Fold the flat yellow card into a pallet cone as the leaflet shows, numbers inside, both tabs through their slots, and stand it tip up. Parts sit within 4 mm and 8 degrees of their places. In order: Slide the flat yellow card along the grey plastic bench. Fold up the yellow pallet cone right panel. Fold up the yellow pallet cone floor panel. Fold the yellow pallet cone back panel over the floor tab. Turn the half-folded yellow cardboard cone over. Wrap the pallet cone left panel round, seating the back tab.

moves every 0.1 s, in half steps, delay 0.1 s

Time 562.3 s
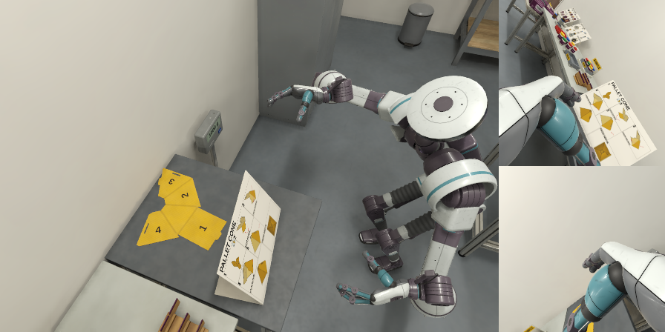C553 R529728487434518427426497567119t521486652i530630654m506630655e590789598 L580778343432517572569480570119t521513652i530370654m506370654e677868349

hold
R500496500e496506493 L500496500e507496496
R502488499e488520477 L500488500e523484488
R502478499e483524463 L502478499e533470481
R503468501e486516459 L502468499e535460480
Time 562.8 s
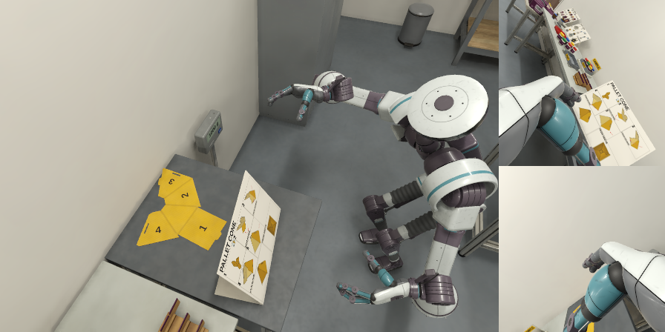C553 R529725487434518427425497566119t521486652i530630654m506630655e588792594 L580775343432517572569480570119t521513652i530370654m506370654e681865346

R501458502e484506458 L501460502e531452482
R500450500e484498453 L501450502e527446480
R500444500e482490450 L500444500e524440475
R500446500e486484459 L499446498501500502500e520444480
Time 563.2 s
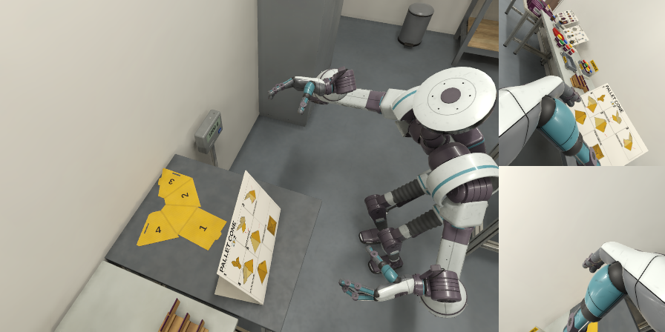C553 R529715487434518427425497566119t521486652i530630654m506630655e585792587 L580766343433517572569480570119t521513652i530370654m506370654e685856343

R499454498e492482469 L502454499e516452487
R500460500e496482476 L502460499e513458494
R500460500e498480475 L500460500e510456493
R500456500e498478475 L500458500e512454492
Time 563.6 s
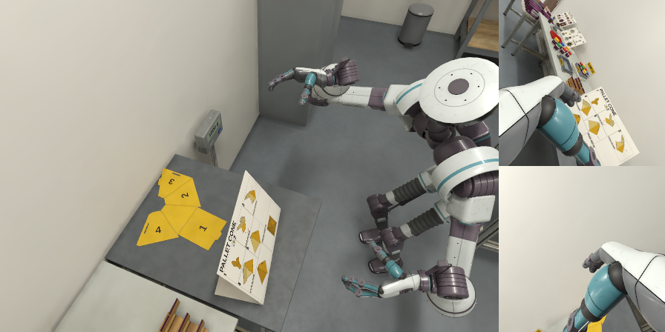C553 R529704487434518427425497566119t521486652i530630654m506630655e583787578 L580755343432516572569480569119t521513652i530370654m506370654e689842339

R500456500e497476473 L500454500e511452491
R500458500499502503500e500476478 L500456500e510454493
R500456500e499476477 L501458502498500501500e509454496
R500456500500500500500e500474474 L501456502e508454495
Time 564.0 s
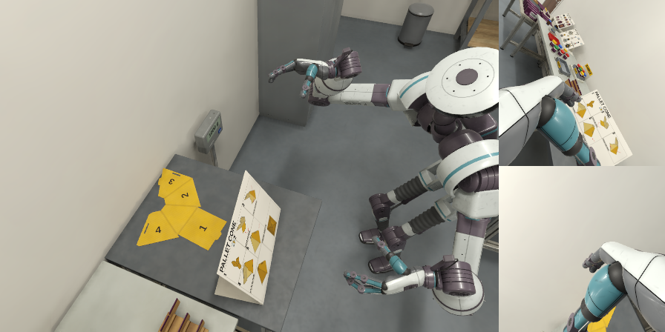C553 R529696487434517427426496567119t521486652i530630654m506630655e583783574 L580747343432516572569481569119t521513652i530370654m506370654e691835338

R502458499e502474477 L500458500e509454496
R502456499e503472475 L500456500e509452496
R503456501e504472473 L500456500e509452499
R500456500e507472474 L502456499e511452498
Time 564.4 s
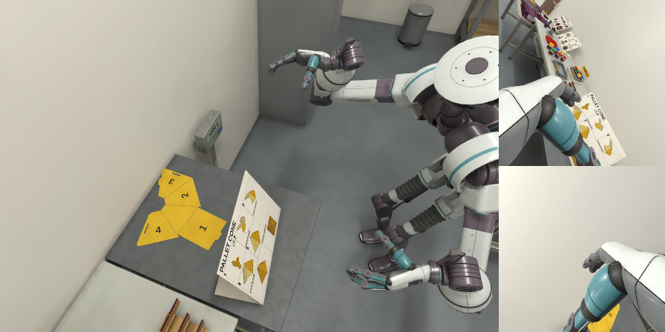C553 R530686487434517427425496566119t521486652i530630654m506630655e583777568 L580737343432516572569482570119t521513652i530370654m506370654e693824337

R500458500e507474474 L502458499e512452500
R500458500e509476470 L500458500e512452500
R500460500e510478465 L500458500e513450499
R497464499e514482462 L500462500e517452501
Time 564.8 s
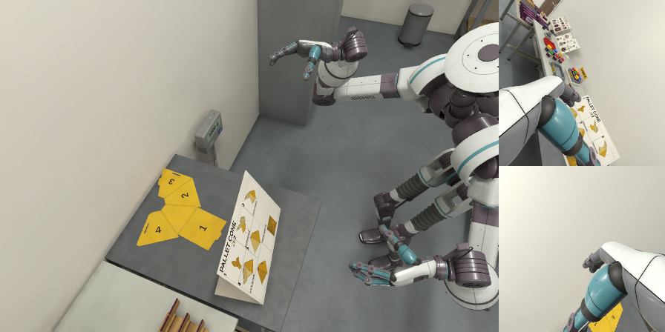C553 R530675487434517427425496566119t521486652i530630654m506630655e585770561 L580726343432516572569481569119t521513652i530370654m506370654e696811336

R497474499e522490464 L500472500e519456507
R494488499e524500463 L498486501501500497500e521466510
R496500500499502498500e514512460 L497498499e518478502
R494506499e502514470 Le512492497
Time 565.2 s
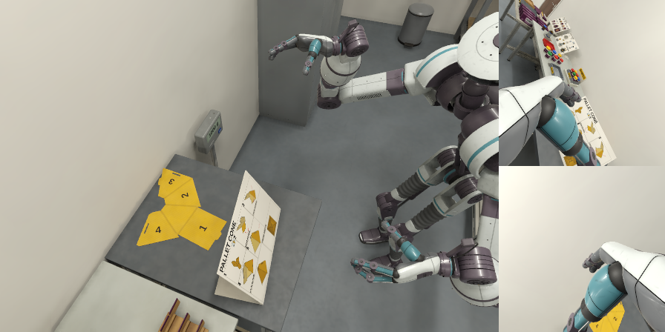C553 R529672487434517427425496566119t521486652i530630654m506630655e589769555 L580722343433517572569481569119t521513652i530370654m506370654e699805337

R496504498e496506486 L499502498
R500492500500500500500e495494496 L500494500
R503494501e497494499
Re497496499
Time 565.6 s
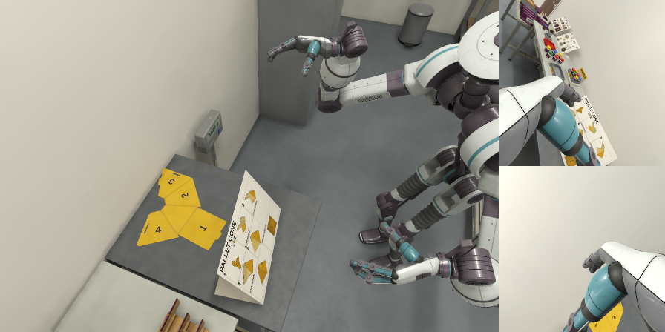C553 R528673486434518427425497567119t521486652i530630654m506630655e589771551 L580723343433517572569480569119t521513652i530370654m506370654e701804337

hold
hold
R500496500501500502500
R497496499504500502500
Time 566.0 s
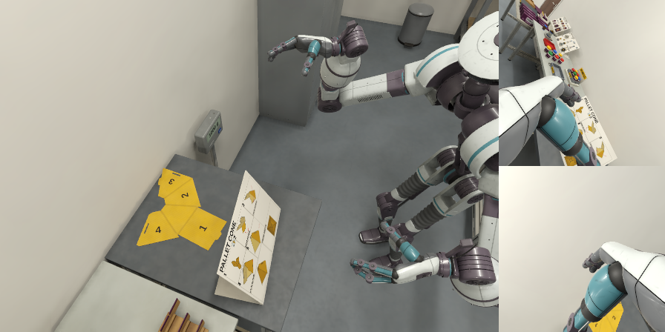C553 R529673486434518427425497567119t521486652i530630654m506630655e589771551 L580723343433517572569480569119t521513652i530370654m506370654e701804337

R493490497506500506500
R488482496511500510500
R483478492517502515500
R477472491522502519500
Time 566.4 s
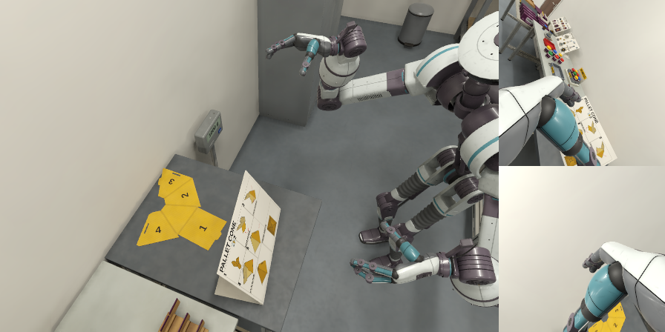C553 R526670485432519429426486566119t521486652i530630654m506630655e588769554 L580723343433517572569480569119t521513652i530370654m506370654e700804337

R475468490526502521500e497474533
R472464490529504526500e498468537
R468464487534506530500e500468540
R464464488541506533500e501464542
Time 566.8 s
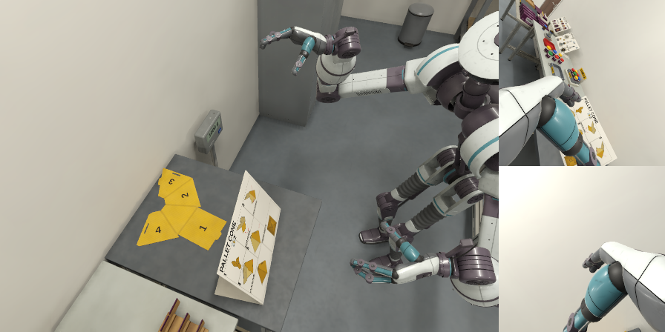C553 R520664484427522435432462563119t521486652i530630654m506630655e587763559 L580723343433517572569480569119t521513652i530370654m506370654e700804337

R461462487547506536500e503460548
R459466488551508538500e505458552
R457470489557510540500e509454554
R457474492560512542500e512452559
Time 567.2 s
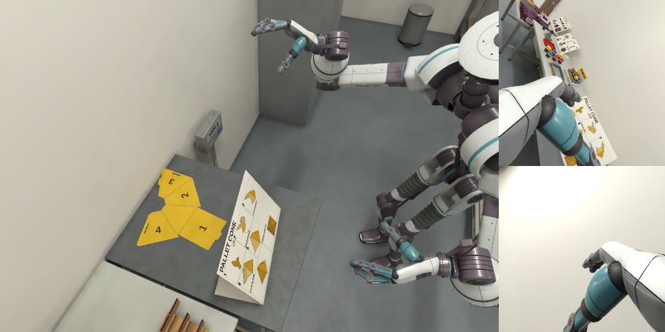C553 R511656481418523448450426546119t521486652i530630654m506630655e587754569 L580723343433517572569480569119t521513652i530370654m506370654e700804337

R455480496566512543500e516450561
R451494501570512542500e521452562
R451498508573514543500e525448565
R449510517575516542500e530448564
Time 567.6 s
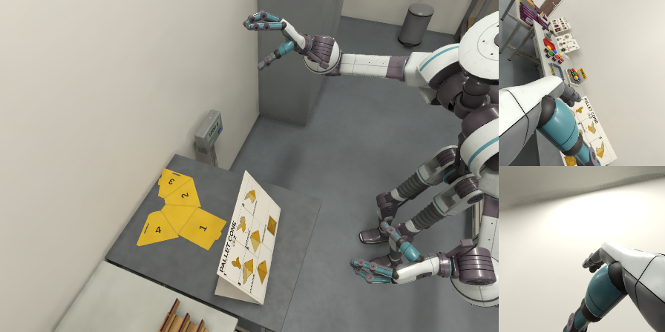C553 R500653481407517468481402504119t521486652i530630654m506630654e590743581 L580723343433517572569480569119t521513652i530370654m506370654e700804337

R449522524578516540500e534448564
R448532534580514539500e539448563
R448546545581514536500e541450564
R449556557581514533500
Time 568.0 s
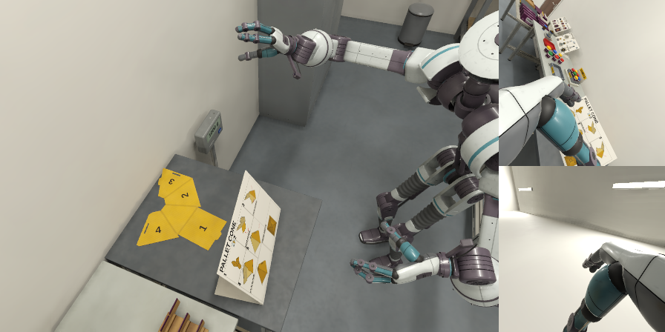C553 R488659490401499488508419443119t521486652i530630654m506630654e599729597 L580723343433517572569480569119t521513652i530370654m506370654e701804337

R450564570582512530500
R455570582581510526500
R460580593579510523500
R465584601574508519500
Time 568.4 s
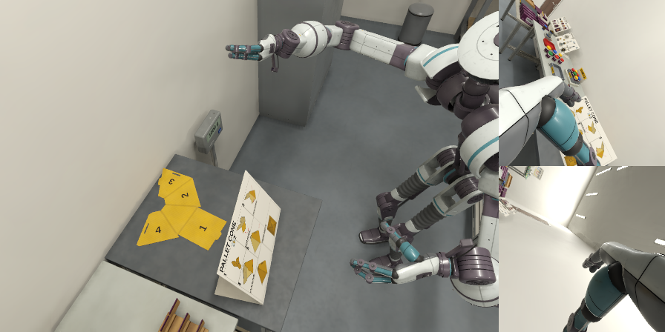C553 R478673506402482491514468406119t521486652i530630654m506630654e609721609 L580723343433517572569480569119t521513652i530370654m506370654e700804337

R471590609571506514500
R478590612566504510500
R486588614562502507500e550466537
R492584613557502503500e548466533
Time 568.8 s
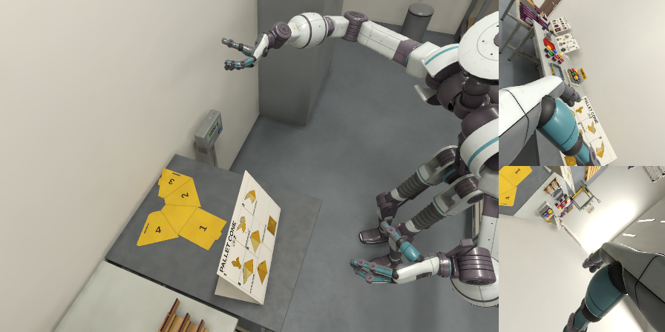C553 R474690527404478485512513402119t521486652i530630654m506630654e618718616 L580723343433517572569480569119t521513652i530370654m506370654e700804337

R500576610550500501500e546472530
R506578601544500498500e537482524
R508564593538500497500e535486520
R510556582533498495500e530488516
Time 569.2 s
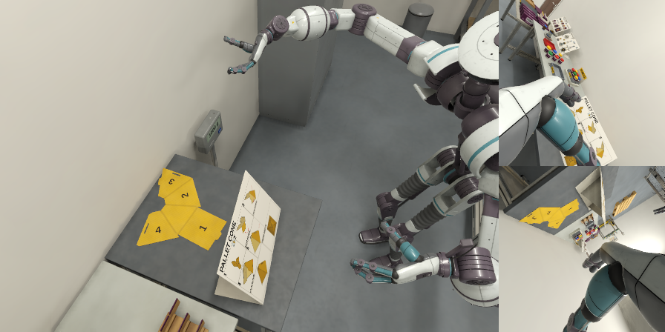C553 R474707550404482477512548413119t521486652i530630654m506630654e627713622 L580723343433517572569480569119t521513652i530370654m506370654e700804337

R510548567526498495500e522490512
R510536553519500497500
R508524538513500499500
R504518521508500497500
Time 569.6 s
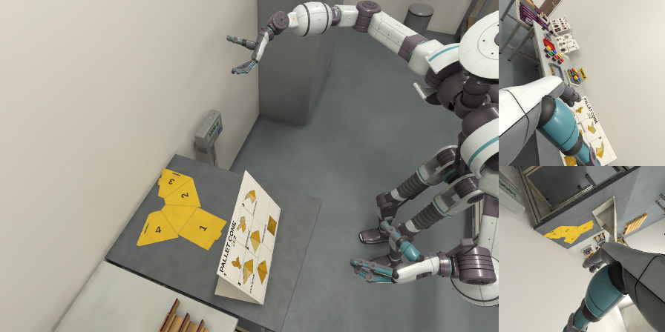C553 R476716563404488473514562423119t521486652i530630654m506630654e633711625 L580723343433517572569480569119t521513652i530370654m506370654e700803337

R502504506
R500500500
hold
hold
R500500500
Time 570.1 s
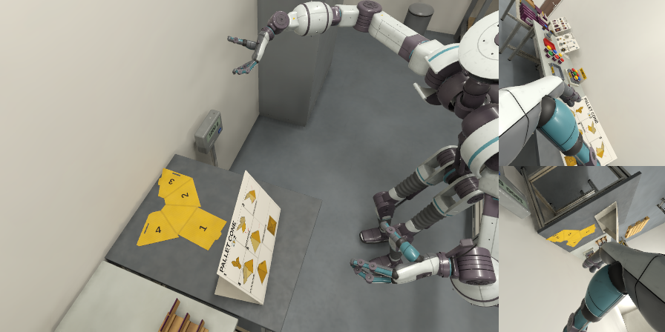C553 R477718565404490473515564424119t521486652i530630654m506630654e634711626 L580723343433517572569480569119t521513652i530370654m506370654e701804337

B500501499
B501503498
B503505497
B504508496
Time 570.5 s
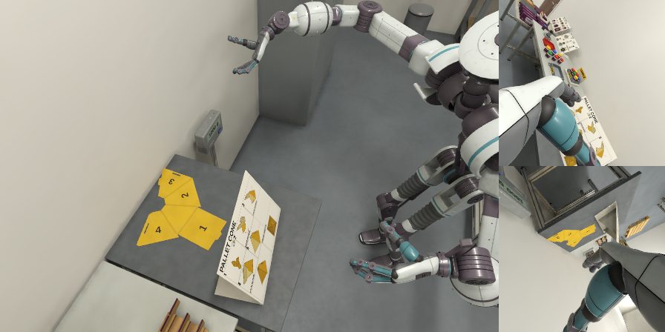C553 R477718565404490473514564424119t521486652i530630654m506630654e634711625 L579723343433517572569481569119t521513652i530370654m506370654e700804337

B505510494
B506513492
B507515491
B507517490
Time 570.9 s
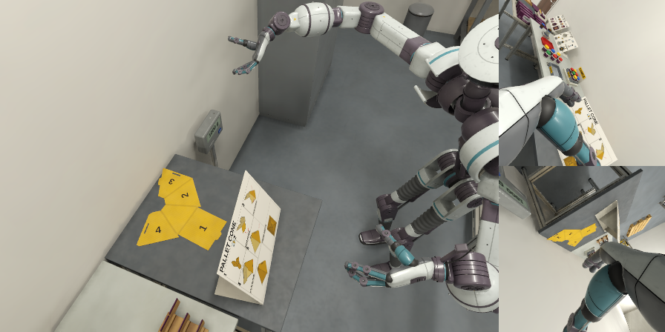C553 R477718565404490476512564424119t521486652i530630654m506630654e636711621 L575723340435517574571480568119t521513652i530370654m506370654e695804331

B508519489
B510521487
R499500498 B511523486
B512525485
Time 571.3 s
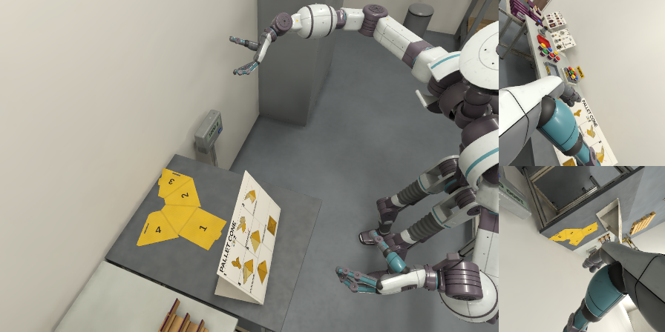C553 R478718564403490479510564424119t521486652i530630654m506630654e639711614 L567723336437517576574480565119t521513652i530370654m506370654e687804322

B513526484
B514528483
B514530482
B514532481
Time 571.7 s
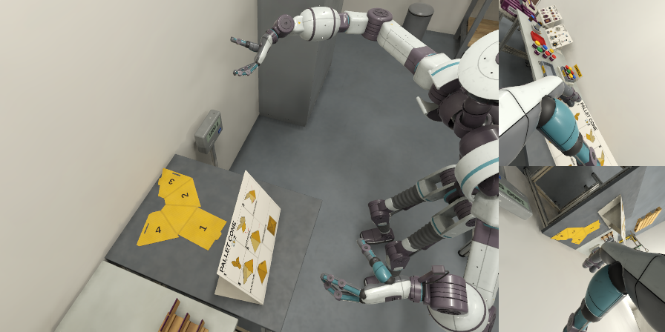C553 R479718563402490483506564423119t521486652i530630654m506630654e641711607 L558723331441517579576480562119t521513652i530370654m506370654e678804313

B515533480
B517534479
B517535478
B517536478
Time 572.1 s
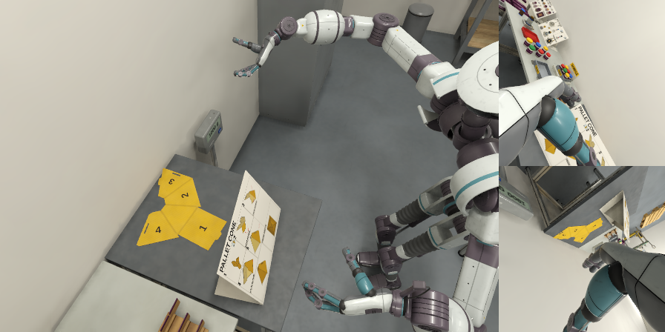C553 R481718561401490490501564423119t521486652i530630654m506630654e646711593 L543723324446517583580480556119t521513652i530370654m506370654e660804297

B518538477
B519539477
B519539476
B519539476
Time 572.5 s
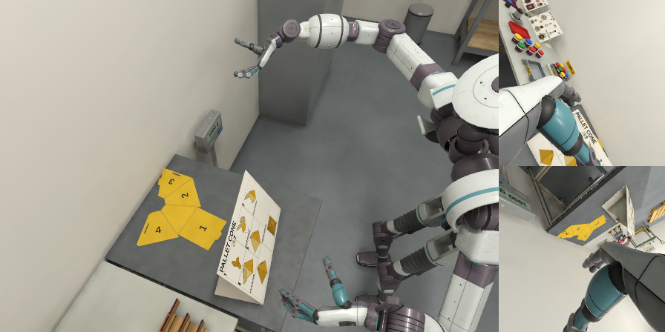C553 R482718559401490496496564423119t521486652i530630654m506630654e648711583 L529723319451517586584480551119t521513652i530370654m506370654e647804287

B519540476
B519540476
B519540475
B520540475
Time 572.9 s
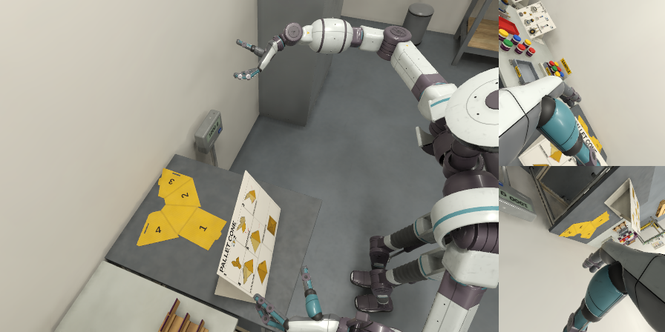C553 R483718557401490505490564424119t521486652i530630654m506630654e651711565 L511723314459517590588480544119t521513652i530370654m506370654e623804270

B520540475
B519540476
B519540476
B519539476
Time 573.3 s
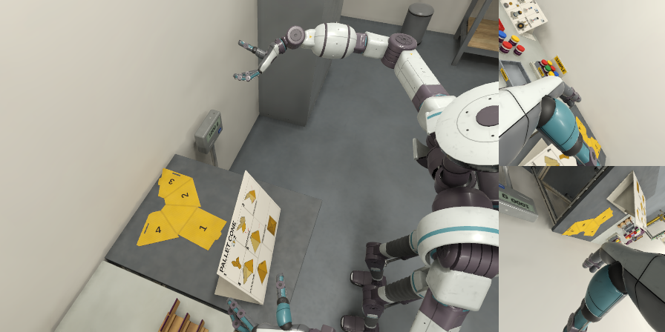C553 R483718556401490511485564424119t521486652i530630654m506630654e652711554 L496723311465517592590480538119t521513652i530370654m506370654e608804262

B518538476
B518538477
B517537478
B517536479
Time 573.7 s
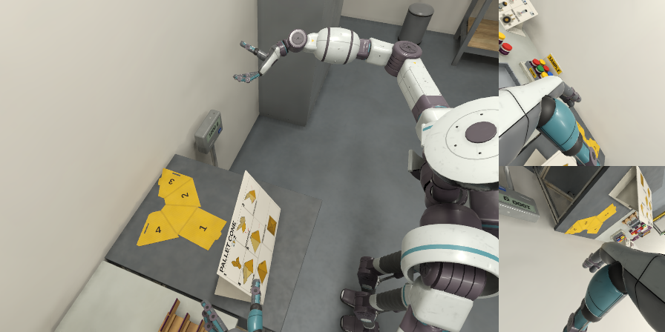C553 R485718554402490518480564426119t521486652i530630654m506630654e653711540 L479723309471517594593480532119t521513652i530370654m506370654e587804252

B516534479
B516533480
B515532481
B515531482
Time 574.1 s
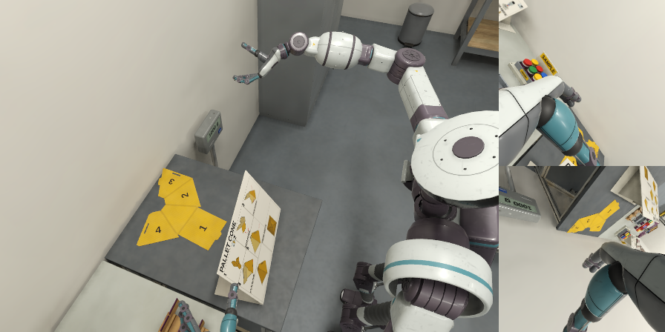C553 R485718552403490524475564427119t521486652i530630654m506630654e652711528 L465723308477517596595480526119t521513652i530370654m506370654e569804244

B514529482
B513527483
B511525485
B511523486
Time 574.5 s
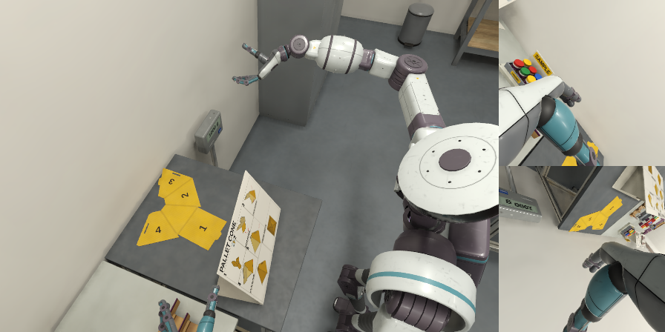C553 R485718550405490529471564429119t521486652i530630654m506630654e651711518 L452723308482517597596480521119t521513652i530370654m506370654e552804238

B510521487
B509519488
B508517490
B507515491
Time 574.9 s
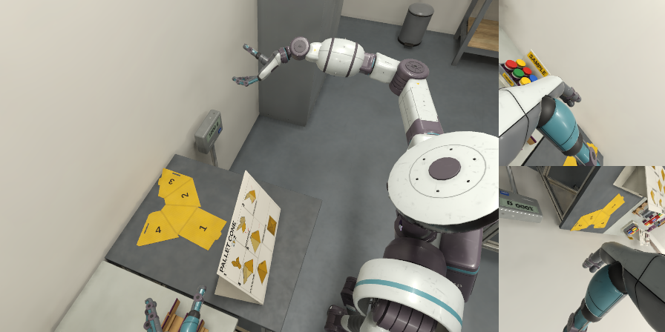C553 R486718549406490533469564430119t521486652i530630654m506630654e650711510 L444723308486517598596480517119t521513652i530370654m506370654e540804235

B506513492
B505511493
B504509495
B503506497
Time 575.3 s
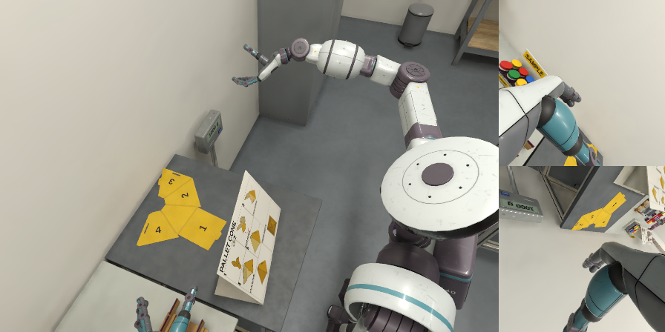C553 R486718549407490535467564430119t521486652i530630654m506630654e649711505 L438723309488517598597480515119t521513652i530370654m506370654e533804233

B501503498
hold
hold
hold
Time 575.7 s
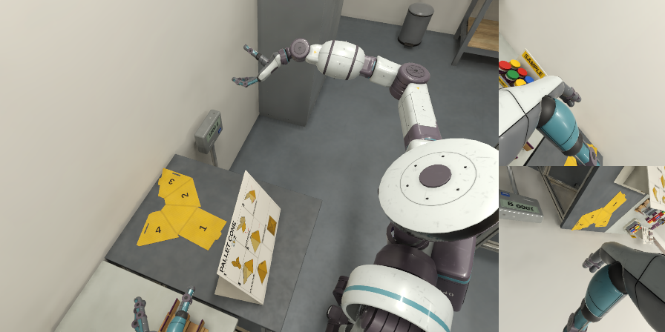C553 R486718548407490535467564431119t521486652i530630654m506630654e649711504 L437723309489517598597480515119t521513652i530370654m506370654e531804232

hold
hold
hold
L499498503
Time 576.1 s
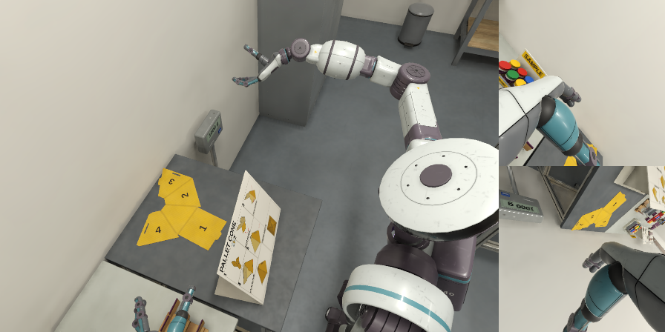C553 R486718548407490535467564431119t521486652i530630654m506630654e649711504 L437723309489517598597480515119t521513652i530370654m506370654e531804232

L495492510501500502500
L488486518502502506500e486492500
L481480526503502508500e481488496
L477472534505502511500e472484497
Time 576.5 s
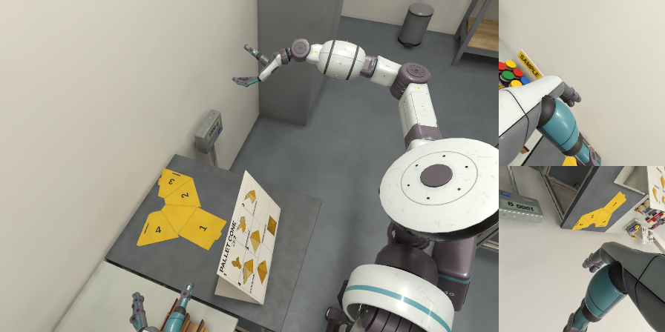C553 R486718548407490535467564431119t521486652i530630654m506630654e649711504 L435720312489515598598484513119t521514652i530370654m506370654e528802232

L474466541504504514500e467480500
L471462550505504516500e462476501
L468454557505504518500e457470499
L466456562506504520500e454468499
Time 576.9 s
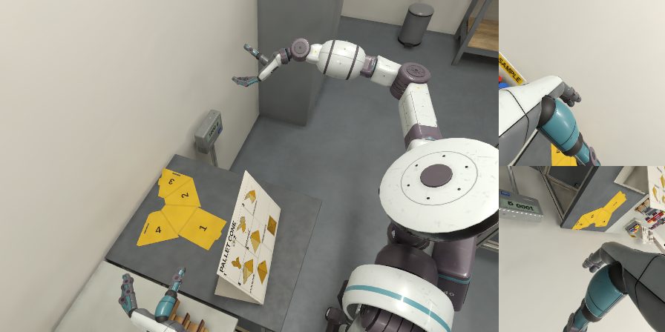C553 R486718548407490535467564431119t521486652i530630654m506630654e649711504 L430713321491512599599493510119t521514652i530370654m506370654e521798232

L467450567507504522500e451464498
L469452570508504523500e448460498
L471450573507504526500e447454496
L473452572506504527500e449448495
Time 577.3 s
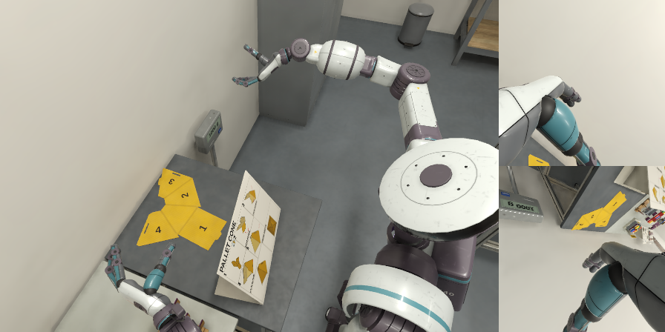C553 R486718548407490535467564431119t521486652i530630654m506630654e649711504 L423702336493507600599509506119t521514652i530370654m506370654e510789231

L477454572505504530500e451444494
L480462568505504530500e454442492
L482468564505504530500e459440491
L485470558503506531500e462436489
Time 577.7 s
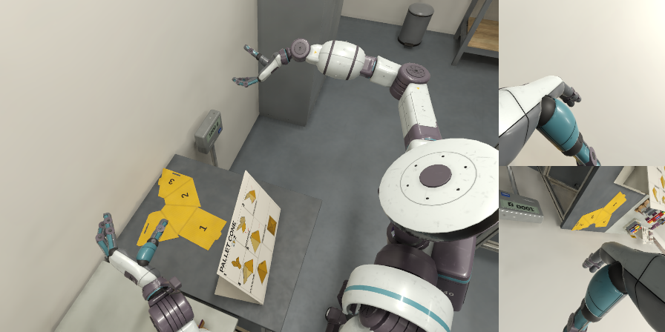C553 R486718548407490535467564431119t521486652i530630654m506630654e649712504 L418693352496503600595530503119t521514652i530370654m506370654e499776229

L487480549503506531500e467434486
L486490540502504532500e472436482
L488494529501504531500e476434482
L491502520500506529500e481434479
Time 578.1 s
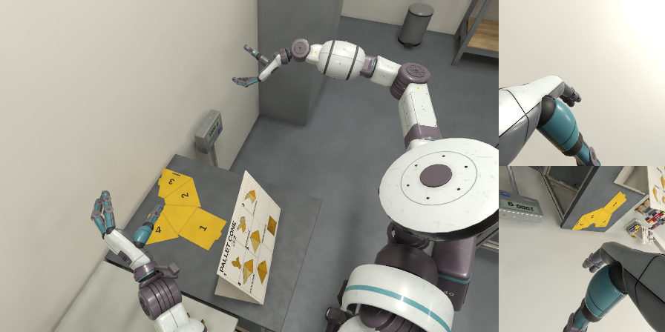C553 R486718548407490535467564431119t521486652i530630654m506630654e649711504 L415689362499501600585552500119t521514652i530370654m506370654e492761225

L492508510498506530500
L490514499498504530500
L492516488499506527500e498442475
L494524483496506524500e501446476
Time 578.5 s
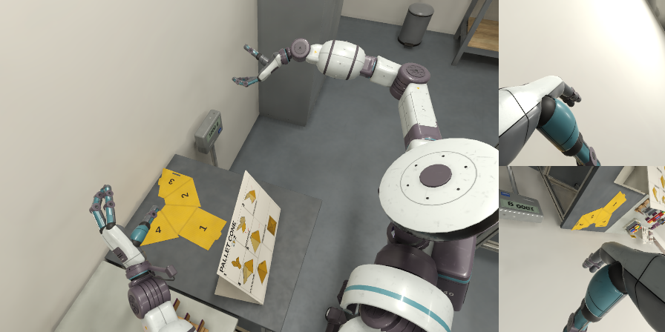C553 R486718548407490535467564431119t521486652i530630654m506630654e649711504 L413690364502503600572570497119t521514652i530370654m506370654e489748221

L496524476495506522500e504446473
L495526470494506520500e507450474
L495522467496506519500e508454476
L497524466496506517500e509460477
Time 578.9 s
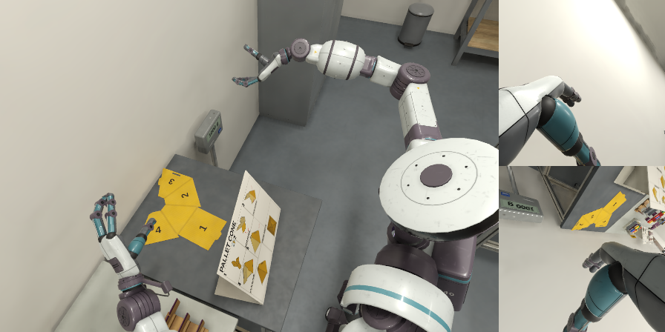C553 R486718548407490535467564431119t521486652i530630654m506630654e649711504 L412696358505506600559581492119t521514652i530370654m506370654e490737215

L497524466494504513500e510466479
L499518469496504512500e511472481
L500516471497504509500e508480487
L502516477497504507500e506488491
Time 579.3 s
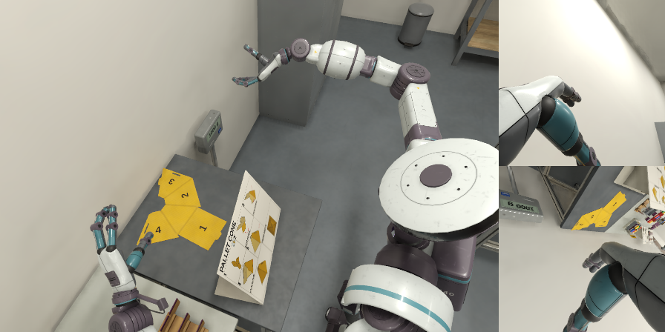C553 R486718548407490535467564431119t521486652i530630654m506630654e649711504 L412700351507510599550586488119t521514652i530370654m506370654e492730211

L501510483499502506500e505488492
L499508491498502504500
L500502496
hold
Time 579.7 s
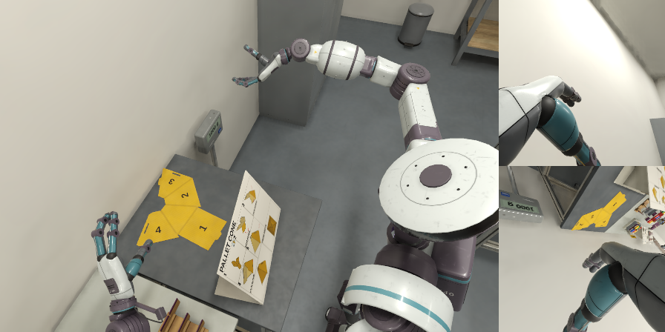C553 R486718548407490535467564431119t521486652i530630654m506630654e649712504 L412703348508511599546588486119t521514652i530370654m506370654e493727209

hold
R475516469511496491500t500501500i500499500m500499500 L500518504499502498500t500499500i500501500m500501500
R449532436520492480500t500504501i500496501m500496500 L501536509496504498500t500496501i500504501m500504500
R433538419524490475500t500507501i500493501m500492500 L498546511496506498500t500493501i500507501m500508500
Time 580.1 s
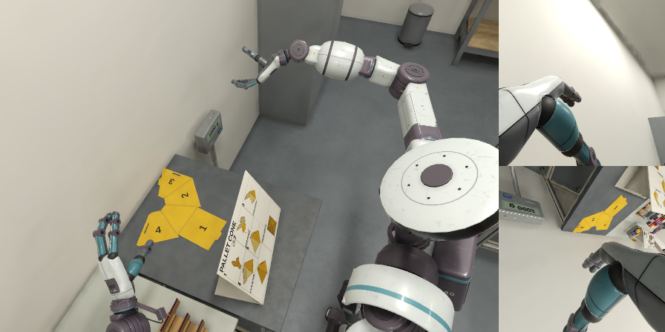C553 R481722542405494531474571435119t521488652i530628654m506629654e645710504 L413706349510513599547587484119t522512652i530372654m506371654e493728210

R434536421524490475500t500509501i500491501m500490500 L497546509496506498500t500491501i500509501m500510500
R436536423524490475500t500510500i500490500m500489500e434472505 L500544507493506497500t500490500i500510500m500510500
R438536423524490475500t500510500i500490500m500490500e430470502 L503540508493506497500t500490500i500510500m500510500
R440534422524490475500t500511500i500490500m500489500e426472500 L504540509494506499500t500490500i500510500m500511500
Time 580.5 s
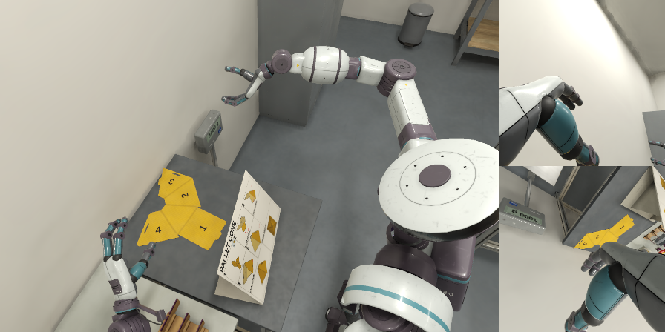C553 R469729527403504524490584446097t522499653i530616655m506617654e635707505 L412715350514516598547586480098t522501653i530384655m506382654e491729211

R440538422521490474500t500511500i500490500m500489500e420474497 L502544511494506499500t500489500i500510500m500511500
R436538423520490475500t500511500i500490500m500489500e417474494 L499544510494504499500t500489500i500510500m500511500
R434534421520490475500t500511500i500490500m500489500e410474489 L498542508495504496500t500489500i500510500m500511500
R436540420517488475500t500511500i500489500m500489500e402476485 L501546509495506496500t500490500i500511500m500511500
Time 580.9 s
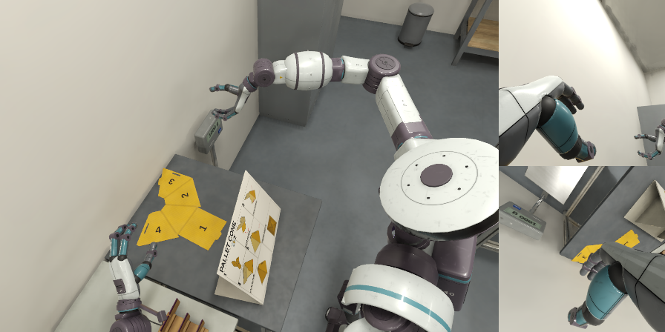C553 R456737510403518519510592461071t522512653i530603655m506603654e619701505 L413724353518519597548584475071t522488653i530396655m506396654e490731213

R437534422515488476500t500510500i500489500m500489500 L502540511494506499500t500490500i500511500m500511500
R437536422514490474500t500509500i500489500m500489500 L502544511494506499500t500491500i500511500m500511500
R436538423514490474500t500509500i500494500m500495500 L502542511494506499500t500491500i500506500m500505500
R434536421515488476500t500502500i500495500m500495500 L501542509493506497500t500492500i500506500m500505500
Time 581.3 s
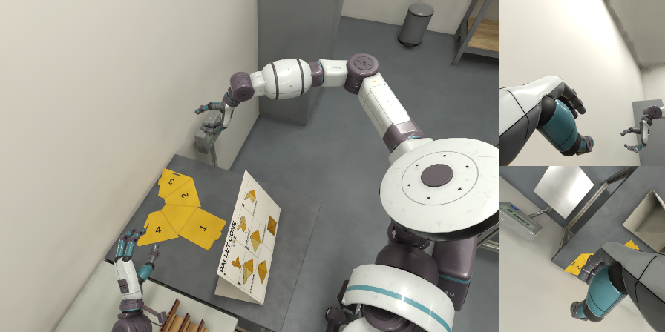C553 R442746492407534513530592474045t522524653i530590655m506590655e597697501 L414733355523522595548583470046t522476653i530410655m506410655e488734216

R436538420515488476500t500505499i500493499m500497499e392480455 L499544510493506497500t500498499i500504499m500502499
R437538422514486477500t500499500i500498500m500499500e394482450 L501542509494506499500t501489498i500511498m500507499
R436536423510486479500t500503500m500499500e395490444 L501542509494504499500t500499500i500501500m500502500
R436536423509484480500t500506499i500497499m500498500 L501540509494504499500t500496500i500502500
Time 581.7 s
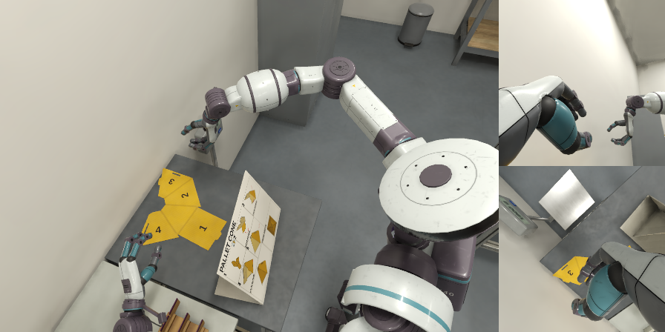C553 R429755476413548508547587487037t522528653i530585655m506587654e574694491 L414743357527525593548580464030t522467652i530419654m506416654e486736219

R437536422507482481500t500501500i500501500m500499500 L502542511496506498500t499503501i500495501
R438540423507482481500t500500501 L502544511495506496500
R437540424507482481500t500498501 L499544510493506497500m500499500
R437538424508480483500 L501542509494506499500
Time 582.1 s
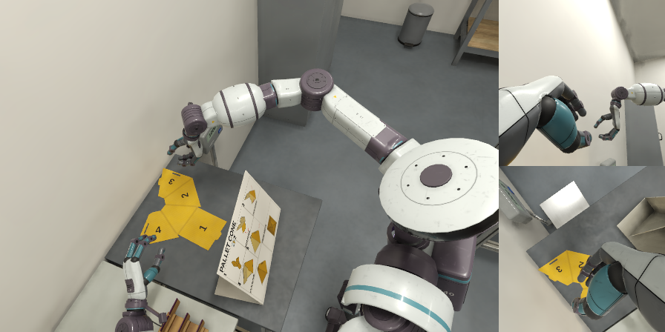C553 R416764459420560499560580499035t521530653i530586655m506586654e553695478 L414752359531528591548578460034t522469653i530415655m506415654e485739222

R438540426506480484500 L501540509494504499500t500501500
R445548433506478484500 L502524506
R451556443505476485500 L501508502
R461568454504472488500
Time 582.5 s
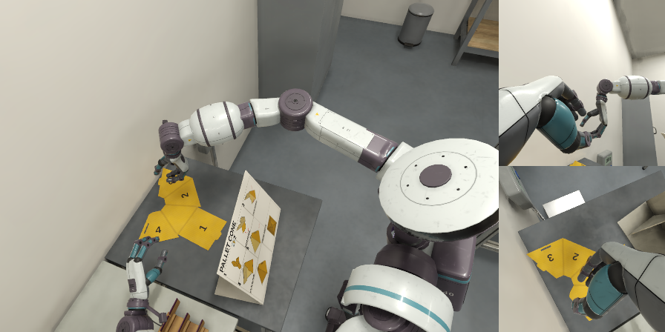C553 R403774443430570489569571513035t522530653i530586655m506586654e534701459 L414759361534530589547577456035t521470653i530414655m506414654e483741225

R467576464504468488500
R474582474502466489500
R478588481503466491500
R485598491503466493500
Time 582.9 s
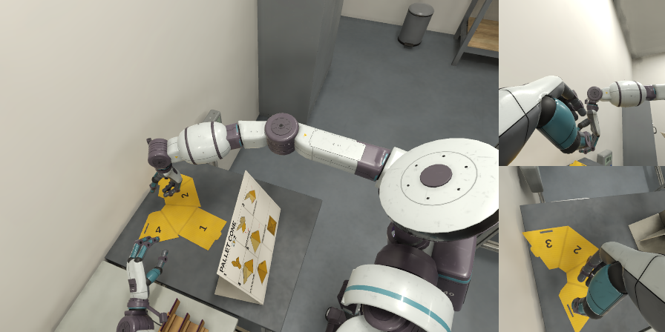C553 R397790435441577474570564531036t522530653i530586655m506586654e522713442 L415759361534530589547577456035t521470653i530414655m506414654e483741224

R492596498504468495500
R498562504503480498500
R500522504
hold
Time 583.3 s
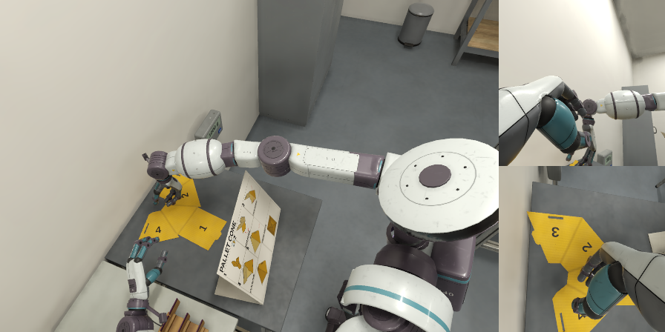C553 R395806433450579464565562545036t522530653i530586655m506586654e517725428 L414759360534530589547576456035t521470653i530414655m506414654e483741224

hold
hold
hold
R497500499
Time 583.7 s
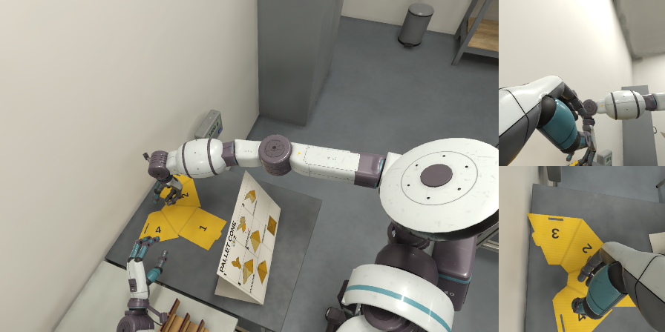C553 R396806434450579465565561545036t522530653i530586655m506586654e517725428 L415759361534530589547577456035t521470653i530414655m506414654e483741224

R497500499 L497500499
hold
L500500500
hold
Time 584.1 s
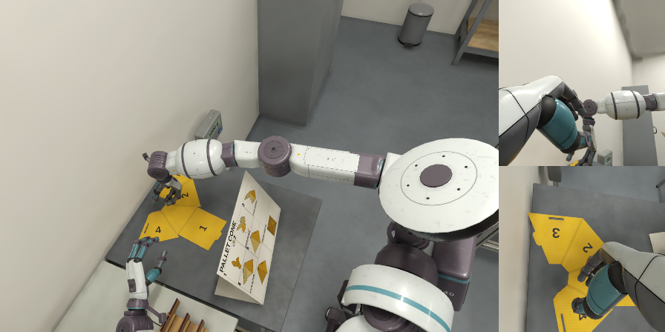C553 R396806434450579465565561545036t522530653i530586655m506586654e517725427 L414759360534530589547577456035t521470653i530414655m506414654e483741225

hold
R502532503
R505562504
R504566502
R500542504
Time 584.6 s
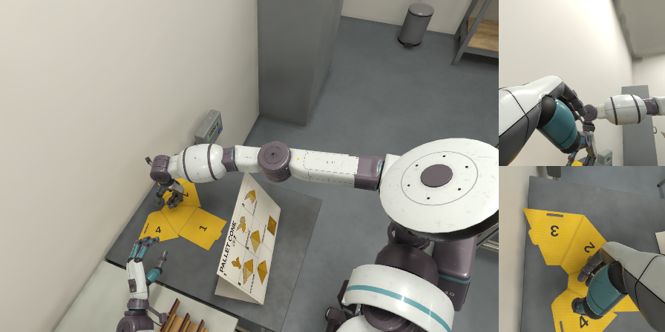C553 R396815434450579465565561545036t522530653i530586655m506586654e516730425 L414759360534531589547576456035t521470653i530414655m506414654e483741225

R501528502
R503524501
R502514503
R504512509m500504501
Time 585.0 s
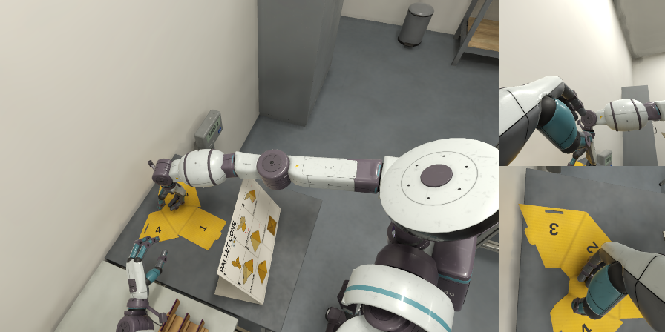C553 R397820435450579465565561545034t522530653i530586655m506582653e515734420 L415759360534530589547577456035t521470653i530414655m506414654e483741225

R512510537
R524508566m499508503
R533506584498500501500i500503500m499510503
R536506584m500511503
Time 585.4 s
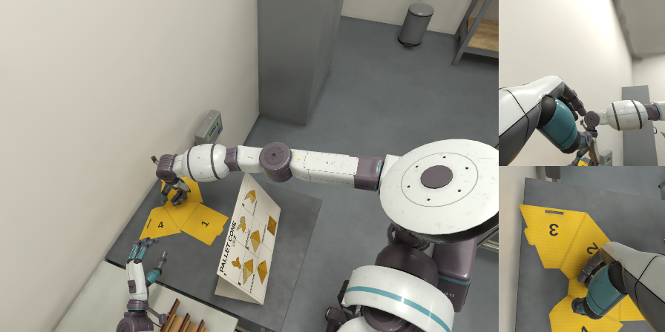C553 R401820446450579465565561545032t522530653i530584654m505580653e520733432 L414759360534530589547577456035t521470653i530414655m506414654e483741225

R534508583i500503501m500512503
R532508579m500512503
R532508579i501503501m500513503
R533510581m500513503
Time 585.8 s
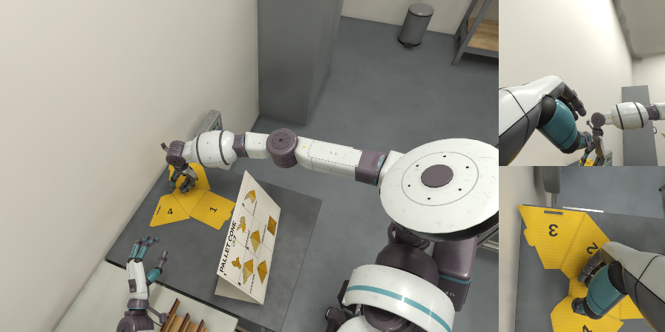C553 R408820462450579465565561545034t522530653i530585655m506583654e526732445 L415759360533530589547577456035t521470653i530414655m506414654e483741225

R534510585m500513503
R532508579i500503500m500513503
R521494551m500514502
R507476522499500503500
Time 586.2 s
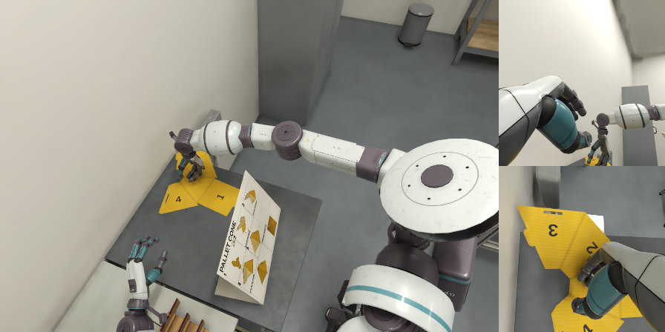C553 R414819476450579465565561545036t522530653i530587655m506585655e530732451 L415759360534530589547577456035t521470653i530414655m506414654e483741225

R505460508497500507500i500499500
R516452514495500510500i500498500m500498500
R536464537490500514500m500491499
R551478557486498519500m500490499
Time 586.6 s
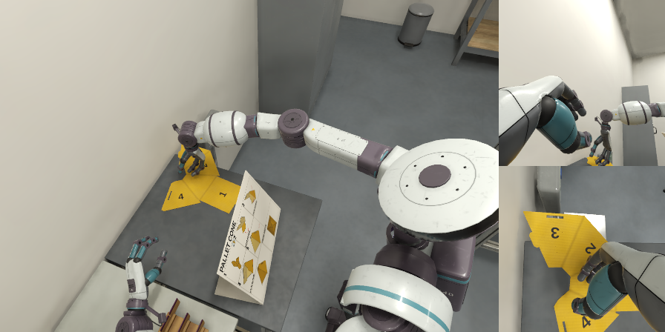C553 R416812479446576463562565543041t522529653i530587655m506595656e536727461 L414759360534530589547577456035t521470653i530414655m506414654e483741225

R563490576482498524500m500494499
R569496584480500527500m500497499
R572500589480500527500
R573500586480500527500
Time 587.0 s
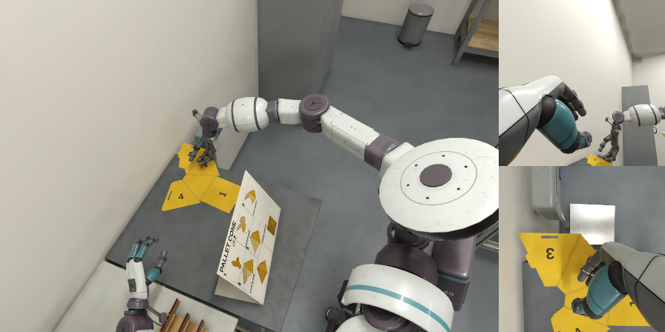C553 R429809494434560455550580534036t522529653i530587655m506587655e557727481 L414759361534531589547577456035t521470653i530414655m506414654e483741225

R572498585480500527500
R569504581481500526500
R560522566481498529500
R550542548479498530500
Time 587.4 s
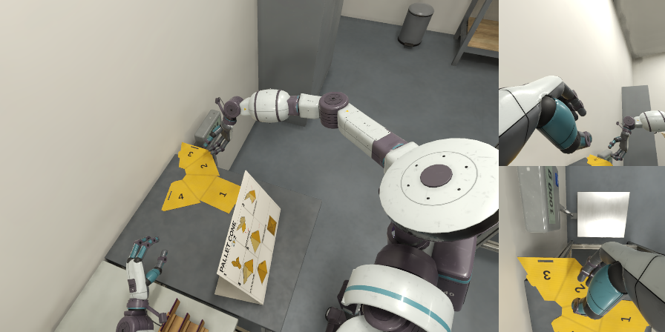C553 R443808511425540448533592523036t522529653i530587655m506586655e578734492 L414759360533530589547577456035t521470653i530414655m506414654e483741224

R539558534477500531500
R530564524477502531500
R514578510477502531500
R502584499481500529500
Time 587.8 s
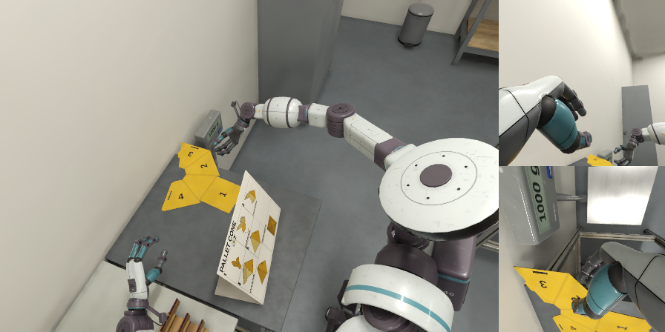C553 R450819517419514443511599507036t522529653i530587655m506586655e588749492 L414759361533531589547577456035t521470653i530414655m506414654e483741224

R497560495489500519500
R498524497495502508500
hold
hold
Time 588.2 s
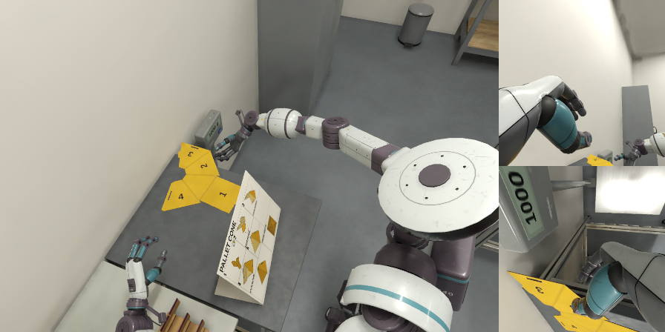C553 R450828517418500443500600500036t522529653i530587655m506586655e584761486 L414759361534530589547577456035t521470653i530414655m506414654e483741225

hold
hold
R485502491t500504500i500496500m500496500
R473500480t500505500i500494500m500495500
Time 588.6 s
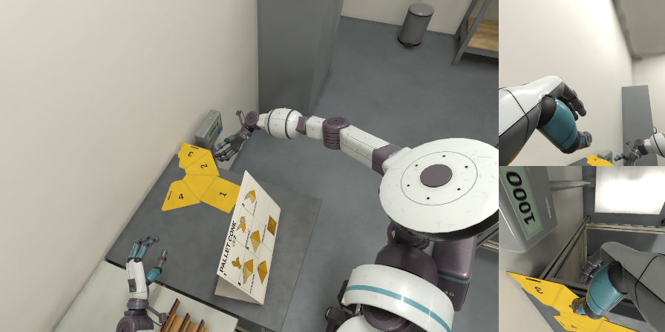C553 R450828517418500443500600500036t522530653i530587655m506586655e585761486 L414759361534530589547577456035t521470653i530414655m506414654e483741225

R466498474500498500500t500505500i500494500m500495500
R468500476t500505500i500494500m500495500
R468502476t500504500i500494500m500495500
R470502479500500500500t500505500i500494500m500495500
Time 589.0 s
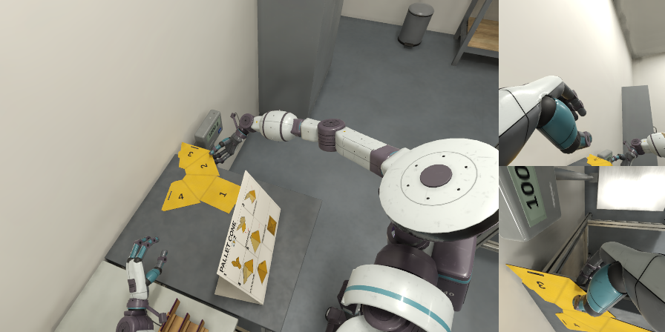C553 R443828511419500442500600500022t522536653i530579655m506579655e579761483 L414759360534530589547577456035t521470653i530414655m506414654e483741225

R481500486t499505500i500494500m500495500
Rt499505500i500494500m500495500
R501500502t500505500i500494500m500495500
Rt500505500i500493500m500495500
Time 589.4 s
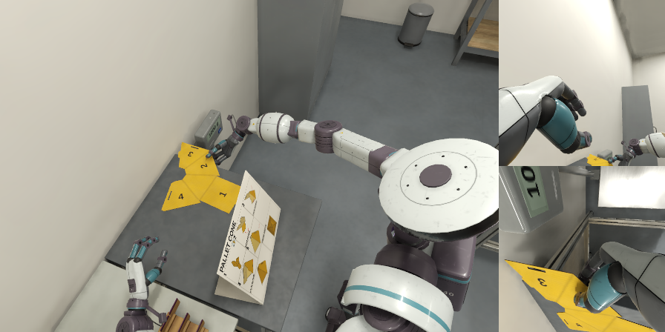C553 R439828509419500442500600500010t521542654i530571655m506573655e576761481 L414759360534530589547577456035t521470653i530414655m506414654e483741225

Rt500505500i500494500m500494500
Rt500505500m500494500
Rt500506500
Rt501512496i499490496m500497498
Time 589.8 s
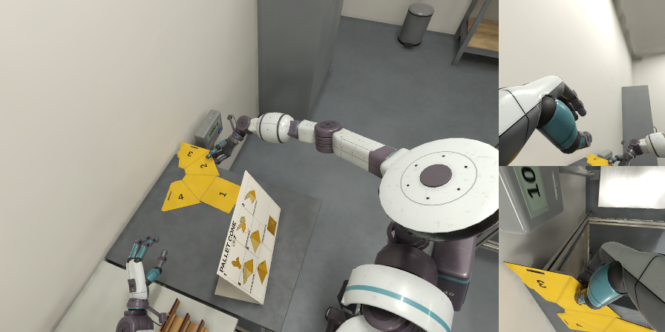C553 R439828509419500442500600500000t521546654i530566656m506566655e576761481 L414759360534530589547577456035t521470653i530414655m506414654e483741225

Rt503524490i499481492m501493496
R500496500t504534483i498475488m501490493
R500478500500502500500t504533484m501490494
R501456497500506500500t504534485i496475489m501489495
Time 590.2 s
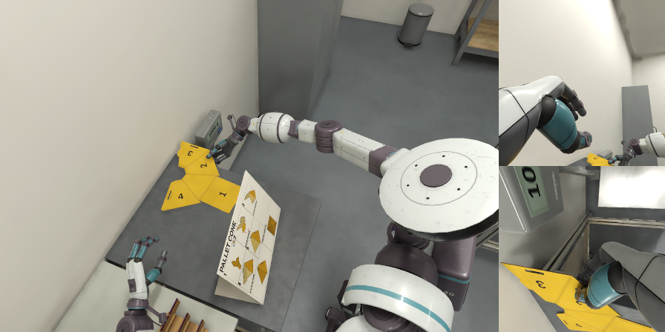C553 R439827509418500442500600500000t522549653i532564655m506566654e576761481 L414759360534530589547577456035t521470653i530414655m506414654e483741225

R503444491498508497500t504533485m501489495
R505444478495508492500
R504444455490510480500
R505446435487510473500
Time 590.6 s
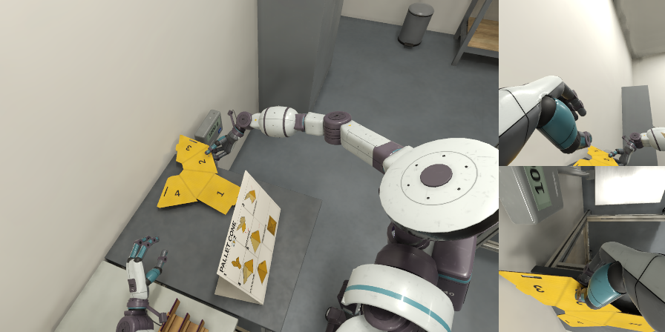C553 R440816506415502448505600497000t521548653i531563655m507566654e585756488 L414759361534530589547577456035t521470653i530414655m506414654e483741225

R504448426486510471500
R505454423483510470500e507440522
R503458420483510473500
R500464416485510477500
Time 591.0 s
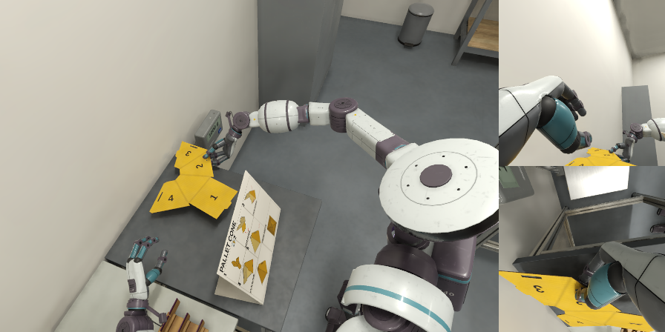C553 R441805488412517456527595483000t521548653i531563655m507566654e591741496 L414759360534530589547577456035t521470653i530414655m506414654e483741225

R497472411487510480500
R496472410486512483500
R495472408486512483500
R497474407486510483500
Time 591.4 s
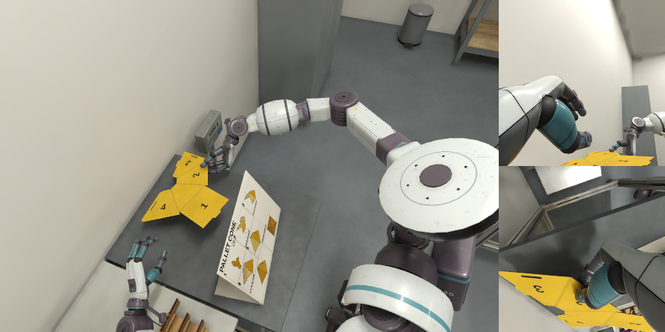C553 R441800471411524462536589472000t521548653i531563655m507566654e590736497 L414759361534530589547577456035t521470653i530414655m506414654e483741225

R496474410486510483500e476466496
R496474410486512483500t505534484i497477489m500488494
R496472410487512484500
R498478416487510484500
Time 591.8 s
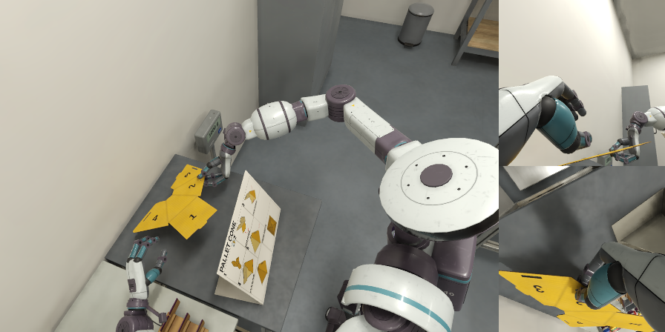C553 R440795452411532467543581460000t521548653i531562655m506566654e585729496 L414759360534530589547577456035t521470653i530414655m506414654e483741225

R498484446491506489500
hold
hold
hold
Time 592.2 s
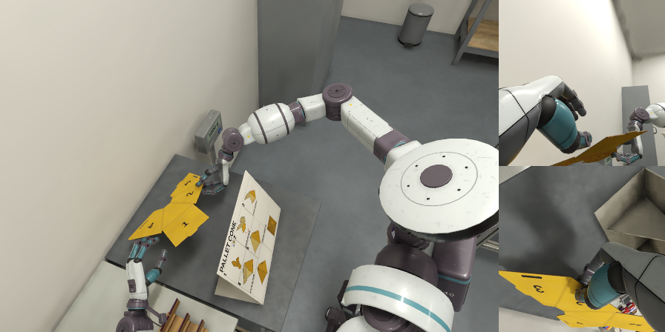C553 R440793443412536470547576455000t521548653i531562655m506566654e581726495 L414759360534530589547577456035t521470653i530414655m506414654e483741225

hold
hold
hold
R502498499
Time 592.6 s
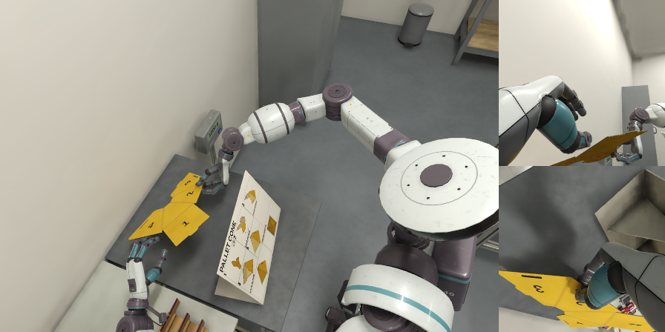C553 R440793443412536469547576455000t521548653i531562655m506566654e581726495 L414759360534530589547577456035t521470653i530414655m506414654e483741225

hold
hold
hold
Rt506534484
L505514504504500502500
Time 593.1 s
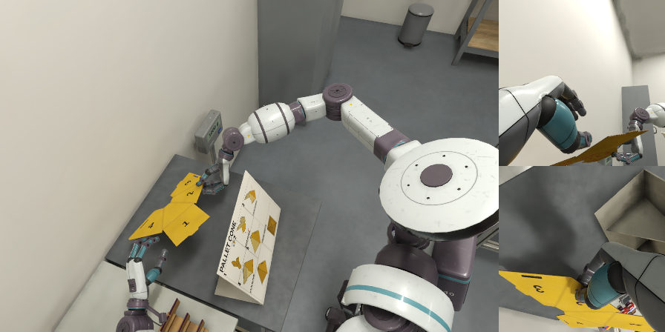C553 R440792443412536469547576455000t521548653i531562655m506566654e581726495 L414759361534530589547577456035t521470653i530414655m506414654e483741225

L518536512512498504500
L523550521518496505500e504544517
L524548525518496505500e501546521
L520536530513498506500
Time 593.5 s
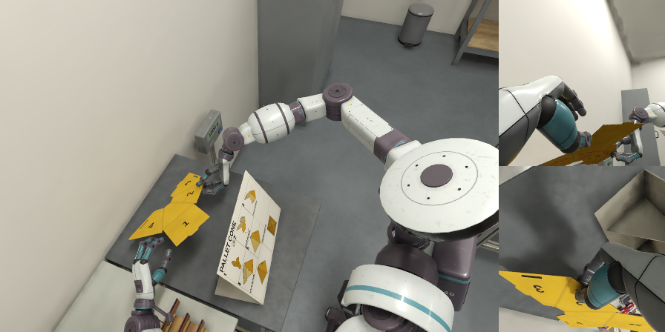C553 R440793443412536469547576455000t521548653i531562655m506566654e581726495 L417765363531525592546581462035t521470653i530414655m506414654e484747227

L520524537
L516512542
L516510542
L514510541t500497500i500504500m500503500
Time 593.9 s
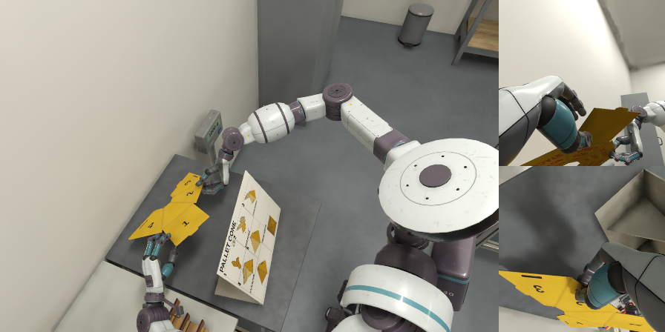C553 R440792443412536469547576455000t521548653i531562655m506566654e581726495 L421771371530520593544584468035t521470653i530414655m506414654e483753231

L511508536t500495500i500505500m500505500
L509508532i500506500
L511506531t500496500i500506500m500505500
L509504525t500497500i500506500m500505500
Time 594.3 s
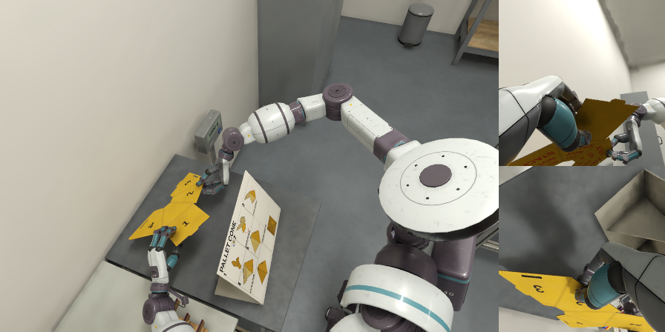C553 R440792443412536469547576455000t521548653i531562655m506566654e581726495 L424773380530520593544584468026t522465653i530420655m506419654e482757237

L503502512t500497500i500506500m500505500
Lt500496500i500506500m500505500
Lt500496500i500506500m500505500
Lt500496500i500506500m500505500
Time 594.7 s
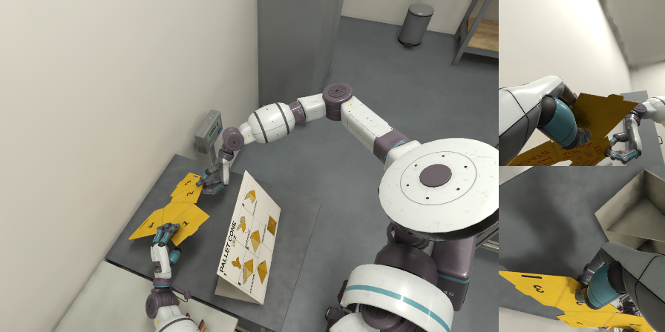C553 R440792443412536469547576455000t521548653i531562655m506566654e581726495 L425773382530520593544584468016t522462653i530426655m506424654e482758237

Lt500496500i500506500m500505500
Rt507535484 Lt500496500i500506499m500505500
Lt499496500m500505500
Lt499496500i500502500m500505500
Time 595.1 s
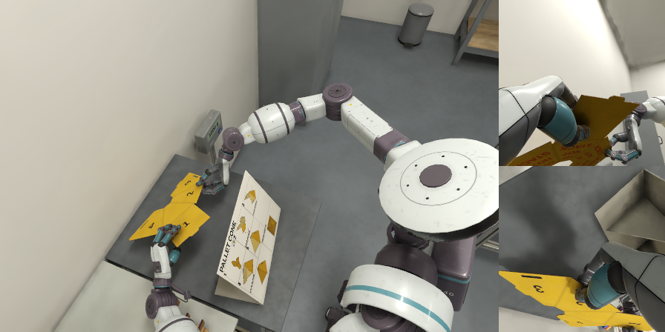C553 R440792443412536469547576455000t521548653i531562655m506566654e581726495 L425773382530520593544584468003t522456653i530435655m506431654e482758237

Lt500498500
Lt501489496i500508497m500503498
Lt503476491i499517493m500506496
Lt504467485i499522489m501509494
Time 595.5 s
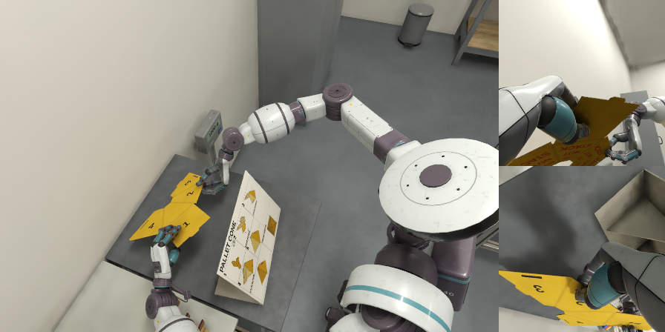C553 R440792443412536469547576455000t521548653i531562655m506566654e581726495 L425773382530520593544584468000t522454653i530436655m506435655e482758237

Lt504469486
Lt504468486i500523489m501510495
hold
hold
L502500499
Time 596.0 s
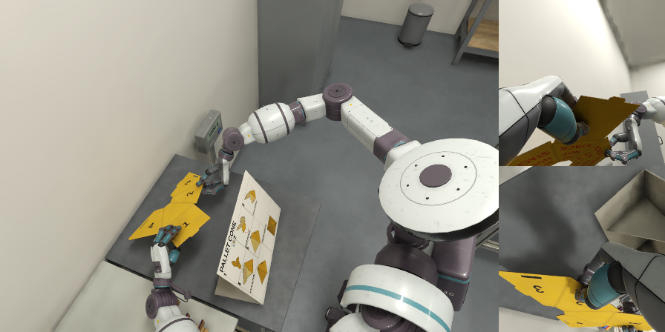C553 R440792443412536469547576455000t521548653i531562655m506566654e581726495 L425773382530520593544584468000t521452652i528437654m507435654e482758237

hold
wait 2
R502502499t504518493i498488495m501494497
R503504498t501500500i500499500m500499500
Rt500499500i500501500m500501500
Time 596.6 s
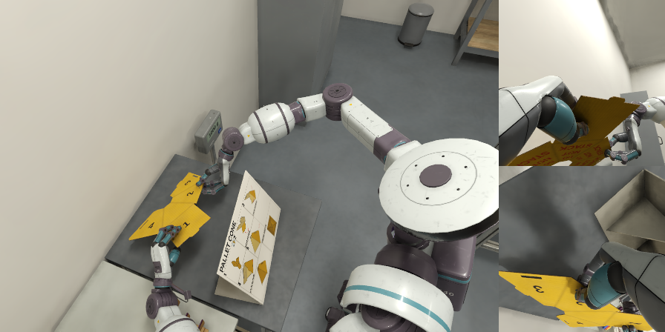C553 R440793443412536469547576455000t521547653i530563655m506566655e582726495 L425773382530520593544584468000t521452652i528437654m507435654e482758237

R498504501503498501500
R488518515512492504500t500501499i500502500m500501499
R476532530522484507500t501501499i501507502m500502500 L498502501
R472540537527480509500t501498499i501509500m500505500 L493512504493500497500
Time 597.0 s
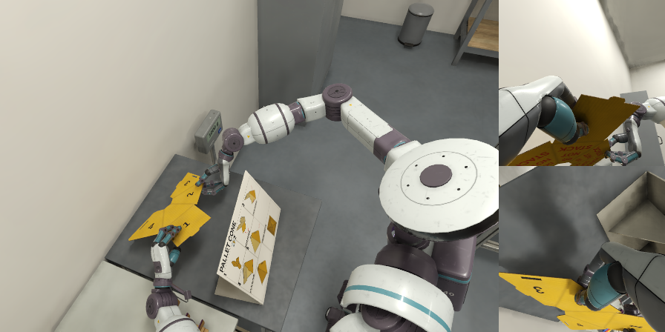C553 R440794444412536468547578459001t520544654i530562655m506567654e581726495 L425773382530520593544584468000t521452652i528437654m507435654e482758237

R472540537529478508500t502494499i500516499m500508500 L489520509486502493500
R472538535530478509500t501490500i499516498m500510500 L488524510482504490500
R473538532530480509500t500490500i499513499m500511500e470500484 L489526512480504491500
R474540534530480509500t499490500i499509500m500511500e470500484 L489526512480502491500
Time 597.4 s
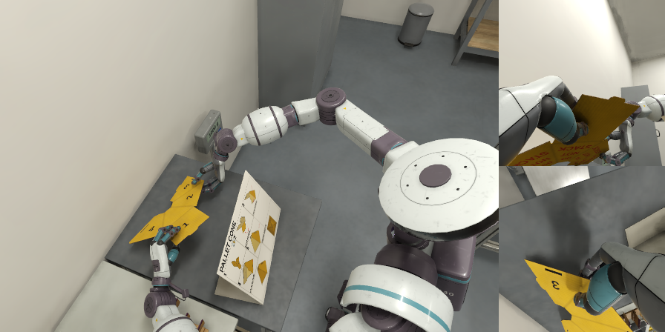C553 R433802451416537461546587484017t522538653i531577654m506576654e575729492 L423777384532526591547579460000t521452652i528437654m507435654e480756239

R473538532530480509500t500490500i500509500m500511500 L486526511480502491500
R475542531529482508500t500489500i500512500m500511500 L486528511480502491500
R474534526527482509500t500489500i500511500m500511500 L487526513480502491500
R481518519523488509500t500488500i500510500m500511500 L487524513479502490500
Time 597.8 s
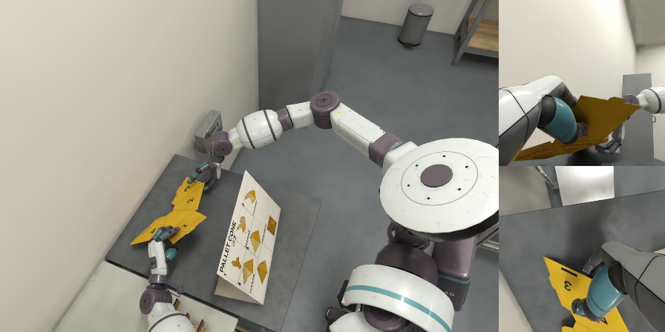C553 R428811458420540456540591510043t521526653i530590654m506590654e569730488 L421783386536536586551569449000t521452652i528437654m507435654e476751242

R490504507515496509500t500488500i500509500m500511500 L485524514478502488500
R494492499512500507500t500488500i500510500m500511500 L486522516477502486500
R496488498509502506500t500489500i500511500m500512500 L485524517474502486500
R496488498509502506500t500490500i500510500m500515500 L483522518472502482500
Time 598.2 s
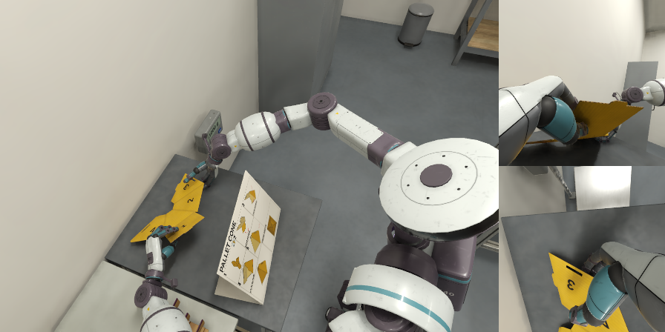C553 R425813460420541456534591524071t521511653i530603654m506603654e567730487 L418789389542545579556556439000t521453653i528438654m507434654e472745246

R496490498509502506500t500494500m500507500 L481522519471500481500
R496490498509502506500t500498500 L483520521470500479500t506468486i500522489
R497490495508502509500 L481522522469500477500
R497488495508502509500m500499500 L481520522469500477500
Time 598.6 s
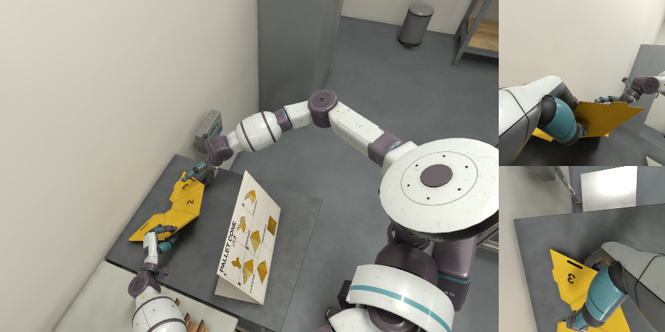C553 R424810460417540460529591530090t521502653i530613654m506614654e567727488 L414795393552553567562531428000t521453653i530438654m507434654e465733257

R498488497507502507500 L481520522469500477500
R498486497509502506500i500500501 L481520522469500477500
R498488497509502506500 L481520522469500477500
R497488495507500507500 L481522522470500479500
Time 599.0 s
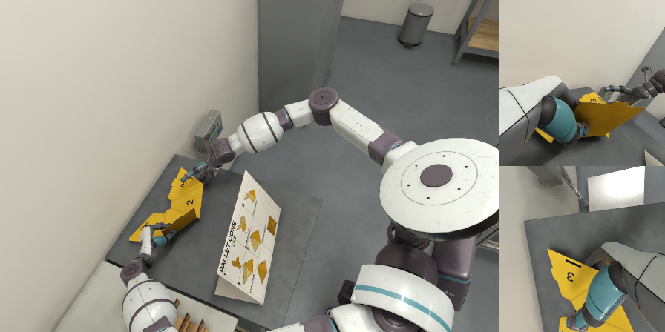C553 R424808459415538463525590535090t521503653i530613654m506614654e568725488 L411799397561556557565506424000t521453653i531438654m507434654e461726268

R497488495509500506500e498486501 L481522522470500479500
R496486491510500505500e492480498 L483522521471500481500
R496482486514500503500e491480497 L483522518475500483500
R494476480519498500500 L485522514479500485500
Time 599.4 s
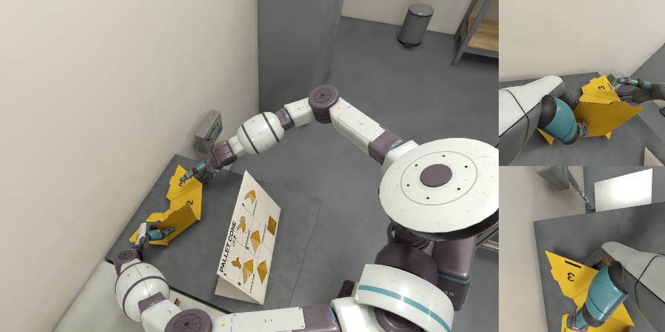C553 R423805458413536466521589541090t521503653i530614655m506614654e567722488 L408804401570555545564480426000t521453653i531438654m507434654e458720285

R491472475522494498500 L489522512480500487500
R489468469526492493500 L495512508
R489466464530490490500 L499504503494500499500
R488466460531490489500
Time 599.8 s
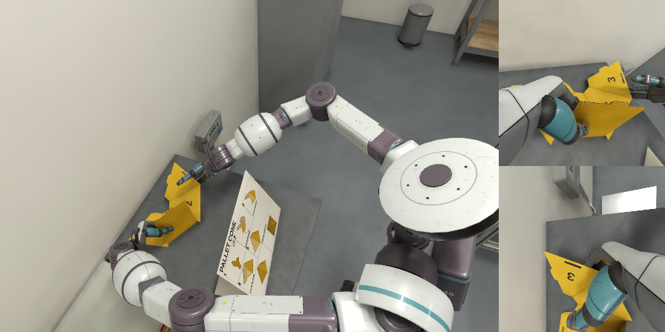C553 R421800453415543469520581556090t521503653i530614655m506614654e563717486 L406808404575553538561465429000t521453653i531438654m507434654e458721297

R488470460532488487500i499499499 Lt506468485
R487474458531486485500
R487476458530486483500e448454457
R486478457529484481500i500499500e448454453
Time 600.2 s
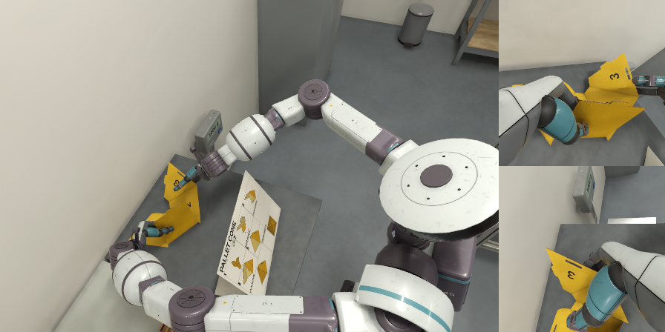C553 R419794445423557473521564574090t521503653i529613654m506614654e554708480 L406808403575554538561464429000t522453653i531438654m507434654e458720297

R485478455527484480500
R485482455525482479500 L500500500
R483484456524482478500
R483488459522482476500i501499500
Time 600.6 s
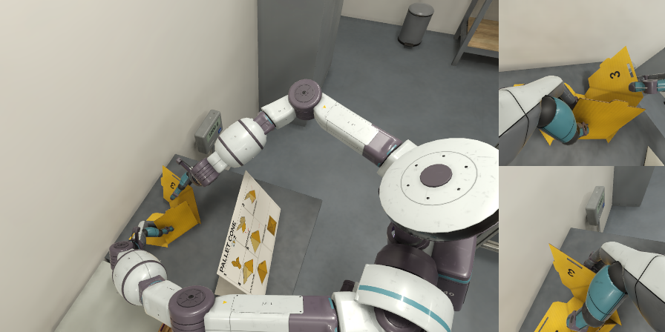C553 R417790436435572477518545588090t521503653i529613654m506614654e543700470 L406808404575554538561464429000t522453652i531438654m507434654e458720298

R482488457520482475500i501500501
R483492456519482474500
R484492458519482474500
R488496460519480478500i500499500 Lt507468486m500512494
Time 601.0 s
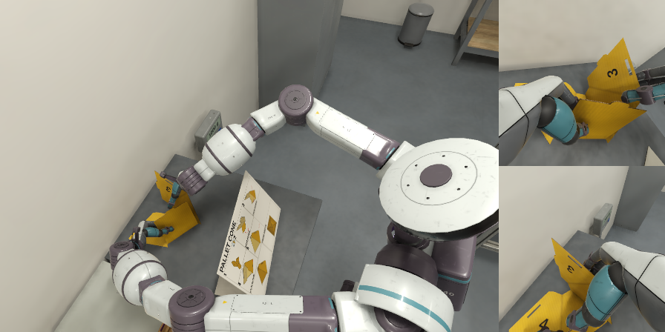C553 R414788427455587482511526596088t523505653i530614655m506614654e531695454 L406808404575554538561464429000t521453653i531439654m507434654e458720297

R493502464519478481500t498497500 Li498519490
R499508469519474485500t497496500
R504510476520470490500t497494500i500499500e490498485 Lt509465485i498516492
R509510480519468492500t496493499e498510501
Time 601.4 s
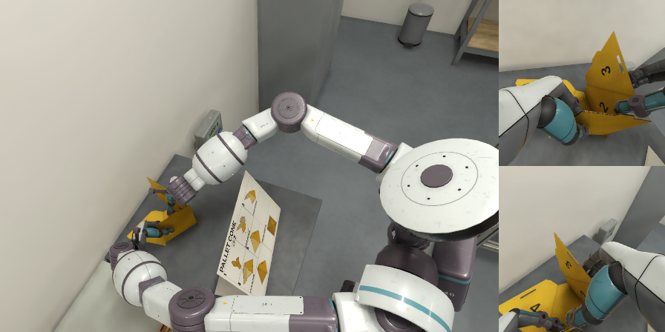C553 R413788421468594487499513599085t524507654i530613655m506614654e527693448 L406808403575554538561465429000t519456653i530442652m506433654e458720297

R511514481519468492500t495492499e499510503 Lt511463484i499512494
R510514482519468492500t493492499e500500500 Lt512462484i498509495
R509512485517470494500t493492499e502502503 Lt514462484m500516493
R507510488509480496500t492492498e505504508
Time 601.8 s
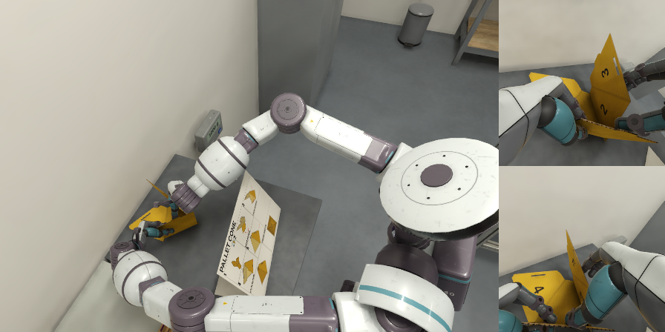C553 R415789418476597494477500597087t525506654i530613655m506614654e527694448 L406808403575554539562466429000t516458653i528446651m506431655e458720296

R505508492503490498500t492491498e503504505
Rt492490498 Lt518461483i501506497m502516492
Rt492489498 Lt519460483i501505498m502515492
R502508496498498501500i500498500 Li501504498m502516492
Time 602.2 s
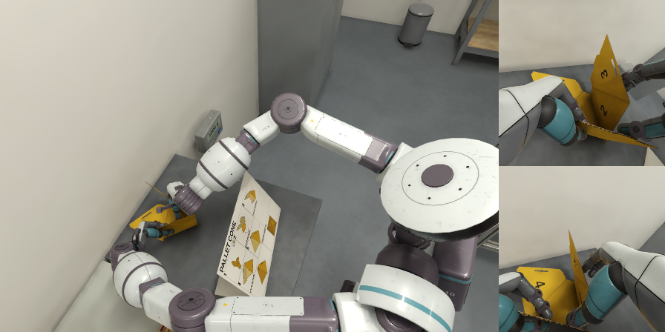C553 R416790417479598496470497595088t522505654i530614655m506614654e527695448 L406808403575554539562467429000t515458653i528447650m506431655e458721296

R504506509488504503500t493489497 Lm501517491
R506506524476510506500t493489497
R510504537469512508500
R511502538467514507500t497492498 Lt518461483m499518491
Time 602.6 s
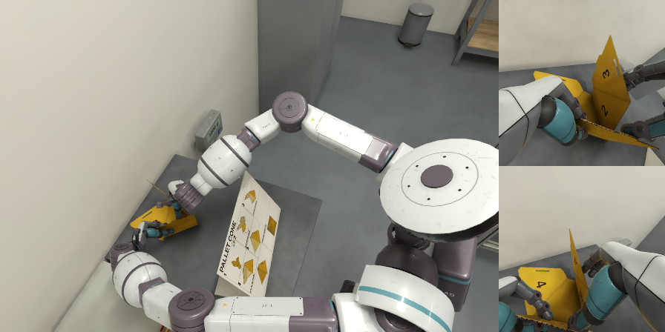C553 R417790420476596487475507597093t517500652i530612655m506614654e532697456 L406808403575554539561466429000t517457653i529446650m508431655e458721297

R511500538467514507500t501497500
R510500537467514507500t504507502i500498500m500498500
R508500538468514506500t505512502i500496500m500497500
R508502538468516506500t503512502i500495501m500497500 Lt517462482i500508496m502515492
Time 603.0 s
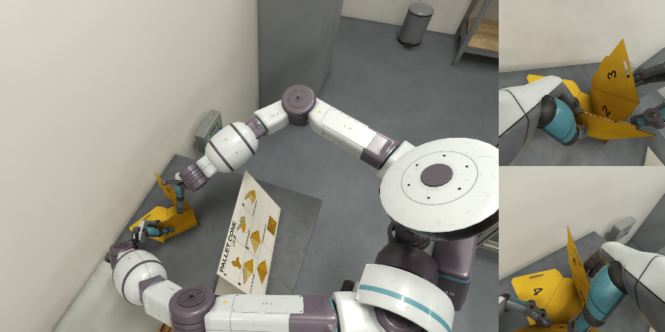C553 R419790427468589467485529594090t519501653i530611655m506613654e541702467 L406807404575554538561465429000t519456653i529443652m505433655e458721297

R508502538468516506500i500498501 Li499511495m502513493
R510504537468516506500t500496500i500504500m500502500 Lt514464483i499515493
R511504538468514506500i500505499 Lm500513493
R510502537467514507500t500494499 Lt512466484i502520491
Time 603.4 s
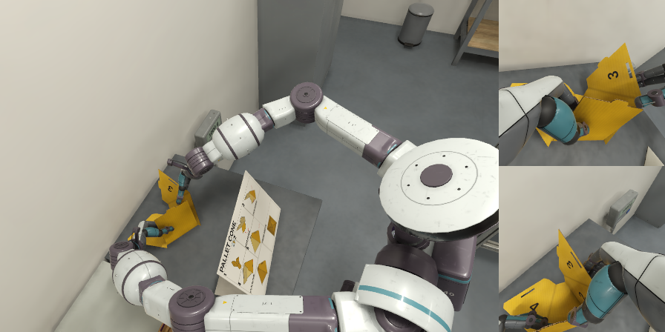C553 R420790433461580454493547588081t521509654i530609655m506611654e547707474 L406808404575554538561465429000t523453652i527437654m507435654e458721298

R510504537467516507500
R508504535468516506500 Lt511466484m501509495
R510504534468514506500
R510504534468514506500 Lt508466484
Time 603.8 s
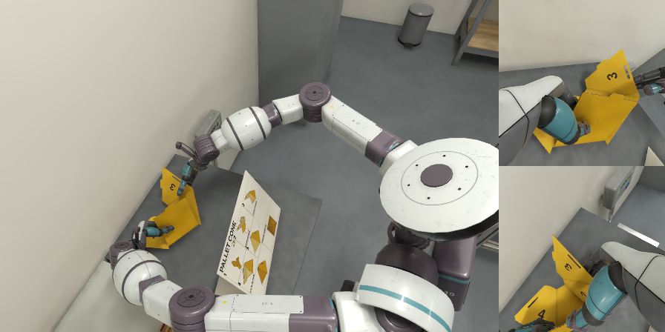C553 R421790441450563440500569572089t521503653i530613654m506613654e559716483 L406808404575554538561465430000t526453653i529436654m507437653e458720297

R511504536468516506500e538528525
R509504532470514505500
R504502521482510505500
Lt507467485
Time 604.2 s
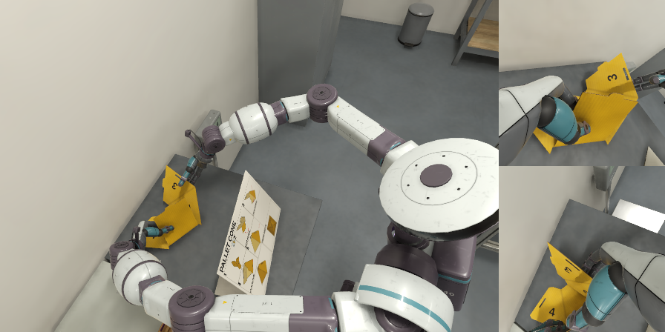C553 R423790447442548434504582557089t521503653i530613654m506613654e565720487 L406808404575554538561464430000t526453653i529436654m507437653e458720297

hold
hold
hold
hold
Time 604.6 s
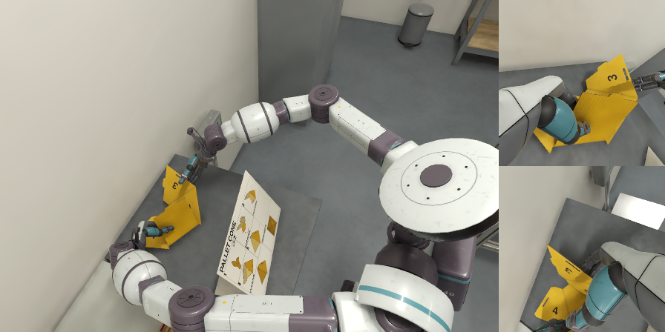C553 R423790448440546434504584554089t521503653i530613654m506613654e566721488 L406808404575554538561464430000t525453653i529436654m507437653e458720297

R501500502 Lt506467485i499521490
R501502502
hold
hold
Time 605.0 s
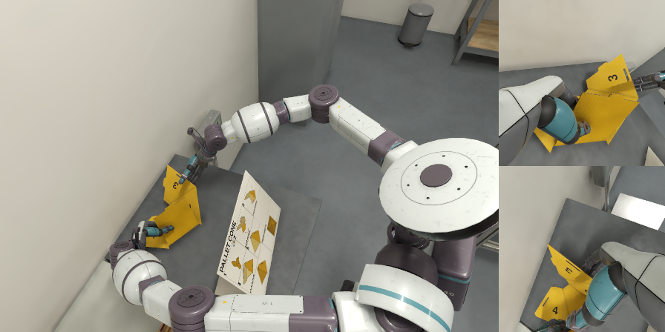C553 R423790448440546434504584554089t521503653i530613654m506613654e566721488 L406808404575554538561464430000t526453653i532437654m507437653e458720297

hold
R498498497497498499500 L498508501498500497500t504467484
R493496493496498500500 L497514502497500492500
R490496492494500502500 L495518503496500491500
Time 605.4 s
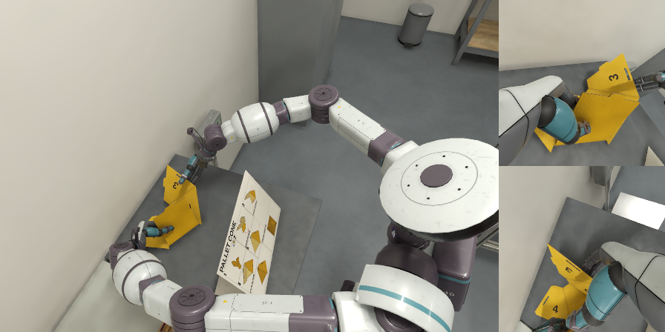C553 R423790448441545433504584554089t521503653i530613654m506613654e566722488 L406809404576553538561463430000t526453653i532437654m507437653e458721298

R490496492495500503500 L493516504496500493500
R491494489498498501500 L497510502497500495500
R492494484502498499500
R488490477511496498500 L502504499t503467485
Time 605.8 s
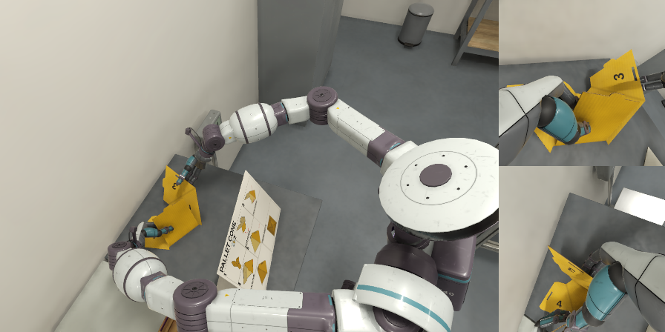C553 R420788445441543432503586551089t521503653i530613654m506613654e564723487 L405811404578550537559458431000t526453653i532437654m507437653e458725303

R485488469517494496500
R481482460522492493500
R481484455528492491500
R481484453532490491500
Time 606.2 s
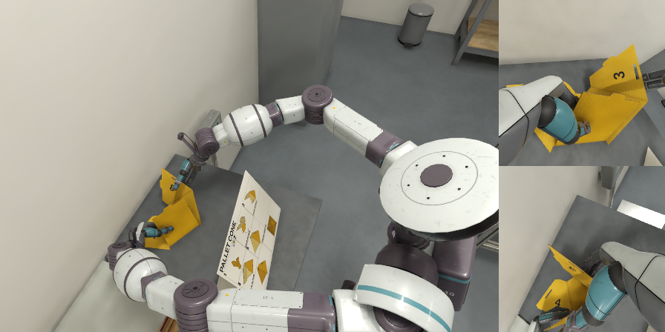C553 R418786439446554435503578562090t521503653i530613654m506613654e558718483 L405811404578550537559458431000t526453653i532437654m507437653e459726304

R481486453531488489500 Lt502467485m499508496
R481488455531488489500
R482494457531486489500
R486496459532486491500e450460449 Lm501507497
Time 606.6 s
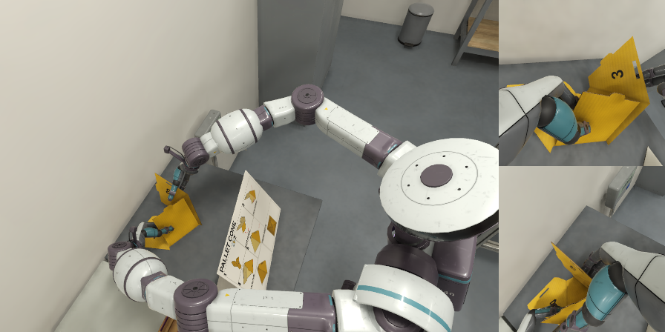C553 R414784430455571446501561579090t521503653i530613654m506613654e547709474 L405811404578550537559458431000t526453653i532437654m505437653e459726304

R488500463532486491500
R491502468531484492500
R495506470529484493500 Lt501467485m501507496
R498506475529482493500
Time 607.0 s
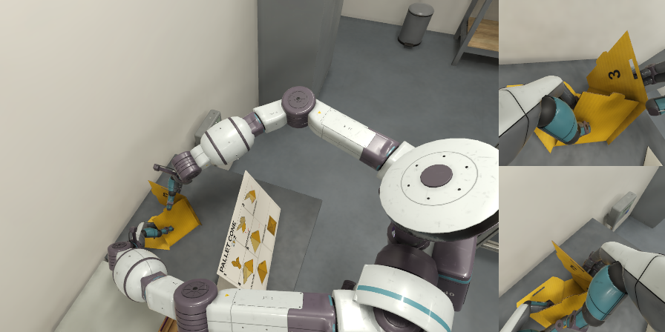C553 R413785423466585459495542591090t521503653i529615654m506613654e537702464 L405811404578550537559458431000t526453653i532437654m506437653e459726304

R499508477530480495500
R500512478528480496500i501496501
R501514480528482496500
R504514481528482496500i501495501 Lt500467485
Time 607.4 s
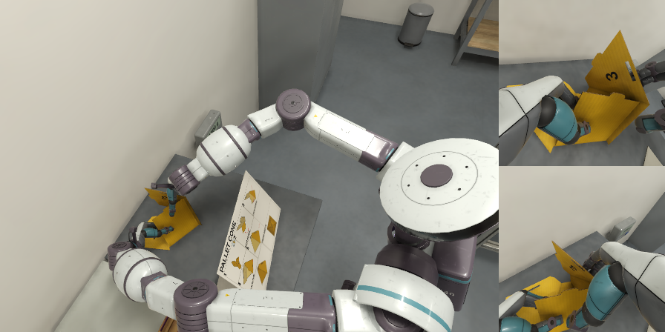C553 R413787419474594477482519596091t521503653i530615654m506613654e531697455 L405811404578550537559458431000t526453653i532437654m506437653e459726304

R503514479529480498500
R504516481529480498500i500495501
R502514482527482497500
R502510489516488499500i500495501
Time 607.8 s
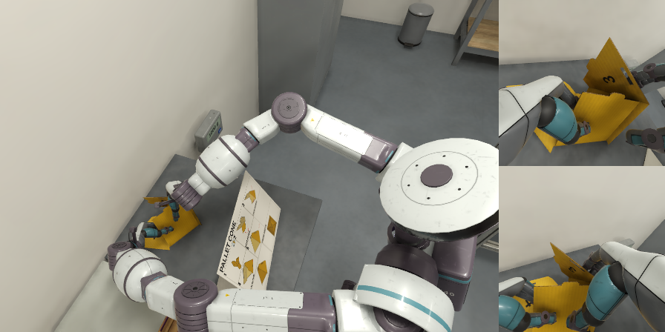C553 R414790417478597492470501595090t521503653i530614655m506613654e528695450 L405811404578550537559458431000t526453653i532437654m506437653e459725304

hold
R500504500 Lt499467485i497521490
Ri501497500
R498504497499498498500
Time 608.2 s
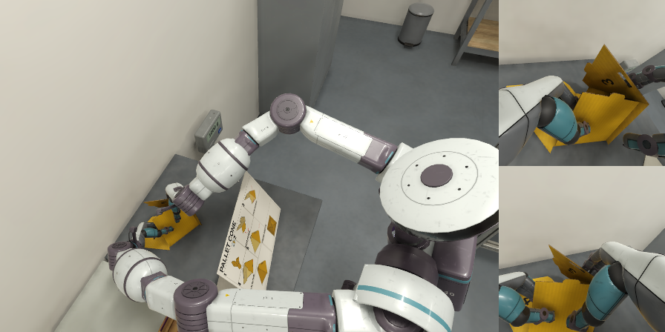C553 R415790416478598496467496594089t521503653i530612655m506613654e527694448 L405811404578550537559458431000t525453653i530437654m506437653e459725304

R497506492504492495500e497512499 Lt500467485i500522489
R500506488508486495500e502518506
R500508486508484495500i500497500e499516503
R499506487508482495500
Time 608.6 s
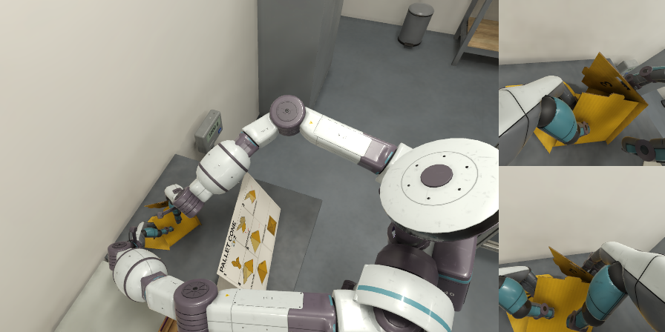C553 R415791415481598499461493592090t521503653i530613655m506613654e527696448 L405811404578550537559458431000t524453653i529437654m506437653e459725304

R497508485510482493500
R497510485510482493500
R496510483510482493500i501498500 Lt499467484m500506497
R497508485510482493500
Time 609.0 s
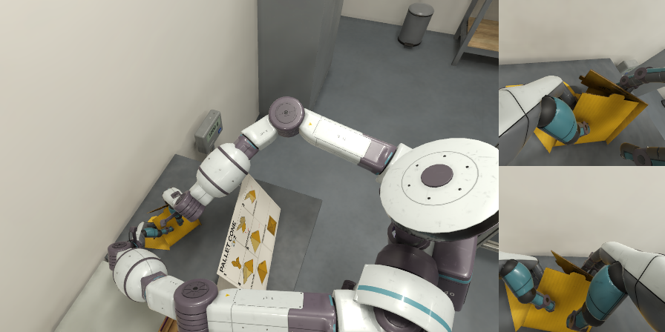C553 R415792412486599505447488584089t521503653i530612655m506613654e525696445 L405811404578550537559458431000t524453653i529437654m506437653e459725304

R499508487510484493500i501499500e497504495
R501508490508486495500e498512501
R501510490507488496500i500498500e500516504
R500510493506488498500e502516506
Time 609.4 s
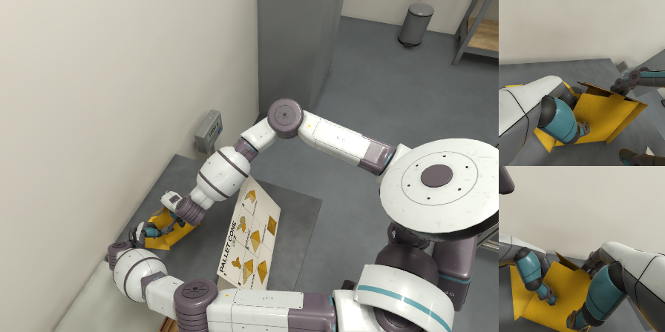C553 R415793411489599511439485578091t521503653i530614654m506614654e525697444 L405811404578550537559458431000t524453653i529437654m506437653e458725304

R502512492505490497500e499510503
R502510492507490496500e499504498
Ri501496500 Lt498467485
R496504498
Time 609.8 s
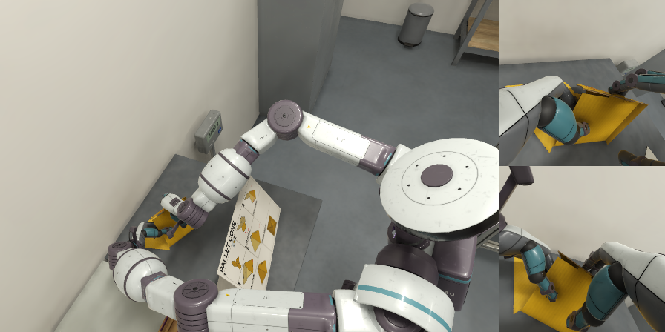C553 R416794410490598515434482573092t521503653i529615654m505615654e524699445 L405811404578550537559458431000t524453653i529437654m506437653e458725303

R485500510493500497500i501495501m501498500
R472492523490502495500i501495501
R464488533487504494500
R466486532488504496500
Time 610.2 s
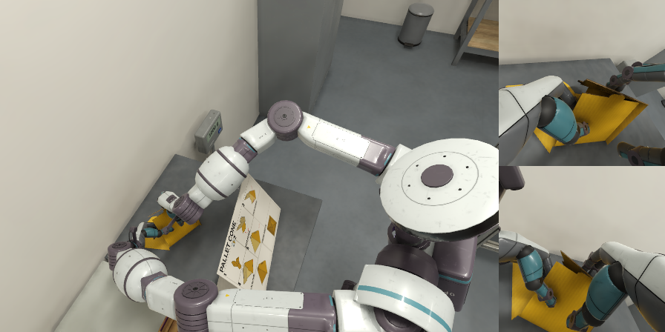C553 R412793412492599511434486574089t521503653i530611655m506613654e524699445 L405811404578550537559458431000t524453653i529437654m506437653e459725304

R480492520m499501500
hold
Ri500500501
Ri500501500 Lt497467485i499522489m501505498
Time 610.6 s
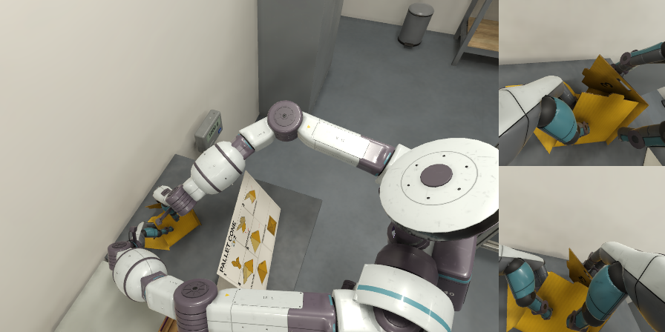C553 R409792416494600507435491575089t521503653i530610655m505613654e525700445 L405811404578550537559458431000t524453653i529437654m506437653e459725304

R498502501i499501500
Ri499501500
R497502499
R497502499i500501500
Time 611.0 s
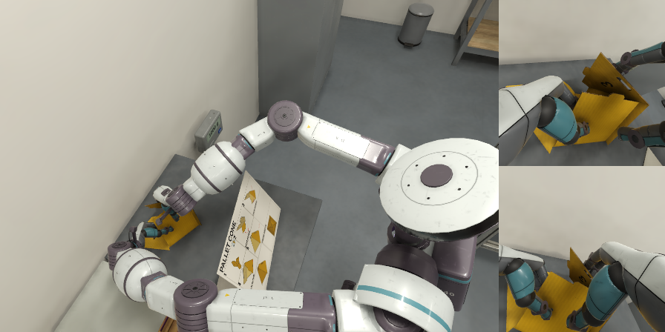C553 R408792416493600507435490575090t521503653i529612655m505613654e525700445 L405811404578550537559458431000t524453653i530437654m506437653e459725304

hold
R498502501
hold
Lt496467485
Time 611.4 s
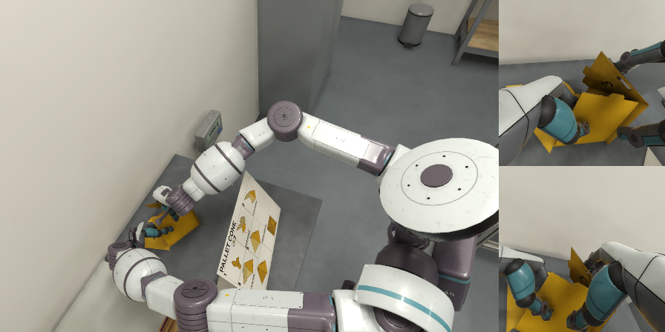C553 R408792416493600507435490575090t521503653i529613655m505614654e525701445 L405811404578550537559458431000t524453653i530437654m506437653e459725304

hold
R503502498498502501500i501500499
R508504495498506504500
R512504492498508504500
R515504490498508504500
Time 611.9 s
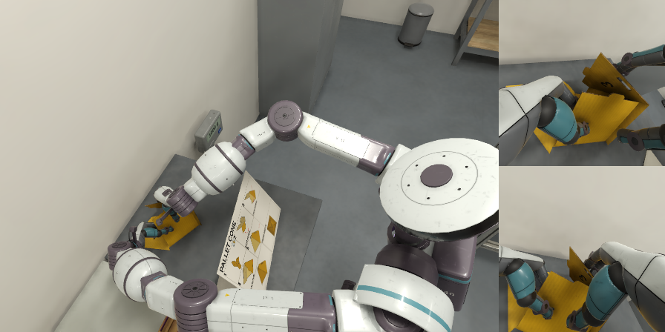C553 R409792415492599506437490577091t521503653i530614654m505614654e525701446 L405811404578550537559458431000t524453653i530437654m506437653e459725304

R515502490499508506500
R513502491499510506500i500498501
R513504491498510504500
R513504491498508504500i499497501 Lt495467484
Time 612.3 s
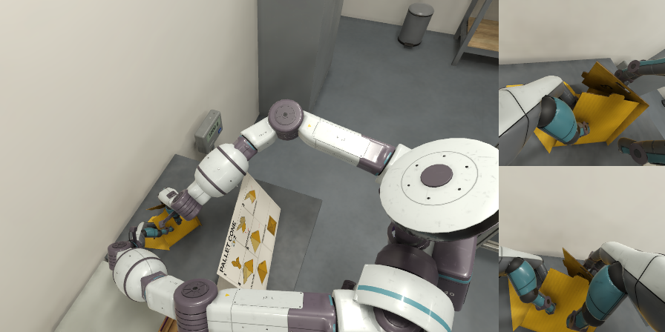C553 R412792413488599506443488582091t521503653i530615654m505614654e525700447 L405811404578550537559458431000t524453653i530437654m506437653e459725304

R512504492498506504500
hold
hold
Ri500497500
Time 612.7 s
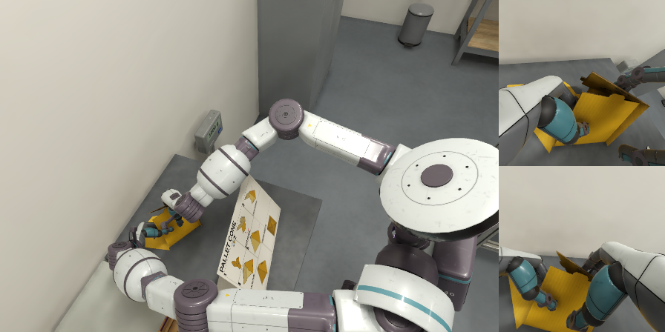C553 R414792412486599505447488584091t521503653i530614655m505614654e526700447 L405811404578550537559458431000t523453653i530437654m506437653e459725304

hold
L499504498501500502500
L501502497505500504500
hold
hold
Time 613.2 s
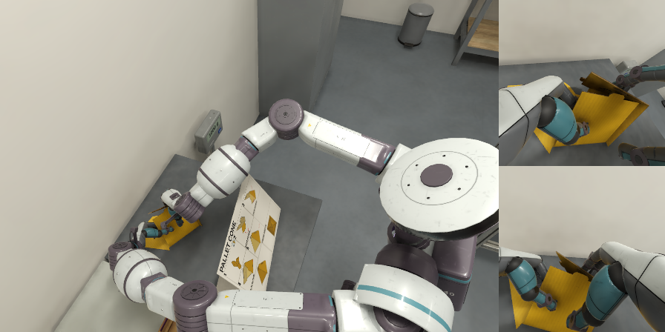C553 R414793412486599505446488584090t521503653i530613655m505614654e526701447 L405811404578551537560460430000t523453653i530437654m506437653e458725302

hold
R501504494503498498500
R504506488507494496500 Lt494467485i498523489m500504498
R504508488508492495500
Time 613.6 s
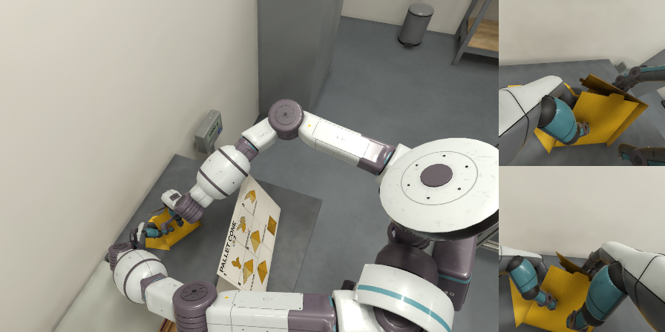C553 R415793411487599506445487583090t521503653i530613655m505614654e525700447 L405811404578551538560460430000t523453653i530437654m506437653e458725302

R502506489508490495500
R502508492507490496500
R502508492508490497500m501499500
R502508492508490497500
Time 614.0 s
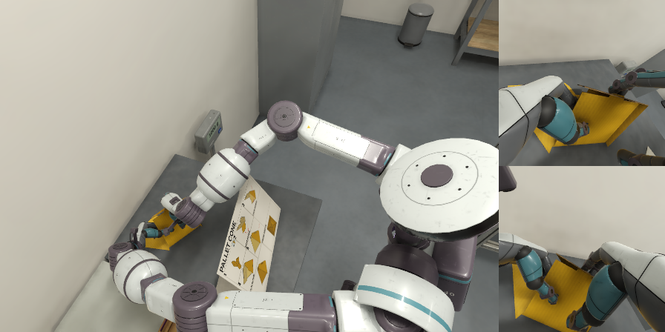C553 R416794410489599511440484578090t521503653i530613654m505614654e524700445 L405810404578551538560461430000t523453653i530437654m506437653e458725302

R500508493507490496500i500497501
R500504496503492498500m500498500
hold
hold
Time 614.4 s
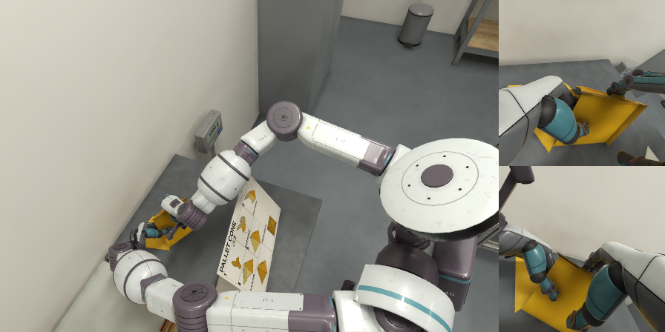C553 R416795409490598515435482574091t521503653i529615655m506614654e524699444 L405810404578551538560461430000t523453653i530437654m506437653e458725302

Ri501495500
R496502500499500498500
R484498513493502497500i501495500m500497500
R470490524491504497500
R464486533488504496500m500500501
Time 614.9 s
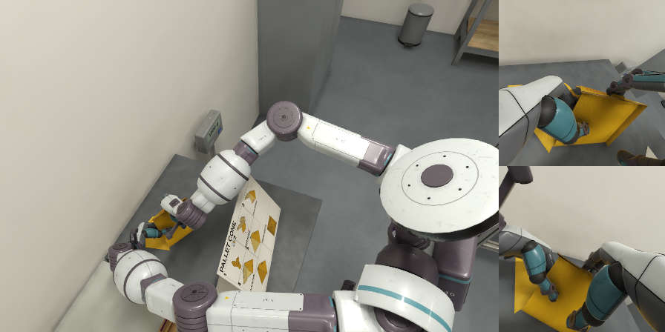C553 R415795409491599514435484574089t521503653i530612655m506613654e524699444 L405810404578551538560461430000t523453653i530437654m506437653e458725302

R467486533488502496500i500502500m500501500
R481492522493502497500i500503500 Lt493467484
Rm500501500
R497502499m500501500
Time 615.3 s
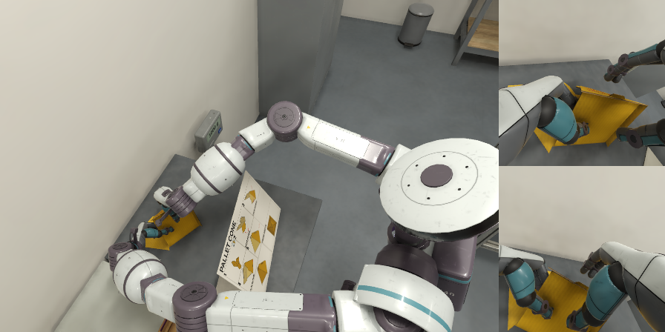C553 R409792415494600507437491577089t521503653i530612655m506613655e524701445 L405810404578551538560461430000t523453653i530437654m506437653e458725302

hold
Rt500502500i500499500m500498500 Lt497475490i499518492m500503499
Rt500505500i500496500m500495500 L499506498t498491497i500506498m500501500
Rt500505500 L498506497t499500500i499500500m500499500
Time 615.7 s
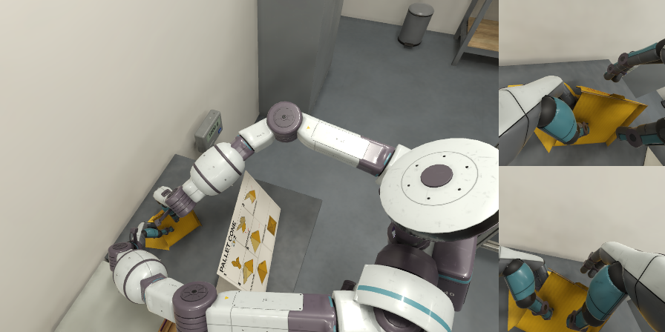C553 R409792415494600507437491577086t521504653i530611655m506611655e524701445 L405810404578551538560461430000t523453653i531437655m506436654e458725302

R498500501t500505500i500496500m500495500 L498504497t499500500i499499500
R497500502t500505500i500496500m500495500 L498504497t499500500m500499500
Rt500505500i500496500m500495500 Lt499500499i500499499m500499499
R500502500t500504500i500495500m500495500 Lt499502499i500497499m500497500
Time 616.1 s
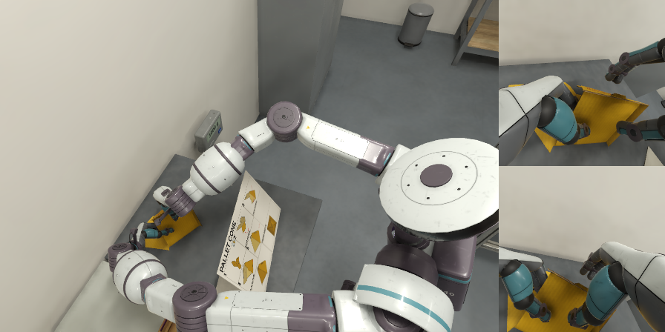C553 R408792415494600507437491577075t521510653i530606655m506606655e524701445 L405811403578550538560461430000t523456654i530435655m506435654e458725302

Rt500504500i500495500m500495500 Lt499506499i500490499m500491500
Rt500504500i500495500m500495500 Lt498510500i500486500m500488501
Rt500504500i500495500m500495500 Lt499511501i500486501m500487501
Rt500504500i500495500m500495500 Li500490501m500490501
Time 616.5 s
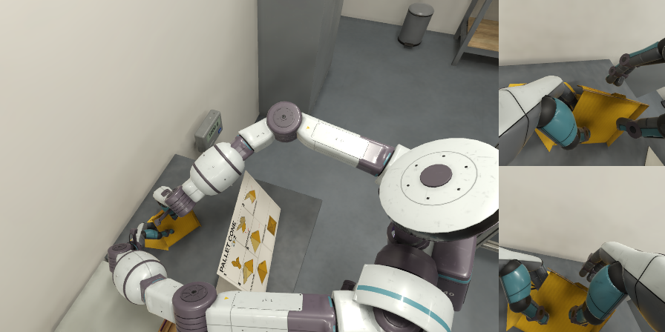C553 R409792415494600507437491577065t521515653i530600655m506600655e524701445 L405811403578551538560461430018t522463653i530424654m506425654e458725302

Rt500504500i500495500m500495500
Rt500504500i500495500m500495500 Lt500500499i500498500
Rt500504500i500495500m500495500 Lt500499500m500499500
Rt500504500i500495500m500495500
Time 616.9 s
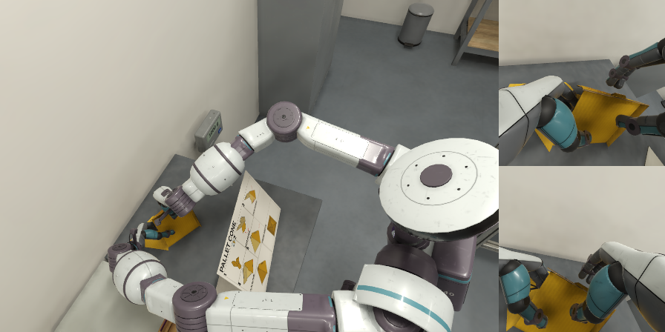C553 R409792415494600507437491577054t521519653i530594655m506593655e524701445 L405811403578551538560461430030t522468653i530417655m506417655e458725302

Rt500504500i500494500m500495500
Rt500504500i500494500m500495500 L499500498
Rt500504500i500494500m500495500 L490498492
Rt500504500i500494500m500495500 L480494484
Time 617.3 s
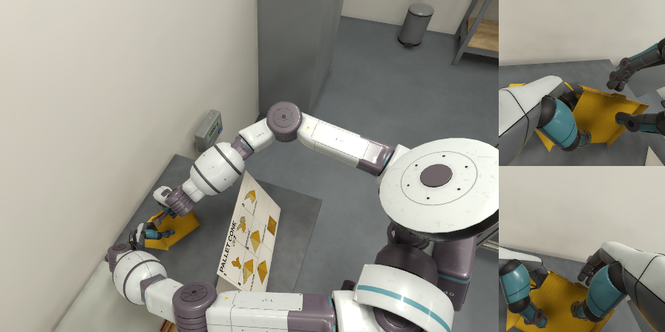C553 R409792415494600507437491577041t521524653i530586655m506586655e524701445 L404811403578551538560461430030t522467654i530417655m506417655e458725302

Rt500504500i500494500m500495500 L475492480
Rt500505500i500494500m500495500 L475492480
Rt500505500i500494500m500495500 L476492482
Rt500505500i500494500m500494500 L478492481t500501500i500499500m500499500
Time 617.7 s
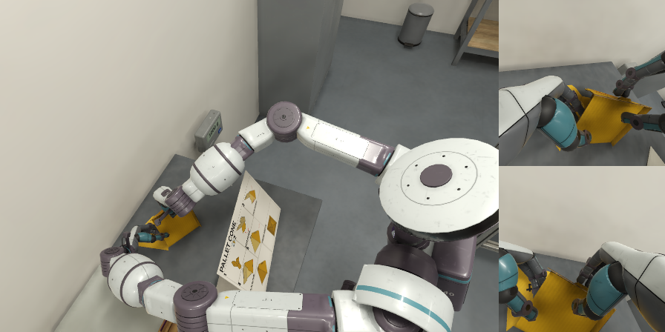C553 R409792415494600507437491577030t521529653i530579655m506580655e524701445 L399809399578551538560461430030t522467654i530417655m506417655e459727303

Rt500505500i500494500m500494500 L479490478t500505500i500496500m500495500
Rt500505500i500494500m500494500 L478488474i500495500
Rt500505500i500494500m500494500 L480482465
Rt500505500i500494500m500494500 L484476458
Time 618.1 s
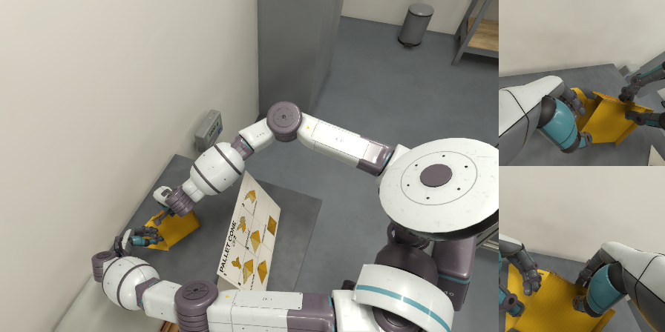C553 R409792415494600507437491577017t522535653i530572655m506573655e524701445 L394806394578551538560461430039t521471654i530412655m506412655e459728303

Rt500505500i500497500m500494500 L487470454e493472471
Rt500505500i500500499m500494500 L487470451
Rt500503499i500496499m500499499 L487470454
Rt500506498i500494498m500498498 L486474457
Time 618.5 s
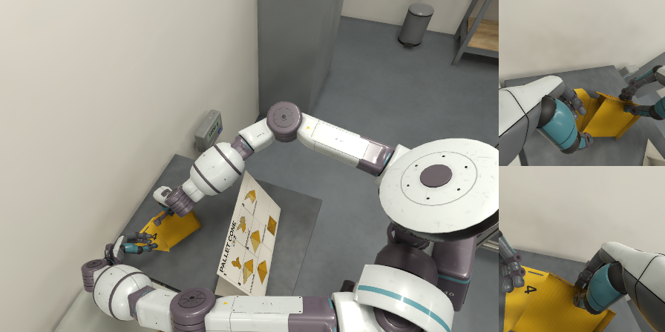C553 R409792415494600507437491577009t522539654i530569655m506568656e524701445 L391800384577551538560461430040t521472654i530412655m506412655e458723297

L493484474
Rt500507498i500494498m500497499 L496494491
hold
Rm500498500
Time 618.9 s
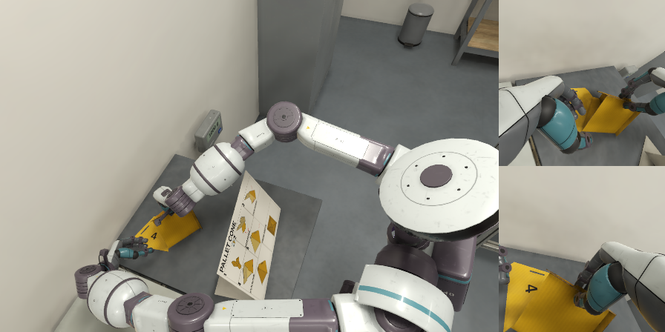C553 R409792415494600507437491577006t522540653i530567655m506567654e524701445 L390797379577551538560461430040t521472654i530412655m506412655e458721293

Ri499495499
hold
hold
hold
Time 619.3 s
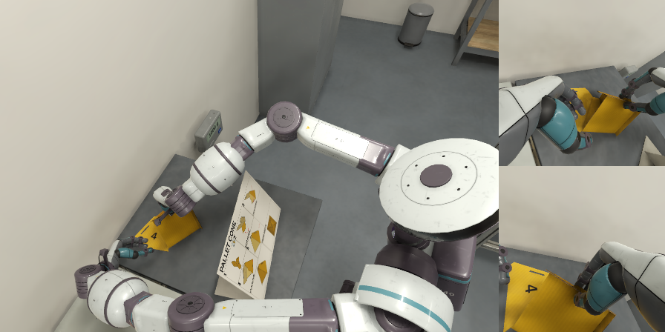C553 R409792415494600507437491577006t522540653i530566655m506566655e524701445 L390797379578551538560461430040t521472654i530412655m506412655e458721294

R500498500 L509492496508506512500
R500492500 L518484491515512523500
R500488500 L522476486519514529500
R500484500498498501500 L522476486520514530500
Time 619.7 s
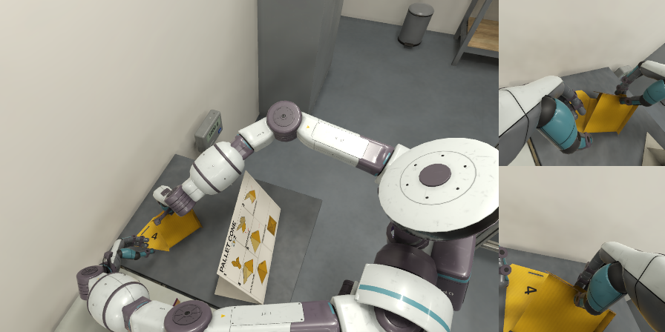C553 R408791415494600507437491577005t521540653i530566655m506566655e524700445 L392796378574557537559473424040t521472654i530411655m506412655e457718287

R502474506498488504500 L521478489520514530500
R503466515495476508500 L522478490519514529500
R505466518493468512500 L522478490517514527500
R507474522493466514500t501507499i500495498m500498499 L524480489517514527500
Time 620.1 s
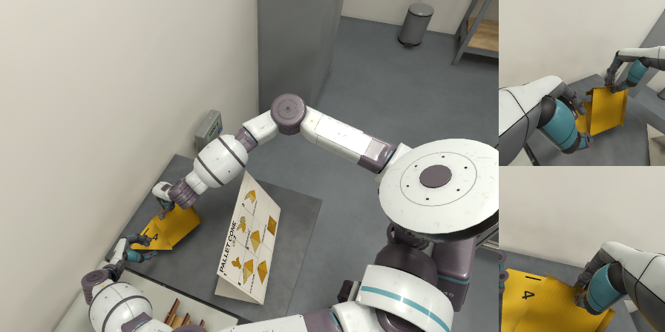C553 R408785417490599504428490569004t521541653i530565655m506566655e528697450 L396791375564567538554496416040t521472654i530411655m506412655e459714273

R504480521493466514500 L523482488519516529500
R503482519491466515500t501509498i500493497m500497498 L520482487520516527500
R503484519491466515500e553500559 L520482487519514526500
R505484523491466515500t501511497i500492497m500496498 L523482488519514526500
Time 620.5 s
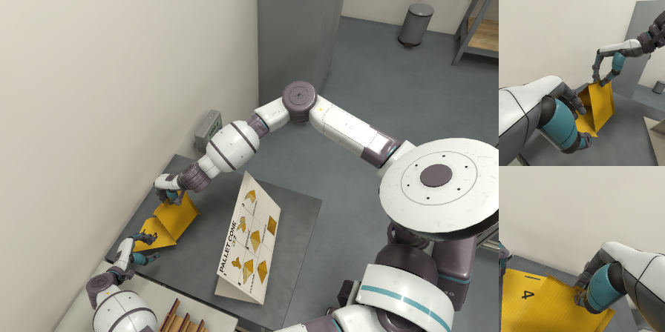C553 R409781421478597494413484547003t521542653i530564654m506566654e540696466 L401787372551575542541521411040t521472654i530411655m506412655e462714259

R504484524492466517500 L521478489519514529500
R506486524493468519500t501513496i499491497 L520482487519514529500
R506488524493468522500 L518484488519514526500e513508468
R504490524493470522500t502514496i499490496m501495498 L517484489519516526500e511510474
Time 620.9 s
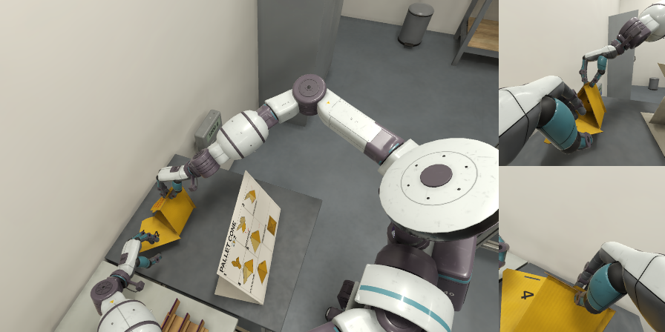C553 R410777426468593483407473526002t521542653i530564655m505566654e550699476 L405783370539579548525540412040t521472654i530411655m506412655e465716250

R505494526493470522500 L513484491519516529500
R505494526493470522500 L512490492517514527500
R505492526494470523500 L507488493519514526500
R504492524494470523500 L506488494520516527500
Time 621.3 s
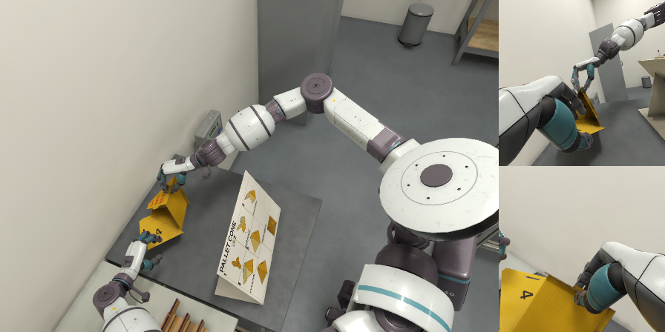C553 R410775430460588473408461510002t521542653i530564654m506565654e557703481 L407780369529579554508554416040t521472654i530411655m506412655e467718246

R504500524495470525500 L506492494519516529500
R504504524497472525500 L501492494517514527500
R502510522497474525500 L498492497517514527500
R501512523499474527500e504546502 L498492497519514529500
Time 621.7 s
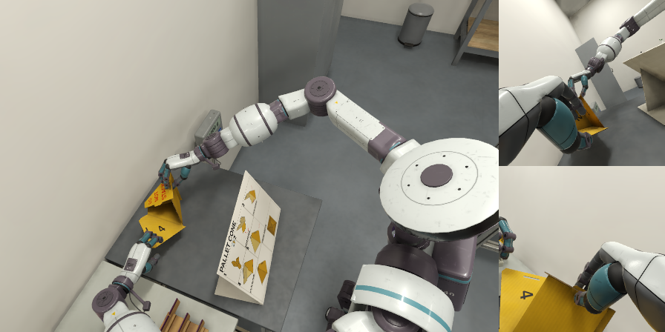C553 R411774434452579462417446492002t521542653i530564654m506565654e561710485 L407778368518577562487564424040t521472654i530411655m506412655e469722243

R502516522501474528500e495538496 L496494498519514529500
R501516521501474528500e487534492 L496496498517516527500
R500516519501474528500e481536486 L496496500516516525500
R499520520500476526500e478544481 L496502505515514523500
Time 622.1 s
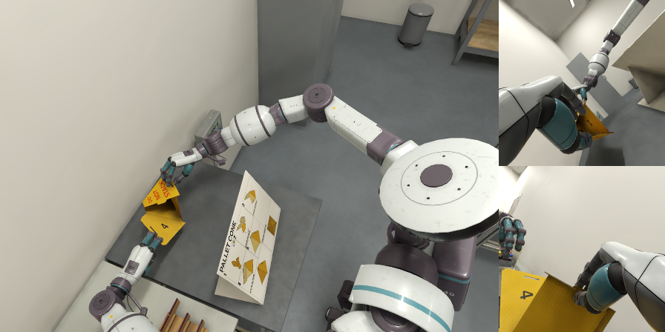C553 R411777438445569453432430476002t521542653i530564654m506565654e561718485 L406776368509571570465568436040t521472654i530411655m506412655e469726244

R499524520501476528500e470548472 L498510518513510520500
R499534520503476527500e459546462 L500528533509506513500
R498542518506476527500e448548453 L502544547
R495544515505478526500e445552445 L503550556
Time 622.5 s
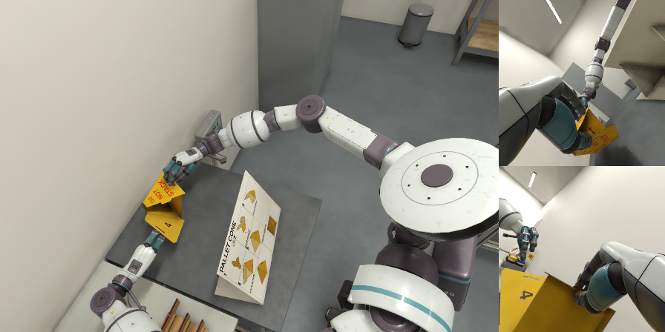C553 R411782442441559444453419464002t521542653i530564654m506565654e555727479 L405779373505565575452568444040t521472654i530411655m506412655e467730248

R495528508503486515500e464538459 L503552560500500500500
Re486516483 L504546557
L507526536
R502502499500500500500 L505510511
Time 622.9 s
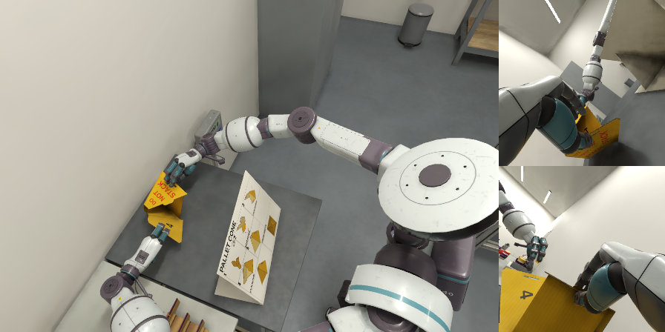C553 R410786443441554440465416459002t521542653i530564654m506565654e548734472 L406790385506565575452568445040t521472654i530411655m506412655e465737259

hold
R499500498
Rt502515496i500489496m500497499
hold
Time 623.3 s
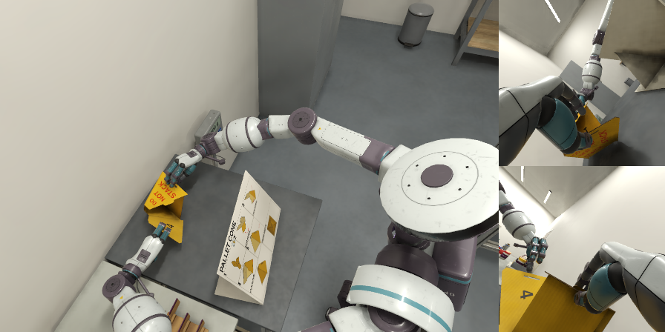C553 R410786443441554440465416459002t522542653i530564654m506565654e548734471 L406790385505565575452568444040t521472654i530411655m506412655e465737260

R501498502 L499500503
hold
hold
L500500500
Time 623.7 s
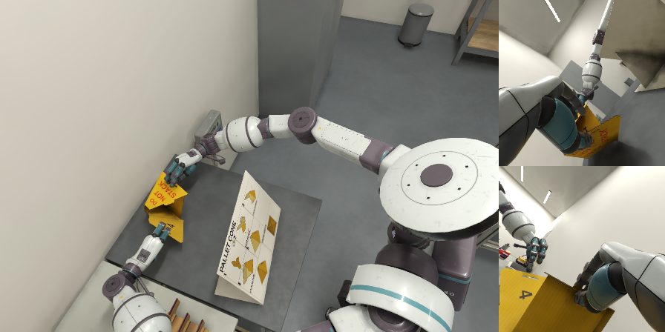C553 R410786443441554440465416459002t522542653i531564655m506565655e548734472 L406790385505566575452568444040t521472654i530411655m506412655e465737261

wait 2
L504514509504502502500t500494500i500503500m500504500
L506530520506502506500t500493500i500505500m500505500
L507538526506502506500t500493500i500505500m500505500
L505532526506502506500t500495500i500505500m500505500
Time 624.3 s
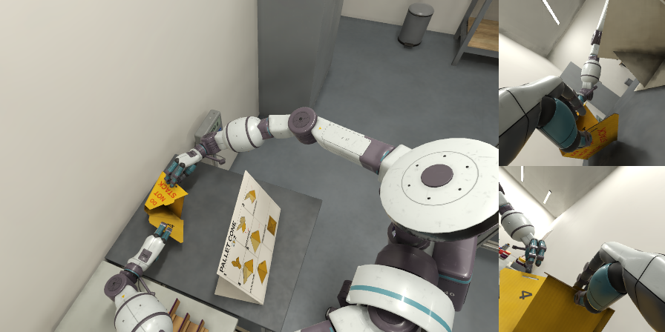C553 R410786443441554440465416459002t522542653i531564655m506565655e548734472 L407793387505564577450568446033t522468654i530414655m506415655e465740263

L504526524t500495500i500505500m500505500
L504522524501500502500t500495500i500505500m500505500
L502518522t500495500i500505500m500505500
L501518521t500495500i500505500m500505500
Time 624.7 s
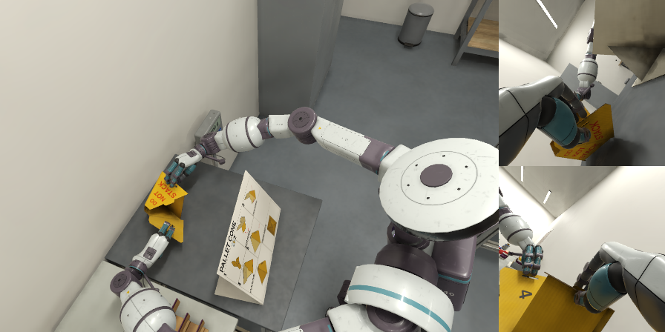C553 R410786443441554440465416459002t522542653i531564655m506565655e548734472 L408799393504562579448568449020t522461654i530420655m506421655e465745268

L501512513t499495500i500505500m500505500
L500504504t499495500i500505500m500506500
Lt500495500i500506500m500506500
Lt500494500i500506500m500506500
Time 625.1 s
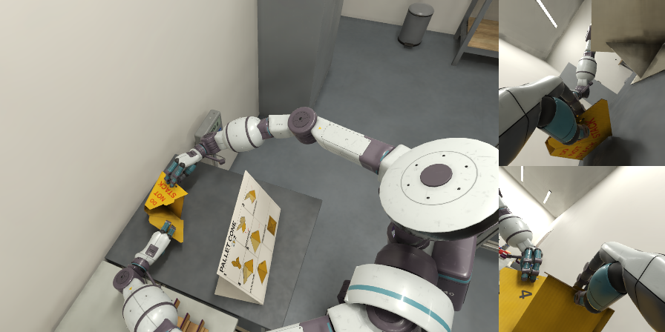C553 R410786444441554440465416459002t522542653i531564655m506565655e548734472 L408802396504562578448568449008t521455654i530427655m506428655e465746271

Lt500494500i500506500m500506500
Lt500499499i500502499m500501499
Lt501487495i500508497m500504497
Lt503474489i499515493m501508495
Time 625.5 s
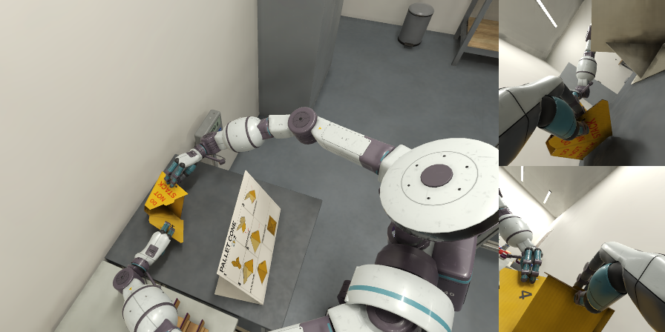C553 R410786443441554440465416459002t522542653i531564655m506565655e548734472 L408802396503562578448568449000t521452654i530432655m506432655e465746271

Lt504466484i499521490m501511494
Lm501511494
Lm501512495
hold
Rt502511497i499492497m500497499
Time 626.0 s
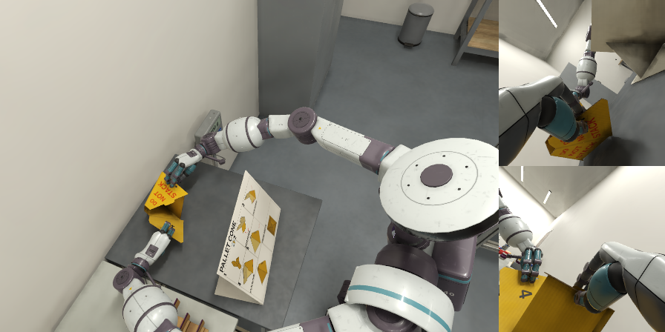C553 R410786443441554440465416459002t522542653i531564655m506565655e548734472 L408802396504562578448568449000t521449653i530433654m506433654e465746271

Rt501504499i499497499m500499500
Rt500499500i500501500m500501500
hold
Rt500499500m500501500 L500500500
Ri500501500m500502500
Rt500497500i500503500m500504500
Rt500494500i500510500m500509500
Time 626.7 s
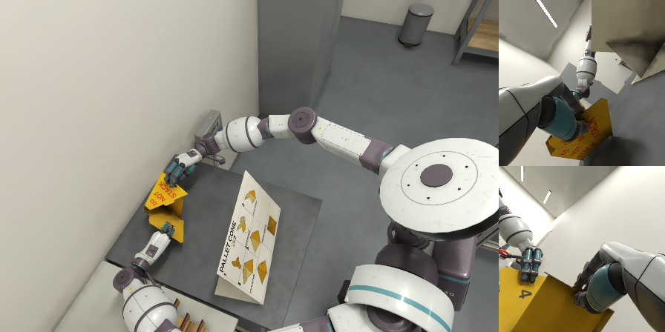C553 R410786443441554440465416459006t522540653i531565655m506567655e548734472 L408802396504562579448568449000t522449653i530433654m507433654e465746271

Rt500492500i500514500m500511500
Rt500496500i499511500
Rt500499500i499505500
Rt500502500
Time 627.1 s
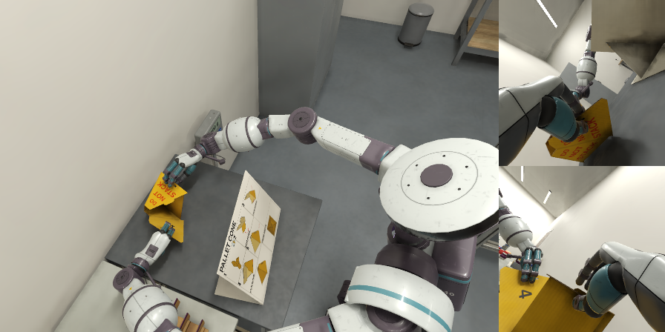C553 R410786443441554440465416459024t522533653i531578655m506578655e548734472 L408802396504562579448568449000t522449653i530433654m507433654e465746271

R503500501t500501500i500501500m500502500
R511502510t500497500i500505500m500505500
R519502521t500493500i500508500m500508500
R527502530t500490500i500510500m500510500
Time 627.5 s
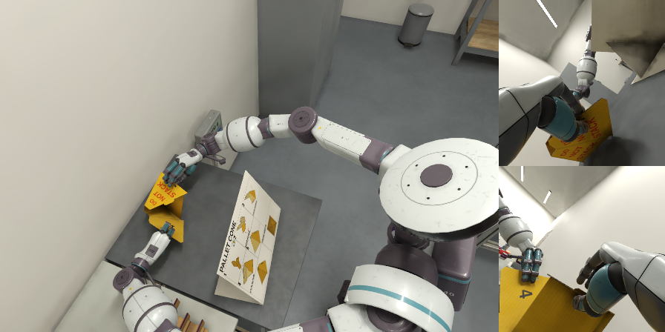C553 R411786444441554440465416459026t522534653i530581655m506581655e549734472 L408802396504562579448568449000t522449653i530433654m507433654e465746271

R531500533t500489500i500511500m500511500
R535490535t500489500i500511500m500511500
R536476537t500489500i500511500m500511500 L497496499499502503500
R539456542t500489500i500511500m500511500 L490480499494508513500e488468510
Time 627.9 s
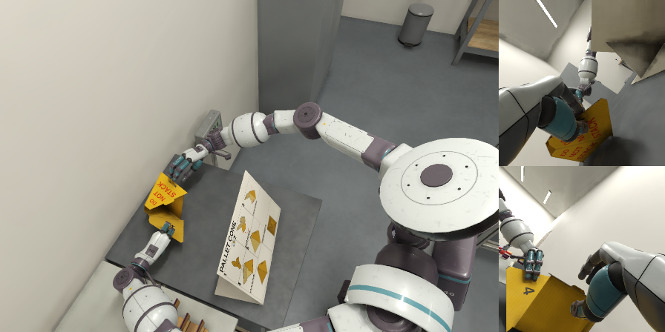C553 R417786451441554440465416459052t521521654i530594655m506594655e554733478 L408802396504562579448568449000t522449653i530433654m507433654e465746271

R538446537501500497500t500489500i500511500m500511500 L483462499489516524500
R518456512504508488500t500488500i500511500m500511500 L480454499488520529500
R494480483507518478500i500509500m500509500 L480462499486522530500
R479492468509522473500i500505500 L476470496486522530500t505468485m500512493
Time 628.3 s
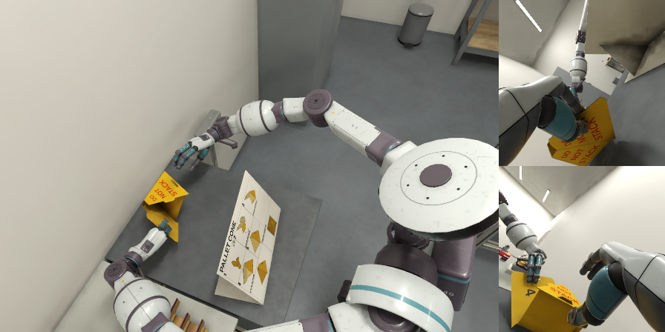C553 R424776458441557443461418459080t521507654i530608655m506608655e564723486 L405795396501566575434556451000t522449653i530433654m507433655e462738274

R477492468510522472500 L475472495486522530500
R478490469510524472500 L477476498485522529500
R480490470510524472500 L478480500485520529500
R480490470511524474500 L480484499486520530500
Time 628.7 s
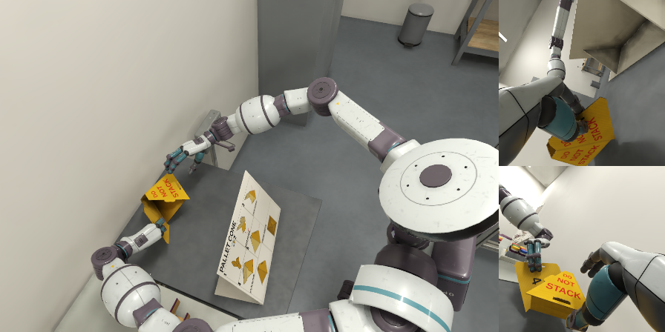C553 R419776451446572456439431462090t521502654i530613655m506614655e566711488 L400790394497573568416535459000t522449653i530433654m506433654e459729282

R478492466511526476500 L481488496486520530500
R477492465511526476500 L478490495486520530500
R477492465512528478500 L478494500486522530500
R477490468513530480500 L478496500486522530500
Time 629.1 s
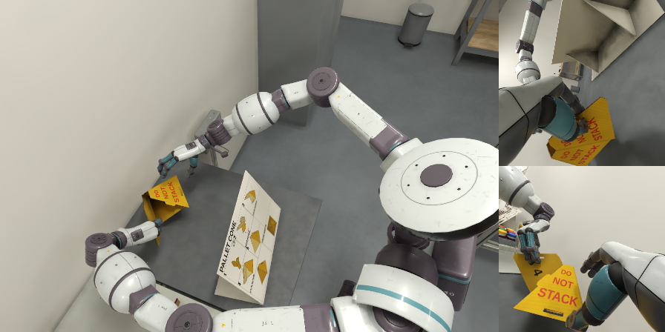C553 R416775445454584471421447471090t521502654i530613655m506614655e562698485 L395787394490578562405511471000t522449653i530433654m506433654e458722288

R478496466511530481500 L480498499486520530500
R478492466512530482500 L482500498486520530500
R477494465512530485500e462466460 L482500498486520530500
R475496466512530485500e463486465 L481504496485520529500
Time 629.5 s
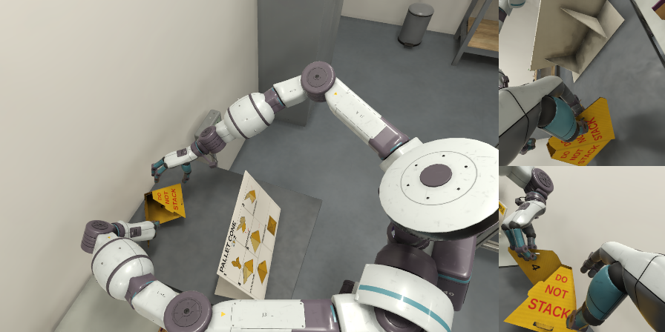C553 R411774439462592487409461486090t521502654i530613655m506614655e555685477 L391787393482580557402487487000t522449653i530433654m506433654e457716293

R477500468510528486500e461490461 L479506497487520528500
R478502469510524489500 L480512499487520528500
R476502470509520492500 L483508499489518526500
R477510472507514493500e465512468 L489516498491514520500
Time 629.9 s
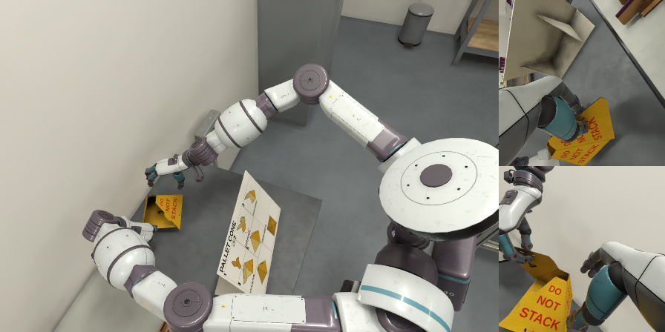C553 R406773433471596502404471505090t521502654i530613655m506614655e544682466 L385789393472580553407463506000t522449653i530433654m506433654e457710297

R478512474507512496500e470530479 L493522497494508513500
R478516476505508497500e475526480 L496526500
R479518478502504499500 L499522503499500503500
R480520477 L500514500
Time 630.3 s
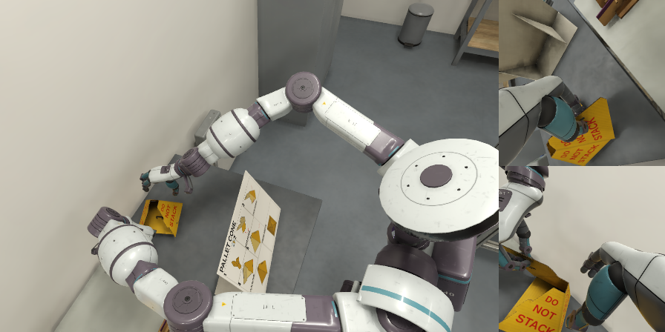C553 R402777427475597508404474511090t521502654i530613655m506614655e538687462 L384793392468579552411456512000t522449653i530433654m506433654e457711298

R482522480 L501506497
R481522479
R482520480e482532488
R488514489e492524495
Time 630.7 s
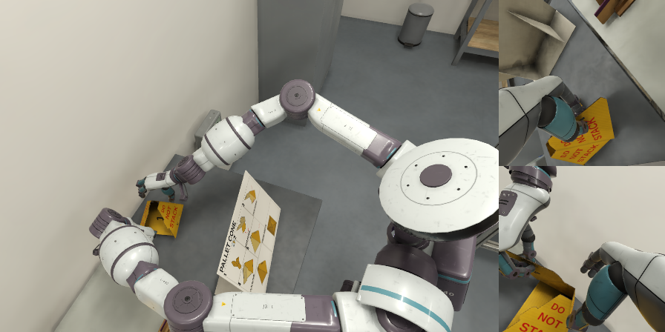C553 R398780423475597508404474511090t521502654i530613655m506614655e535690458 L384795392468579552411456512000t522449653i530433654m506433654e457712298

Re497512499
hold
hold
R502500499
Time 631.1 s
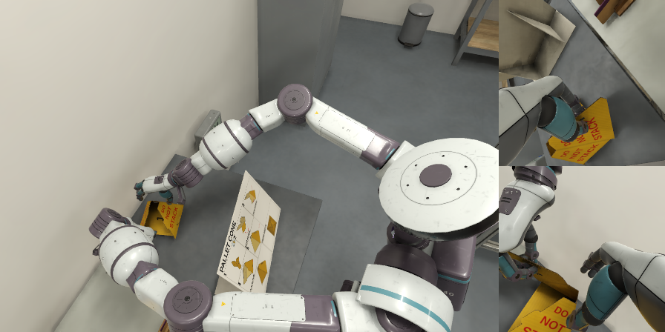C553 R397782422475596508404474511090t521502654i530613655m506614655e534693458 L384795392468579551411456512000t522449653i530433654m506433654e457712298

hold
R499500498
R501500497
hold
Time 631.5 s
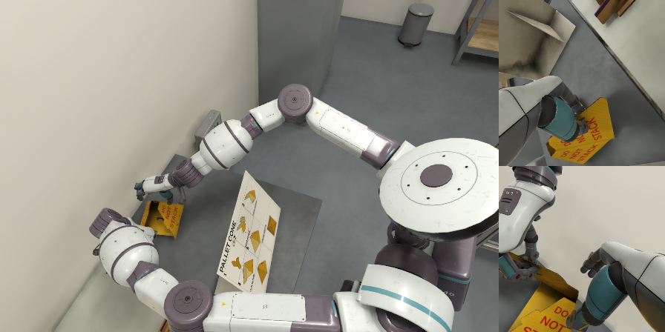C553 R397782422475596508404474511090t521502654i530613655m506614655e534693458 L384795392468579551411456512000t522449653i530433654m506433654e457712298

hold
hold
hold
R495540503502498499500e498552508 Lt504473488i499517492m501511494
R492578505502496499500e494582506 Lt503476490i499515494m501509495
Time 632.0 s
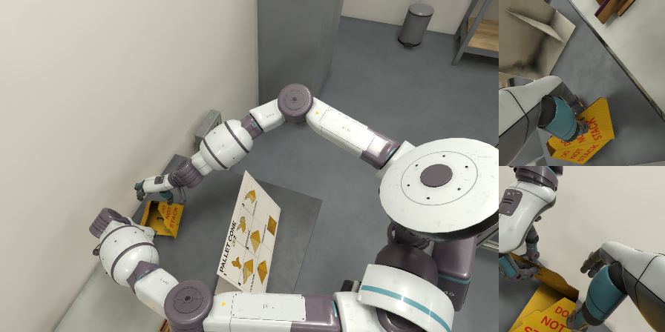C553 R397782421475596508404474511090t521502654i530613655m506614655e534693458 L384795392468579551411456512000t522449653i530433654m506433654e457712298

R493588507 Lt503478491i500513494
R491556504499498503500m500499500 Lt503480492i500513495m500508496
R499540498t500504500i500496500m500495500 Lt502482493i500512495
R503530498 Lm500508496
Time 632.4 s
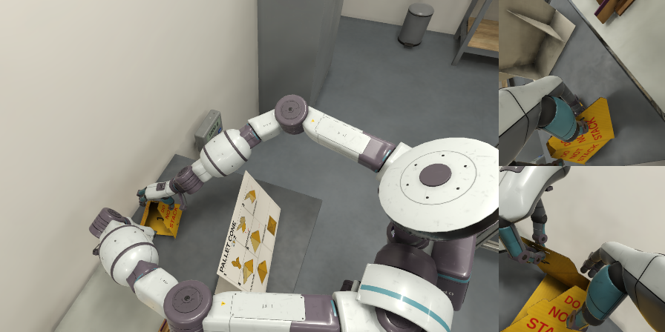C553 R395797423475597507404474509090t521502654i530613655m506614655e533707458 L383795392467579551411456512000t522449653i530433654m506433654e457712298

R502514499500500500500i500496500m500495500 Lt502483494i500511496
Rt500503500i500496500m500495500 Lm501507497
Rt500503500i500496500m500495500 Lt502484494
Rt500503500i500496500m500495500 Li499510496
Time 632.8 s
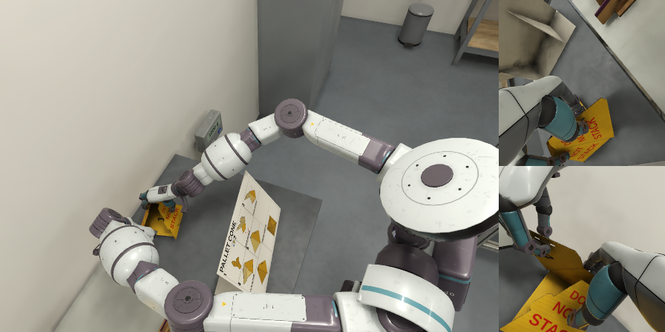C553 R395801422475596507404474509081t521506654i530608655m506607655e532710458 L384794392467579551411456512000t522450653i530433654m505433654e457712298

Rt500503500i500496500m500495500
Rt500504500i500496500m500495500 L502500499t501488496i499507497m500506497
Rt500499500i500501500m500499500 L512506500507488500500t500496499i500502499m500502499
Rt500506500i500497500m500498499 L522514500513476501500t500501500i501500500m500499500
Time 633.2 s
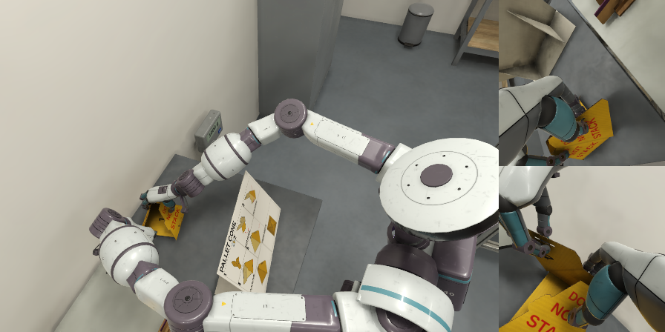C553 R395801422475596507404474509074t522509653i530604655m506602655e532710458 L384795392468579552411456512000t522450653i530433654m506433654e457712298

Rt500513500i500493500m500496499 L528518499516472499500i501499500e500498431
Rt501517499i500490499m500495498 L529516500518474498500i500499500m500499500
Rm500495499 L529516505517476496500t500500499i500499500m500499500
Rt502517499i500489499m500492499 L530518506518476495500t500502500i500497500m500497500
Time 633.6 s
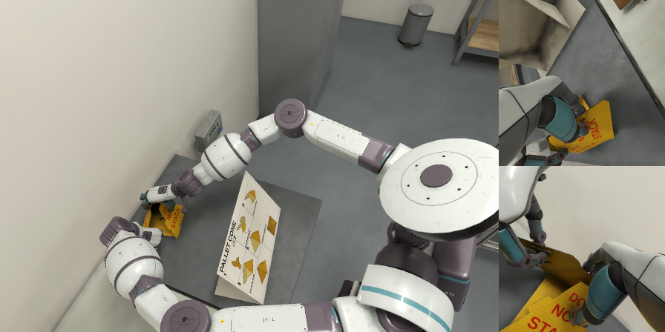C553 R395801422475597507404474509069t521512653i530602655m506602654e532710458 L389798392457573552411456488001t522452653i531432654m506431655e458712282

Rm500491499 L530520509519478492500t500507500i500493500m500493500
Rt502517499i499489499 L530520509521482491500t500512500i499490501m500491500
L529518512521484491500t500515499i499488500m500490500
L529518515522484490500t500517499i499488500m500490500
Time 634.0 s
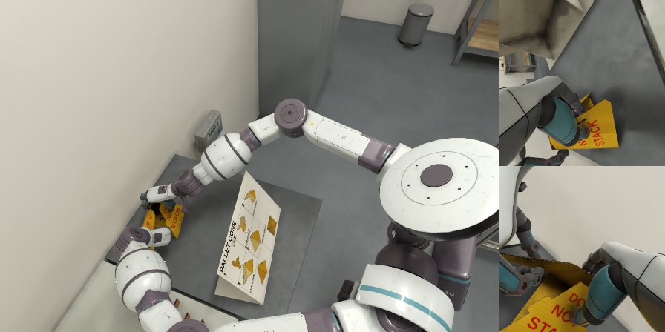C553 R395800422475597507404475509069t521512653i530601655m506601654e532710458 L395801394452569554412463470014t522460653i531425654m506425655e459715275

L529518519524486489500t500517498i500489500m500489500
L527520520525486491500t500515499i500492501m500491500
L524520522526488493500t500509499i500496500
L523518521526490493500i500498500
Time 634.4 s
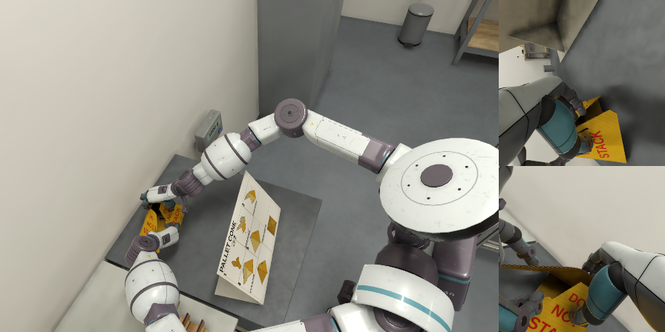C553 R395801422475597507404475509068t521512653i530601654m506600654e532710458 L401805398450564559414475455049t521481652i530411655m506412655e460723268

L521516522526490493500t500499501
L517514522523492495500t500496501
L513514520521494496500t500493501
L511512521519494500500t500492501
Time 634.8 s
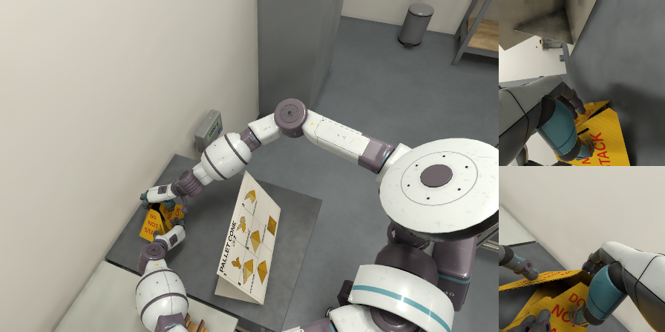C553 R395801422475597507404475509068t521512653i530601654m506600654e532710458 L405808403448555565418488445055t521484652i530409655m506409655e463734264

L509514521516492502500t500492501
L510512522514492503500t500493501
L508514523512490504500t500494500
L505514523509488506500
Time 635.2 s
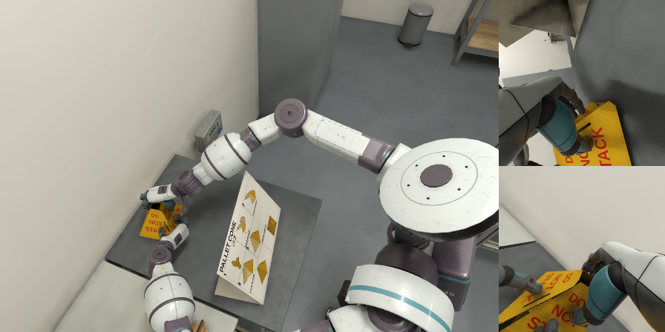C553 R395801422475597507404475509068t521512653i530601654m506600654e532710458 L407810408444547568421496438046t521476654i530409655m506409655e466745263

L504512524509490506500
L506512524508490505500
R500502496 L505512518t501495500
L502506511
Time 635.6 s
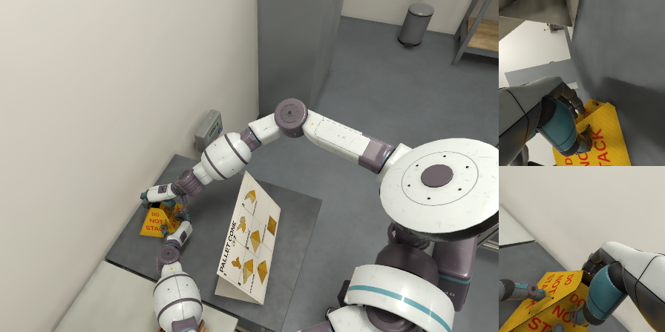C553 R395801423475597508404475509068t520512653i529601654m505601655e532710458 L407812411437541565427496432048t519478653i530409655m506409655e467749263

L512498497t504491500
Rt504517499 L523490485t504490499
L530484476t504490499
L530482473502502499500t503492499
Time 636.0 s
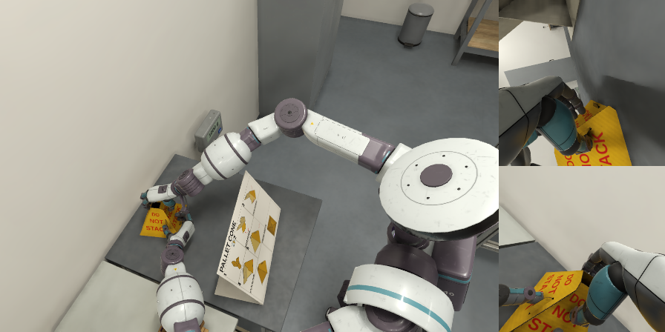C553 R395801423475597507404475509068t519512653i529601654m506600655e532709458 L410811410436541565428496431047t521476654i530409655m506409655e468748260

Rt506512500i500495500m500495500 L521488481
Lt500498500
Lt498504500
Lt498505500
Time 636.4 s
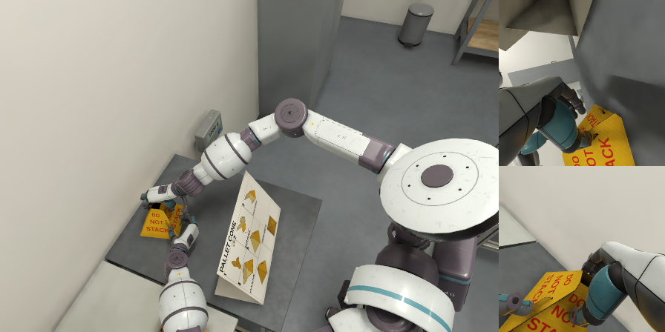C553 R396800422475597507404475508068t521511653i530601655m506600655e532710458 L414808406436541566427497431039t523469653i530409655m506409655e469746255

hold
Lt499502500
Rt501506500i500497500m500498500 L506494491
Rt500499500i500499500m500499500 L517482479
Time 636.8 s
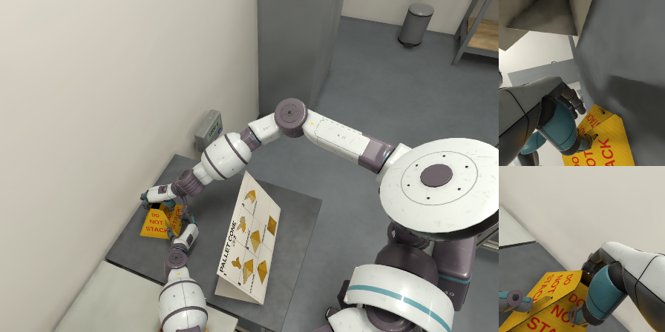C553 R396800422475597507404475508068t522511653i530601655m506600655e532709458 L414809406437541566427497432044t522474653i530409655m506409655e469746255

R500486500i500501500m500501500 L524468470t500504500i500497500m500497500
R500456500 L522456464t500507500i500493500m500493500
R502432499t500499500i500502500m500502500 L514446460t500510500i500491500m500491500
R509424496t500497500i500505500m500507500 L508434457t500511500i500490500m500490500
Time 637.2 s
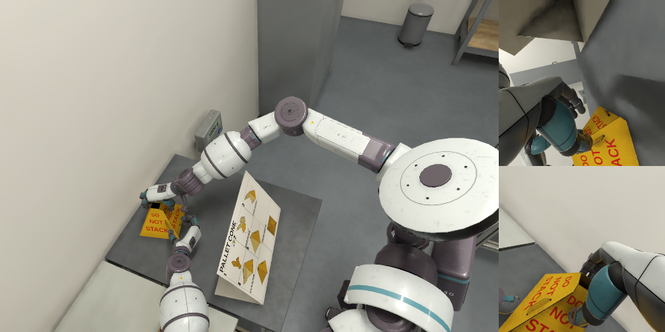C553 R395797422475597507404474509070t522510653i530602655m506601655e533707458 L418803401436541566427497431051t521477653i530406655m506406655e470740248

R527426490t500493500i500508500m500510499 L507430455t500511500i500489500m500489500
R546424482t500491500i500510500m500511499e532436527 L504426455t500508500
R561422477t500490500i500511500m500511500 L503444465
R570422471t500493500i500508500m500508500 L502472484
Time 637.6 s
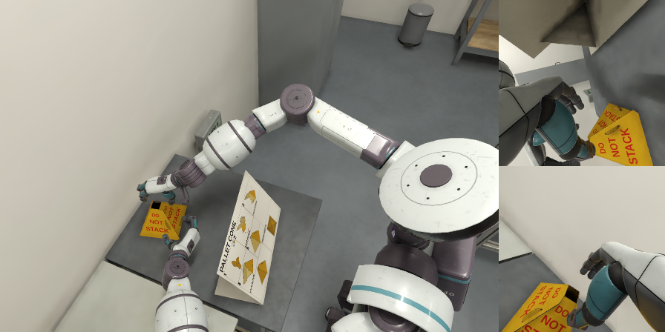C553 R401780420474596507404474509086t521504653i530610655m506611655e538695463 L419788391436541566427497432076t521490653i530393655m506393655e472728237

R557442477t500497500
R527474490
L497502502
R496504500
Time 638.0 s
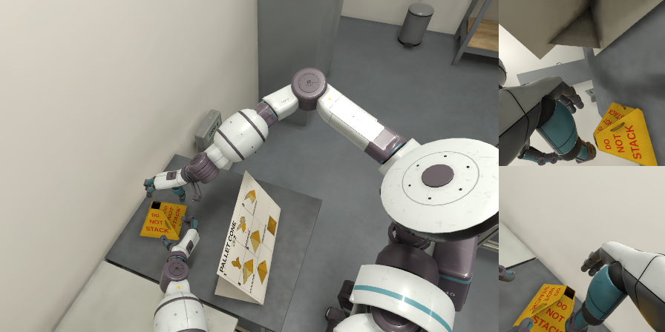C553 R412768416474596507404473509100t521497653i530618655m506618655e545686468 L420784389437541566427497432079t521492653i530392655m506392655e473726235

hold
hold
hold
R503500501 L503498501
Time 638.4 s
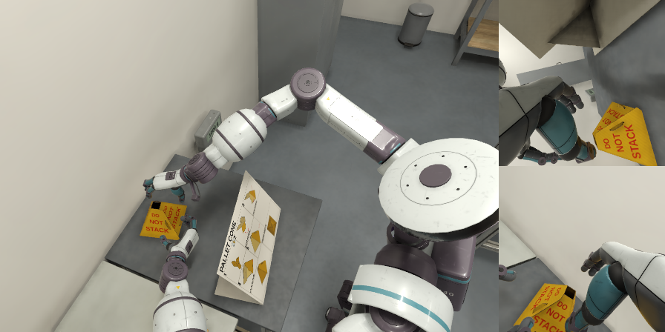C553 R411768416475597507404474509100t521497653i530618655m506618655e544686468 L419784389437541566427497432079t521492653i530392655m506392655e473726235

R501500502
L500500500
hold
hold
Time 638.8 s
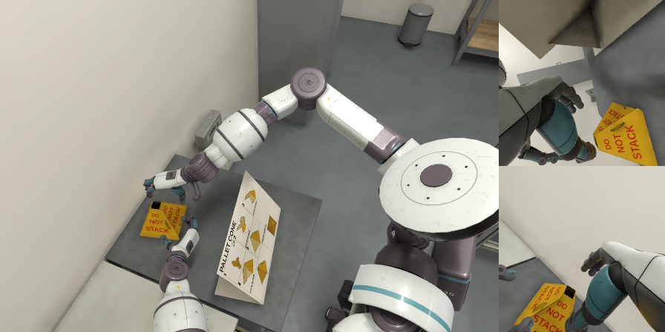C553 R412768416475597507404474509100t521497653i530618655m506618655e545686468 L420784389437541566427497432079t521492653i530392655m506392655e473725235

hold
hold
hold
hold
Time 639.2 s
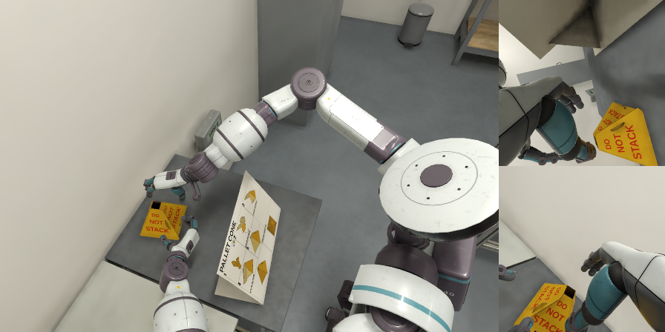C553 R412768416475597507404474509100t521497653i530618655m506618655e545686468 L420784389437541566427497432079t521492653i530392655m506392655e473725235

hold
hold
hold
hold
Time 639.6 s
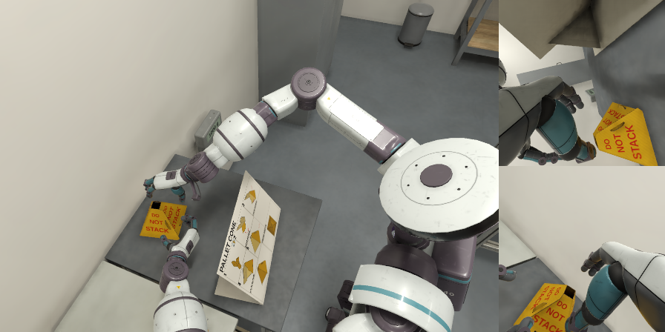C553 R412768416475597507404474509100t521497653i530618655m506618655e545686468 L420784389437541566427497432079t521492653i530392655m506392655e473725235

done
